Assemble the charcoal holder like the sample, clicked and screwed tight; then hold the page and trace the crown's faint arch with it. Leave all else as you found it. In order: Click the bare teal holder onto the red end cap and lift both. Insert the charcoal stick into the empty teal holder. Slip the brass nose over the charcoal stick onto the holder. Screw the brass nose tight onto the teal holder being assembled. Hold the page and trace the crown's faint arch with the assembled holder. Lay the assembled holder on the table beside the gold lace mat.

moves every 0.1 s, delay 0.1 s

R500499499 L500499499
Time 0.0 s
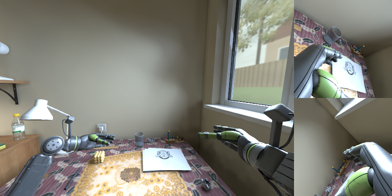C506 R558540338447517583585505553096t515488623i521606624m504606625r487607622l472604602e621576270 L452566373598518509513476404096t515512623i521394624m504394625r487393622l472396602e401607291 E508506

E498510
E492535
E485568
E479595
E476606
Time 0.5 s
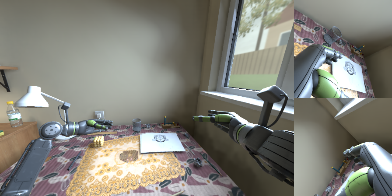C513 R553537339444517581583505556096t515488623i521606624m504606625r487607622l472604602e618573273 L446564370598518512516476404096t515512623i521394624m504394625r487393622l472396602e398605287 E505519

E478598
E484570
hold
hold
hold
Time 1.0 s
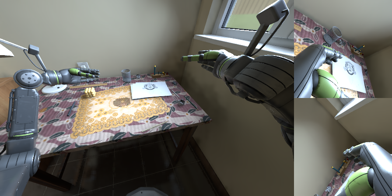C539 R541526346437517575577505564096t515488623i521606624m504606625r487607622l472604602e613562287 L432553367596518522525476406096t515512623i521394624m504394625r487393622l472396602e392594279 E500540

hold
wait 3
R501497499 L501497499
R501492499e500493500 L501491499e500493500
R500485499e500486500 L500484499e500485500
R500478498e500480500 L500478499e500480500
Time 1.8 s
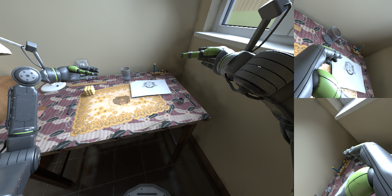C540 R540524347436517575577505564096t515488623i521606624m504606625r487607622l472604602e612559288 L431550367596518522526476406096t515512623i521394624m504394625r487393622l472396602e391591279 E500540

R500474498e499477501 L500475499e500477502
R501474499e499477501 L500475499e500477501
R501476499e500478500 L500476499e500477501
R501478499e500478500 L501476499e500478501
R501478499e500479500 L501477499e500479501
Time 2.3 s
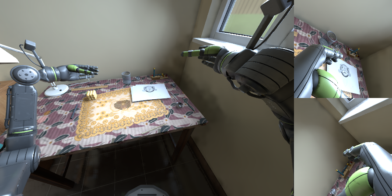C541 R543526345436517575576505565096t515488623i521606624m504606625r487607622l472604602e615562287 L434553365596518523526476407096t515512623i521394624m504394625r487393622l472396602e394594277 E500540

R500479499e500480500 L500479499e500480500
R500480499e500481500 L500480499e500481499
R500480499e500481499 L500479499e500480499
R501479498e500480499 L501478498e500480500
R501479498e500480500 L501479498e500481500
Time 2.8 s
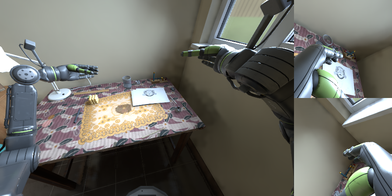C540 R543522345436517575577505564096t515488623i521606624m504606625r487607622l472604602e614557286 L434549365596518522526476406096t515512623i521394624m504394625r487393622l472396602e394589278 E500540

R501482499e501482499 L500482499e501482499
R500488499e502486498 L500488499e501486497
hold
L501499499
hold
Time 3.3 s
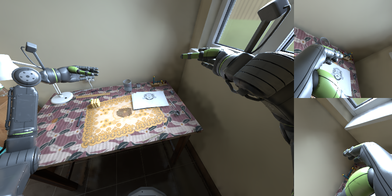C540 R539526344437517576578505563096t515488623i521606624m504606625r487607622l472604602e611562283 L430553365596518521525476406096t515512623i521394624m504394625r487393622l472396602e389594277 E500540

hold
hold
E500502
E500514
E500529
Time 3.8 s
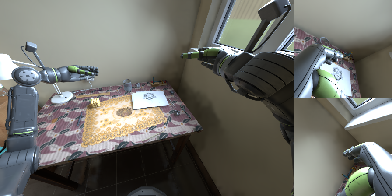C540 R539525344437517576577505563096t515488623i521606624m504606625r487607622l472604602e611561284 L430552365596518521525476406096t515512623i521394624m504394625r487393622l472396602e389593278 E500541

E500535
hold
hold
hold
hold
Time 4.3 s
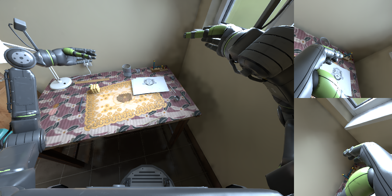C548 R540525345436517575577505564096t515488623i521606624m504606625r487607622l472604602e612561286 L431551365596518522526476406096t515512623i521394624m504394625r487393622l472396602e391593277 E500548

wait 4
Ri499500500m500490500r500497501
Ri497500500m500466493r500476499l501488505
Ri495500500m501445471r501442481l505457504
Ri495500500m502452457r502441455l507438480
Rm502474462r503463450l505451456
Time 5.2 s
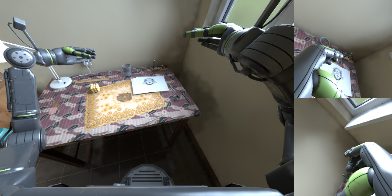C548 R540525346436517575577505564075t515488623i516605624m505551598r488550602l476559604e612560286 L431551365596518522526476406096t515512623i521394624m504394625r487393622l472396602e391592277 E500548

Rm501493480l503479459
Rm500498493r501499489l501498478
Rm500500495l500501492
Rm500500496r500500498
Rr500501496l500501497
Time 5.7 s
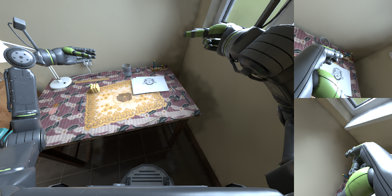C548 R540525346436517575577505564072t515488623i515605624m506544575r490539570l479539561e612560286 L431551365596518522526476406096t515512623i521394624m504394625r487393622l472396602e391592277 E500548

hold
Lt509495502i500496498m500499500
Lt540471500i501488494m500489498r500496499l500499499
Lt558440485i504472483m500473493r498485494l497496497
Lt547417465i505465474m500466486r497477489l493488491
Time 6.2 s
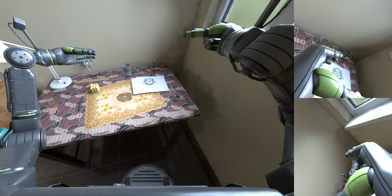C548 R540525346436517575577505564072t515488623i515605624m506544574r490540566l479539559e612560286 L431551365596518522526476406088t555485623i522384620m504381623r487387620l472396603e391592277 E500548

Lt505414453i505472476m500472485r496474484l489482485
Lt482441465i502487487m501484489l491484485
Lt484473483i501495494m501491492l494490489
Lt490492495i500502501m500497497l498496495
Lt497499501i499520510m500512507r500505503l500502501
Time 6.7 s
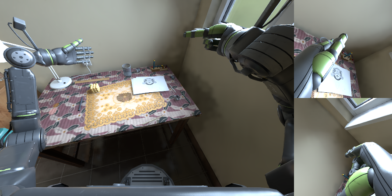C548 R540525346436517575577505564072t515488623i515605624m506544574r490540566l479539559e612560286 L431551365596518522526476406029t561399576i526361603m505350606r483362604l460376585e391592277 E500548

Lt502503502i498543510m500538514r502524511l502514510
Lt503504503i497548502m500550508r503545508l505534514
Lt505505503i498534493m500545496r503547498l506541504
Lt503503502m500526494r502534491l505536497
Lt502502500i500506497
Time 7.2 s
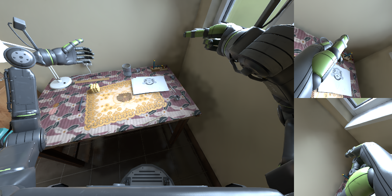C548 R540525346436517575577505564072t515488623i515605624m506544574r490540566l479539559e612560286 L431551365596518522526476406000t564404580i523416607m505410613r487416609l467422595e391592277 E500548

Lt501501500i500503498m500506498
Li500502498l501504498
Lm500502498
Ll500502498
hold
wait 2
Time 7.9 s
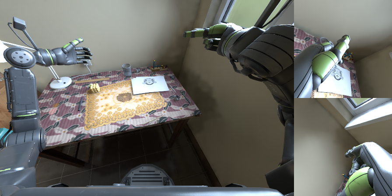C548 R540525346436517575577505564072t515488623i515605624m506544574r490540566l479539559e612560286 L431551365596518522526476406000t565405580i523420605m505416611r487422606l468432591e391592277 E500548

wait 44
R503503503498500497500t500506502i500488502 L502506495507502510500i500513493m500514492r500513492l502510493
R506509507497501493500t500512502i500483502 L504514492514504519500
R508512510496501490500t500511501i500485501 L504517491517505522500i500509495m500510494l501507495
R510515511494501488500t500511500i500489500 L503518491516506523500t499500500i500503498m500503498
R511517512493501487500t500509500i500489500 L503518491516506523500t498499500i500503498m500503498r501503498l500502498
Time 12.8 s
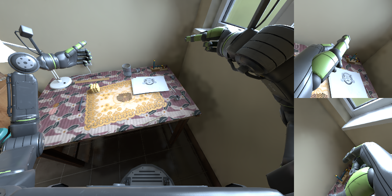C548 R544530348439531573577498564049t515501625i515587626m506544574r490540566l479539559e616559283 L433559358588542524523506403000t564405580i523432598m505430603r487435598l470441584e391594268 E500548

R511519512493501487500t500510500i500489500 L503517491516506523500t496498499i499503498m500504497r501503498
R511520511492500487500t500510500i500489500 L502516491516507523500t501500500m500502499l500502499
R512521510492500487500t500509500i500495500 L502516492515507523500
R512521510492499487500t500509500i500496500 L502516492515507523500
R511522509492498487500t500499500 L502515491515507523500
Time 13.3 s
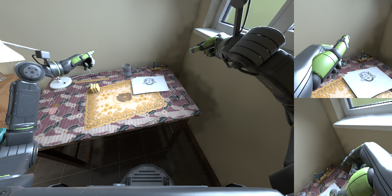C548 R550542354450555567575488566029t515515625i515574626m506544574r490540566l479539559e617559281 L433570354566569530501539408000t565404580i522435596m505433601r488437596l470444583e389596262 E500548

R511522508491498488500t500508499i501487498m500500499r500500499l500500499 L501515491515507524500
R512522507491498488500t500504500i500499500m500500501r499500500l500499500 L501514492515508523500
R512522506491498488500t500505500m500500501 L501514492515508523500
R512523505491498488500l500500501 L501513492514508523500
R511523504491497489500 L501512492514508523500
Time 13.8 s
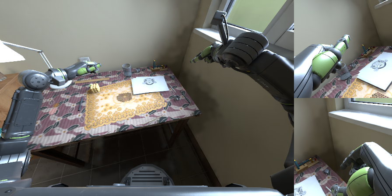C548 R557556358463575554568483571022t515520625i515572626m506544575r490540566l478539559e618559280 L433578351537582544467555423000t565404580i522435596m505433601r488437596l470444583e386597254 E500548

R511523503490496489500 L500511492514508523500
R512523503490496489500 L501510492514509523500
R512523502491496490500 L501509492514509523500
R511524501490495490500 L501508492515509523500
R511524500490495490500 L501507492515509523500e495498488
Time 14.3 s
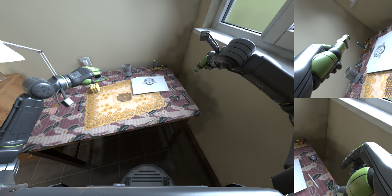C548 R563570360476590536558483580022t515521625i515572626m506544575r490540566l478539560e619560279 L432584348509578562432550446000t565404580i522435596m505433601r488437596l470444583e382595247 E500548

R511524499490495491500 L502506492514509523500
R512525498490494491500 L502505491514509523500
R512523497490494491500 L503504491514509523500
R511523496489494491500 L504503491514510523500
R510521496490494492500 L504502491514510522500
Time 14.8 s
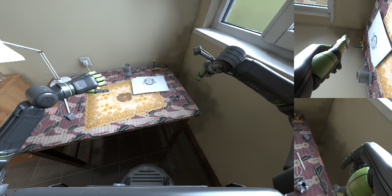C548 R570584358489598516546490588022t515521625i515572626m506544575r490540566l478539560e620561278 L433587344490559580408525471000t565404580i522435596m505433601r488437596l470444583e378591241 E500548

R508519497492494494500 L504501491514510522500
R507516497493495495500 L506500491515510522500
R507514496493496496500 L507500490515510522500
R505511496495496496500 L507500490514510522500e494490492
R504508497496497497500 L507498490514510521500
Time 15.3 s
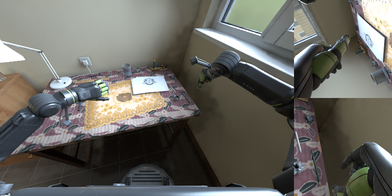C548 R574593357498600502537498593022t515521625i515572626m506544575r490540566l478539560e620562278 L436586340488530595401488491000t565404580i522435596m505433601r488437596l470444583e374584236 E500548

R502504498 L505498493509506513500
R501501498 L502499497
R500499499500500500500
hold
R500498499
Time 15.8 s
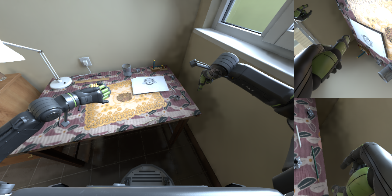C548 R575594356500600500536500593022t515521625i515572626m506544575r490540566l478539560e620562278 L437586339490521597403478495000t565404580i522435596m505433601r488437596l470444583e373583235 E500548

hold
R501498498 L500498499
R501497498 L500497498
R500498498
hold
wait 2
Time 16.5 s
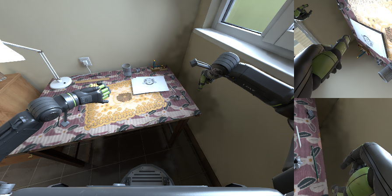C548 R575594356500600500536500593022t515521625i515572626m506544575r490540566l478539560e620562278 L437585339490522597403478495000t565404580i522435596m505433601r488437596l470444583e373582235 E500548

B502500501
B508499504
B517497509
B527495514
B535494519
B543493523
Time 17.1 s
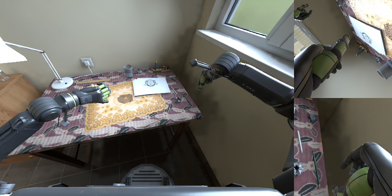C548 R577593364500600501536499593022t515521625i515572626m506544575r490540566l478539560e622561290 L439585346490521597403478494000t565404580i522435596m505433601r488437596l470444583e376582244 E500548

B549492527
B555492529
B558491531
B559491531
B560491532
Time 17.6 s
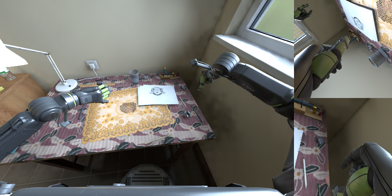C548 R578592365500600500535500594022t515521625i515572626m506544575r490540566l478539560e623560292 L440583346489521597403478494000t565404580i522435596m505433601r488437596l470444583e378581244 E500548

B558492532
B555492530
B551492527
B546493524
B538494521
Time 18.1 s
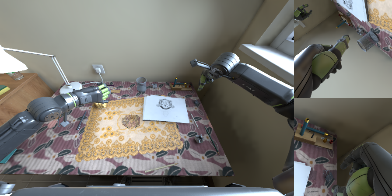C548 R573594365500600500536500593022t515521625i515572626m506544575r490540566l478539560e618561290 L436585347490522597403478495000t565404580i522435596m505433601r488437596l470444583e372582244 E500548

B529495516
B521496511
B512498506
hold
L499499498
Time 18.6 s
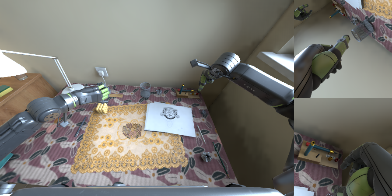C547 R575594361500600500537500593022t515521625i515572626m506544575r490540566l478539560e619561282 L437585346491522597403478496000t565404580i522435596m505433601r488437596l470444583e372582242 E500548

hold
hold
hold
hold
hold
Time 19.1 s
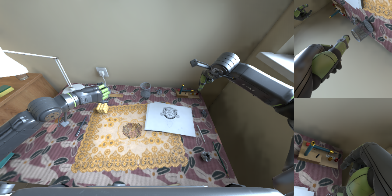C547 R576594362500600500537500593022t515521625i515572626m506544575r490540566l478539560e619561283 L437585347491522597403478496000t565404580i522435596m505433601r488437596l470444583e372582244 E500548

hold
R495499510t500505500i500496500
R490499523t500509498i500492498m500500499r501500499l501500499
R486501532t500504500i500497500r501500500l501500500
R485503536
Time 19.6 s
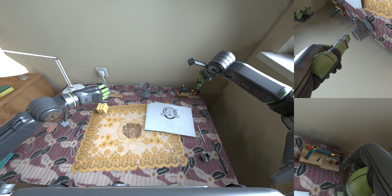C547 R572594369499600500537500593013t515527624i515567625m506544574r490540566l479539559e613562291 L437585347491521597403478496000t565404580i522435596m505433601r488437596l470444583e372582244 E500548

R485508537
R486514534t500499500
R488520527
R491522520
R495521512
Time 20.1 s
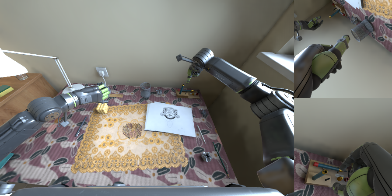C547 R565601386499600500537501593016t515525625i515569626m506544574r491540566l479539560e601565301 L437585347491522597403478496000t565404580i522435596m505433601r488437596l470444583e372582243 E500548

R498516507
R499509503
hold
hold
hold
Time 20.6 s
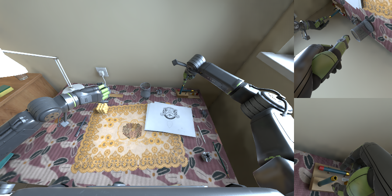C547 R563608389499600500537500593016t515525624i515569626m506544574r491540566l479539560e599567302 L437585346491521597403478496000t565404580i522435596m505433601r488437596l470444583e372582243 E500548

R502508499500499499500
R503516499
R503516499
R502511499
R501506499
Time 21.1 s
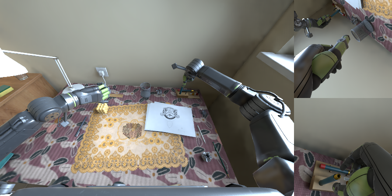C547 R564614389500600500537500593016t515525624i516569626m506544574r491540566l479539560e599569301 L437585347491522597403478496000t565404580i522435596m505433601r488437596l470444583e372582243 E500548

R500501499
hold
Rt500505500i500494500
hold
Rt500505500i500494500
Rt500505500i500493500
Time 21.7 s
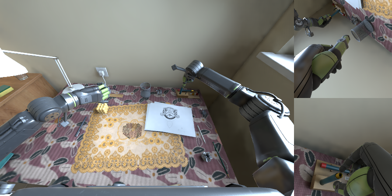C547 R564615389500600500537500593008t515530624i516563626m506544574r491540566l479539560e599569301 L437585346491522597403478496000t565404580i522435596m505433601r488437596l470444583e372582243 E500548

Rt500504500i501494500
Rt500505500i501493500
Rt500505500i501493500
Rt500501500i500496500
Rt500507498i501492497r499500499l500500499
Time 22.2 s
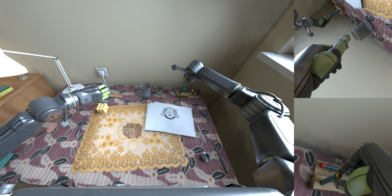C547 R564614389500600500537500593001t515534625i516556627m506544574r491540566l479539560e599569301 L437585346491521597403478496000t565404580i522435596m505433601r488437596l470444583e372582243 E500548

Rt501513495i502486494m500500497r500500497l500500497
Rt502519493i503483492r500500497
Rt501514495i502487495m500500497r500500497l501500497
Rt501513496i502488495m500500497r500500497l501501498
Rt500500501i500501501m500500503r500500503l500500503
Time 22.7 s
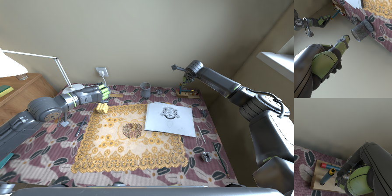C547 R564615389500600500537500593000t515540623i517549624m506544570r490540562l479539556e599569301 L437585346491521597403478496000t565404580i522435596m505433601r488437596l470444583e372582243 E500548

Rt500501501
Rt500503501m500500504
Rt500504500i500499500
Rt501501499
Rt501497499i500502500
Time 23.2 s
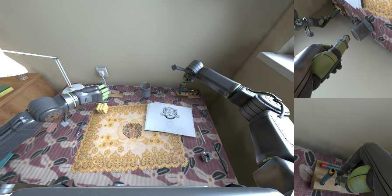C547 R564615389500600500537500593000t514540625i516553626m506544574r490540566l479539559e599569301 L437585346491521597403478496000t565404580i522435596m505433601r488437596l470444583e372582243 E500548

Rt501491500i499509500
Rt500488500i498514500
hold
Ri499507500
hold
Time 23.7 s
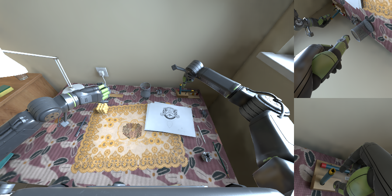C547 R564615389500600500537500593012t515528624i515565626m506544574r490540566l479539559e599569301 L437585346491522597403478496000t565404580i522435596m505433601r488437596l470444583e372582243 E500548

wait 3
R500499499
R497499501499500497500
R493499502497500494500
R492499503496500493500
R492500502496500493500
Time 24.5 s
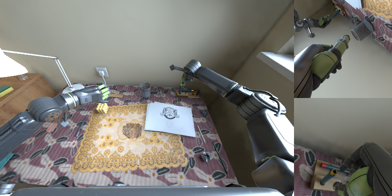C547 R562615390506600497536500593013t515527624i515566626m506544574r490540566l479539559e594568305 L437585347491521597403478496000t565404580i522435596m505433601r488437596l470444583e372582243 E500548

R492499502497500492500
R492498502497500493500
R496499501498500496500
R499499500
L501499499
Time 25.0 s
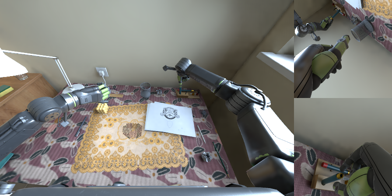C547 R559615391517598492537501593013t515527624i515566626m506544574r490540566l479539560e588567308 L437585346491522597403478496000t565404580i522435596m505433601r488437596l470444583e372582243 E500548

hold
Rt500505500i500494500
hold
Rt500505500i501494500
Rt500504500i501494500
Rt500504500i501494500
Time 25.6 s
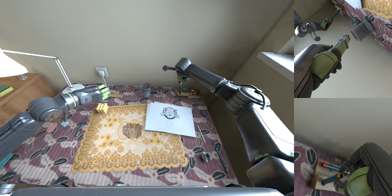C547 R559615391517598492537501593005t515532624i516560626m506544574r490540566l479539560e588567308 L437585347491522597403478496000t565404580i522435596m505433601r488437596l470444583e372582243 E500548

Rt500504500i501494500
Rt500501500i500497499
Rt501505498i501493497m500500499r500500499l500500499
Rt501511496i502489495m500500497r500500497l500500497
Rt501514495i502487495l501500497
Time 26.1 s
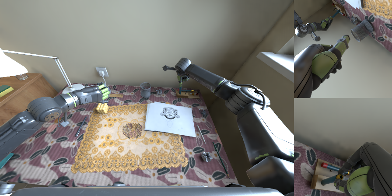C547 R559615391517598492537501593001t515534624i516556625m506544574r490540565l479539559e588567308 L437585347491522597403478496000t565404580i522435596m505433601r488437596l470444583e372582243 E500548

Rt501513496i502488496m500500497r500500497
Rm500500497r500500497l501501498
Rm500500497l500500498
Rm500500497r500500497l500500498
Rm500500497r500500497l500500498
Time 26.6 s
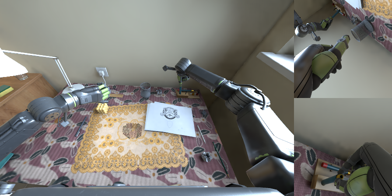C547 R559615391517598492537501593000t515535624i517555626m506544569r491540561l479540555e588567308 L437585347491521597403478496000t565404580i522435596m505433601r488437596l470444583e372582243 E500548

hold
Rm500500497r499501498l500501498
Rt503514495i502486494m500500497
Rt503516495i502485494r500501498
Rt503516494m500501498r500501499l500501499
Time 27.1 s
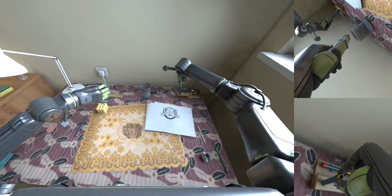C547 R559615391517598492537501593000t514535624i516555625m506544564r490541558l479541552e588567308 L437585347491522597403478496000t565404580i522435596m505433601r488437596l470444583e372582243 E500548

Ri503485494r500501499
Rr500501499l500501499
hold
hold
R499489500
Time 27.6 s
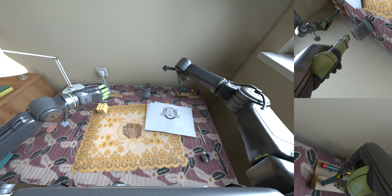C547 R559615391517598492537501593000t514535624i518555626m506545563r490542556l478542551e588567308 L437585347491521597403478496000t565404580i522435596m505433601r488437596l470444583e372582243 E500548

R498478501
R499466502501500501500
R504461502501500503500t504515495i501484493r499501500
R522468501502500505500
R540482499503501506500
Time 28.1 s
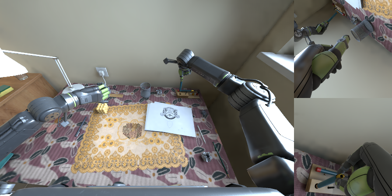C547 R560600392514599494536501593000t515535624i516555625m506545563r490542556l478542551e591560308 L437585346491521597403478496000t565404580i522435596m505433601r488437596l470444583e372582243 E500548

R550491499504501507500
R552496498503500507500e529506480
R552498498503500506500e525507481
R551500498503500505500e522503483
R545504498
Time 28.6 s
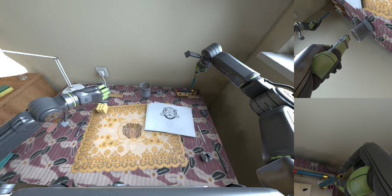C547 R586597393502600499537500593000t516535624i516555625m506545563r490543556l478542551e605561298 L437585347491521597403478496000t565404580i522435596m505433601r488437596l470444583e372582243 E500548

R537510498
R523515499
R511516499
R503510499
R501502499
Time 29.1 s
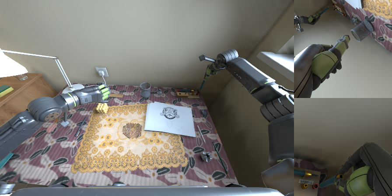C547 R600604393500600500537500593000t516535624i516555625m506545563r490543556l478542551e608563295 L437585347491522597403478496000t565404580i522435596m505433601r488437596l470444583e372582243 E500548

R499499499
hold
hold
hold
hold
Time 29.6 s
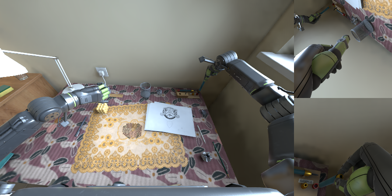C547 R600604393500600500537500593000t516535624i516555625m506545563r490543556l478542551e609564295 L437585347491521597403478496000t565404580i522435596m505433601r488437596l470444583e372582243 E500548

R499499499
hold
hold
hold
R499505501
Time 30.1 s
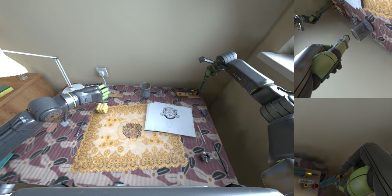C547 R600604393500600500537500593000t516535624i516555625m506545563r490543556l478542551e608564295 L437585347491521597403478496000t565404580i522435596m505433601r488437596l470444583e372582243 E500548

R498511501
R499512500
R500509499
R500504499
hold
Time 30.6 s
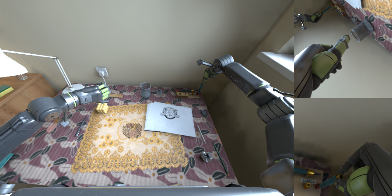C547 R599610393500600500537500593000t516535624i516555625m506545563r490543556l478542551e608566295 L437585347491522597403478496000t565404580i522435596m505433601r488437596l470444583e372582243 E500548

hold
hold
hold
hold
R501499499
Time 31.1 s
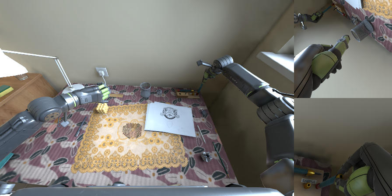C547 R599610394500600500537500593000t516535624i516555625m506545563r490543556l478542551e608566295 L437585347491522597403478496000t565404580i522435596m505433601r488437596l470444583e372582243 E500548

R500500499
R500501499
R500502499
R500503499
R500503499
R500503499
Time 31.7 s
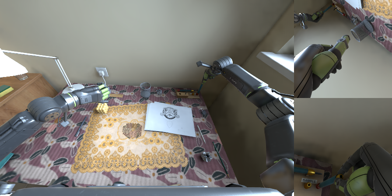C547 R599612394500600500537500593000t516535624i516555625m506545563r490543556l478542551e608566295 L437585347491521597403478496000t565404580i522435596m505433601r488437596l470444583e372582243 E500548

R500503499
R500503499
hold
R500500499
hold
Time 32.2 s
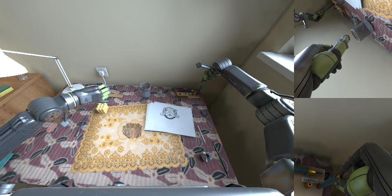C547 R599613394500600500537500593000t516535624i516555625m506545563r490543556l478542551e608567295 L437585347491521597403478496000t565404580i522435596m505433601r488437596l470444583e372582243 E500548

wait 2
Rt502516495i503485494
R500501499
R500503499
R500505499
R500506498
R500507498
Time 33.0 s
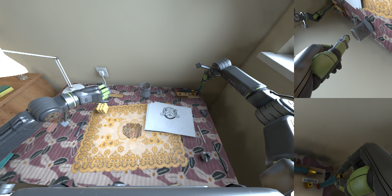C547 R599614394500600501537499593000t515535624i518555625m506545563r490543556l478542551e608567295 L437585347491521597403478496000t565404580i522435596m505433601r488437596l470444583e372582244 E500548

hold
R501508498
R501509498
R501509498
R501509498
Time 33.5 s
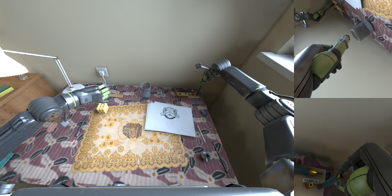C547 R599614394500600501537499593000t515535624i518555625m506545563r490543556l478542551e608568295 L437585347491521597403478496000t565404580i522435596m505433601r488437596l470444583e372582244 E500548

hold
R501510498
hold
hold
hold
R502494498 L506502499
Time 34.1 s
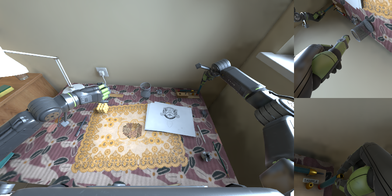C547 R599614394500600501537499593000t515535624i518555625m506545563r490543556l478542551e608568295 L438585347491521597403478496000t565404580i522435596m505433601r488437596l470444583e372582244 E500548

R501476498t504516495 L511505498
R498459499 L514505496
R493453496 L515506494
R480458491 L517507493
R467468487500499501500 L518509493
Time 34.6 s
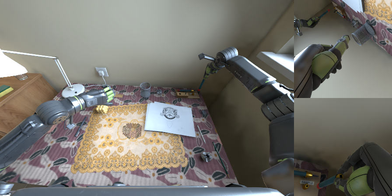C547 R595596391500600500537500593000t516535624i518555625m506545563r490543556l478542551e608560295 L444588344491521597403478496000t565404580i522435596m505433601r488437596l470444583e376591245 E500548

R457481484500497501500 L519509494
R453491483500494500500 L519509494
R451497482500492500500 L520510494
R450498482500491500500 L520510493
R451498482500491500500 L520509493
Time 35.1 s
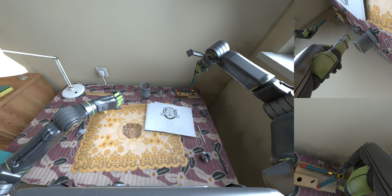C547 R570591382500600501526499596000t516535624i518555625m506545563r490543556l478542551e608560296 L455594342491521597403478496000t565404580i522435596m505433601r488437596l470444583e385603248 E500548

R452497482501492500500 L519509494e521522501
R452498482501492501500 L520509494e522521500
R451498481500492501500t504517494 L520510493e521519500
R451498481500491500500 L520510493e520517499
R451497482500491500500 L519509494e520516499
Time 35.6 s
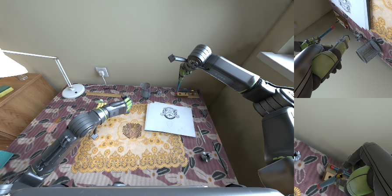C547 R544591372500600502511498599000t517535624i518555625m506545563r490543556l478542551e602561301 L466600339491521597403477496000t565404580i522435596m505433601r488437596l470444583e397614248 E500548

R451497482500492501500 L519509494e520515498
R452498482500492500500 L520510494e520514497
R452498482500491500500 L520510494e520513496
R452497481500491500500 L518511495e519511496
R451498481501492501500 L517512498e517510496
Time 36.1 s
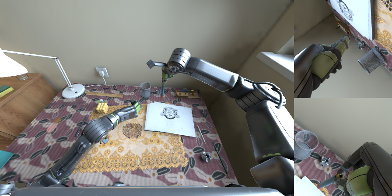C547 R518590363500600503495497600000t517535624i518555625m506545563r490543556l478542551e589561308 L477606336491521597403477496000t565404580i522435596m505433601r488437596l470444583e408621246 E500548

R452498482501492501500 L514512500e514507497
R452498482500492500500 L511512502e510505498
R452497482500492500500 L508511504e507504499
R456497483501492500500 L505510506e505502501
R461498484501493500500 L503508506e502501502
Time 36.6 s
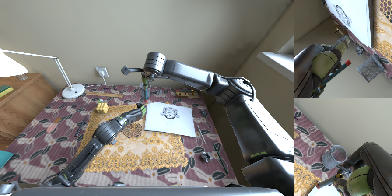C547 R492589353500600504480496598000t517535624i518555625m506545563r490543556l478542551e572560315 L482613338491521597403477496000t565404580i522435596m505433601r488437596l470444583e414624245 E500548

R469498487500494501500 L502506505e501500502
R478498491500496501500 L501505504e500500502
R489498495 L501502502500499500500e500499501
R497499498 Le500499500
hold
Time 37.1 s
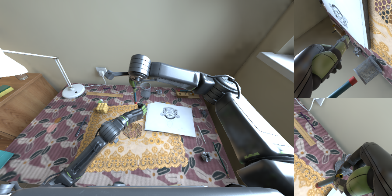C547 R482589349499600504474496596000t517535624i518555625m506545563r490543556l478542551e565560316 L483615341490522597403478495000t565404580i522435596m505433601r488437596l470444583e414624246 E500548

hold
hold
Rt501517494
R501499499
R502499499
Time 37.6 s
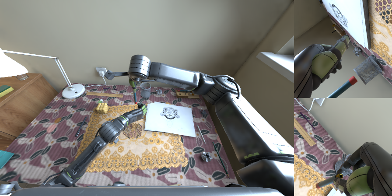C547 R482589349499600504474496596000t516535624i518555625m506545563r490543556l478542551e565560316 L483616341490522597403478495000t565404580i522435596m505433601r488437596l470444583e414624246 E500548

hold
hold
hold
hold
L502500508
L504501518
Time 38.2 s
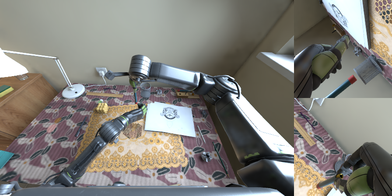C547 R482589349499600504474496596000t516535624i518555625m506545563r490543556l478542551e565560316 L483616341490522597403478495000t565404580i522435596m505433601r488437596l470444583e414624247 E500548

L504502524499501500500
L503502525
L500500526
Rt503517493i501485494 L498499526
L492499523
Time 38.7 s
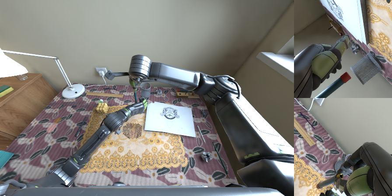C547 R482589349499600504474496596000t516535624i517555625m506545563r490543556l478542551e565560316 L483617355491522597403477496000t565404580i522435596m505433601r488437596l470444583e415622259 E500548

L488499518e493494511
L488499513e493495507
L491499508
L496498504
Rt502515495
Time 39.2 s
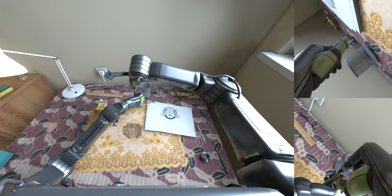C547 R482589349499600504474496596000t517536623i516556626m506545563r490543556l478542551e565560316 L478617363491522597403478496000t565404580i522435596m505433601r488437596l470444583e412619263 E500548

L501499499
Li500508490m500509489r500508489l501506491
hold
Li501507490m501508489r500507489l500505491
Li501506490m501507489r500506489l500504491
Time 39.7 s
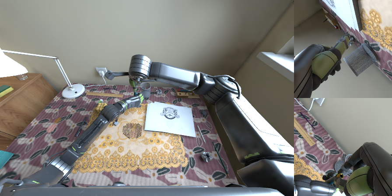C547 R482589349499600504474496596000t517536624i516556626m506545563r490543556l478542551e565560316 L478617363491522597403478496000t565404580i522442587m505441591r488445586l471449574e412619263 E500548

Li500506489m500507488r500506489l500504491
Li500506489m500507488r500506488l500504491
Li500505489m500506488r500505488l500503491
Rt501516494 Li500499500m500499500r500500501l500500501
Lt498499500i500500499m500500499r500499500l500500501
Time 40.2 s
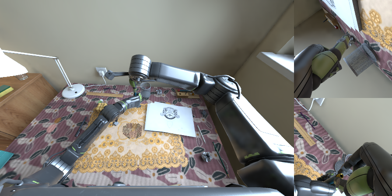C547 R482589349499600504474496596000t517536624i516555626m506545563r490543556l478542551e565560316 L478617363491523597403478496000t565404580i522451570m505451573r488454568l471455561e412619263 E500548

Li500500499m500500499r500500499l500499500
Lt496498499i500500498m500500498r500500498l500500499
Li500500498m500500497r500500498l500500499
Lt496498499i500500498r500500498
Li500500497m500500496r500500497l500500499
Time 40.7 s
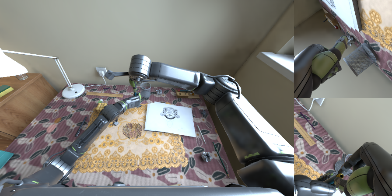C547 R482589349499600504474496596000t516536624i516556626m506545563r490543556l478542551e565560316 L478617363491523597403478496000t560402579i522450569m505450572r488452568l471454562e412619263 E500548

Li500500497r500500497
Rt500515494 Li500500497m500500497l500500499
Lm500500498r500500498
Lt502501501i500500498m500500498r500500498
Lt505503501m500500498l500500499
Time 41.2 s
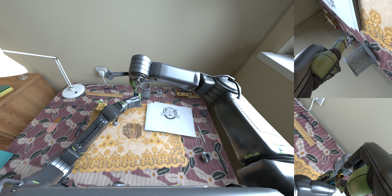C547 R482589349499600504474496596000t515536623i516555626m506545563r490543556l478542551e565560316 L478617363491523597403478496000t560402579i522450566m505450568r488453564l471454561e412619263 E500548

Li500500498m500500498r500500498
Lm500500498
L501499498m500500499
L502499498m500500499
Lm500500499
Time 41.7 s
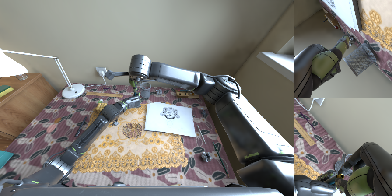C547 R482589349499600504474496596000t514536623i516555626m506545563r490543556l478542551e565560316 L478617363491523597403478496000t565405580i522451565m505450565r488453563l471455561e412619263 E500548

Li500500499r500500499
Li500500497m500499497r500500498l500500499
hold
Rt502508498i502492497 Lm500499497r500500498
Rt501500500i500501500 Li501499497m500499497r500500498l500500499
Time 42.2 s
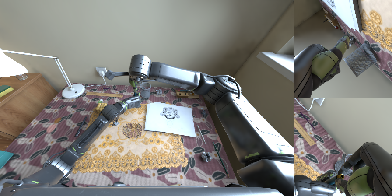C547 R482589349499600504474496596000t514535623i516555626m506545563r490543556l478542551e565560316 L478617363491523597403478496000t565405580i522451563m505451564r488453561l471455560e412619263 E500548

Rt500498500i499502500 Lr500500498
Rt500497500i499504500 Lm500499497r500500498l500500499
Rt501490500i499513500m500500502r500499502l500499501 Li500499497m500499497r500499498l500500499
Rt501487500i499513500m500500504r500499504l501497503 Lm500499497r500499498
Rt501488500m500500505l500499504 Lm500499497r500499498l500500499
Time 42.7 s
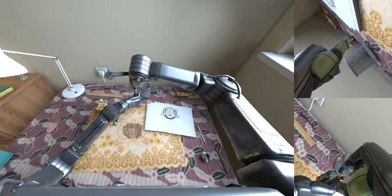C547 R482589349499600504474496596015t514525624i515567626m506545565r490542558l478540552e565560316 L478617363491522597403478496000t565405580i523452561m505452562r488454560l471455559e412619263 E500548

Rt501498501m500497506r500499506l500499503 Li500499497m500499497r500499498
Rm500499506l500501504 Lm500499497l500500499
Rt500504500m500500505r500499505 Lm500499497r499499498
R501495499r500500502 Li500499497m500499497l500500499
R501488499m500500502r500500502l500500501 Lm500499497r500499498
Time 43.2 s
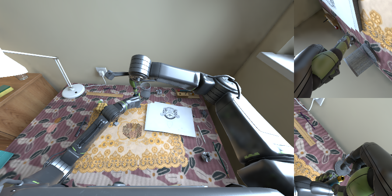C547 R482588349499600504474496596018t515524624i515570626m506544573r490540565l478540558e565560316 L478617363491522597403478496000t566405580i523453559m505453560r487454559l471455558e412619263 E500548

R501483499 Lm500499497r500499498l500500499
R500481498 Lm500499497
R500481499l501499501 Li500499497m500499497r500499498l500500499
R501482499 Lm500499497
R501486499e498497500 Lm500499497r500499498l500500499
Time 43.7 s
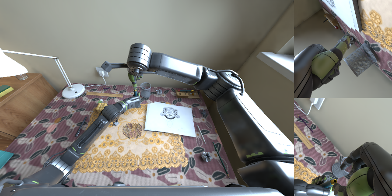C547 R482579349499600504474496596018t515524624i515570626m507543574r490540566l478540559e564554316 L478617363491522597403478496000t566406580i523454558m505453559r488455558l471456557e412619263 E500548

R501493499l500500501 Lm500499497e500500500
Lr500499497
Lm500499497l500500499
hold
Li500499498m500499497r500499497
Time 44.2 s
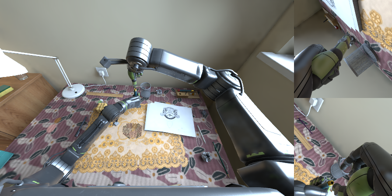C547 R482578349499600504474496596018t515524624i515570626m507543574r490541566l478539560e563555316 L478617363491522597403478496000t566406580i523454557m505454558r488455557l471456556e412619263 E500548

R503499500t500504500i500494500 Ll500500499
R515499505500502500500 Lm500498497
R529498510500504500500
R540498515500506500500t500502500i500496499 Lm500498497l500500499
R546498517500507500500t500507499i501491498m500500499r500500498l501500498
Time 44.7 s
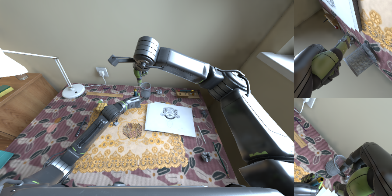C548 R489578350499600504479496598011t515528624i515564625m507543574r490541566l478539560e568555311 L475617359491522597403478496000t566406580i523454557m505454558r488456556l471457556e408619260 E500548

R548498518499508500500t500501500i500498500m500500501r500500499l501500500
R548498518499508500500i500503501r500499500 Lm500498497l500500499
R548498519500508500500r500500501
R549499519500508500500
R548502518500508499500 Lm500498497l500500499
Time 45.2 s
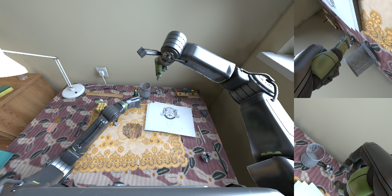C547 R521577365499600503496497600009t515529624i516564626m507543575r490540566l479539560e588555309 L478617363491522597403478496000t566406580i523454557m505455557r488456556l471457555e412619263 E500548

R547506518500508499500
R546512518499508500500
R545517517499507500500 Ll500500499
R542521516500507500500 Lm500498497
R541525515500508500500e514513489
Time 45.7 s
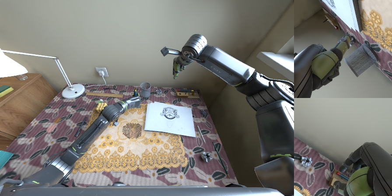C547 R543585375499600502508498600010t515529624i516564626m507543575r490540566l479539560e600558302 L478617363491522597403477496000t566406580i523454557m505455557r488456556l471458555e412619263 E500548

R540528515500508499500e511515490
R538528515500508499500 Ll500500499
R538528515500508500500
R537529514500508500500
R534534512500508499500 Lm500498497
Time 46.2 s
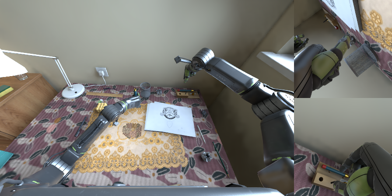C547 R564601384500600501523500597010t515529624i516564626m507543575r490540566l479539560e605565298 L478616363491522597403477496000t566406580i523454557m505455557r488456556l472458555e412619263 E500548

R528537510500507499500 Ll500499498
R520539507500507500500
R512538504500506500500
R505532501500505500500 Ll499500499
R501522500501504500500 Lm500498497
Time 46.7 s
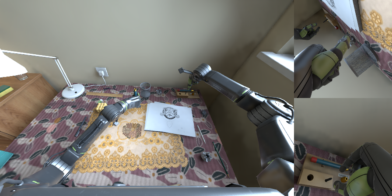C547 R574621388500600500535501594010t515529624i516564626m507543575r490540566l479539560e603572296 L478616363491522597403477496000t566406580i523454557m505455557r488456556l471458554e412619263 E500548

R499511499
R500503499
hold
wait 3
R498498499
hold
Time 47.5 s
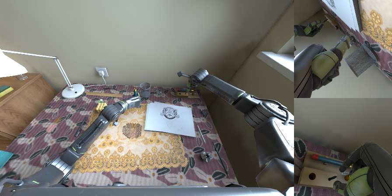C547 R574625388500600500537500593010t515529624i516564626m507543575r490540566l479539560e603574296 L478616363491522597403477496000t566406580i523454557m505455556r488456556l471458554e412619263 E500548

R498498499
hold
hold
hold
R499506500
R499514500
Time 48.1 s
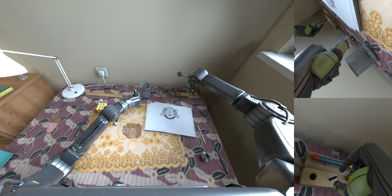C547 R573625388500600501537500593010t515529624i516564626m507543575r490540566l479539560e603574296 L478616363491522597403477496000t566406580i523454557m505455556r488456556l471458554e412619263 E500548

R499515500
R500510500
R500505499
hold
hold
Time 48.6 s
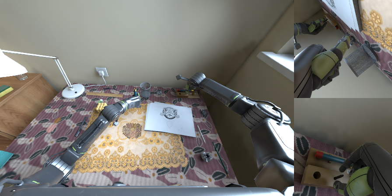C547 R573631388500600500537500593010t515529624i516564626m507543575r490540566l479539560e602576296 L478616363491522597403477496000t566406580i523454557m505455556r488456556l471458554e412619263 E500548

Rt500505501i500494500
hold
Rt500505500i500493500
Rt500506500i501493500
Rt500506500i501493500
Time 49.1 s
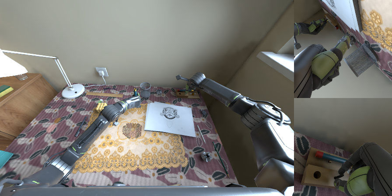C547 R573631388500600500537500593000t515535625i516557626m507543575r490540566l479539560e602576296 L478616363491522597403477496000t566406580i523454557m505455556r488456556l471458554e412619263 E500548

Rt500505500i501494499
Rt500502499
Rt500507497i501492497m500500498r500500499l500500499
Rt501513495i502487495m500500497r500500497l500500497
Rt502517494i503485494m500500497
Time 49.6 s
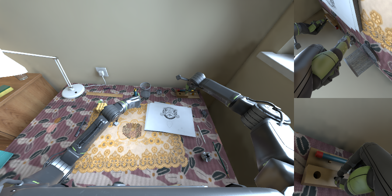C547 R573631388500600501537500593000t515538624i516553626m507543572r490540564l479540558e602576296 L478616363491522597403477496000t566406580i523454557m505455556r488456556l471458554e412619263 E500548

Rm500500497r500500497l501500497
Ri502485494m500500497r500500497l501501498
Ri501484493m500500497l501501498
Rt502509497i501490496m500500497r500500497l500500498
Rt503510496l500500498
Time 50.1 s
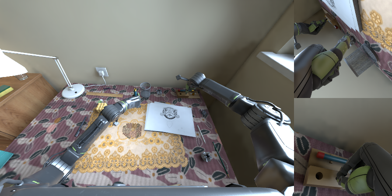C547 R573631388500600500537500593000t512542623i517549625m507543568r490540560l479540554e602576296 L478616363491522597403477496000t566406580i523454557m505455556r488456556l471458554e412619263 E500548

Rt503505498i501495498m499500500r500501500l500499500
Rt503496500i499505500m500500504r500500502l500500503
Rt503490501i498512500m500500506r500501505
Rt502490501i498512500m500500506l500500502
Rt501493501i499510501m500500502l500500502
Rm500500501r500500502
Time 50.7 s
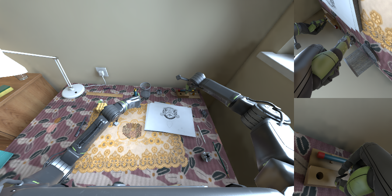C547 R573631388500600500537500593005t515532624i516560625m506543574r490541564l478540557e602576296 L478616363491522597403477496000t566406580i523454557m505455556r488456556l471458554e412619263 E500548

Rl500500502
Rr500499501
R502498499
R504498499l501499501
hold
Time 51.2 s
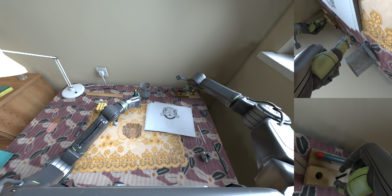C547 R574631388500600500537500593008t515530624i516563625m506543574r490540566l478540559e602576296 L478616363491522597403477496000t566406580i523454557m505455556r488456556l471458554e412619263 E500548

R501499499
hold
hold
hold
R503499501495500504500
R505499503491500509500
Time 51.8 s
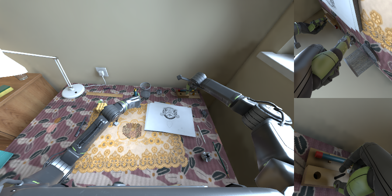C547 R575631388497600497537503593008t515530624i516563625m506543574r490540566l479539560e602576297 L478616363491522597403477496000t566406580i523454557m505455556r488456556l471458554e412619263 E500548

R503498502494500507500
hold
R500498499
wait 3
Rt500505500i500495500
hold
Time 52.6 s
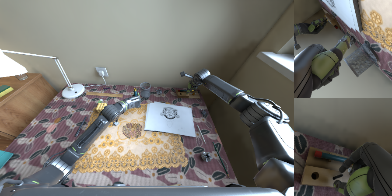C547 R576631389491599492536511593008t515531624i516563626m506543574r490540566l479539560e601575298 L478616363491522597403477496000t566406580i523454557m505455556r488456556l471458554e412619263 E500548

Rt500505500i500494500
Rt500505500i501494500
Rt500505500i501494500
Rt500505500i501494500
Rt500502499i500497499
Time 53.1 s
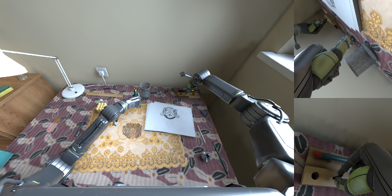C547 R576631389491599492536511593000t515538625i516555626m506543574r490540566l479539560e601575298 L478616363491522597403477496000t566406580i523454557m505455556r488456556l471458554e412619263 E500548

Rt501506497i501493497m500500498r500500499l500500499
Rt501510496i502489496m500500497r500500497l500500497
Ri502490496m500500497l501500497
Rt501510497m500500497r500500497
Rm500500497r500500497l501501497
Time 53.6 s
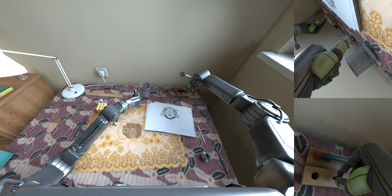C547 R576631389491599492536511593000t515538624i517553625m506543571r490540563l479539557e601575298 L478616363491522597403477496000t566406580i523454557m505455556r488456556l471458554e412619263 E500548

Rm500500497r500500497
hold
Rm500500497r500500497l500500498
hold
hold
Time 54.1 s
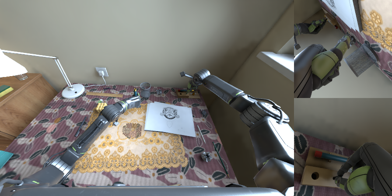C547 R576631389491599492536511593000t515538624i517554625m506544566r491540559l479540553e601575298 L478616363491522597403477496000t566406580i523454557m505455556r488456556l471458554e412619263 E500548

R500488499m500500497r500501498l500501498
R500476500
R501463501
R501455500m500501499r499501499l500501499
R499449500
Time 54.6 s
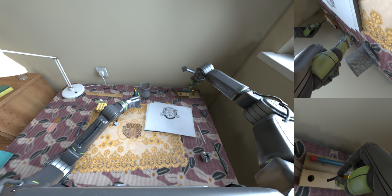C547 R576617389491599492536510593000t515538624i517554625m506544563r490541557l479541551e602569298 L478616363491522597403477496000t566406580i523454557m505455556r488456556l471458554e412619263 E500548

R496448499
R488448495501495500500t502510497r500502499
R480452491501489500500
R472458488501485499500e499489502
R465463486502484499500
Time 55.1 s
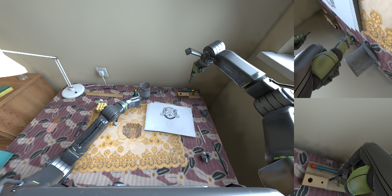C547 R567589385494600493520508598000t515538624i517554625m506545563r490543556l478542551e603559300 L478616363491522597403477496000t566406580i523454557m505455556r488456556l471458554e412619263 E500548

R461468483502483500500
R459469482502483500500
R458470482502484499500
R458471482501484499500
R458473482501484500500
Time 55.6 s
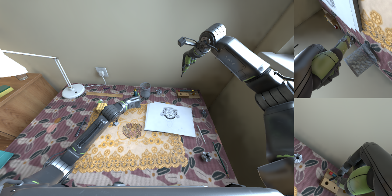C547 R547575377497600495492505600000t516538624i517554625m506545563r490543556l478542551e600554302 L478617363491522597403477496000t566406580i523454557m505455556r488456556l471458554e412619263 E500548

R456475481502484500500
R454480480502484499500
R454484479502484499500
R453490479502484500500
R451494479502484500500
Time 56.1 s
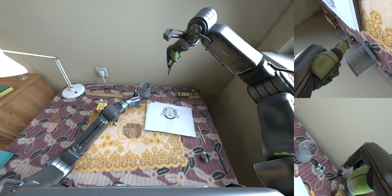C547 R523565366499600498462501593000t516538624i517554625m506545563r490543556l478542551e592550307 L478617363491522597403477496000t566406580i523454557m505455556r488456556l471458554e412619263 E500548

R451497479501485499500
R451498478501488500500
R452499478501493500500
R453499479e468498511
R455499480e467500510
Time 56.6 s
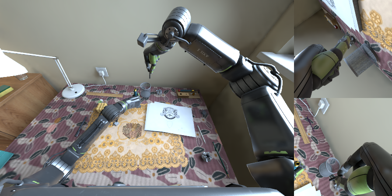C547 R497565355501600500446500584000t516538624i517554625m506545563r490543556l478542551e578548313 L478617363491522597403477496000t566406580i523454557m505455556r488456556l471458554e412619263 E500548

R460500483500500501500e469499508
R471504487e478500505
R482508491e487502502 Le500502501
R493506495
R499501498
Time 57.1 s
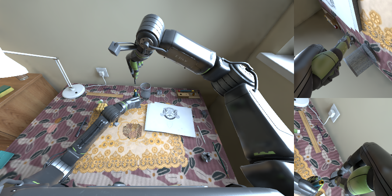C547 R483569349500600500446500584000t516538624i517554625m506545563r490543556l478542551e568549316 L478618363491523597403478496000t566406580i523454557m505455556r488456556l471458554e412620263 E500548

hold
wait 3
R502499499
R503500498
hold
R501499499
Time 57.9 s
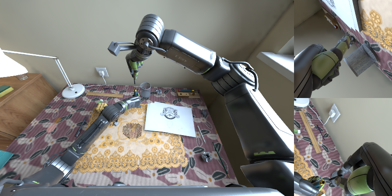C547 R484568349500600500446500584000t516538624i517554625m506545563r490543556l478542551e568549316 L478617363491522597403478496000t566406580i523454557m505455556r488456556l471458554e412619263 E500548

hold
hold
R500507498501500501500
R500515496
R500516497501500501500
R501512498
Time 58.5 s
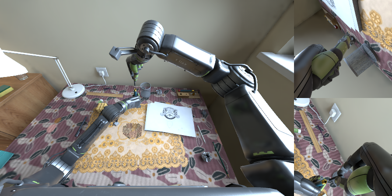C547 R484572348499600501446499584000t516538624i517554625m506545563r490543556l478542551e570552315 L478617363491522597403478496000t566406580i523454557m505455556r488456556l471458554e412619263 E500548

R501507498
hold
R500499499
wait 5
R500499500
hold
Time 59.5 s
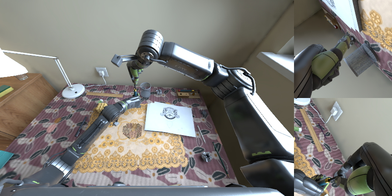C547 R483575348499600502446498584000t516538624i517554625m506545563r490543556l478542551e570553315 L478617363491522597403478496000t566406580i523454557m505455556r488456556l471458554e412619263 E500548

R501501499
R501502499
R501503499
R501504499t503510497i501491497
R501504499
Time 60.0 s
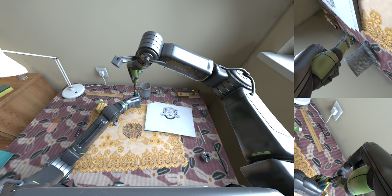C547 R483576348499600502446498584000t516538624i517554625m506545563r490543556l478542551e570554315 L478617363491522597403478496000t566406580i523454557m505455556r488456556l471458554e412619263 E500548

R501504499
R500504498
R500504498
R500503499
R501504499
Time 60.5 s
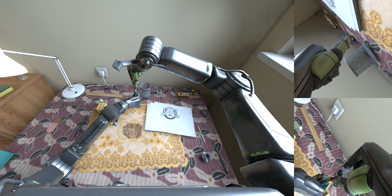C547 R483579348499600502446498584000t517539624i516555626m506545563r490543556l478542551e570555315 L478617363491522597403478496000t566406580i523454557m505455556r488456556l471458554e412619263 E500548

Rt501509497
hold
R501498499
L501499499
R500499499
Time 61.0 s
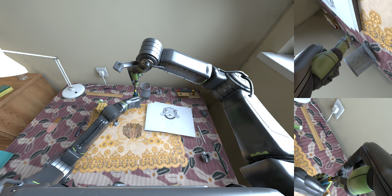C547 R483580348499600502446498584000t517539624i516555626m506545563r490543556l478542551e571556315 L478617363491522597403478496000t566406580i523454557m505455556r488456556l471458554e412619263 E500548

L500499499
Rt500509497i502490496
hold
R501500499t500513495i502486494
R501502498t501516494i503483493
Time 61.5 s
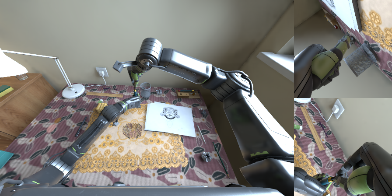C547 R483580348499600502446498584000t516539624i517554625m506545563r490543556l478542551e571556315 L478617363491522597403478496000t566406580i523454557m505455556r488456556l471458554e412619263 E500548

R501504498
R501506499
R500506499i501483493
R501507498
R501507498t504515494
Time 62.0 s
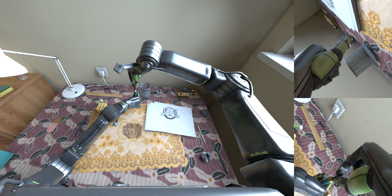C547 R483582348498600502446498584000t514540624i521553625m506545563r490543556l478542551e571557315 L478617363491522597403477496000t566406580i523454557m505455556r488456556l471458554e412619262 E500548

R501508498t506515494i498484493 Lm500498497
R501506500t504511496i499492496
hold
hold
Ri497494497 Lr499499497
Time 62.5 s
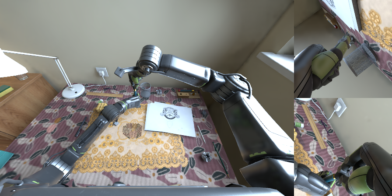C547 R483584348499600502446498584000t512546622i522544622m506545563r490543556l478542551e571558315 L478617363491523597403478496000t566406580i523454557m505455556r488456556l471458554e412619263 E500548

hold
R501499499 Lm500498497
Ri501492496
Lm500498497
R501499500
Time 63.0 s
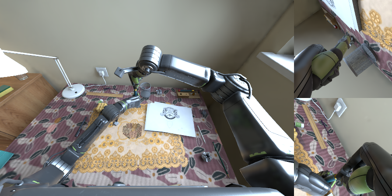C547 R483584348499600502446498584000t508546621i518544622m506545563r490543556l478542551e571558315 L478617363491523597403477496000t566406580i523454557m505455556r487457556l471458554e412619263 E500548

Rt508509497i501493497
Rt507501499i500502500m500500503r500499502l500500502 Lm500498497
Rt506490502i499513503m500498507r500498506l501499503
Rt506485503i498520504m500499507r500498509l500499506
Rt506486503i498521504m500500506l500499504 Lm500498497
Rm500500505r500500504 Lr500499497
Ri499505500m500500502r500500502l500500502 Ll500499499
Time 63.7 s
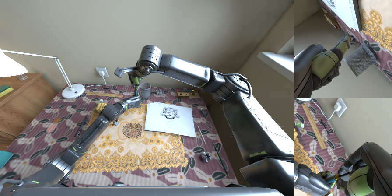C547 R483584348499600502446498584007t514531624i516563626m507544571r490541564l478540556e571558315 L478617363491523597403478496000t566406580i523454557m505456555r487457555l471458554e412619263 E500548

Ri499500500m500500502 Lm500498498
hold
Rl500500501
Rt501501500
Rl500499501
Rl501499501
R501498499l501499501
R501495500
R501491501
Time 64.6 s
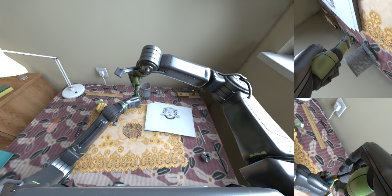C547 R483584348499600502446498584008t515530624i515565626m507543574r490540566l479539559e571558315 L478617363491522597403478496000t566406580i523454557m505456554r487457554l471458554e412619263 E500548

R501490502
R502491501
hold
hold
hold
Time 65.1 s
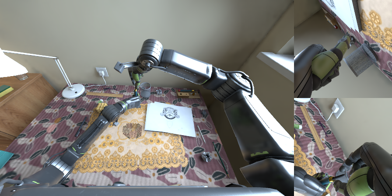C547 R484581349499600502446498584008t515530624i515565626m507543574r490540566l479539560e571556315 L478617363491522597403478496000t566406580i523454557m505456554r487457554l471458554e412619263 E500548

R501498499
R501498500
hold
hold
Rt500504500i500494500
hold
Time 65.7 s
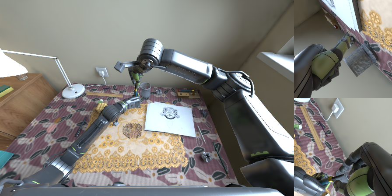C547 R484581349499600502446498584007t515531624i515563626m507543574r490540566l479539560e571556315 L478617363491522597403478496000t566406580i523454557m505456554r487457554l471458554e412619263 E500548

Rt500504500i500494500
Rt500504500i501494500
Ri501494500
Rt500504500i501494499
Rt500504500
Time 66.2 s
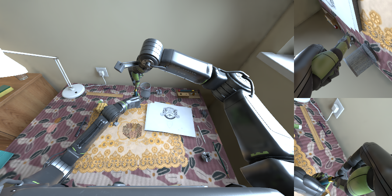C547 R484581349499600502446498584000t515537624i516555626m507543574r490540566l479539560e571556315 L478617363491522597403477496000t566406580i523454557m505456554r487457554l471458554e412619263 E500548

Rt500501500i500496499
Rt500505498i501492498m500500499r500500499l500500499
Rt501509497i502488496m500500497r500500497l500500497
Rt501511496i502487495 Li500499500m500499500r500499500l500499500
Rt501512496i502487495m500500497r500500497l501500497
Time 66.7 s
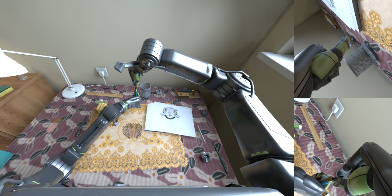C547 R484581349499600502446498584000t515537624i517552626m507544572r490540564l479539557e571556315 L478617363491522597403477496000t566406580i523454557m505456554r487457554l471458554e412619263 E500548

Rt501511497i502490497m500500497r500500497l501501498
Rt501506498i501494498m500500498r500500498
Rt500502499i500498499m500500501r500500501l500500501 Li500498497m500498498r500499496l500500498
Rt500498500i500501500m500500502
Rt500497500i500502500 Li500499500m500499500r500499500l500499500
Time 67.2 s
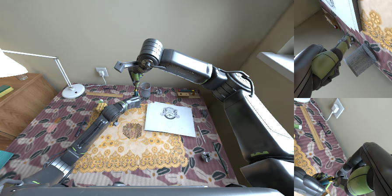C547 R484581349499600502446498584000t515536624i516554626m507544571r490540563l479540556e571556315 L478617363491522597403477496000t566406580i523454557m506456554r488458554l471458553e412619263 E500548

Rt500495500i499504500 Li500499500r500499500
Rt500495500i499508499m500500502r500500502l500500502 Li500499498m500498498r500499498l500500499
Rt500499500
Ri499504500m500500502r500500502
Ri500501500l500500501
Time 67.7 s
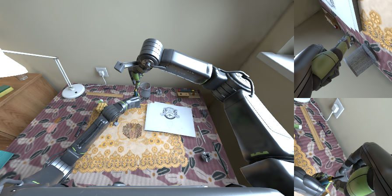C547 R484581349499600502446498584005t515533624i515561625m507544573r490540565l479540558e571556315 L478617363491522597403478496000t566406580i523455557m506456554r488458553l471459553e412619263 E500548

R502499499m500500501r500500501 Lr500498498
R503499500 Ll500499499
R503499500l500500501
hold
hold
hold
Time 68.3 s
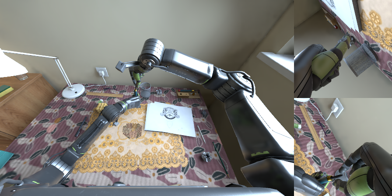C547 R485581349499600502446498584004t515533624i516561625m507544574r490540566l478539560e572556315 L478617363491522597403478496000t566406580i523455557m506456553r488458553l471459553e412619263 E500548

Rt500504500i500496500
hold
Rt500504500
Rt500504500i500496500
Rt500504500i500496500
Rt500504500i500496500
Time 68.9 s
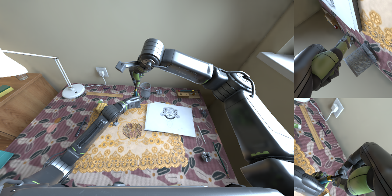C547 R485581349499600502446498584000t515538625i516556626m507544574r490540566l478539560e572556315 L478617363491523597403478496000t566406580i523455557m506456553r488458553l471459553e412619263 E500548

Rt500503499i500498499
Rt501507497i501494497m500500498r500500498l501500498
Rt501511496i502489496m500500497r500500497
Rm500500497l501500497
Rm500500497r500500497
Rt501508497i502492497m500500497r500500497l500500498
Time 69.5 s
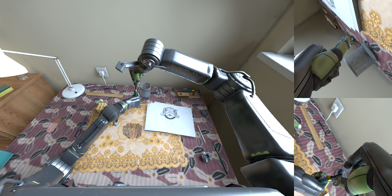C547 R485581349499600502446498584000t515540624i516555625m507544571r491540563l479540557e572556315 L478617363491522597403478496000t566406580i523455557m506456553r488458553l471459553e412619263 E500548

Rt501505498i501495498m500500497l500500498
Rt500504499i500496499m500500497r500500497l500500498
Rt500504499r499501498l500501498
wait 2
R500499498
R499499498
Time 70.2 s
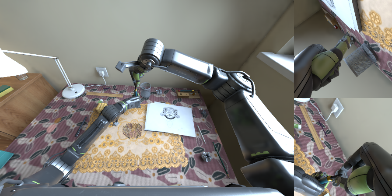C547 R485581349499600502446498584000t515539624i516555626m507544567r490541559l478541554e572556315 L478617363491522597403477496000t566406580i523455557m506456553r488458553l471459553e412619263 E500548

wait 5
Rt500502499i500498499
Rt500499500i500499500
Rt500498500i500502500
Rt500496500i499504500
Rt500495500i499506500m500500502r500500502l500500501
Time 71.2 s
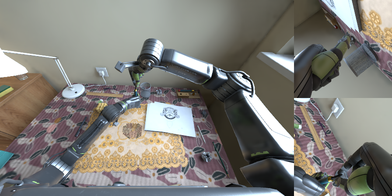C547 R484581349499600502446498584000t515537624i516557626m507544567r490541559l478541554e572556315 L478617363491522597403478496000t566406580i523455557m506456553r488458553l471459553e412619263 E500548

Rm500500505r500499503l500500503
Rt500498500i500502500m500500505r500498503
Rm499500505r500499503
Rm499500502l500500502
R499498498m500500502r500500502
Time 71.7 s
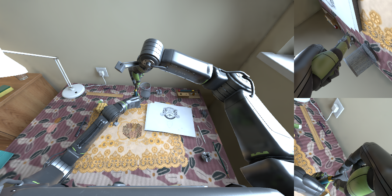C547 R484581349499600502446498584004t515533624i516561626m506544573r490539563l478541557e572556315 L478617363491522597403478496000t566406580i523455557m506456553r488458553l471459553e412619263 E500548

Rm500500501r500500502
hold
Rr500501501
Rr500501501l500499501
Rr500501501
Rl501499501
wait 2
R501499499
Rt500505500i500494500
hold
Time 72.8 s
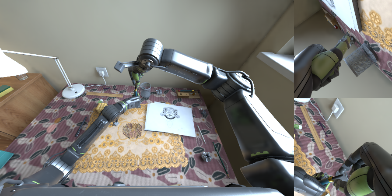C547 R484580349499600502446498584004t515533624i516561626m506544574r490540566l479539559e571556315 L478617363491522597403478496000t566406580i523455557m506456553r488458553l471459553e412619263 E500548

hold
Rt500504499i501494498
Rt500501500i500499499
hold
hold
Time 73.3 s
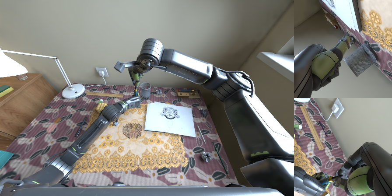C547 R484580349499600502446498584000t515537624i516556625m506544574r490540566l479539559e571556315 L478617363491522597403478496000t566406580i523455557m506456553r488458553l471459553e412619263 E500548

hold
R501499499
Rt500502500i500499500
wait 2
Ri500498500
Rt501505499i501495499
Rt501509497i502491497m500500498r500500498l500500498
Rt501512495i502488495m500500497r500500497
Rt501512496m500500497l501500497
Rm500500497r500500497
Ri502489496m500500497r500500497l501501498
Rt502512496m500500497l500500498
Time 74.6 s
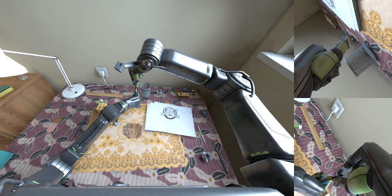C547 R484581349499600502446498584000t514539624i516555625m506544570r490540562l479540556e571556315 L478617363491523597403478496000t566406580i523455557m506456553r488458553l471459553e412619263 E500548

Rm500500497r500500497l500500498
hold
Rm500500497r500501497l500501498
hold
R501500499m500500497r500501498l500501498
R500502499
R500504498
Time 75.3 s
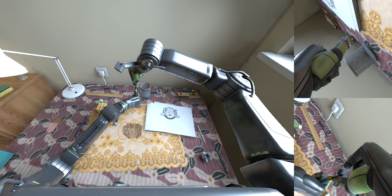C547 R484581349499600502446498584000t515540624i516555625m506544564r490541557l478541552e572556315 L478617363491523597403478496000t566406580i523455557m506456553r488458553l471459553e412619263 E500548

R500505498m500501499r499501499l500501499
R501505498
hold
Rr500502499 Li500499500m499499500r500499500l500499500
hold
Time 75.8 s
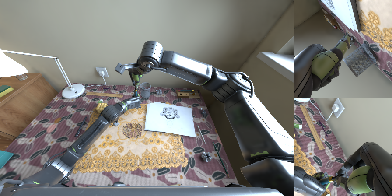C547 R484582349498600502446497584000t514540624i516555625m506545563r490542556l478542551e572556315 L478617363491522597403477496000t566406580i523455557m505456554r488458553l471459553e412619262 E500548

hold
R501505499 Lm500499500r500499500l500499500
R501506499 Li500498497m500497498r500498496l500500498
R500507498
R500507498
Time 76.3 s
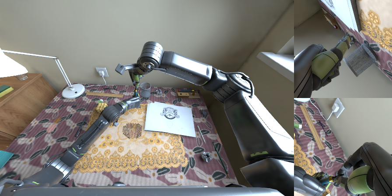C547 R484583349498600502446497584000t514540624i516555625m506545563r490543556l478542551e572557315 L478617363491521597403477496000t566406580i523454557m505456553r488458552l471459553e412619262 E500548

hold
Lr499498498
Rt504511496
Lr500498498l500499499
Lr500498498
R501501498
R501498499 Lr500498498
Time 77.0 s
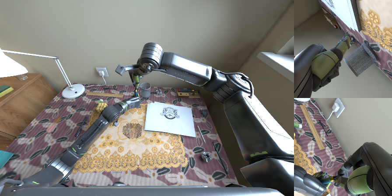C547 R484583349498600502446498584000t515540624i516555625m506545563r490543556l478542551e572557315 L478617363491521597403477496000t566406580i523454557m505456553r488458551l471459552e412619262 E500548

R500495499 Lr500498498
R500494499
Li500499499m500498499r500499498
Li500499500m500499500r500499501l500500501
Lr500499501
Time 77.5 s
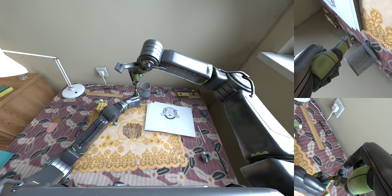C547 R484581349499600501446498584000t516540624i516555625m506545563r490543556l478542551e572556315 L478616363491522597403478496000t566406580i523454557m505456553r488459549l471459553e412619263 E500548

Li501499498m500498499r499498498l500499499
hold
Li500499500m500499500r500499501l500499501
R500497499 Li500499500r500499501l500499500
R500496499
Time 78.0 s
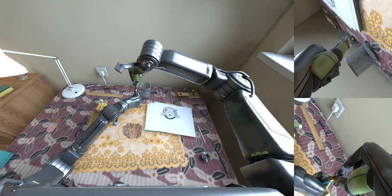C547 R484581349499600501446498584000t516540624i516555625m506545563r490543556l478542551e571556315 L478617363491523597403478496000t566406580i523454558m505456554r488459550l472459554e412619263 E500548

Lr500499500l500499500
Li500498497m500497498r500498497l500500498
hold
hold
Rt501506498i501494498 Lr500498498
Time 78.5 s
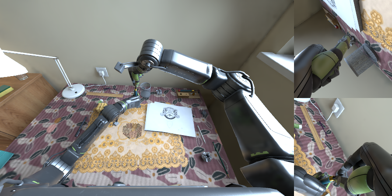C547 R484581349499600501446498584000t516540624i516555625m506545563r490543556l478542551e571556315 L478616363491523597402478496000t566406580i523454557m505456553r488458548l472459552e412619263 E500548

Rt501500500i500500501
Rt500498500i500502500 Ll499499499
Rt500496500i499504499
Rt500489500i499510499m500500502r500499502l500499501
Rt500490500i499510499m500501504r500496504l501497503 Li500499498m500498499r500499499
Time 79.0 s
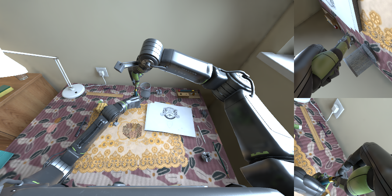C547 R484580349499600502446498584003t516534624i516560625m506545563r490543556l478542551e571556315 L478617363491523597403478496000t566406580i523454557m505456553r488458547l471459552e412619263 E500548

Ri499507500m500500505r500499505l500499504
Rt499497500i499502500m500498508r500499503l500499503
Rm500498505r500501505l501499506
Rm500499504
R501494499i500499500m500500502
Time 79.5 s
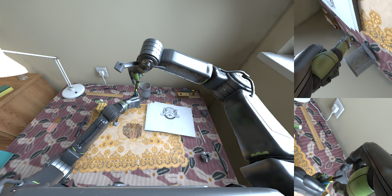C547 R484580349499600501446498584013t515527624i515567625m506543572r490541564l479539559e571556315 L478617363491522597403478496000t566406580i523455557m505456553r488458546l471459552e412619263 E500548

R502484500m500500502r500500502
R510478503
R524481508r500499501
R537488513500503500500r500499501
R545496516500508500500
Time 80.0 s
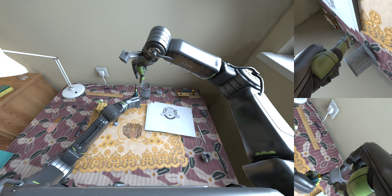C548 R489573349499600502448498585013t515527624i515567625m507543573r490541566l479539559e574552310 L475617359491522597403478496000t566406580i523455557m505456553r488458546l471459552e408619260 E500548

R548500517500512500500e528504490
R548501517500515500500e527506489
R547501517500516500500
R547500517500516500500
R547501517499517499500
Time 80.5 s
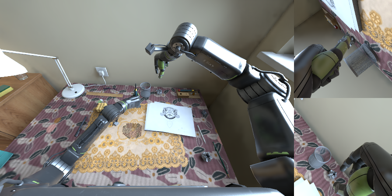C547 R518573363499600502472498596013t515527624i515567625m507543573r490540566l479539559e592553308 L478616363491522597403478496000t566406580i523455557m505456553r488458546l471459552e412619263 E500548

R548502517500517499500
R547504517500516500500
R546508516500516500500
R545513516500516499500
R543518516500516499500
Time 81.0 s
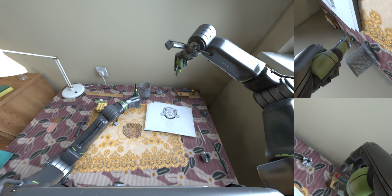C547 R544577373499600501504499600013t515527624i515567625m507543573r490540566l479539559e601554302 L478616363491522597403477496000t566406580i523455557m505456553r488458546l471459552e412619263 E500548

R541522515500517500500
R540526514500517500500
R538528513500516499500 L500499499
R537528513500516499500
R538529513500516500500
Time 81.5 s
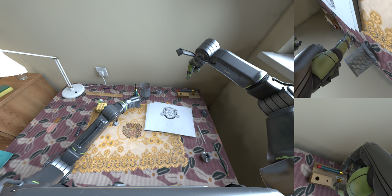C547 R566592382500600500534500594013t515527624i515567625m507543573r490540566l479539559e605559298 L478616363491522597403477496000t566406580i523455557m505456553r488458546l471459552e412619263 E500548

R537529513500516500500
R537529513500517499500
R536530513500517499500
R532533512500516499500
R528538510501515499500
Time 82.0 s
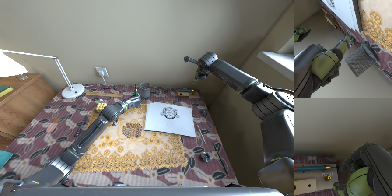C547 R586609390500600499562501579013t515527624i515567625m507543573r490540566l479539559e603565299 L478616363491522597403477496000t566406580i523455557m505456553r488458546l471459552e412619263 E500548

R521539507501511500500
R514539503
R506534501
R502527500
R500517499
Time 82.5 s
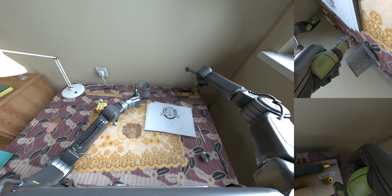C547 R592629392499600500569501572013t515527624i515567625m507543573r490540566l479539559e599572300 L478616363491522597403477496000t566406580i523455557m505456553r488458546l471459552e412619263 E500548

R499506499500500499500
hold
hold
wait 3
R498499499
hold
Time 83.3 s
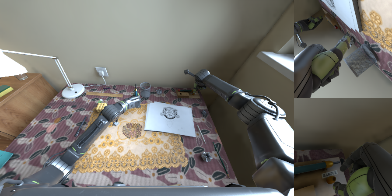C547 R592631392500600500569500572013t515527624i515567625m507543573r490540566l479539559e598573300 L478616363491522597403477496000t566406580i523455557m505456553r488458546l471459552e412619263 E500548

hold
hold
R499508499
R499517498
R499517498
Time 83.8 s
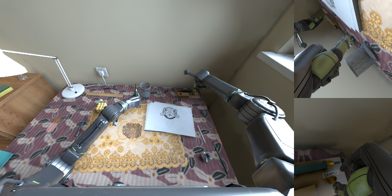C547 R592634392500600500569500572013t515527624i515567625m507543573r490540566l479539559e597575300 L478616363491522597403477496000t566406580i523455557m505456553r488458546l471459552e412619263 E500548

R499512499
R499506499
hold
hold
Rt500505500i500495500
hold
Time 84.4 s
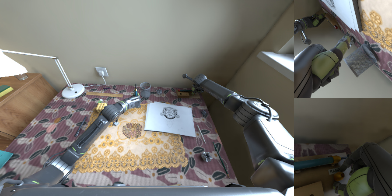C547 R592639392500600500569500572012t515527624i515567625m507543573r490540566l479539559e596576300 L478616363491522597403477496000t566406580i523455557m505456553r488458546l471459552e412619263 E500548

Rt500505500i500495500
Rt500504500i501495500m500500501
Rt500504500i501495500
Rt501503499i501496499
Rt501508497i501493497m500500498r500500498l500501498
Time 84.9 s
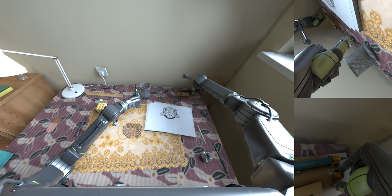C547 R592639392500600500569500572005t515532625i516561626m507543574r490540566l479539559e596576300 L478616363491522597403477496000t566406580i523455557m505456553r488458546l471459552e412619263 E500548

Rt501511496i501490496m500500497r500500497l501500497
Rm500500497r500500497l501500497
Rt501511497i501490497m500500497r500500497l501500497
Rm500500497r500500497
Rm500500497r500500497l500500498
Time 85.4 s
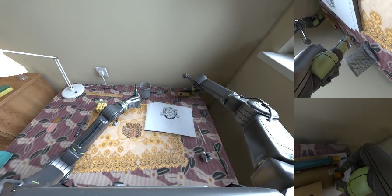C547 R592639392500600500569500572004t515533624i516560625m507543570r490540562l479539555e596576300 L478616363491522597403477496000t566406580i523455557m505456553r488458546l471459552e412619263 E500548

Rm500500497r500500497l500500498
hold
Ri502489497m500500497r500501497l500501498
R499497499
R499487499m500500497
R500475499e504494499
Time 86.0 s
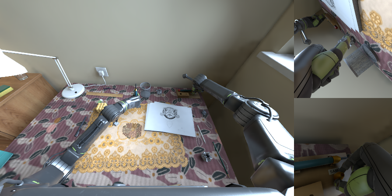C547 R592638392500600500569500572004t515533624i516560626m507544565r490541557l479540552e597575300 L478616363491522597403477496000t566406580i523455557m505456553r488458546l471459552e412619263 E500548

R500463499m500501498r499501499l500501499
R499455499
R498449499
R495447498500499500500r500502499l500501500
R489449495500495500500
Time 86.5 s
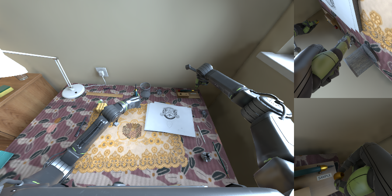C547 R591617392500600500569500572004t515533624i516560626m507545563r490542556l478541551e601567300 L478617363491522597403477496000t566406580i523455557m505456553r488458546l471459552e412619263 E500548

R483452493500490500500
R476457490500486500500
R470462488500483501500
R465467487499482501500
R462470485499481500500
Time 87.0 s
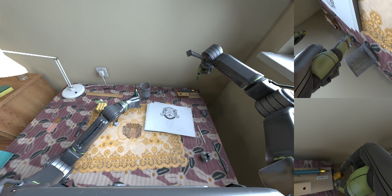C547 R580593387500600501550500587004t515533624i516560626m507545563r490543556l478542551e605559298 L478617363491522597403477496000t566406580i523455557m505456553r488458546l471459552e412619263 E500548

R460472485500481500500
R461472485500481500500
R461472485500481500500
R460473484500481501500
R459475484500482501500
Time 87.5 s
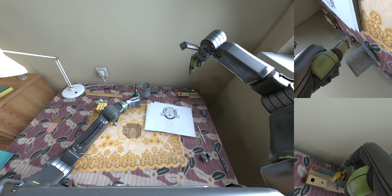C547 R557577378500600500513500599004t515533624i516560626m507545563r490543556l478542551e604554299 L478617363491522597403477496000t566406580i523455557m505456553r488458546l471459552e412619263 E500548

R459477484500482500500
R457481483499482500500t502510497e487496510
R456485483499482500500e486499510
R455490482500481500500
R455493482500481501500
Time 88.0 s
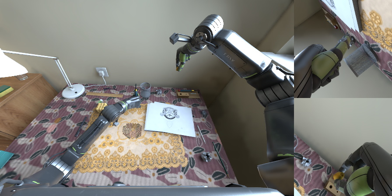C547 R536569370501600500482500598004t515533624i516560626m507545563r490543556l478542551e597551304 L478617363491522597403478496000t566406580i523455557m505456553r488458546l471459552e412619263 E500548

R455496482500482501500
R454498482500482500500
R453499481500485500500
R452499481500490501500
R451498480500495501500
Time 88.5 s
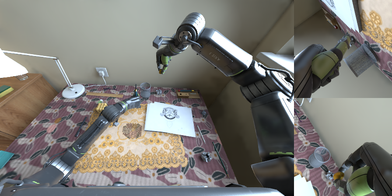C547 R511568360500600500452500588004t516533624i516560626m507545563r490543556l478542551e586551310 L478617363491522597403477496000t566406580i523455557m505456553r488458546l471459552e412619263 E500548

R452498480
R454499481
R459500483
R470504487
R481507492
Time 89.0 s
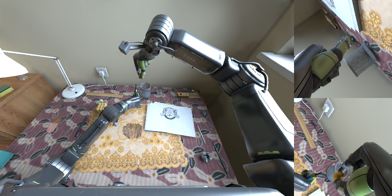C547 R487569350500600500450500586004t516533624i516560626m507545563r490543556l478542551e570548315 L478617363491522597403478496000t566406580i523455557m505456553r488458546l471459552e412619263 E500548

R492505496
R499501498
hold
hold
hold
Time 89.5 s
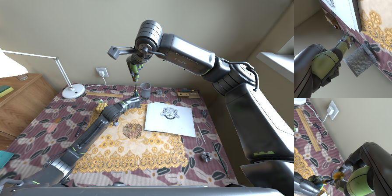C547 R484571349500600500450500587004t516533624i516560626m507545563r490543556l478542551e569548316 L478617363491522597403478496000t566406580i523455557m505456553r488458546l471459552e412619263 E500548

hold
R501499499
R502500499
hold
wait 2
R502506500497500502500
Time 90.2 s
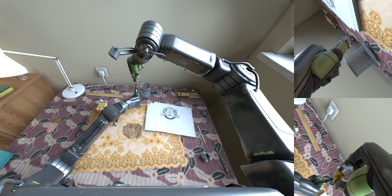C547 R484571349500600500450500586004t516533624i516560626m507545563r490543556l478542551e569549315 L478617363491522597403478496000t566406580i523455557m505456553r488458546l471459552e412619263 E500548

R503513501495500503500
R502515501496500502500e504515499
R501511499e500511500
R500506498
hold
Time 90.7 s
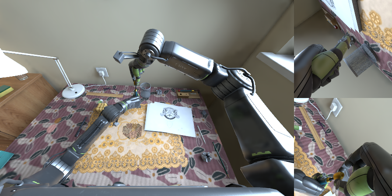C547 R484577349497600495450503586004t516533624i516560626m507545563r490543556l478542551e570554315 L478618363491523597403477496000t566406580i523455557m505456553r488458546l471459552e412620263 E500548

hold
hold
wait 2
R501500499
R501501499
R501502499
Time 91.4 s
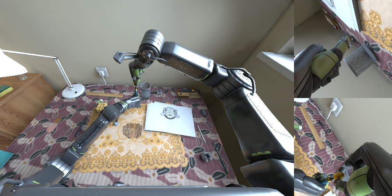C547 R485577349497600495450503586004t516533624i516560626m507545563r490543556l478542551e570554315 L478617363491522597403478496000t566406580i523455557m505456553r488458546l471459552e412619263 E500548

R500503498
R500504498
R500504499
R501504499
R501505499
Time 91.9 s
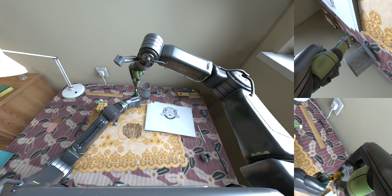C547 R484580349497600495450503586004t516533624i516560626m507545563r490543556l478542551e571555315 L478617363491523597403478496000t566406580i523455557m505456553r488458546l471459552e412619263 E500548

R501506498
R500506498 Li500499500m500499501r500499502l500499501
R500497499 L500498499i500499499m500499499r500499501l500500499
L500499499m500498498r499499499
R501497499 Lm500498498
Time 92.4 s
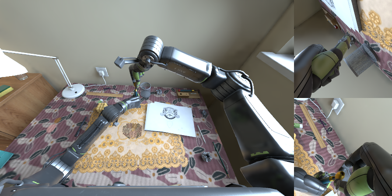C547 R484580349497600495450503586004t516533624i516560626m507545563r490543556l478542551e571555315 L478617363491522597403478496000t566406580i523455557m505456554r488459547l471459552e412619263 E500548

hold
hold
Ll500499499
R501498499499500502500
R501498499498500505500
R502499500498500507500 L501499499
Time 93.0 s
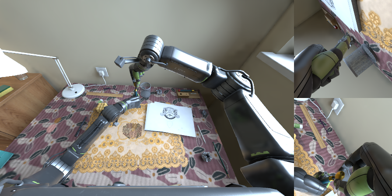C547 R484580349495600494450503586004t516533624i516560626m507545563r490543556l478542551e572556315 L478617363491522597403478496000t566406580i523455557m505456553r487459546l471459551e412619263 E500548

R502499500498500507500
R502499499498500508500
R502498499498500508500
R502499499497500508500
R502499500497501508500
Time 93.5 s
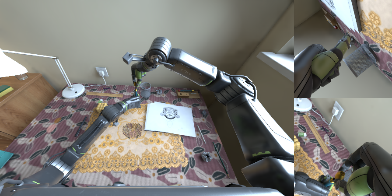C547 R484580349481598489449500586004t516533624i516560626m507545563r490543556l478542551e577561313 L478617363491522597403478496000t566406580i523455557m505456553r487459546l471459551e412619263 E500548

R502499500498501506500
hold
hold
hold
R500499499
R499499499
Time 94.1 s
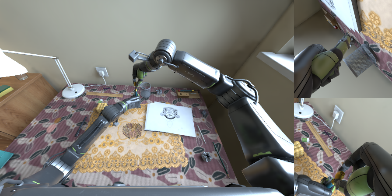C547 R485580349475596487450499587004t516533624i516560626m507545563r490543556l478542551e578563312 L478617363491522597403478496000t566406580i523455557m505456553r487459546l471459551e412619263 E500548

hold
hold
hold
R501500498
hold
R500501499
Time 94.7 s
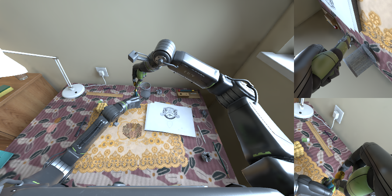C547 R484580349475596487450499587004t516533624i516560626m507545563r490543556l478542551e578563312 L478617363491522597403478496000t566406580i523455557m505456553r487459546l471459551e412619263 E500548

R500502499
R500502499
R501503499
R500504499
R500499499
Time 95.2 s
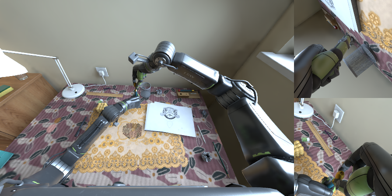C547 R484582349474596487450498587004t516533624i516560626m507545563r490543556l478542551e578564312 L478618363491522597403477496000t566406580i523455557m505456553r487459546l471459551e412619263 E500548

hold
L500498499
hold
hold
hold
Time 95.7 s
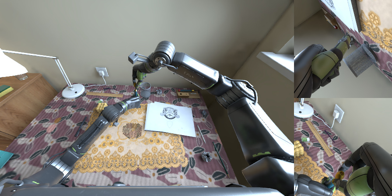C547 R484581349475596487450499587004t516533624i516560626m507545563r490543556l478542551e578563312 L478617363491522597403478496000t566406580i523455557m505456553r487459546l471459551e412619263 E500548

R502499499498500503500
R502499500496500505500
R503499501495500506500t501509498i501488496
R503499501496500506500 Li500499500m500499500r500499502l500499501
R502500500496500505500
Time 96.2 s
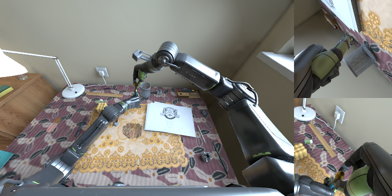C547 R485581350467592481450500587005t516532624i516560625m507545563r490543556l478542551e580566311 L478617363491522597403477496000t566406580i523455557m505456553r487459546l471459552e412619263 E500548

R502499500496500505500 Lm500499501
Li500499497m500498498r500499498l500500498
R501499499499500501500 Lm500498498
hold
hold
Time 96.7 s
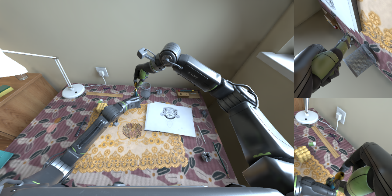C547 R485581350463590477450502587005t516532625i516559625m507545563r490543556l478542551e581568311 L478617363491522597403478496000t566406580i523455557m505456553r487459546l471460551e412619263 E500548

hold
R500500499
R500502499
R500504498
R500504498
R500504498
R500505498
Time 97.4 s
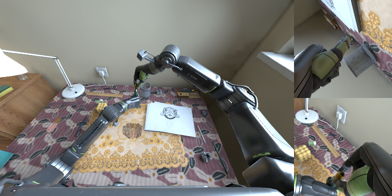C547 R485583349463590477450502587005t516532625i516560625m507545563r490543556l478542551e581569310 L478617363491522597403477496000t566406580i523455557m505456553r487459546l471460551e412619263 E500548

R500505499
R500504499 Li500499500m500499500r500499502l500499501
R500504498
R500504498 Li500498499m500498499r500499499l500499499
R500504498 Li500499500m500499501r500499501l500499501
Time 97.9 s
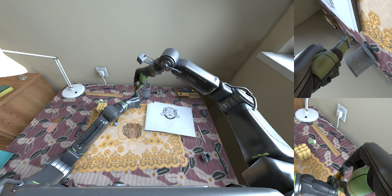C547 R485586349463590477450502587004t516532625i516560625m507545563r490543556l478542551e581570310 L478617363491522597403477496000t566406580i523455558m505456554r487459548l471459552e412619263 E500548

R499505498 Lm500499500
R500498499 Lr500499501l500499500
Lm500499500r500499501l500499500
Rt500511497i502490496 Li500498497m500497498r500498498l500500497
hold
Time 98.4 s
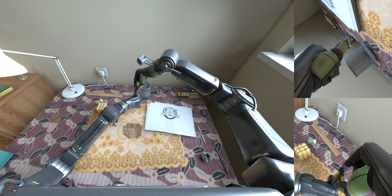C547 R485586349463590477450502587005t516532625i516559625m507545563r490543556l478542551e581570310 L478617363491522597403477496000t566406580i523454558m505456555r488458548l471459553e412619262 E500548

hold
hold
Rt500508498i501492498
Rt500503499i500497499 Lm500498499
Rt500499500i500501500
Rt500497500i500503500
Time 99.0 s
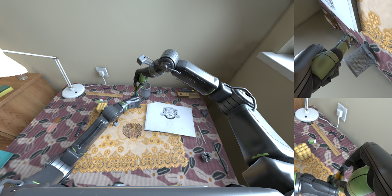C547 R484586349463590477450502587005t515532625i516560625m507545563r490543556l478542551e581570310 L478617363491522597403477496000t566406580i523454557m505456553r488458547l471460551e412619263 E500548

Rt500497500i500503500
hold
Rt500498500m500499503r500499502l500499501
Rt500499500i500501500m500500506r500498506l501498505
Rm500499505r500499504l500499503
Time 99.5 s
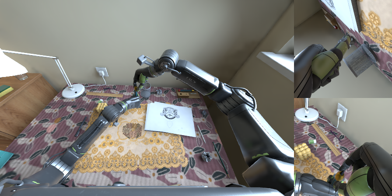C547 R484586349463590477450502587010t515528625i516564625m507544566r490542558l478541553e581571310 L478617363491522597403478496000t566406580i523454557m505456553r488458547l471460551e412619263 E500548

R500499498502500497500r500497504l501499505
R499498498504500493500i499501500m499498504r500498504l501499504
R498498498505500490500
R498498498505499490500l500500502
R498498498505499490500m500501502r500500502l500500501
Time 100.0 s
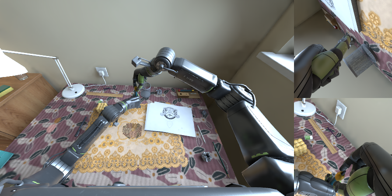C547 R484587349475595483450502586010t515528625i515565625m506542572r490540564l479539559e578566312 L478617363491522597403478496000t566406580i523454557m505456553r488458547l471460551e412619263 E500548

R499498498505500490500l500500501
R499498498505500490500r500501501
R498498498505500491500m500501501r500501501
R499498499503500494500m500501501
Rm500501501
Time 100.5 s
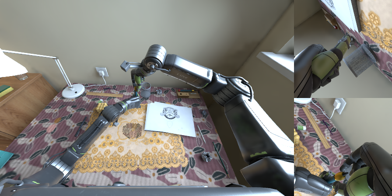C547 R484586349491599491450503587011t515528625i515566625m506543573r490540566l479539560e573560314 L478617363491522597403478496000t566406580i523454557m505456553r488458547l471460551e412619263 E500548

hold
L501499499
hold
R501497499
R502496499t500505500i501496500
hold
R501498498t500505500i500496500
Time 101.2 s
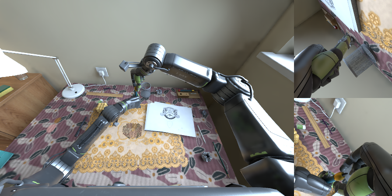C547 R484586349491599491450503587007t515531625i516563625m506544574r490540566l479539560e574560314 L478617363491522597403478496000t566406580i523454557m505456553r488458547l471460551e412619263 E500548

Rt500505500i500496500
Rt500502499i500498499
Rt500506498i501494498m500500499r500500498l500500499
Rt501510497i502490497m500500497r500500497l501500497
Rt501511497i502490497
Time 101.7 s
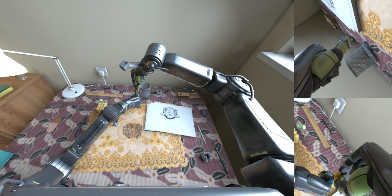C547 R484585349491599491450503587004t515533624i516562625m506544574r490540565l478539559e574560314 L478617363491522597403478496000t566406580i523454557m505456553r488458547l471460551e412619263 E500548

Ri501489497m500500497r500500497l501501497
Rm500500497r500500497
Rm500500497r500500497l500500498
Rm500500497r500500497l500500498
hold
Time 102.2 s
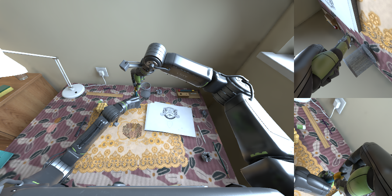C547 R484585349491599491450503587004t515534624i515561625m507544568r490540560l479540554e574560314 L478617363491522597403477496000t566406580i523454557m505456553r488458547l471460551e412619263 E500548

Rm500500497r500501497l500501498
R500500499
Rm500500497l500501498
R500501499m500500497r499501498
R501501499
R501501499
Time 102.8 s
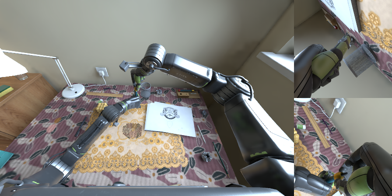C547 R484586349491599491450503587004t515534624i515561625m507544563r490542556l478541552e574560314 L478617363491522597403478496000t566406580i523454557m505456553r488458547l471460551e412619263 E500548

R501501499m500501499r500502499
R500502499
hold
R500500498 Li500499500m500499500r500499502l500499501
hold
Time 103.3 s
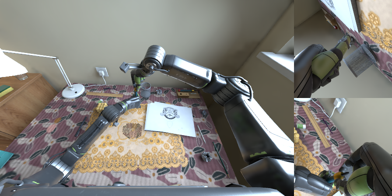C547 R484587349491599491450503587004t515534624i515561625m507545562r490543556l478541551e574561314 L478617363491522597403478496000t566406580i523454557m505456553r488458547l471460551e412619262 E500548

Li500499498m500498499r500498499l500500499
hold
Rt501511497 Lr500499498
Rt500501499i500499499m500500502r500500501l500500501
Rt500495500i500505500r500499502l500499502
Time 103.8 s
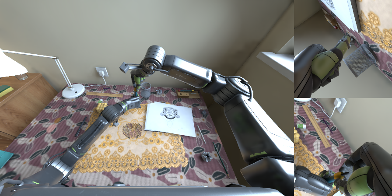C547 R484587349491599491450503587004t515534624i515562625m507545563r490543556l478541552e574561314 L478617363491522597403477496000t566406580i523455557m505456553r488458546l472460550e412619262 E500548

Rt497496500i503504500m500500503r500499503
Rt492498500i507501500l501499502
Rt489503500i511497500m500499502r500500502l501500502
Rt489506500i510494500m500499502
Rt495507500i505494500r500500501
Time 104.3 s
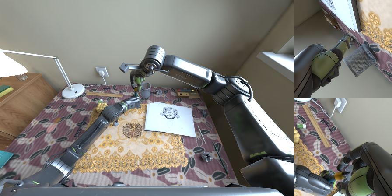C547 R484587349491599491450503587005t504533624i527562625m507544566r490542560l479540555e574561314 L478617363491522597403478496000t566406580i523455557m505456553r488458546l472460550e412619263 E500548

Rt503509500i499491499l500500501
Rt509512499i495488497m500500501r500500501
Rt509511498i494488496
Rt510507499i495492497
hold
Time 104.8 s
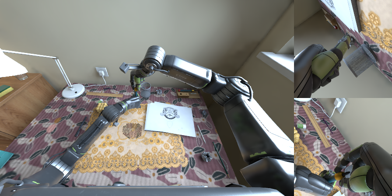C547 R484587349491599491450503587000t505539625i525557626m507544568r490542561l478540556e574561314 L478617363491523597403477496000t566406580i523455557m505456553r488458546l472460550e412619263 E500548

Rt511507498i496492497m500500501l501500501
Rt511509497i496491496
R501499499i496491496
Rt509511496i496490496r500499501
Rt509512496
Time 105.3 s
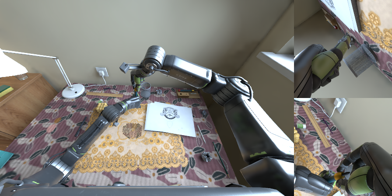C547 R484587349491599491450503587002t512535625i519561626m507544569r490542561l479540556e574561314 L478617363491522597403477496000t566406580i523455557m505456553r488458546l472460550e412619263 E500548

Rt507513495i498488496
Rt506513495
Rt501498500i499502500
Rt500495500i499505500
Rt498495500i500504500
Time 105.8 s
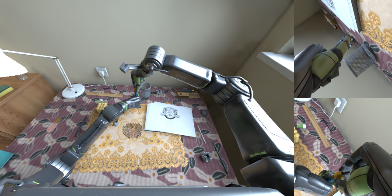C547 R484587349491599491450503587006t516532625i515564626m507544569r490541562l479540556e574561314 L478617363491522597403478496000t566406580i523455557m505456553r488458546l472460550e412619263 E500548

Rt494498499i505502499
Rt489502500i510498500
Rt487506500i512495500
Rt491507500i508493500
Rt499508500i501492499
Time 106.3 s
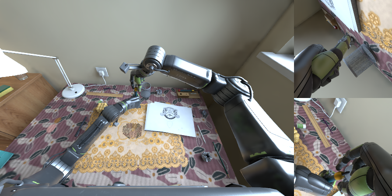C547 R484587349491599491450503587003t502534625i528561626m507544569r490541562l479540556e574561314 L478617363491522597403478496000t566406580i523455557m505456553r488458546l472460550e412619263 E500548

Rt507511498i496489497
Rt510512498i494488496
Rt510507499i496492497
Rt510506499i496492497
Rt510507498i496492497
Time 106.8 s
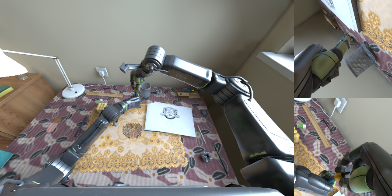C547 R484587349491599491450503587000t506538625i525557625m507544569r490541562l479540556e574561314 L478617363491522597403477496000t566406580i523455557m505456553r488458546l472460550e412619263 E500548

Rt510508497i495491496
Rt510509497
Rt510510496i496490496
Ri497489496
Rt509512496
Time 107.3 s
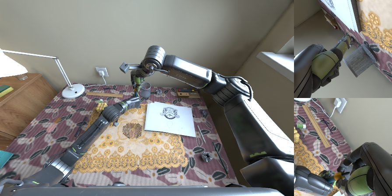C547 R484587349491599491450503587003t513534625i517561626m507544569r490541562l479540556e574561314 L478617363491522597403477496000t566406580i523455557m505456553r488458546l472460550e412619263 E500548

Rt507513496i499488496
Rt502499500i498501500
Rt502496500i499504500
Rt500496500i499504500
Rt497497500i503503500
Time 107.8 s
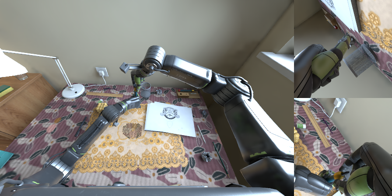C547 R484587349491599491450503587008t516531625i515564626m507544569r490541562l479540556e574561314 L478617363491522597403478496000t566406580i523455557m505456553r488459546l472460550e412619262 E500548

Rt490500500i508500500
Rt487504500i512496500
Rt488506500i510494500
Rt496508499i504493499
Rt505511499i498490498
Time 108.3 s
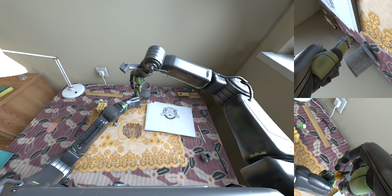C547 R484587349491599491450503587002t501535625i528560626m507544569r490541562l479540556e574561314 L478617363491522597403478496000t566406580i523455557m505456553r488459546l472460550e412619263 E500548

Rt510512498i495488497
Rt511507499i495491497
hold
Ri496492497
Rt510508497i496491496
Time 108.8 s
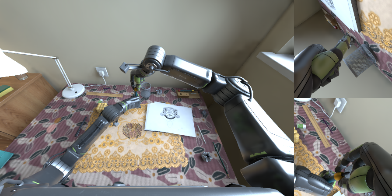C547 R484587349491599491450503587000t507537625i525558626m507544569r490541562l479540556e574561314 L478617363491522597403477496000t566406580i523455557m505456553r488459546l472460550e412619263 E500548

Ri495491496
Rt510510496i495490496
Rt510511496i496489496
Rt509512496i497489496
Rt508513496
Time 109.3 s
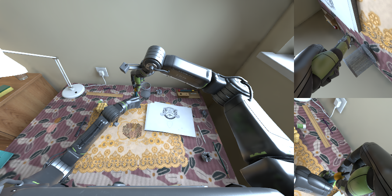C547 R484587349491599491450503587003t513534625i517561626m507544569r490541562l479540556e574561314 L478617363491522597403478496000t566406580i523455557m505456553r488459546l472460550e412619262 E500548

Rt503500500i498500500
Rt501497500i499503500
Rt500495500i499504500
Rt498496499i501503499
Rt493499500i506501500
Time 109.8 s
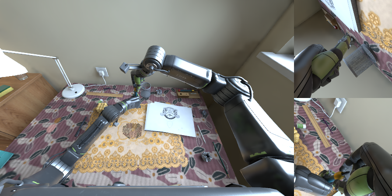C547 R484587349491599491450503587009t516530625i515565626m507544569r490541562l479540556e574561314 L478617363491522597403478496000t566406580i523455557m505456553r488459546l472460550e412619263 E500548

Rt488503500i511498500
Rt488506500i512494500
Rt493507499i507493499
Rt501509499i500491498
Rt507511499i495489497
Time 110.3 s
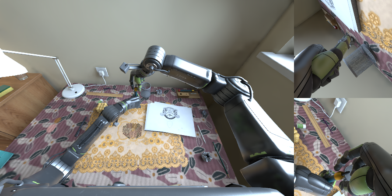C547 R484587349491599491450503587000t503537624i528558625m507544569r490541562l479540556e574561314 L478617363491522597403478496000t566406580i523455557m505456553r488459546l472460550e412619263 E500548

Rt509512499i494488497
Rt510507499i495492498
hold
Rt511507498i496492497
Rt510509497i496491496
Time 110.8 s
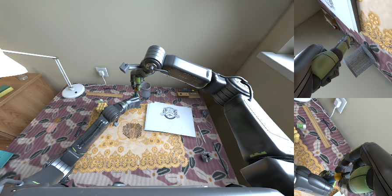C547 R484587349491599491450503587000t507537625i524558626m507544569r490541562l479540556e574561314 L478617363491522597403477496000t566406580i523455557m505456553r488459546l472460550e412619263 E500548

Rt510510497i496491496
Rt509511496i496490496
Rt508512496i496489496
Rt508513496
hold
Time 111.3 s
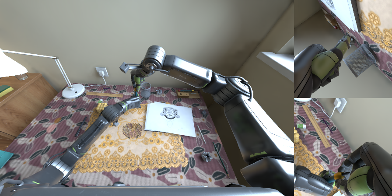C547 R484587349491599491450503587003t515534625i516561626m507544569r490541562l479540556e574561314 L478617363491522597403477496000t566406580i523455557m505456553r488459546l472460550e412619263 E500548

Rt501498499i499502499
Rt500495499i499505500
Rt499495499
Rt495497500i504502500
Rt489501500i509499500
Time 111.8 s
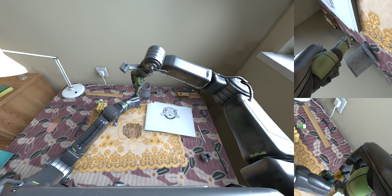C547 R484587349491599491450503587010t515530624i516565626m507544569r490541562l479540556e574561314 L478617363491522597403478496000t566406580i523455557m505456553r488459546l472460550e412619263 E500548

Rt487505500i512495500
Rt490507500i509494500
Rt498508500i503492499
Rt505511499i497490497
Rt510512498i495488496
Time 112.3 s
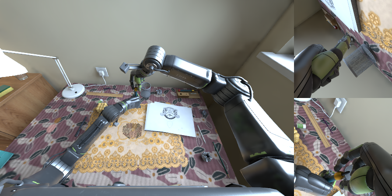C547 R484587349491599491450503587000t504539624i527557625m507544569r490541562l479540556e574561314 L478617363491522597403478496000t566406580i523455557m505456553r488459546l472460550e412619263 E500548

Rt510507499i495491497
Rt510506499i496492498
Ri496492497
Rt510508497i496491496
Ri495491496
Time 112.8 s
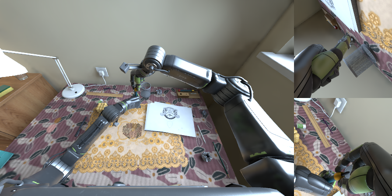C547 R484587349491599491450503587000t508537625i524558626m507544569r490541562l479540556e574561314 L478617363491522597403478496000t566406580i523455557m505456553r488459546l472460550e412619263 E500548

Rt510510496i495490496
Rt509511496i495489496
Rt509512496
hold
Rt502500500i499501500
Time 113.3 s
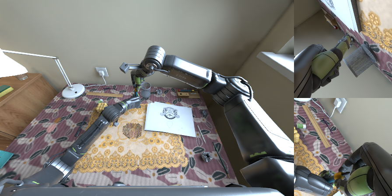C547 R484587349491599491450503587003t516534625i516561626m507544569r490541562l479540556e574561314 L478617363491522597403477496000t566406580i523455557m505456553r488459546l472460550e412619263 E500548

Rt501497500i500504500
Rt500496500i499504500
Rt498497499i502503499
Rt492499500i507500500
Rt487503500i511497500
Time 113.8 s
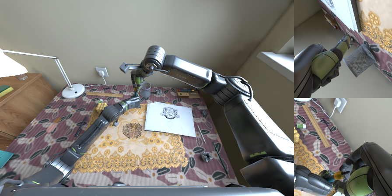C547 R484587349491599491450503587010t513530624i518565625m507544569r490541562l479540556e574561314 L478617363491522597403478496000t566406580i523455557m505456553r488459546l472460550e412619263 E500548

Rt487506500i511494500
Rt494508499i506493499
Rt503510499i499491498
Rt509512498i495488497
Rt509511498i494488497
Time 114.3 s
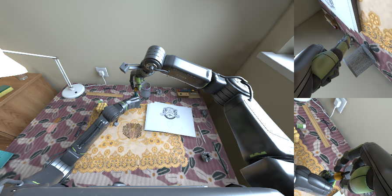C547 R484587349491599491450503587000t504540624i527557625m507544569r490541562l479540556e574561314 L478617363491522597403477496000t566406580i523455557m505456553r488459546l472460550e412619263 E500548

Rt510506499i496492497
R501500499i495492497
Rt511507498
Ri495491496
Rt511510497i496491496
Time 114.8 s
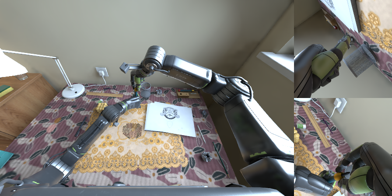C547 R484587349491599491450503587000t508536625i522559626m507544569r490541562l479540556e574561314 L478617363491522597403477496000t566406580i523455557m505456553r488459546l472460550e412619262 E500548

Rt510511496i496490496
Rt510512496i497489496
hold
R500499499
Rt501498500i499502500
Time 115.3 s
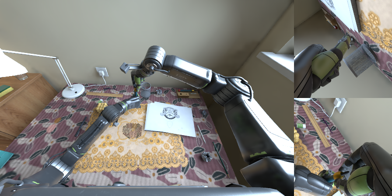C547 R484587349491599491450503587003t516534625i516561626m507544569r490541562l479540556e574561314 L478617363491522597403478496000t566406580i523455557m505456553r488459546l472460550e412619262 E500548

Rt501495499i499505500 Ll500499499
Rt499495499
Rt494498500i505502500
Rt489502500i510498500
Rt487506500i512495500
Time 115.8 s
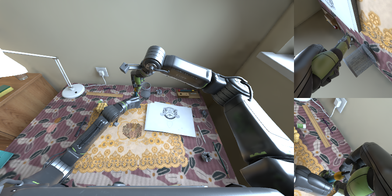C547 R484587349491599491450503587009t510530625i520565626m507544569r490541562l479540556e574561314 L478617363491522597403478496000t566406580i523455557m505456553r488459546l472460550e412619263 E500548

Rt491507500i508493500
Rt499508500i502492499
Rt507511499i496489497
Rt510512498i494488496
Rt510507499i495492497
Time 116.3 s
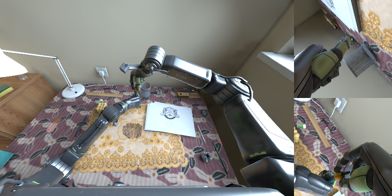C547 R484587349491599491450503587000t505539625i526557625m507544569r490541562l479540556e574561314 L478617363491522597403478496000t566406580i523455557m505456553r488459546l472460550e412619263 E500548

hold
Rt510507498i496492497
Rt510508497i495491496
Rt510509497
Rt511510496i496490496
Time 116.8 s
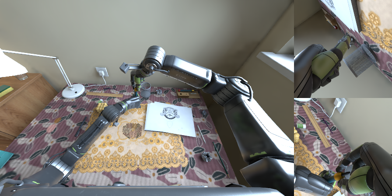C547 R484587349491599491450503587002t510535625i520560626m507544569r490541562l479540556e574561314 L478617363491522597403477496000t566406580i523455557m505456553r488459546l472460550e412619263 E500548

Rt510512496i497489496
hold
hold
Rt501499500i498501500
Rt501496500i499504500
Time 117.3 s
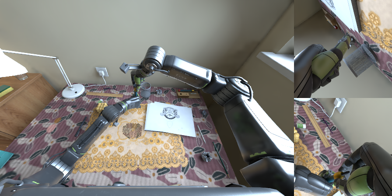C547 R484588349491599491450503587004t516534625i516562626m507544569r490541562l479540556e574561314 L478617363491522597403478496000t566406580i523455557m505456553r488459546l472460550e412619263 E500548

Rt500495500i499504500
Rt497497499i503503499
Rt491500500i508500500
Rt487504500i511496500
Rt488506500i510494500
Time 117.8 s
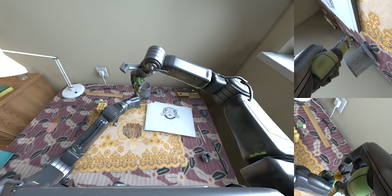C547 R484587349491599491450503587008t507531625i523564626m507544569r490541562l479540556e574561314 L478617363491522597403478496000t566406580i523455557m505456553r488459546l472460550e412619263 E500548

Rt495508499i504493499
Rt504511499i498491498
Rt510512498i495488497
Rt511507499i495491498
Rt510506499
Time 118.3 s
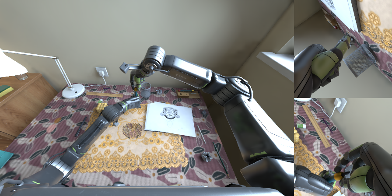C547 R484587349491599491450503587000t505539624i526557625m507544569r490541562l479540556e574561314 L478617363491522597403478496000t566406580i523455557m505456553r488459546l472460550e412619263 E500548

Rt510507499i496492497
Rt510508498i496491496
Rt509509497i495491496
Rt510510496i495490496
Ri496489496
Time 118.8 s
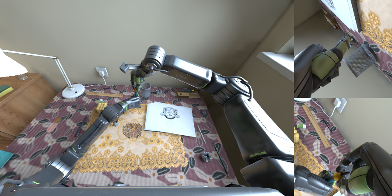C547 R484587349491599491450503587002t510535625i520560626m507544569r490541562l479540556e574561314 L478617363491522597403478496000t566406580i523455557m505456553r488459546l472460550e412619262 E500548

Rt508512496i497489496
Rt507513496i499488496
Rt503500500i499501500
Rt501498499i499503500
Rt501496499i499505499
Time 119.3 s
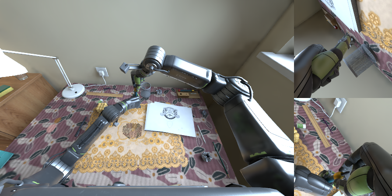C547 R484587349491599491450503587006t516533625i515563626m507544569r490541562l479540556e574561314 L478617363491522597403478496000t566406580i523455557m505456553r488459546l472460550e412619262 E500548

Rt499497499i501503499
Rt493498500i506501500
Rt488502500i511497500
Rt487506500i511494500
Rt493507500i507494500
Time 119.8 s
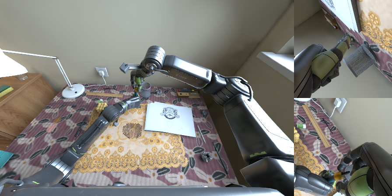C547 R484587349491599491450503587006t505532624i526562625m507544569r490541562l479540556e574561314 L478617363491522597403478496000t566406580i523455557m505456553r488459546l472460550e412619263 E500548

Rt501509500i500492499
Rt508512499i496489498
Rt509512498i494488496
Rt510507499i496492497
Ri496492497
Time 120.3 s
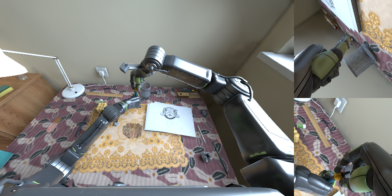C547 R484587349491599491450503587000t505539625i525557625m507544569r490541562l479540556e574561314 L478617363491522597403477496000t566406580i523455557m505456553r488459546l472460550e412619263 E500548

Rt511507498i496492497
Rt510508497i495491496
Rt510509497i495491496
Rt510511496i496490496
Ri496489496
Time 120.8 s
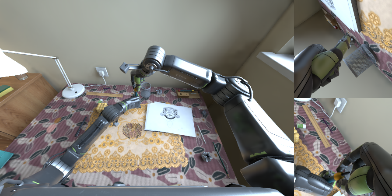C547 R484587349491599491450503587002t511535625i520560626m507544569r490541562l479540556e574561314 L478617363491522597403477496000t566406580i523455557m505456553r488459546l472460550e412619263 E500548

Rt508513496
Rt507513495
Rt502499499i499502500
Rt501496500i500505500
Rt499496500
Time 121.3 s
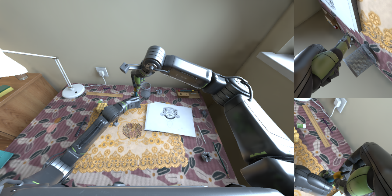C547 R484587349491599491450503587006t516532625i515563626m507544569r490541562l479540556e574561314 L478617363491522597403478496000t566406580i523455557m505456553r488459546l472460550e412619263 E500548

Rt495497500i504502500
Rt490501500i509499500
Rt487505500i512495500
Rt490507500i509494500
Rt497508499i502492499
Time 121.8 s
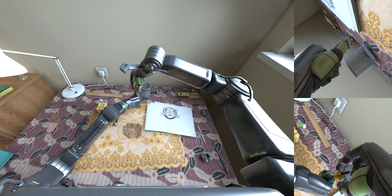C547 R484587349491599491450503587004t503534625i528561626m507544569r490541562l479540556e574561314 L478617363491522597403478496000t566406580i523455557m505456553r488459546l472460550e412619263 E500548

Rt505510499i496490498
Rt509512498i494488496
Rt511507499i496491497
Ri496492497
hold
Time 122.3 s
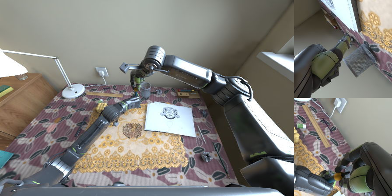C547 R484587349491599491450503587000t506538625i525557626m507544569r490541562l479540556e574561314 L478617363491522597403477496000t566406580i523455557m505456553r488459546l472460550e412619263 E500548

Rt510508497i496492496
Rt510509497i496491496
Rt511510496i496490496
Ri496489496
Rt509512496
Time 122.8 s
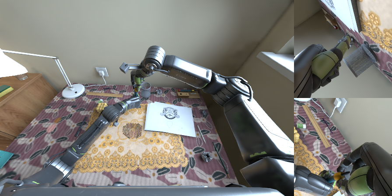C547 R484587349491599491450503587003t513534625i518561626m507544569r490541562l479540556e574561314 L478617363491522597403478496000t566406580i523455557m505456553r488459546l472460550e412619263 E500548

R500499498t508513496i499488496
Rt503500500i498501500
Rt502497500i499504500
Rt501495500i499504500
Rt498496499i502503499
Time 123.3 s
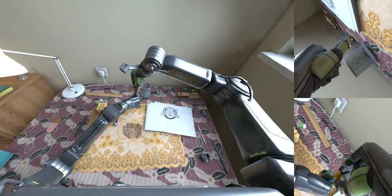C547 R484588349491599491450503587008t516531625i515564626m507544569r490541562l479540556e574561314 L478617363491522597403478496000t566406580i523455557m505456553r488459546l472460550e412619262 E500548

Rt492499500i507500500
Rt487504500i511497500
Rt488507500i511494500
Rt494508499i505493499
Rt503509499i499491498
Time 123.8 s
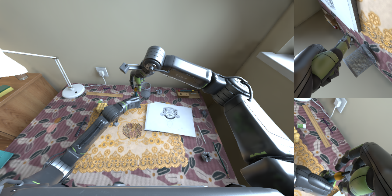C547 R484588349491599491450503587001t502535624i528560625m507544569r490541562l479540556e574561314 L478617363491522597403478496000t566406580i523455557m505456553r488459546l472460550e412619263 E500548

Rt509511498i495488497
Rt510511498i495489497
Rt510507499i496492497
Ri496492497
Rt510507498i495492496
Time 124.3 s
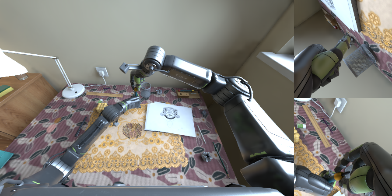C547 R484587349491599491450503587000t506538625i525557625m507544569r490541562l479540556e574561314 L478617363491522597403478496000t566406580i523455557m505456553r488459546l472460550e412619263 E500548

Rt511508497i495491496
Ri495491496
Rt510511496i495490496
Rt509512496
Rt509513496
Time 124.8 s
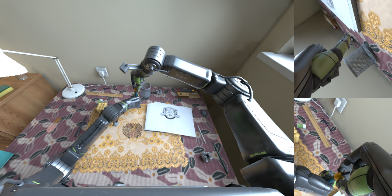C547 R484588349491599491450503587003t514534625i517561625m507544569r490541562l479540556e574561314 L478617363491522597403477496000t566406580i523455557m505456553r488459546l472460550e412619263 E500548

R501499499
Rt501498500i499502500
Rt500495499i499505500
Rt498495500i500504500
Rt494497500i505502500
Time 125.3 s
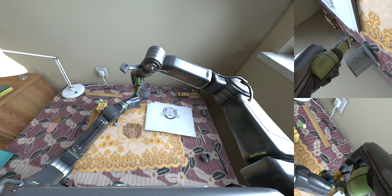C547 R484588349491599491450503587009t516531624i515565625m507544569r490541562l479540556e574561314 L478617363491522597403478496000t566406580i523455557m505456553r488459546l472460550e412619263 E500548

Rt488502500i510498500
Rt487506500i512495500
Rt491507500i508493500
Rt499509499i501492499
Rt507511498i496489497
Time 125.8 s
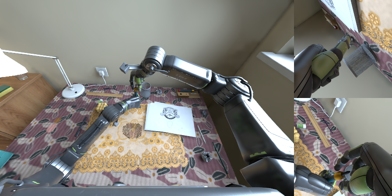C547 R484588349491599491450503587000t502537625i528558625m507544569r490541562l479540556e574561314 L478617363491522597403478496000t566406580i523455557m505456553r488459546l472460550e412619263 E500548

Rt510512498i494488496
Rt510506499i495492497
Rt510506499
Rt510507498i496492497
Rt510508498
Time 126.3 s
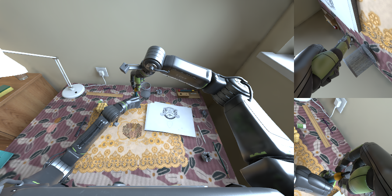C547 R484588349491599491450503587000t507537625i524558626m507544569r490541562l479540556e574561314 L478617363491522597403477496000t566406580i523455557m505456553r488459546l472460550e412619263 E500548

Rt510509497i496490496
Rt510510496i496490496
Rt509511496i496489496
Rt508512496i497488496
Rt506513496
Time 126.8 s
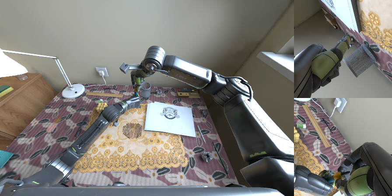C547 R484588349491599491450503587003t515534625i517561626m507544569r490541562l479540556e574561314 L478617363491522597403478496000t566406580i523455557m505456553r488459546l472460550e412619262 E500548

Rt502499500i499501500
Rt501496500i500504500
Rt500495499i500504499
Rt496497499i502503499
Rt491500500i508500500
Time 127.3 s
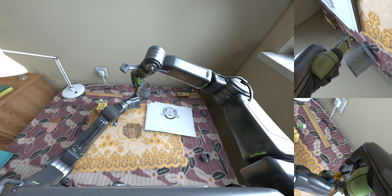C547 R484588349491599491450503587010t516530624i516565625m507544569r490541562l479540556e574561314 L478617363491522597403478496000t566406580i523455557m505456553r488459546l472460550e412619263 E500548

Rt487504500i512496500
Rt488507500i510494500
Rt495508500i504493500
Rt504510499i498490498
Rt510512499i495488497
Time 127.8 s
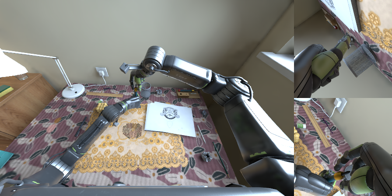C547 R484588349491599491450503587000t503538624i527557625m507544569r490541562l479540556e574561314 L478617363491522597403478496000t566406580i523455557m505456553r488459546l472460550e412619263 E500548

Rt511507499i495491497
hold
Rt510506498i496492497
Rt510508498i496492497
Rt510509497i495491496
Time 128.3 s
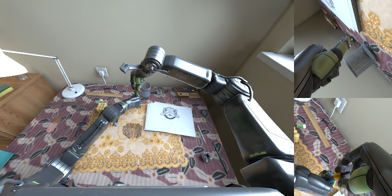C547 R484588349491599491450503587000t508537625i524558626m507544569r490541562l479540556e574561314 L478617363491522597403478496000t566406580i523455557m505456553r488459546l472460550e412619262 E500548

Ri495490496
Rt510511496i496489496
Ri497489496
Ri498488496
Rt503500500i497500500
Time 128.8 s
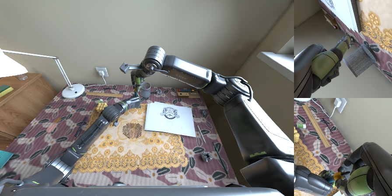C547 R484588349491599491450503587003t514534625i516561626m507544569r490541562l479540556e574561314 L478617363491522597403478496000t566406580i523455557m505456553r488459546l472460550e412619262 E500548

Rt502497500i499503500
Rt501495499i499504499
Rt499497499i501503499
Rt493499500i506501500
Rt488503500i511498500
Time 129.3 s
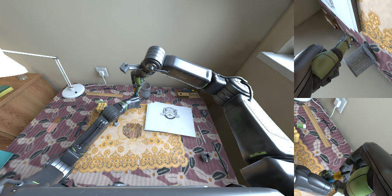C547 R484588349491599491450503587010t513530624i517565625m507544569r490541562l479540556e574561314 L478617363491522597403478496000t566406580i523455557m505456553r488459546l472460550e412619263 E500548

Rt488506500i512494500
Rt493507500i507493500
Rt501509500i500492499
Rt508511499i495489497
Rt510512498i494488496
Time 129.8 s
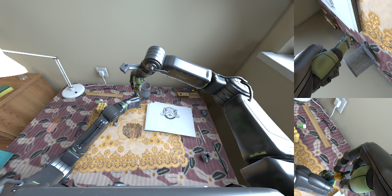C547 R484588349491599491450503587000t504539625i527557625m507544569r490541562l479540556e574561314 L478617363491522597403478496000t566406580i523455557m505456553r488459546l472460550e412619263 E500548

Rt510506499i496492497
Ri496492497
Rt510507498i496492497
Rt510508497i495491496
Rt510509496i495491496
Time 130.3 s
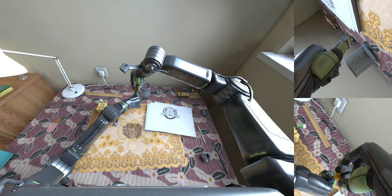C547 R484588349491599491450503587000t508537625i523559626m507544569r490541562l479540556e574561314 L478617363491522597403477496000t566406580i523455557m505456553r488459546l472460550e412619263 E500548

Rt510510496
Rt510512496i497489496
Ri498488496
hold
Rt501498500i498501500
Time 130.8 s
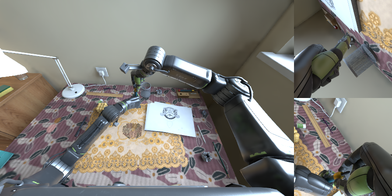C547 R484588349491599491450503587003t517534625i516561626m507544569r490541562l479540556e574561314 L478617363491522597403478496000t566406580i523455557m505456553r488459546l472460550e412619262 E500548

R500499499t500495500i499504500
Rt499495500i500504500
Rt495497499i504502499
Rt490501500i509499500
Rt487505500i512496500
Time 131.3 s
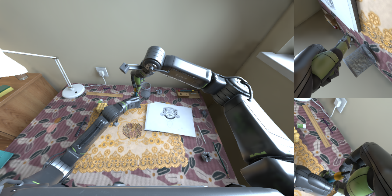C547 R484588349491599491450503587010t511530624i520565625m507544569r490541562l479540556e574561314 L478617363491522597403478496000t566406580i523455557m505456553r488459546l472460550e412619263 E500548

Rt490507500i509494500
Rt497509499i503493499
Rt505511499i497490498
Rt509512498i494488497
Rt510507499i495491497
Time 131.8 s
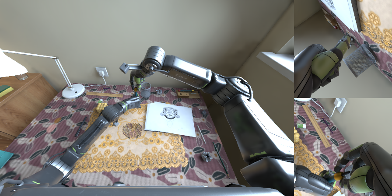C547 R484588349491599491450503587000t504539624i526556625m507544569r490541562l479540556e574561314 L478617363491522597403478496000t566406580i523455557m505456553r488459546l472460550e412619263 E500548

Rt510506499i496492497
Rt510507499i496492497
Rt510508497i496492496
Rt510509497i495491496
Rt510510496
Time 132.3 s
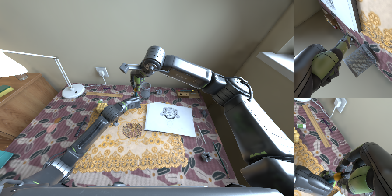C547 R484588349491599491450503587001t509536625i522559626m507544569r490541562l479540556e574561314 L478617363491522597403478496000t566406580i523455557m505456553r488459546l472460550e412619263 E500548

Rt509511496i496489496
Rt508512496
Rt507513496
Rt503500500i499501500
Rt501497500i499504500
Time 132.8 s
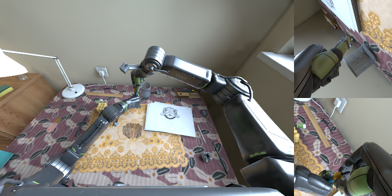C547 R484588349491599491450503587004t516534625i516561626m507544569r490541562l479540556e574561314 L478617363491522597403478496000t566406580i523455557m505456553r488459546l472460550e412619263 E500548

Rt501496500i499505500
Rt497497499i501503499
Rt492499500i507500500
Rt487503500i511496500
Rt488506500i511494500
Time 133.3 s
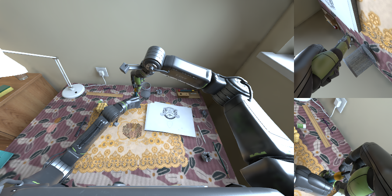C547 R484588349491599491450503587009t508530625i522564626m507544569r490541562l479540556e574561314 L478617363491522597403478496000t566406580i523455557m505456553r488459546l472460550e412619263 E500548

Rt494508499i505493499
Rt503510499i499491499
Rt509512498i495489497
Rt510511498i495489496
Rt510506499i496492497
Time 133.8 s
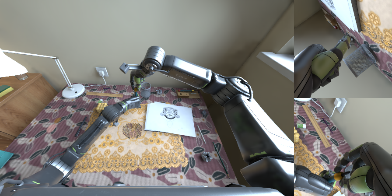C547 R484588349491599491450503587000t505540624i526556625m507544569r490541562l479540556e574561314 L478617363491522597403478496000t566406580i523455557m505456553r488459546l472460550e412619263 E500548

Rt510506499i496492497
Rt510507498i495492497
Rt510508497
Rt511510497i496491496
Rt510511496i496490496
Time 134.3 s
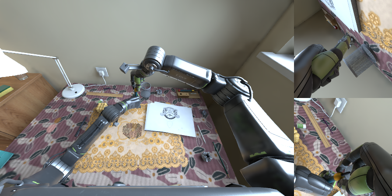C547 R484588349491599491450503587001t509535625i521559626m507544569r490541562l479540556e574561314 L478617363491522597403477496000t566406580i523455557m505456553r488459546l472460550e412619263 E500548

Rt509512496i496489496
Rt509512496
hold
Rt505508497i501492497
Rt504500499i500500499
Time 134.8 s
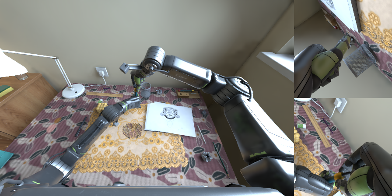C547 R484588349491599491450503587003t513534624i516561626m507544569r490541562l479540556e574561314 L478617363491522597403477496000t566406580i523455557m505456553r488459546l472460550e412619263 E500548

Rt504495500i499505500
R501499499
Rt501497500
Rt499499500
hold
Rt501500500
Rt500499500m500500502r500500502l500499501
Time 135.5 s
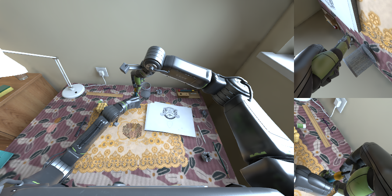C547 R484588349491599491450503587010t516529624i515565626m507544569r490541562l479540557e574561314 L478617363491522597403478496000t566406580i523455557m505456553r488459546l472460550e412619263 E500548

Rt499499500m500499504r500498503l500500502
Rm499500505r500499503l500500502
R500496499t499495500i500504500m499500503l500500502
R500490499m500500502r500500502
R501484499t500491500i500508500m500500501r500500501l500499501
R502480499
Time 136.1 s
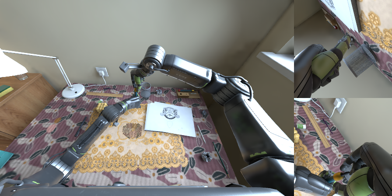C547 R484585349491599491450503587017t515524624i515569626m506543574r490540566l479540559e573559314 L478617363491522597403478496000t566406580i523455557m505456553r488459546l472460550e412619263 E500548

R507478500t500491500i500509500
R514478502t500493500i500507500
R523485504500501501500t500491500i500508500 L507494497499502495500
R529493505500503503500t500482500i500517500 L518486494496506484500
R532499506499505505500 L527479491494509476500
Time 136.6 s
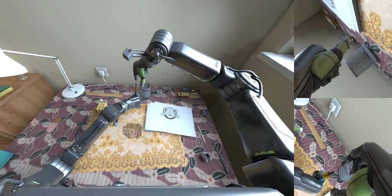C547 R491576350490599491451503587036t515511624i515582626m506544574r490540566l478539560e580555313 L480616362495524597401484499000t566406580i523455557m505456553r488459546l472460550e412619263 E500548

R532501506499506506500 L530474488492511472500
R533502506499506506500 L528470486490511470500
R533502506499506506500 L524467486489511469500i500499500m500499500r500499502l500500501
R531502506499506505500i500501500 L522466486488510470500e496494508
R532501506499506505500e522511485 L519465486487510470500e499495508
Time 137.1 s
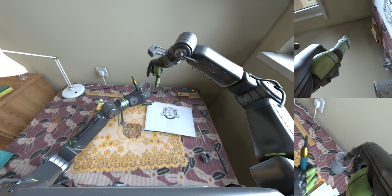C547 R508577354478597491461500592057t515497624i515595626m506544574r490540566l478539560e595560305 L496601356529534589409538515000t566406580i523455557m505456554r488459547l472460551e409615268 E500548

R532502506499506506500 L517465486486510471500
R532503506499506506500 L514465487485510472500i500498497m500497498r500498498l500499498
R530505506499506505500 L512466489484509472500
R530508505499506505500 L509466491482508472500
R528513505499506505500 L508468493481508472500
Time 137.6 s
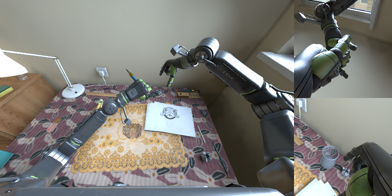C547 R525579359467594492472498596057t515497624i515596626m506544574r490540566l478539560e607565296 L505583349562533571445583510000t566406580i523454557m505456553r488458546l472460550e410614271 E500548

R525518504499506506500 L507470495481508473500
R520522503499506506500 L506473498481507474500
R516526502499506505500 L505475501479507474500
R510528501499506505500 L506479503478506475500
R505530500499506506500 L506483506478505476500
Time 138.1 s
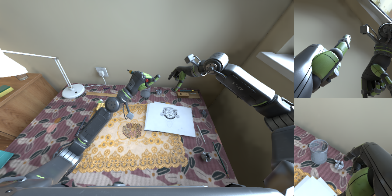C547 R536591361456590494483498599057t515497624i515596626m506544574r490540566l478539560e614572286 L510568348584518551492597478000t566406580i523455556m505456553r488458546l472460550e416615275 E500548

R502531499499506506500 L505488510477504476500e498487518
R500531498499506505500 L507493512476503477500e510497512
R497530498499506505500 L509498513475502478500e517501510
R494530498499506505500 L511503516474501479500
R490527499500505504500 L512508517474500479500
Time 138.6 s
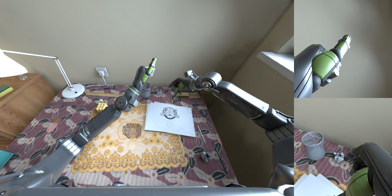C547 R535610361445584498496500600057t515497624i515596626m506544574r490540566l478539560e615580281 L515564355591498541531568434000t566406580i523455556m505456553r488458546l472460550e421612282 E500548

R486523499500503503500 L513515518474498480500
R483518499500502502500 L515522519473497481500
R484513499 L516528519472495482500
R485509499 L516532517473493485500e535507497
R487506499 L515535514474492487500e535506495
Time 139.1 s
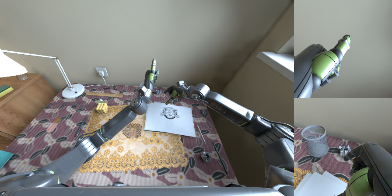C547 R528619361442582500500500600057t515497624i515596626m506544574r490540566l478539560e610587282 L522575365586489550551519416000t566406580i523455556m505456553r488458546l472460550e439617282 E500548

R491503499 L512532511478492489500e533505494
R496500499 L509526507483493492500e524502496
R498499499 L505517503489495496500e513499500
hold
L499500500
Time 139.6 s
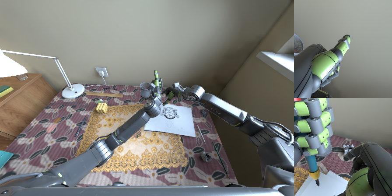C547 R525621361443582500500500600057t515497624i515596626m506544574r490540566l478539560e608588283 L528590370578495562561484422000t566406580i523455556m505456553r488458546l472460550e449618280 E500548

L499498499500500500500
hold
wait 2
L497498500
hold
hold
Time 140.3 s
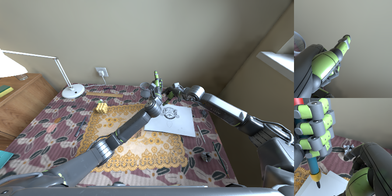C547 R525621361443582500500500600057t515497624i515596626m506544574r490540566l478539560e609588283 L527590370578495562561484422000t566406580i523455556m505456553r488458546l472460550e449618280 E500548

hold
B499500495
B495502482
B490504463
B486505449
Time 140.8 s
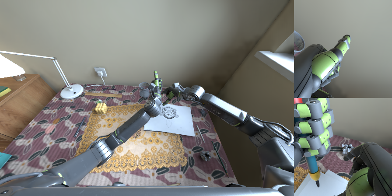C547 R530621359443582502504500600057t515497624i515596626m506544574r490540566l478539560e610588276 L533590368581495559557484420000t566406580i523455556m505456553r488458546l472460550e451618280 E500548

B484505441
B484505443
B487505451
B491503468
B497501486
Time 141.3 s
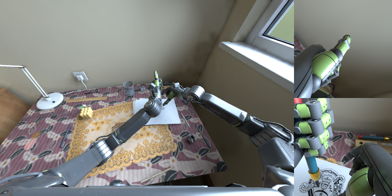C548 R529620354443582502503499600057t515497624i515596626m506544574r490540566l478539560e610588272 L532589363580495559558484420000t566406580i523455556m505456553r488458546l472460550e451618276 E500548

hold
hold
hold
hold
hold
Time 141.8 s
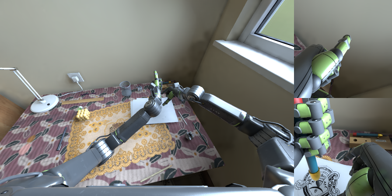C548 R526621356442582500500500600057t515497624i515596626m506544574r490540566l478539560e609587276 L528590365579495562560484422000t566406580i523455556m505456553r488458546l472460550e450618274 E500548

hold
hold
hold
hold
R500510500 L501510500
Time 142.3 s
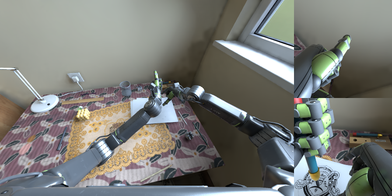C548 R526621356443582500500500600057t515497624i515596626m506544574r490540566l478539560e609588276 L528590365579495562560484422000t566406580i523455556m505456553r488458546l472460550e450618275 E500548

R500522501 L504522501
R500530501 L506530503e503504494
R500531501 L506532503e499500500
R500526500 L503527502e498499501
R499518499 L501518500
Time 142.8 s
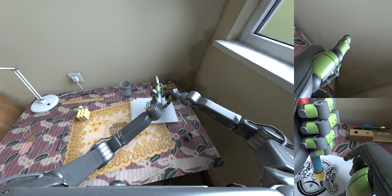C548 R526634357442582500500500600057t515497624i515596626m506544574r490540566l478539560e607593275 L531603366578495562560484422000t566406580i523455556m505456553r488458546l472460550e450619273 E500548

R499508499 L499509499
hold
hold
hold
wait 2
R498498499
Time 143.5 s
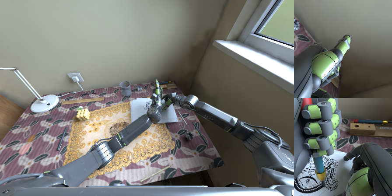C548 R526638357442582500500500600057t515497624i515596626m506544574r490540566l478539560e606594274 L531607366578495562560484422000t566406580i523455556m505456553r488458546l472460550e450620272 E500548

hold
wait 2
R499500500
R499503500
R499505499
R500506498
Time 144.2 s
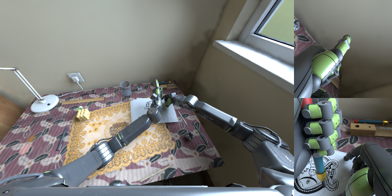C548 R526638357442582501500500600057t515497624i515596626m506544574r490540566l478539560e606594275 L531607367578495562560484422000t566406580i523455556m505456553r488458546l472460550e450620272 E500548

R500508498
R499508498t498502500
R499509498m500500499r500500499l501500499
R499510498499500499500
R498511498i499500500m500500498
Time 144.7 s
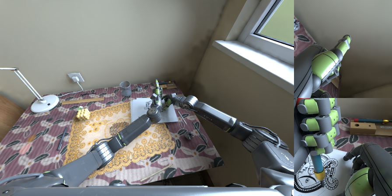C548 R526639358442581500500499600059t518496624i516596626m506544574r490540566l479539559e605594275 L531607367578495562560484422000t566406580i523455556m505456553r488458546l472460550e450620273 E500548

R498511497r500500499l500500499
hold
hold
R498512497
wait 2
L500501500
L500503500
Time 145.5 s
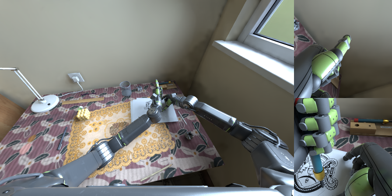C548 R526639358442581501500499600059t519496624i516596626m506544572r490540564l479539558e605594276 L531607367578495562560484422000t566406580i523455556m505456553r488458546l472460550e450620273 E500548

L500504500
L500503500
hold
hold
L499500500
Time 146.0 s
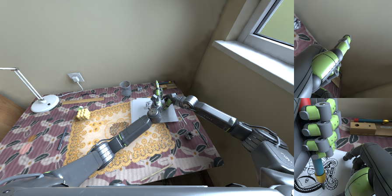C548 R526639358442581501500499600059t519496624i516596626m506544572r490540564l479539558e605594276 L531609367578495562560484422000t566406580i523455556m505456553r488458546l472460550e451620273 E500548

hold
hold
hold
L499500502
L499501502
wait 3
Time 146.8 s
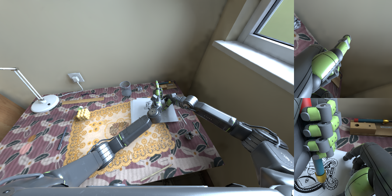C548 R526639358442581501500499600059t519496624i516596626m506544572r490540564l479539558e605594276 L531609367578495562560484422000t566406580i523455556m505456553r488458546l472460550e451620273 E500548

hold
hold
hold
L499500501
hold
L499500501
hold
L499501500
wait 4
L499500501
hold
hold
hold
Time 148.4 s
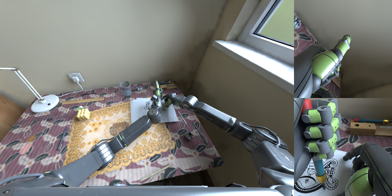C548 R526639358442581501500499600059t519496624i516596626m506544572r490540564l479539558e605594276 L531610367578495562560484422000t566406580i523455556m505456553r488458546l472460550e451620272 E500548

L499500500
hold
hold
L499501501
hold
hold
L499500500
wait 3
L499501501
hold
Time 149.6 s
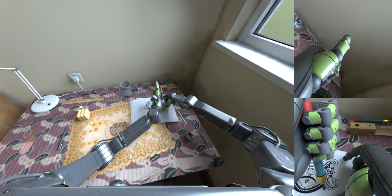C548 R526639358442581501500499600059t519496624i516596626m506544572r490540564l479539558e605594276 L531610367578495562560484422000t566406580i523455556m505456553r488458546l472460550e451620272 E500548

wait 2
L499500500
hold
L498500498
L496500496
L495500494
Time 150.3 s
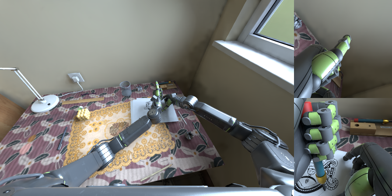C548 R526639358442581501500499600059t519496624i516596626m506544572r490540564l479539558e605594276 L531610366578495562560484422000t566406580i523455556m505456553r488458546l472460550e450620272 E500548

L495500494
L494500494
L494500495
L494501495
L494500495
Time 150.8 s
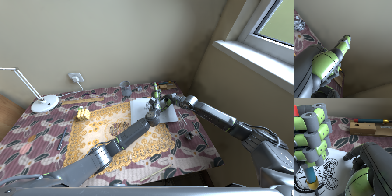C548 R526639358442581501500499600059t519496624i516596626m506544572r490540564l479539558e605594276 L528610363578495562560484422000t566406580i523455556m505456553r488458546l472460550e447622269 E500548

L494500495
L494500495
L493500495
L493500496
L493500497
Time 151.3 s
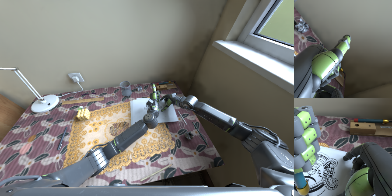C548 R526639358442581501500499600059t519496624i516596626m506544572r490540564l479539558e605594276 L525610360578495562560484422000t566406580i523454556m505456553r488458546l472460550e444623267 E500548

L492500497
L492500497
L492500498
L492500499
L491500499
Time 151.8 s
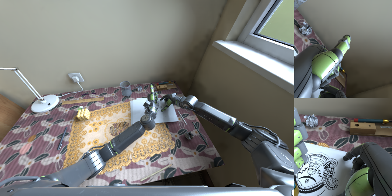C548 R526639358442581501500499600059t519496624i516596626m506544572r490540564l479539558e605594276 L522610358578495562560484422000t566406580i523454556m505456553r488458546l472460550e441624265 E500548

L492500499
L493500500
L495500501
hold
hold
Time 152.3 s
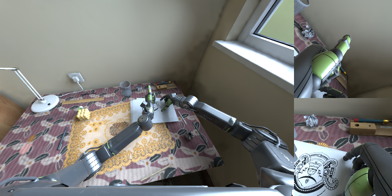C548 R526639358442581501500499600059t519496624i516596626m506544572r490540564l479539558e605594276 L519610358578495562560484422000t566406580i523454556m505456553r488458546l472460550e438624265 E500548

hold
L498500501
L496500501
L493500502
L492500502
L492500503
L493500503
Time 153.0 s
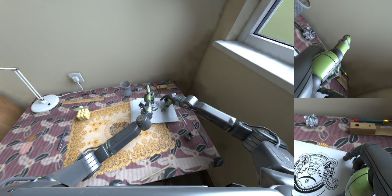C548 R526639358442581501500499600059t519496624i516596626m506544572r490540564l479539558e605594276 L516610358578495562560483422000t566406580i523454556m505456553r488458546l472460550e436624265 E500548

L493500503
L493500503
L493500503
L493500504
L494500505
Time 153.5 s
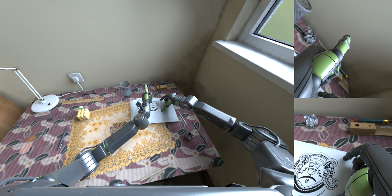C548 R526639358442581501500499600059t519496624i516596626m506544572r490540564l479539558e605594276 L513610360578495562560484422000t566406580i523454556m505456553r488458546l472460550e434623265 E500548

L494500505
L494500505
L494500505
L494500505
L494500505
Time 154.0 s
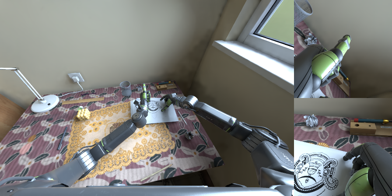C548 R526639358442581501500499600059t519496624i516596626m506544572r490540564l479539558e605594276 L511610362578495562560483422000t566406580i523454556m505456553r488458546l472460550e432622266 E500548

L494500506
L495500506
L496500506
L497500505
L497500503
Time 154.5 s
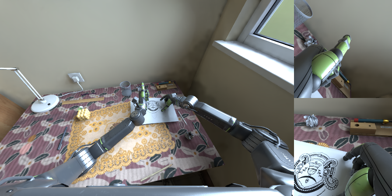C548 R526639358442581501500499600059t519496624i516596626m506544572r490540564l479539558e605594276 L508610365578495562560484422000t566406580i523454556m505456553r488458546l472460550e431622268 E500548

L498500502
hold
hold
hold
hold
L499494501
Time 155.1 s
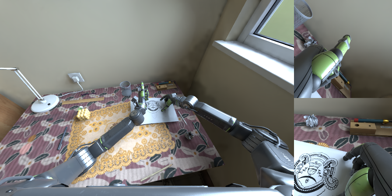C548 R526639358442581501500499600059t519496624i516596626m506544572r490540564l479539558e605594276 L508610366578495562560483422000t566406580i523454556m505456553r488458546l472460550e431621268 E500548

L499488500
L499484500
L499485501
L499491501
hold
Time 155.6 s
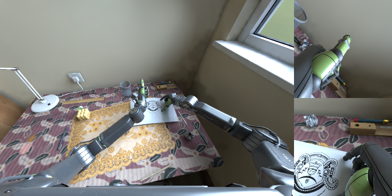C548 R526639358442581501500499600059t519496624i516596626m506544572r490540564l479539558e605594276 L508604366578495562560484422000t566406580i523454556m505456553r488458546l472460550e430620270 E500548

hold
R498506497 L487495493505505508500
R498500497t497501501i499502500 L474492485510510517500
R497491498t497495500i499506499m500500501r500500501l500500501 L466492482512513521500
R498480499t498491499i499508498m500500502 L466493480512514522500
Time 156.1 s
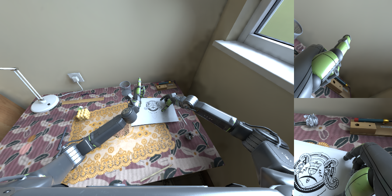C548 R526638357443582500500501600061t516495625i515599626m506544572r490540565l479539558e606594275 L499602360585505552552505415000t566406580i523454556m505456553r488458546l472460550e412614269 E500548

R501471499i500507498r500500501l500500501 L467496478513515522500
R504467499 L469501477513515522500
R507466499 L469505479513514522500
R510467499 L470509481512514522500
R515470500 L471513481512514523500
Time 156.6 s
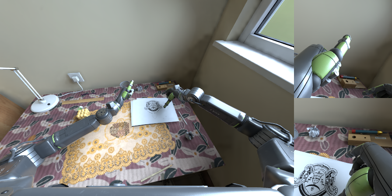C548 R529621357443582500500500600071t515488623i515606624m506544574r490540566l479539559e611587276 L483604348589532532518541410000t566406580i523454556m505456553r488458546l472460550e388597262 E500548

R518472500 L473515481513514522500
R520474499 L473517481513514522500
R520478499 L473517481512513522500
R519481499 L475517482512513522500e492497481
R516484499 L475518482513514522500e492494485
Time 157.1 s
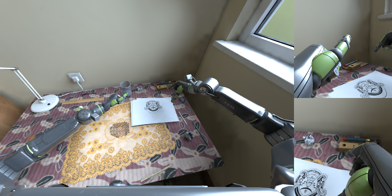C548 R540609357443582500500500600071t515488623i515606624m506544574r490540566l479539559e617579273 L467615338575562522474559424000t566406580i523454556m505456553r488458546l472460550e381595249 E500548

R512487500 L477521483513515522500
R510490500 L479524484512514521500
R506494499 L481530485510511518500
L482534486508508514500
L486536488504505508500
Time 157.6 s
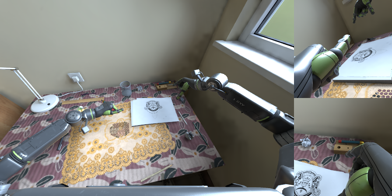C548 R544605357443582500500500600071t515488623i515606624m506544574r490540566l479539559e619576272 L455630330555580522438557446000t566406580i523454556m505456553r488458546l472460550e379594242 E500548

L489535491
L493529494e508513493
L495520496e506508496
L497509497
L499502498
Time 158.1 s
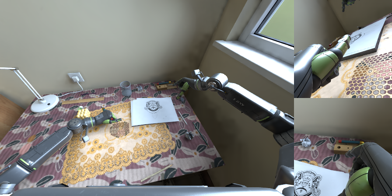C548 R544605357443582500500500600071t515488623i515606624m506544574r490540566l479539559e619576272 L451644327553582522436556448000t566406580i523454556m505456553r488458546l472460550e383600238 E500548

hold
hold
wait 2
R501499499 L501498499
hold
L501498498
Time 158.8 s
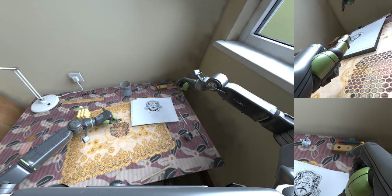C548 R544605357443582500500500600071t515488623i515606624m506544574r490540566l479539559e619576272 L451644327553582522436556447000t566406580i523454556m505456553r488458546l472460550e383600238 E500548

hold
L500499499
hold
L500500499
L500502499
L500504499
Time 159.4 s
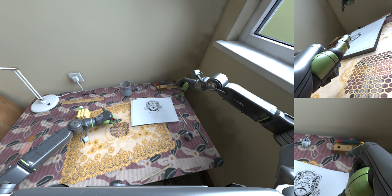C548 R544605357443582500500500600071t515488623i515606624m506544574r490540566l479539559e619576272 L451645327553582522436556447000t566406580i523454556m505456553r488458546l472460550e383601238 E500548

L500505499
L500505499
L501504500
L501504500
L500505499
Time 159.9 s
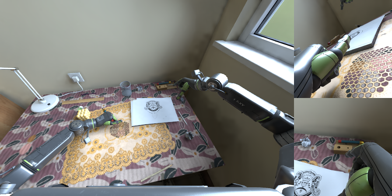C548 R544605357443582500500500600071t515488623i515606624m506544574r490540566l479539559e619576272 L452648327553582522436556447000t566406580i523454556m505456553r488458546l472460550e385603238 E500548

L499505499
L500504499
L500504499
L500505499
L500504499
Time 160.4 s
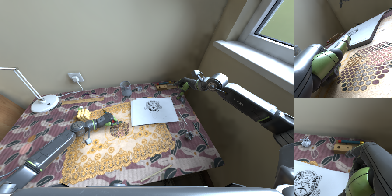C548 R544605357443582500500500600071t515488623i515606624m506544574r490540566l479539559e619576272 L451651327553582522436556447000t566406580i523454556m505456553r488458546l472460550e386605238 E500548

L500504499
L500499499
hold
hold
hold
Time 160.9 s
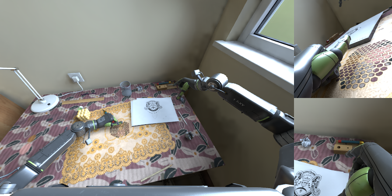C548 R544605357443582500500500600071t515488623i515606624m506544574r490540566l479539559e619576272 L451651327553582522436556447000t566406580i523454556m505456553r488458546l472460550e387605238 E500548

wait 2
L500497500t499499500i501499498m500498497r499498498
L500495500i500499502m500499503r500500504l500499503
Li500498512m500496518r500496517l499497510
Li499494519m500492527r500492527l499494515
Lt497498500i500491519m500490524r500489527l499492513
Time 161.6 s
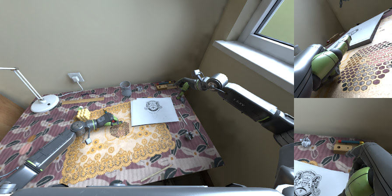C548 R544605357443582500500500600071t515488623i515606624m506544574r490540566l479539559e619576272 L451650327553582522436556447000t566405580i522452572m505452573r488454568l471456562e386604238 E500548

Lt497498500i500491514m500491515l499493510
Li500495506m500493509r500496508l500495507
Lt499500500m500497503r500499502l500497505
Li500500499
Li500497508m500496508r500496508l499496507
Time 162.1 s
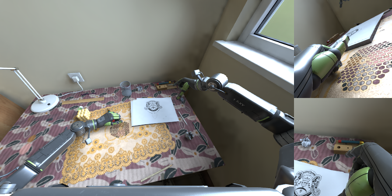C548 R544605357443582500500500600071t515488623i515606624m506544574r490540566l479539559e619576272 L451650327553582522436556447000t564404580i522445581m505444585r488448579l470450572e386604238 E500548

L500498499t501500500i500497508m499496507r500497508l500495507
L500497499i500494508m500496508r499496507l500494509
L500496499i500495505m500496506r500495507l500498504
L500496499i500489511m500488513r500488513l499495507
L500497499i500490509m500489510r500489510l499495505
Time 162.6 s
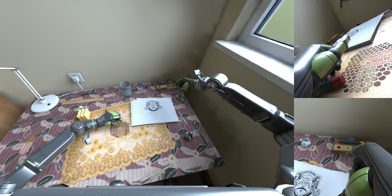C548 R544605357443582500500500600071t515488623i515606624m506544574r490540566l479539559e619576272 L451649327553582522436556447000t565404580i522437594m504436599r488440594l470443583e386604238 E500548

Li500491507m500489507r500490507l499495505
Lm500494503r500495503l500497502
hold
hold
L500488499
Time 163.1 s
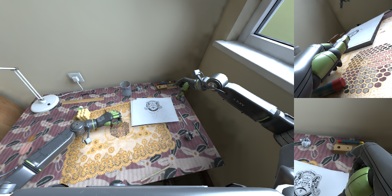C548 R544605357443582500500500600071t515488623i515606624m506544574r490540566l479539559e619576272 L451649327553582522436556447000t565404580i522428601m504425607r488430601l469438587e386604238 E500548

L499477499
L496466498
L491459497
L482457496e479468496
L476460495e480467493
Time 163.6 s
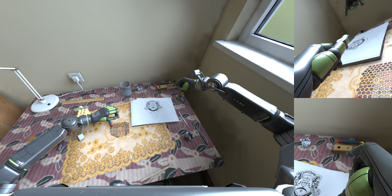C548 R544605357443582500500500600071t515488623i515606624m506544574r490540566l479539559e619576272 L447631326553582522436556447000t565404580i522428601m504425607r488430601l469438587e377592237 E500548

L473465495e484471491
L474471495e488475490
L478477495
L485484496
L492491498
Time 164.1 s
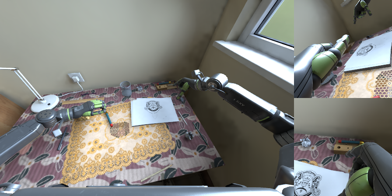C548 R544605357443582500500500600071t515488623i515606624m506544574r490540566l479539559e619576272 L435617324553582522436556448000t565404580i522428601m504425607r488430601l469438587e371579233 E500548

hold
hold
L501499499
hold
hold
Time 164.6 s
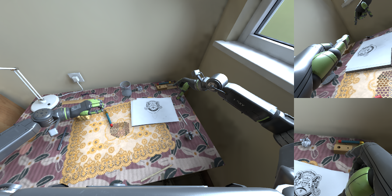C548 R544605357443582500500500600071t515488623i515606624m506544574r490540566l479539559e619576272 L434616324553582522436556447000t565404580i522428601m504425607r488430601l469438587e371579232 E500548

hold
hold
hold
hold
hold
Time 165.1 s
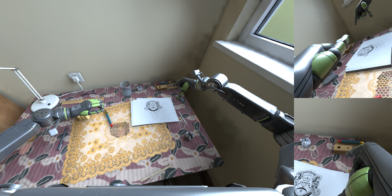C548 R544605357443582500500500600071t515488623i515606624m506544574r490540566l479539559e619576272 L434616324553582522436556447000t565404580i522428601m504425607r488430601l469438587e371579232 E500548

done
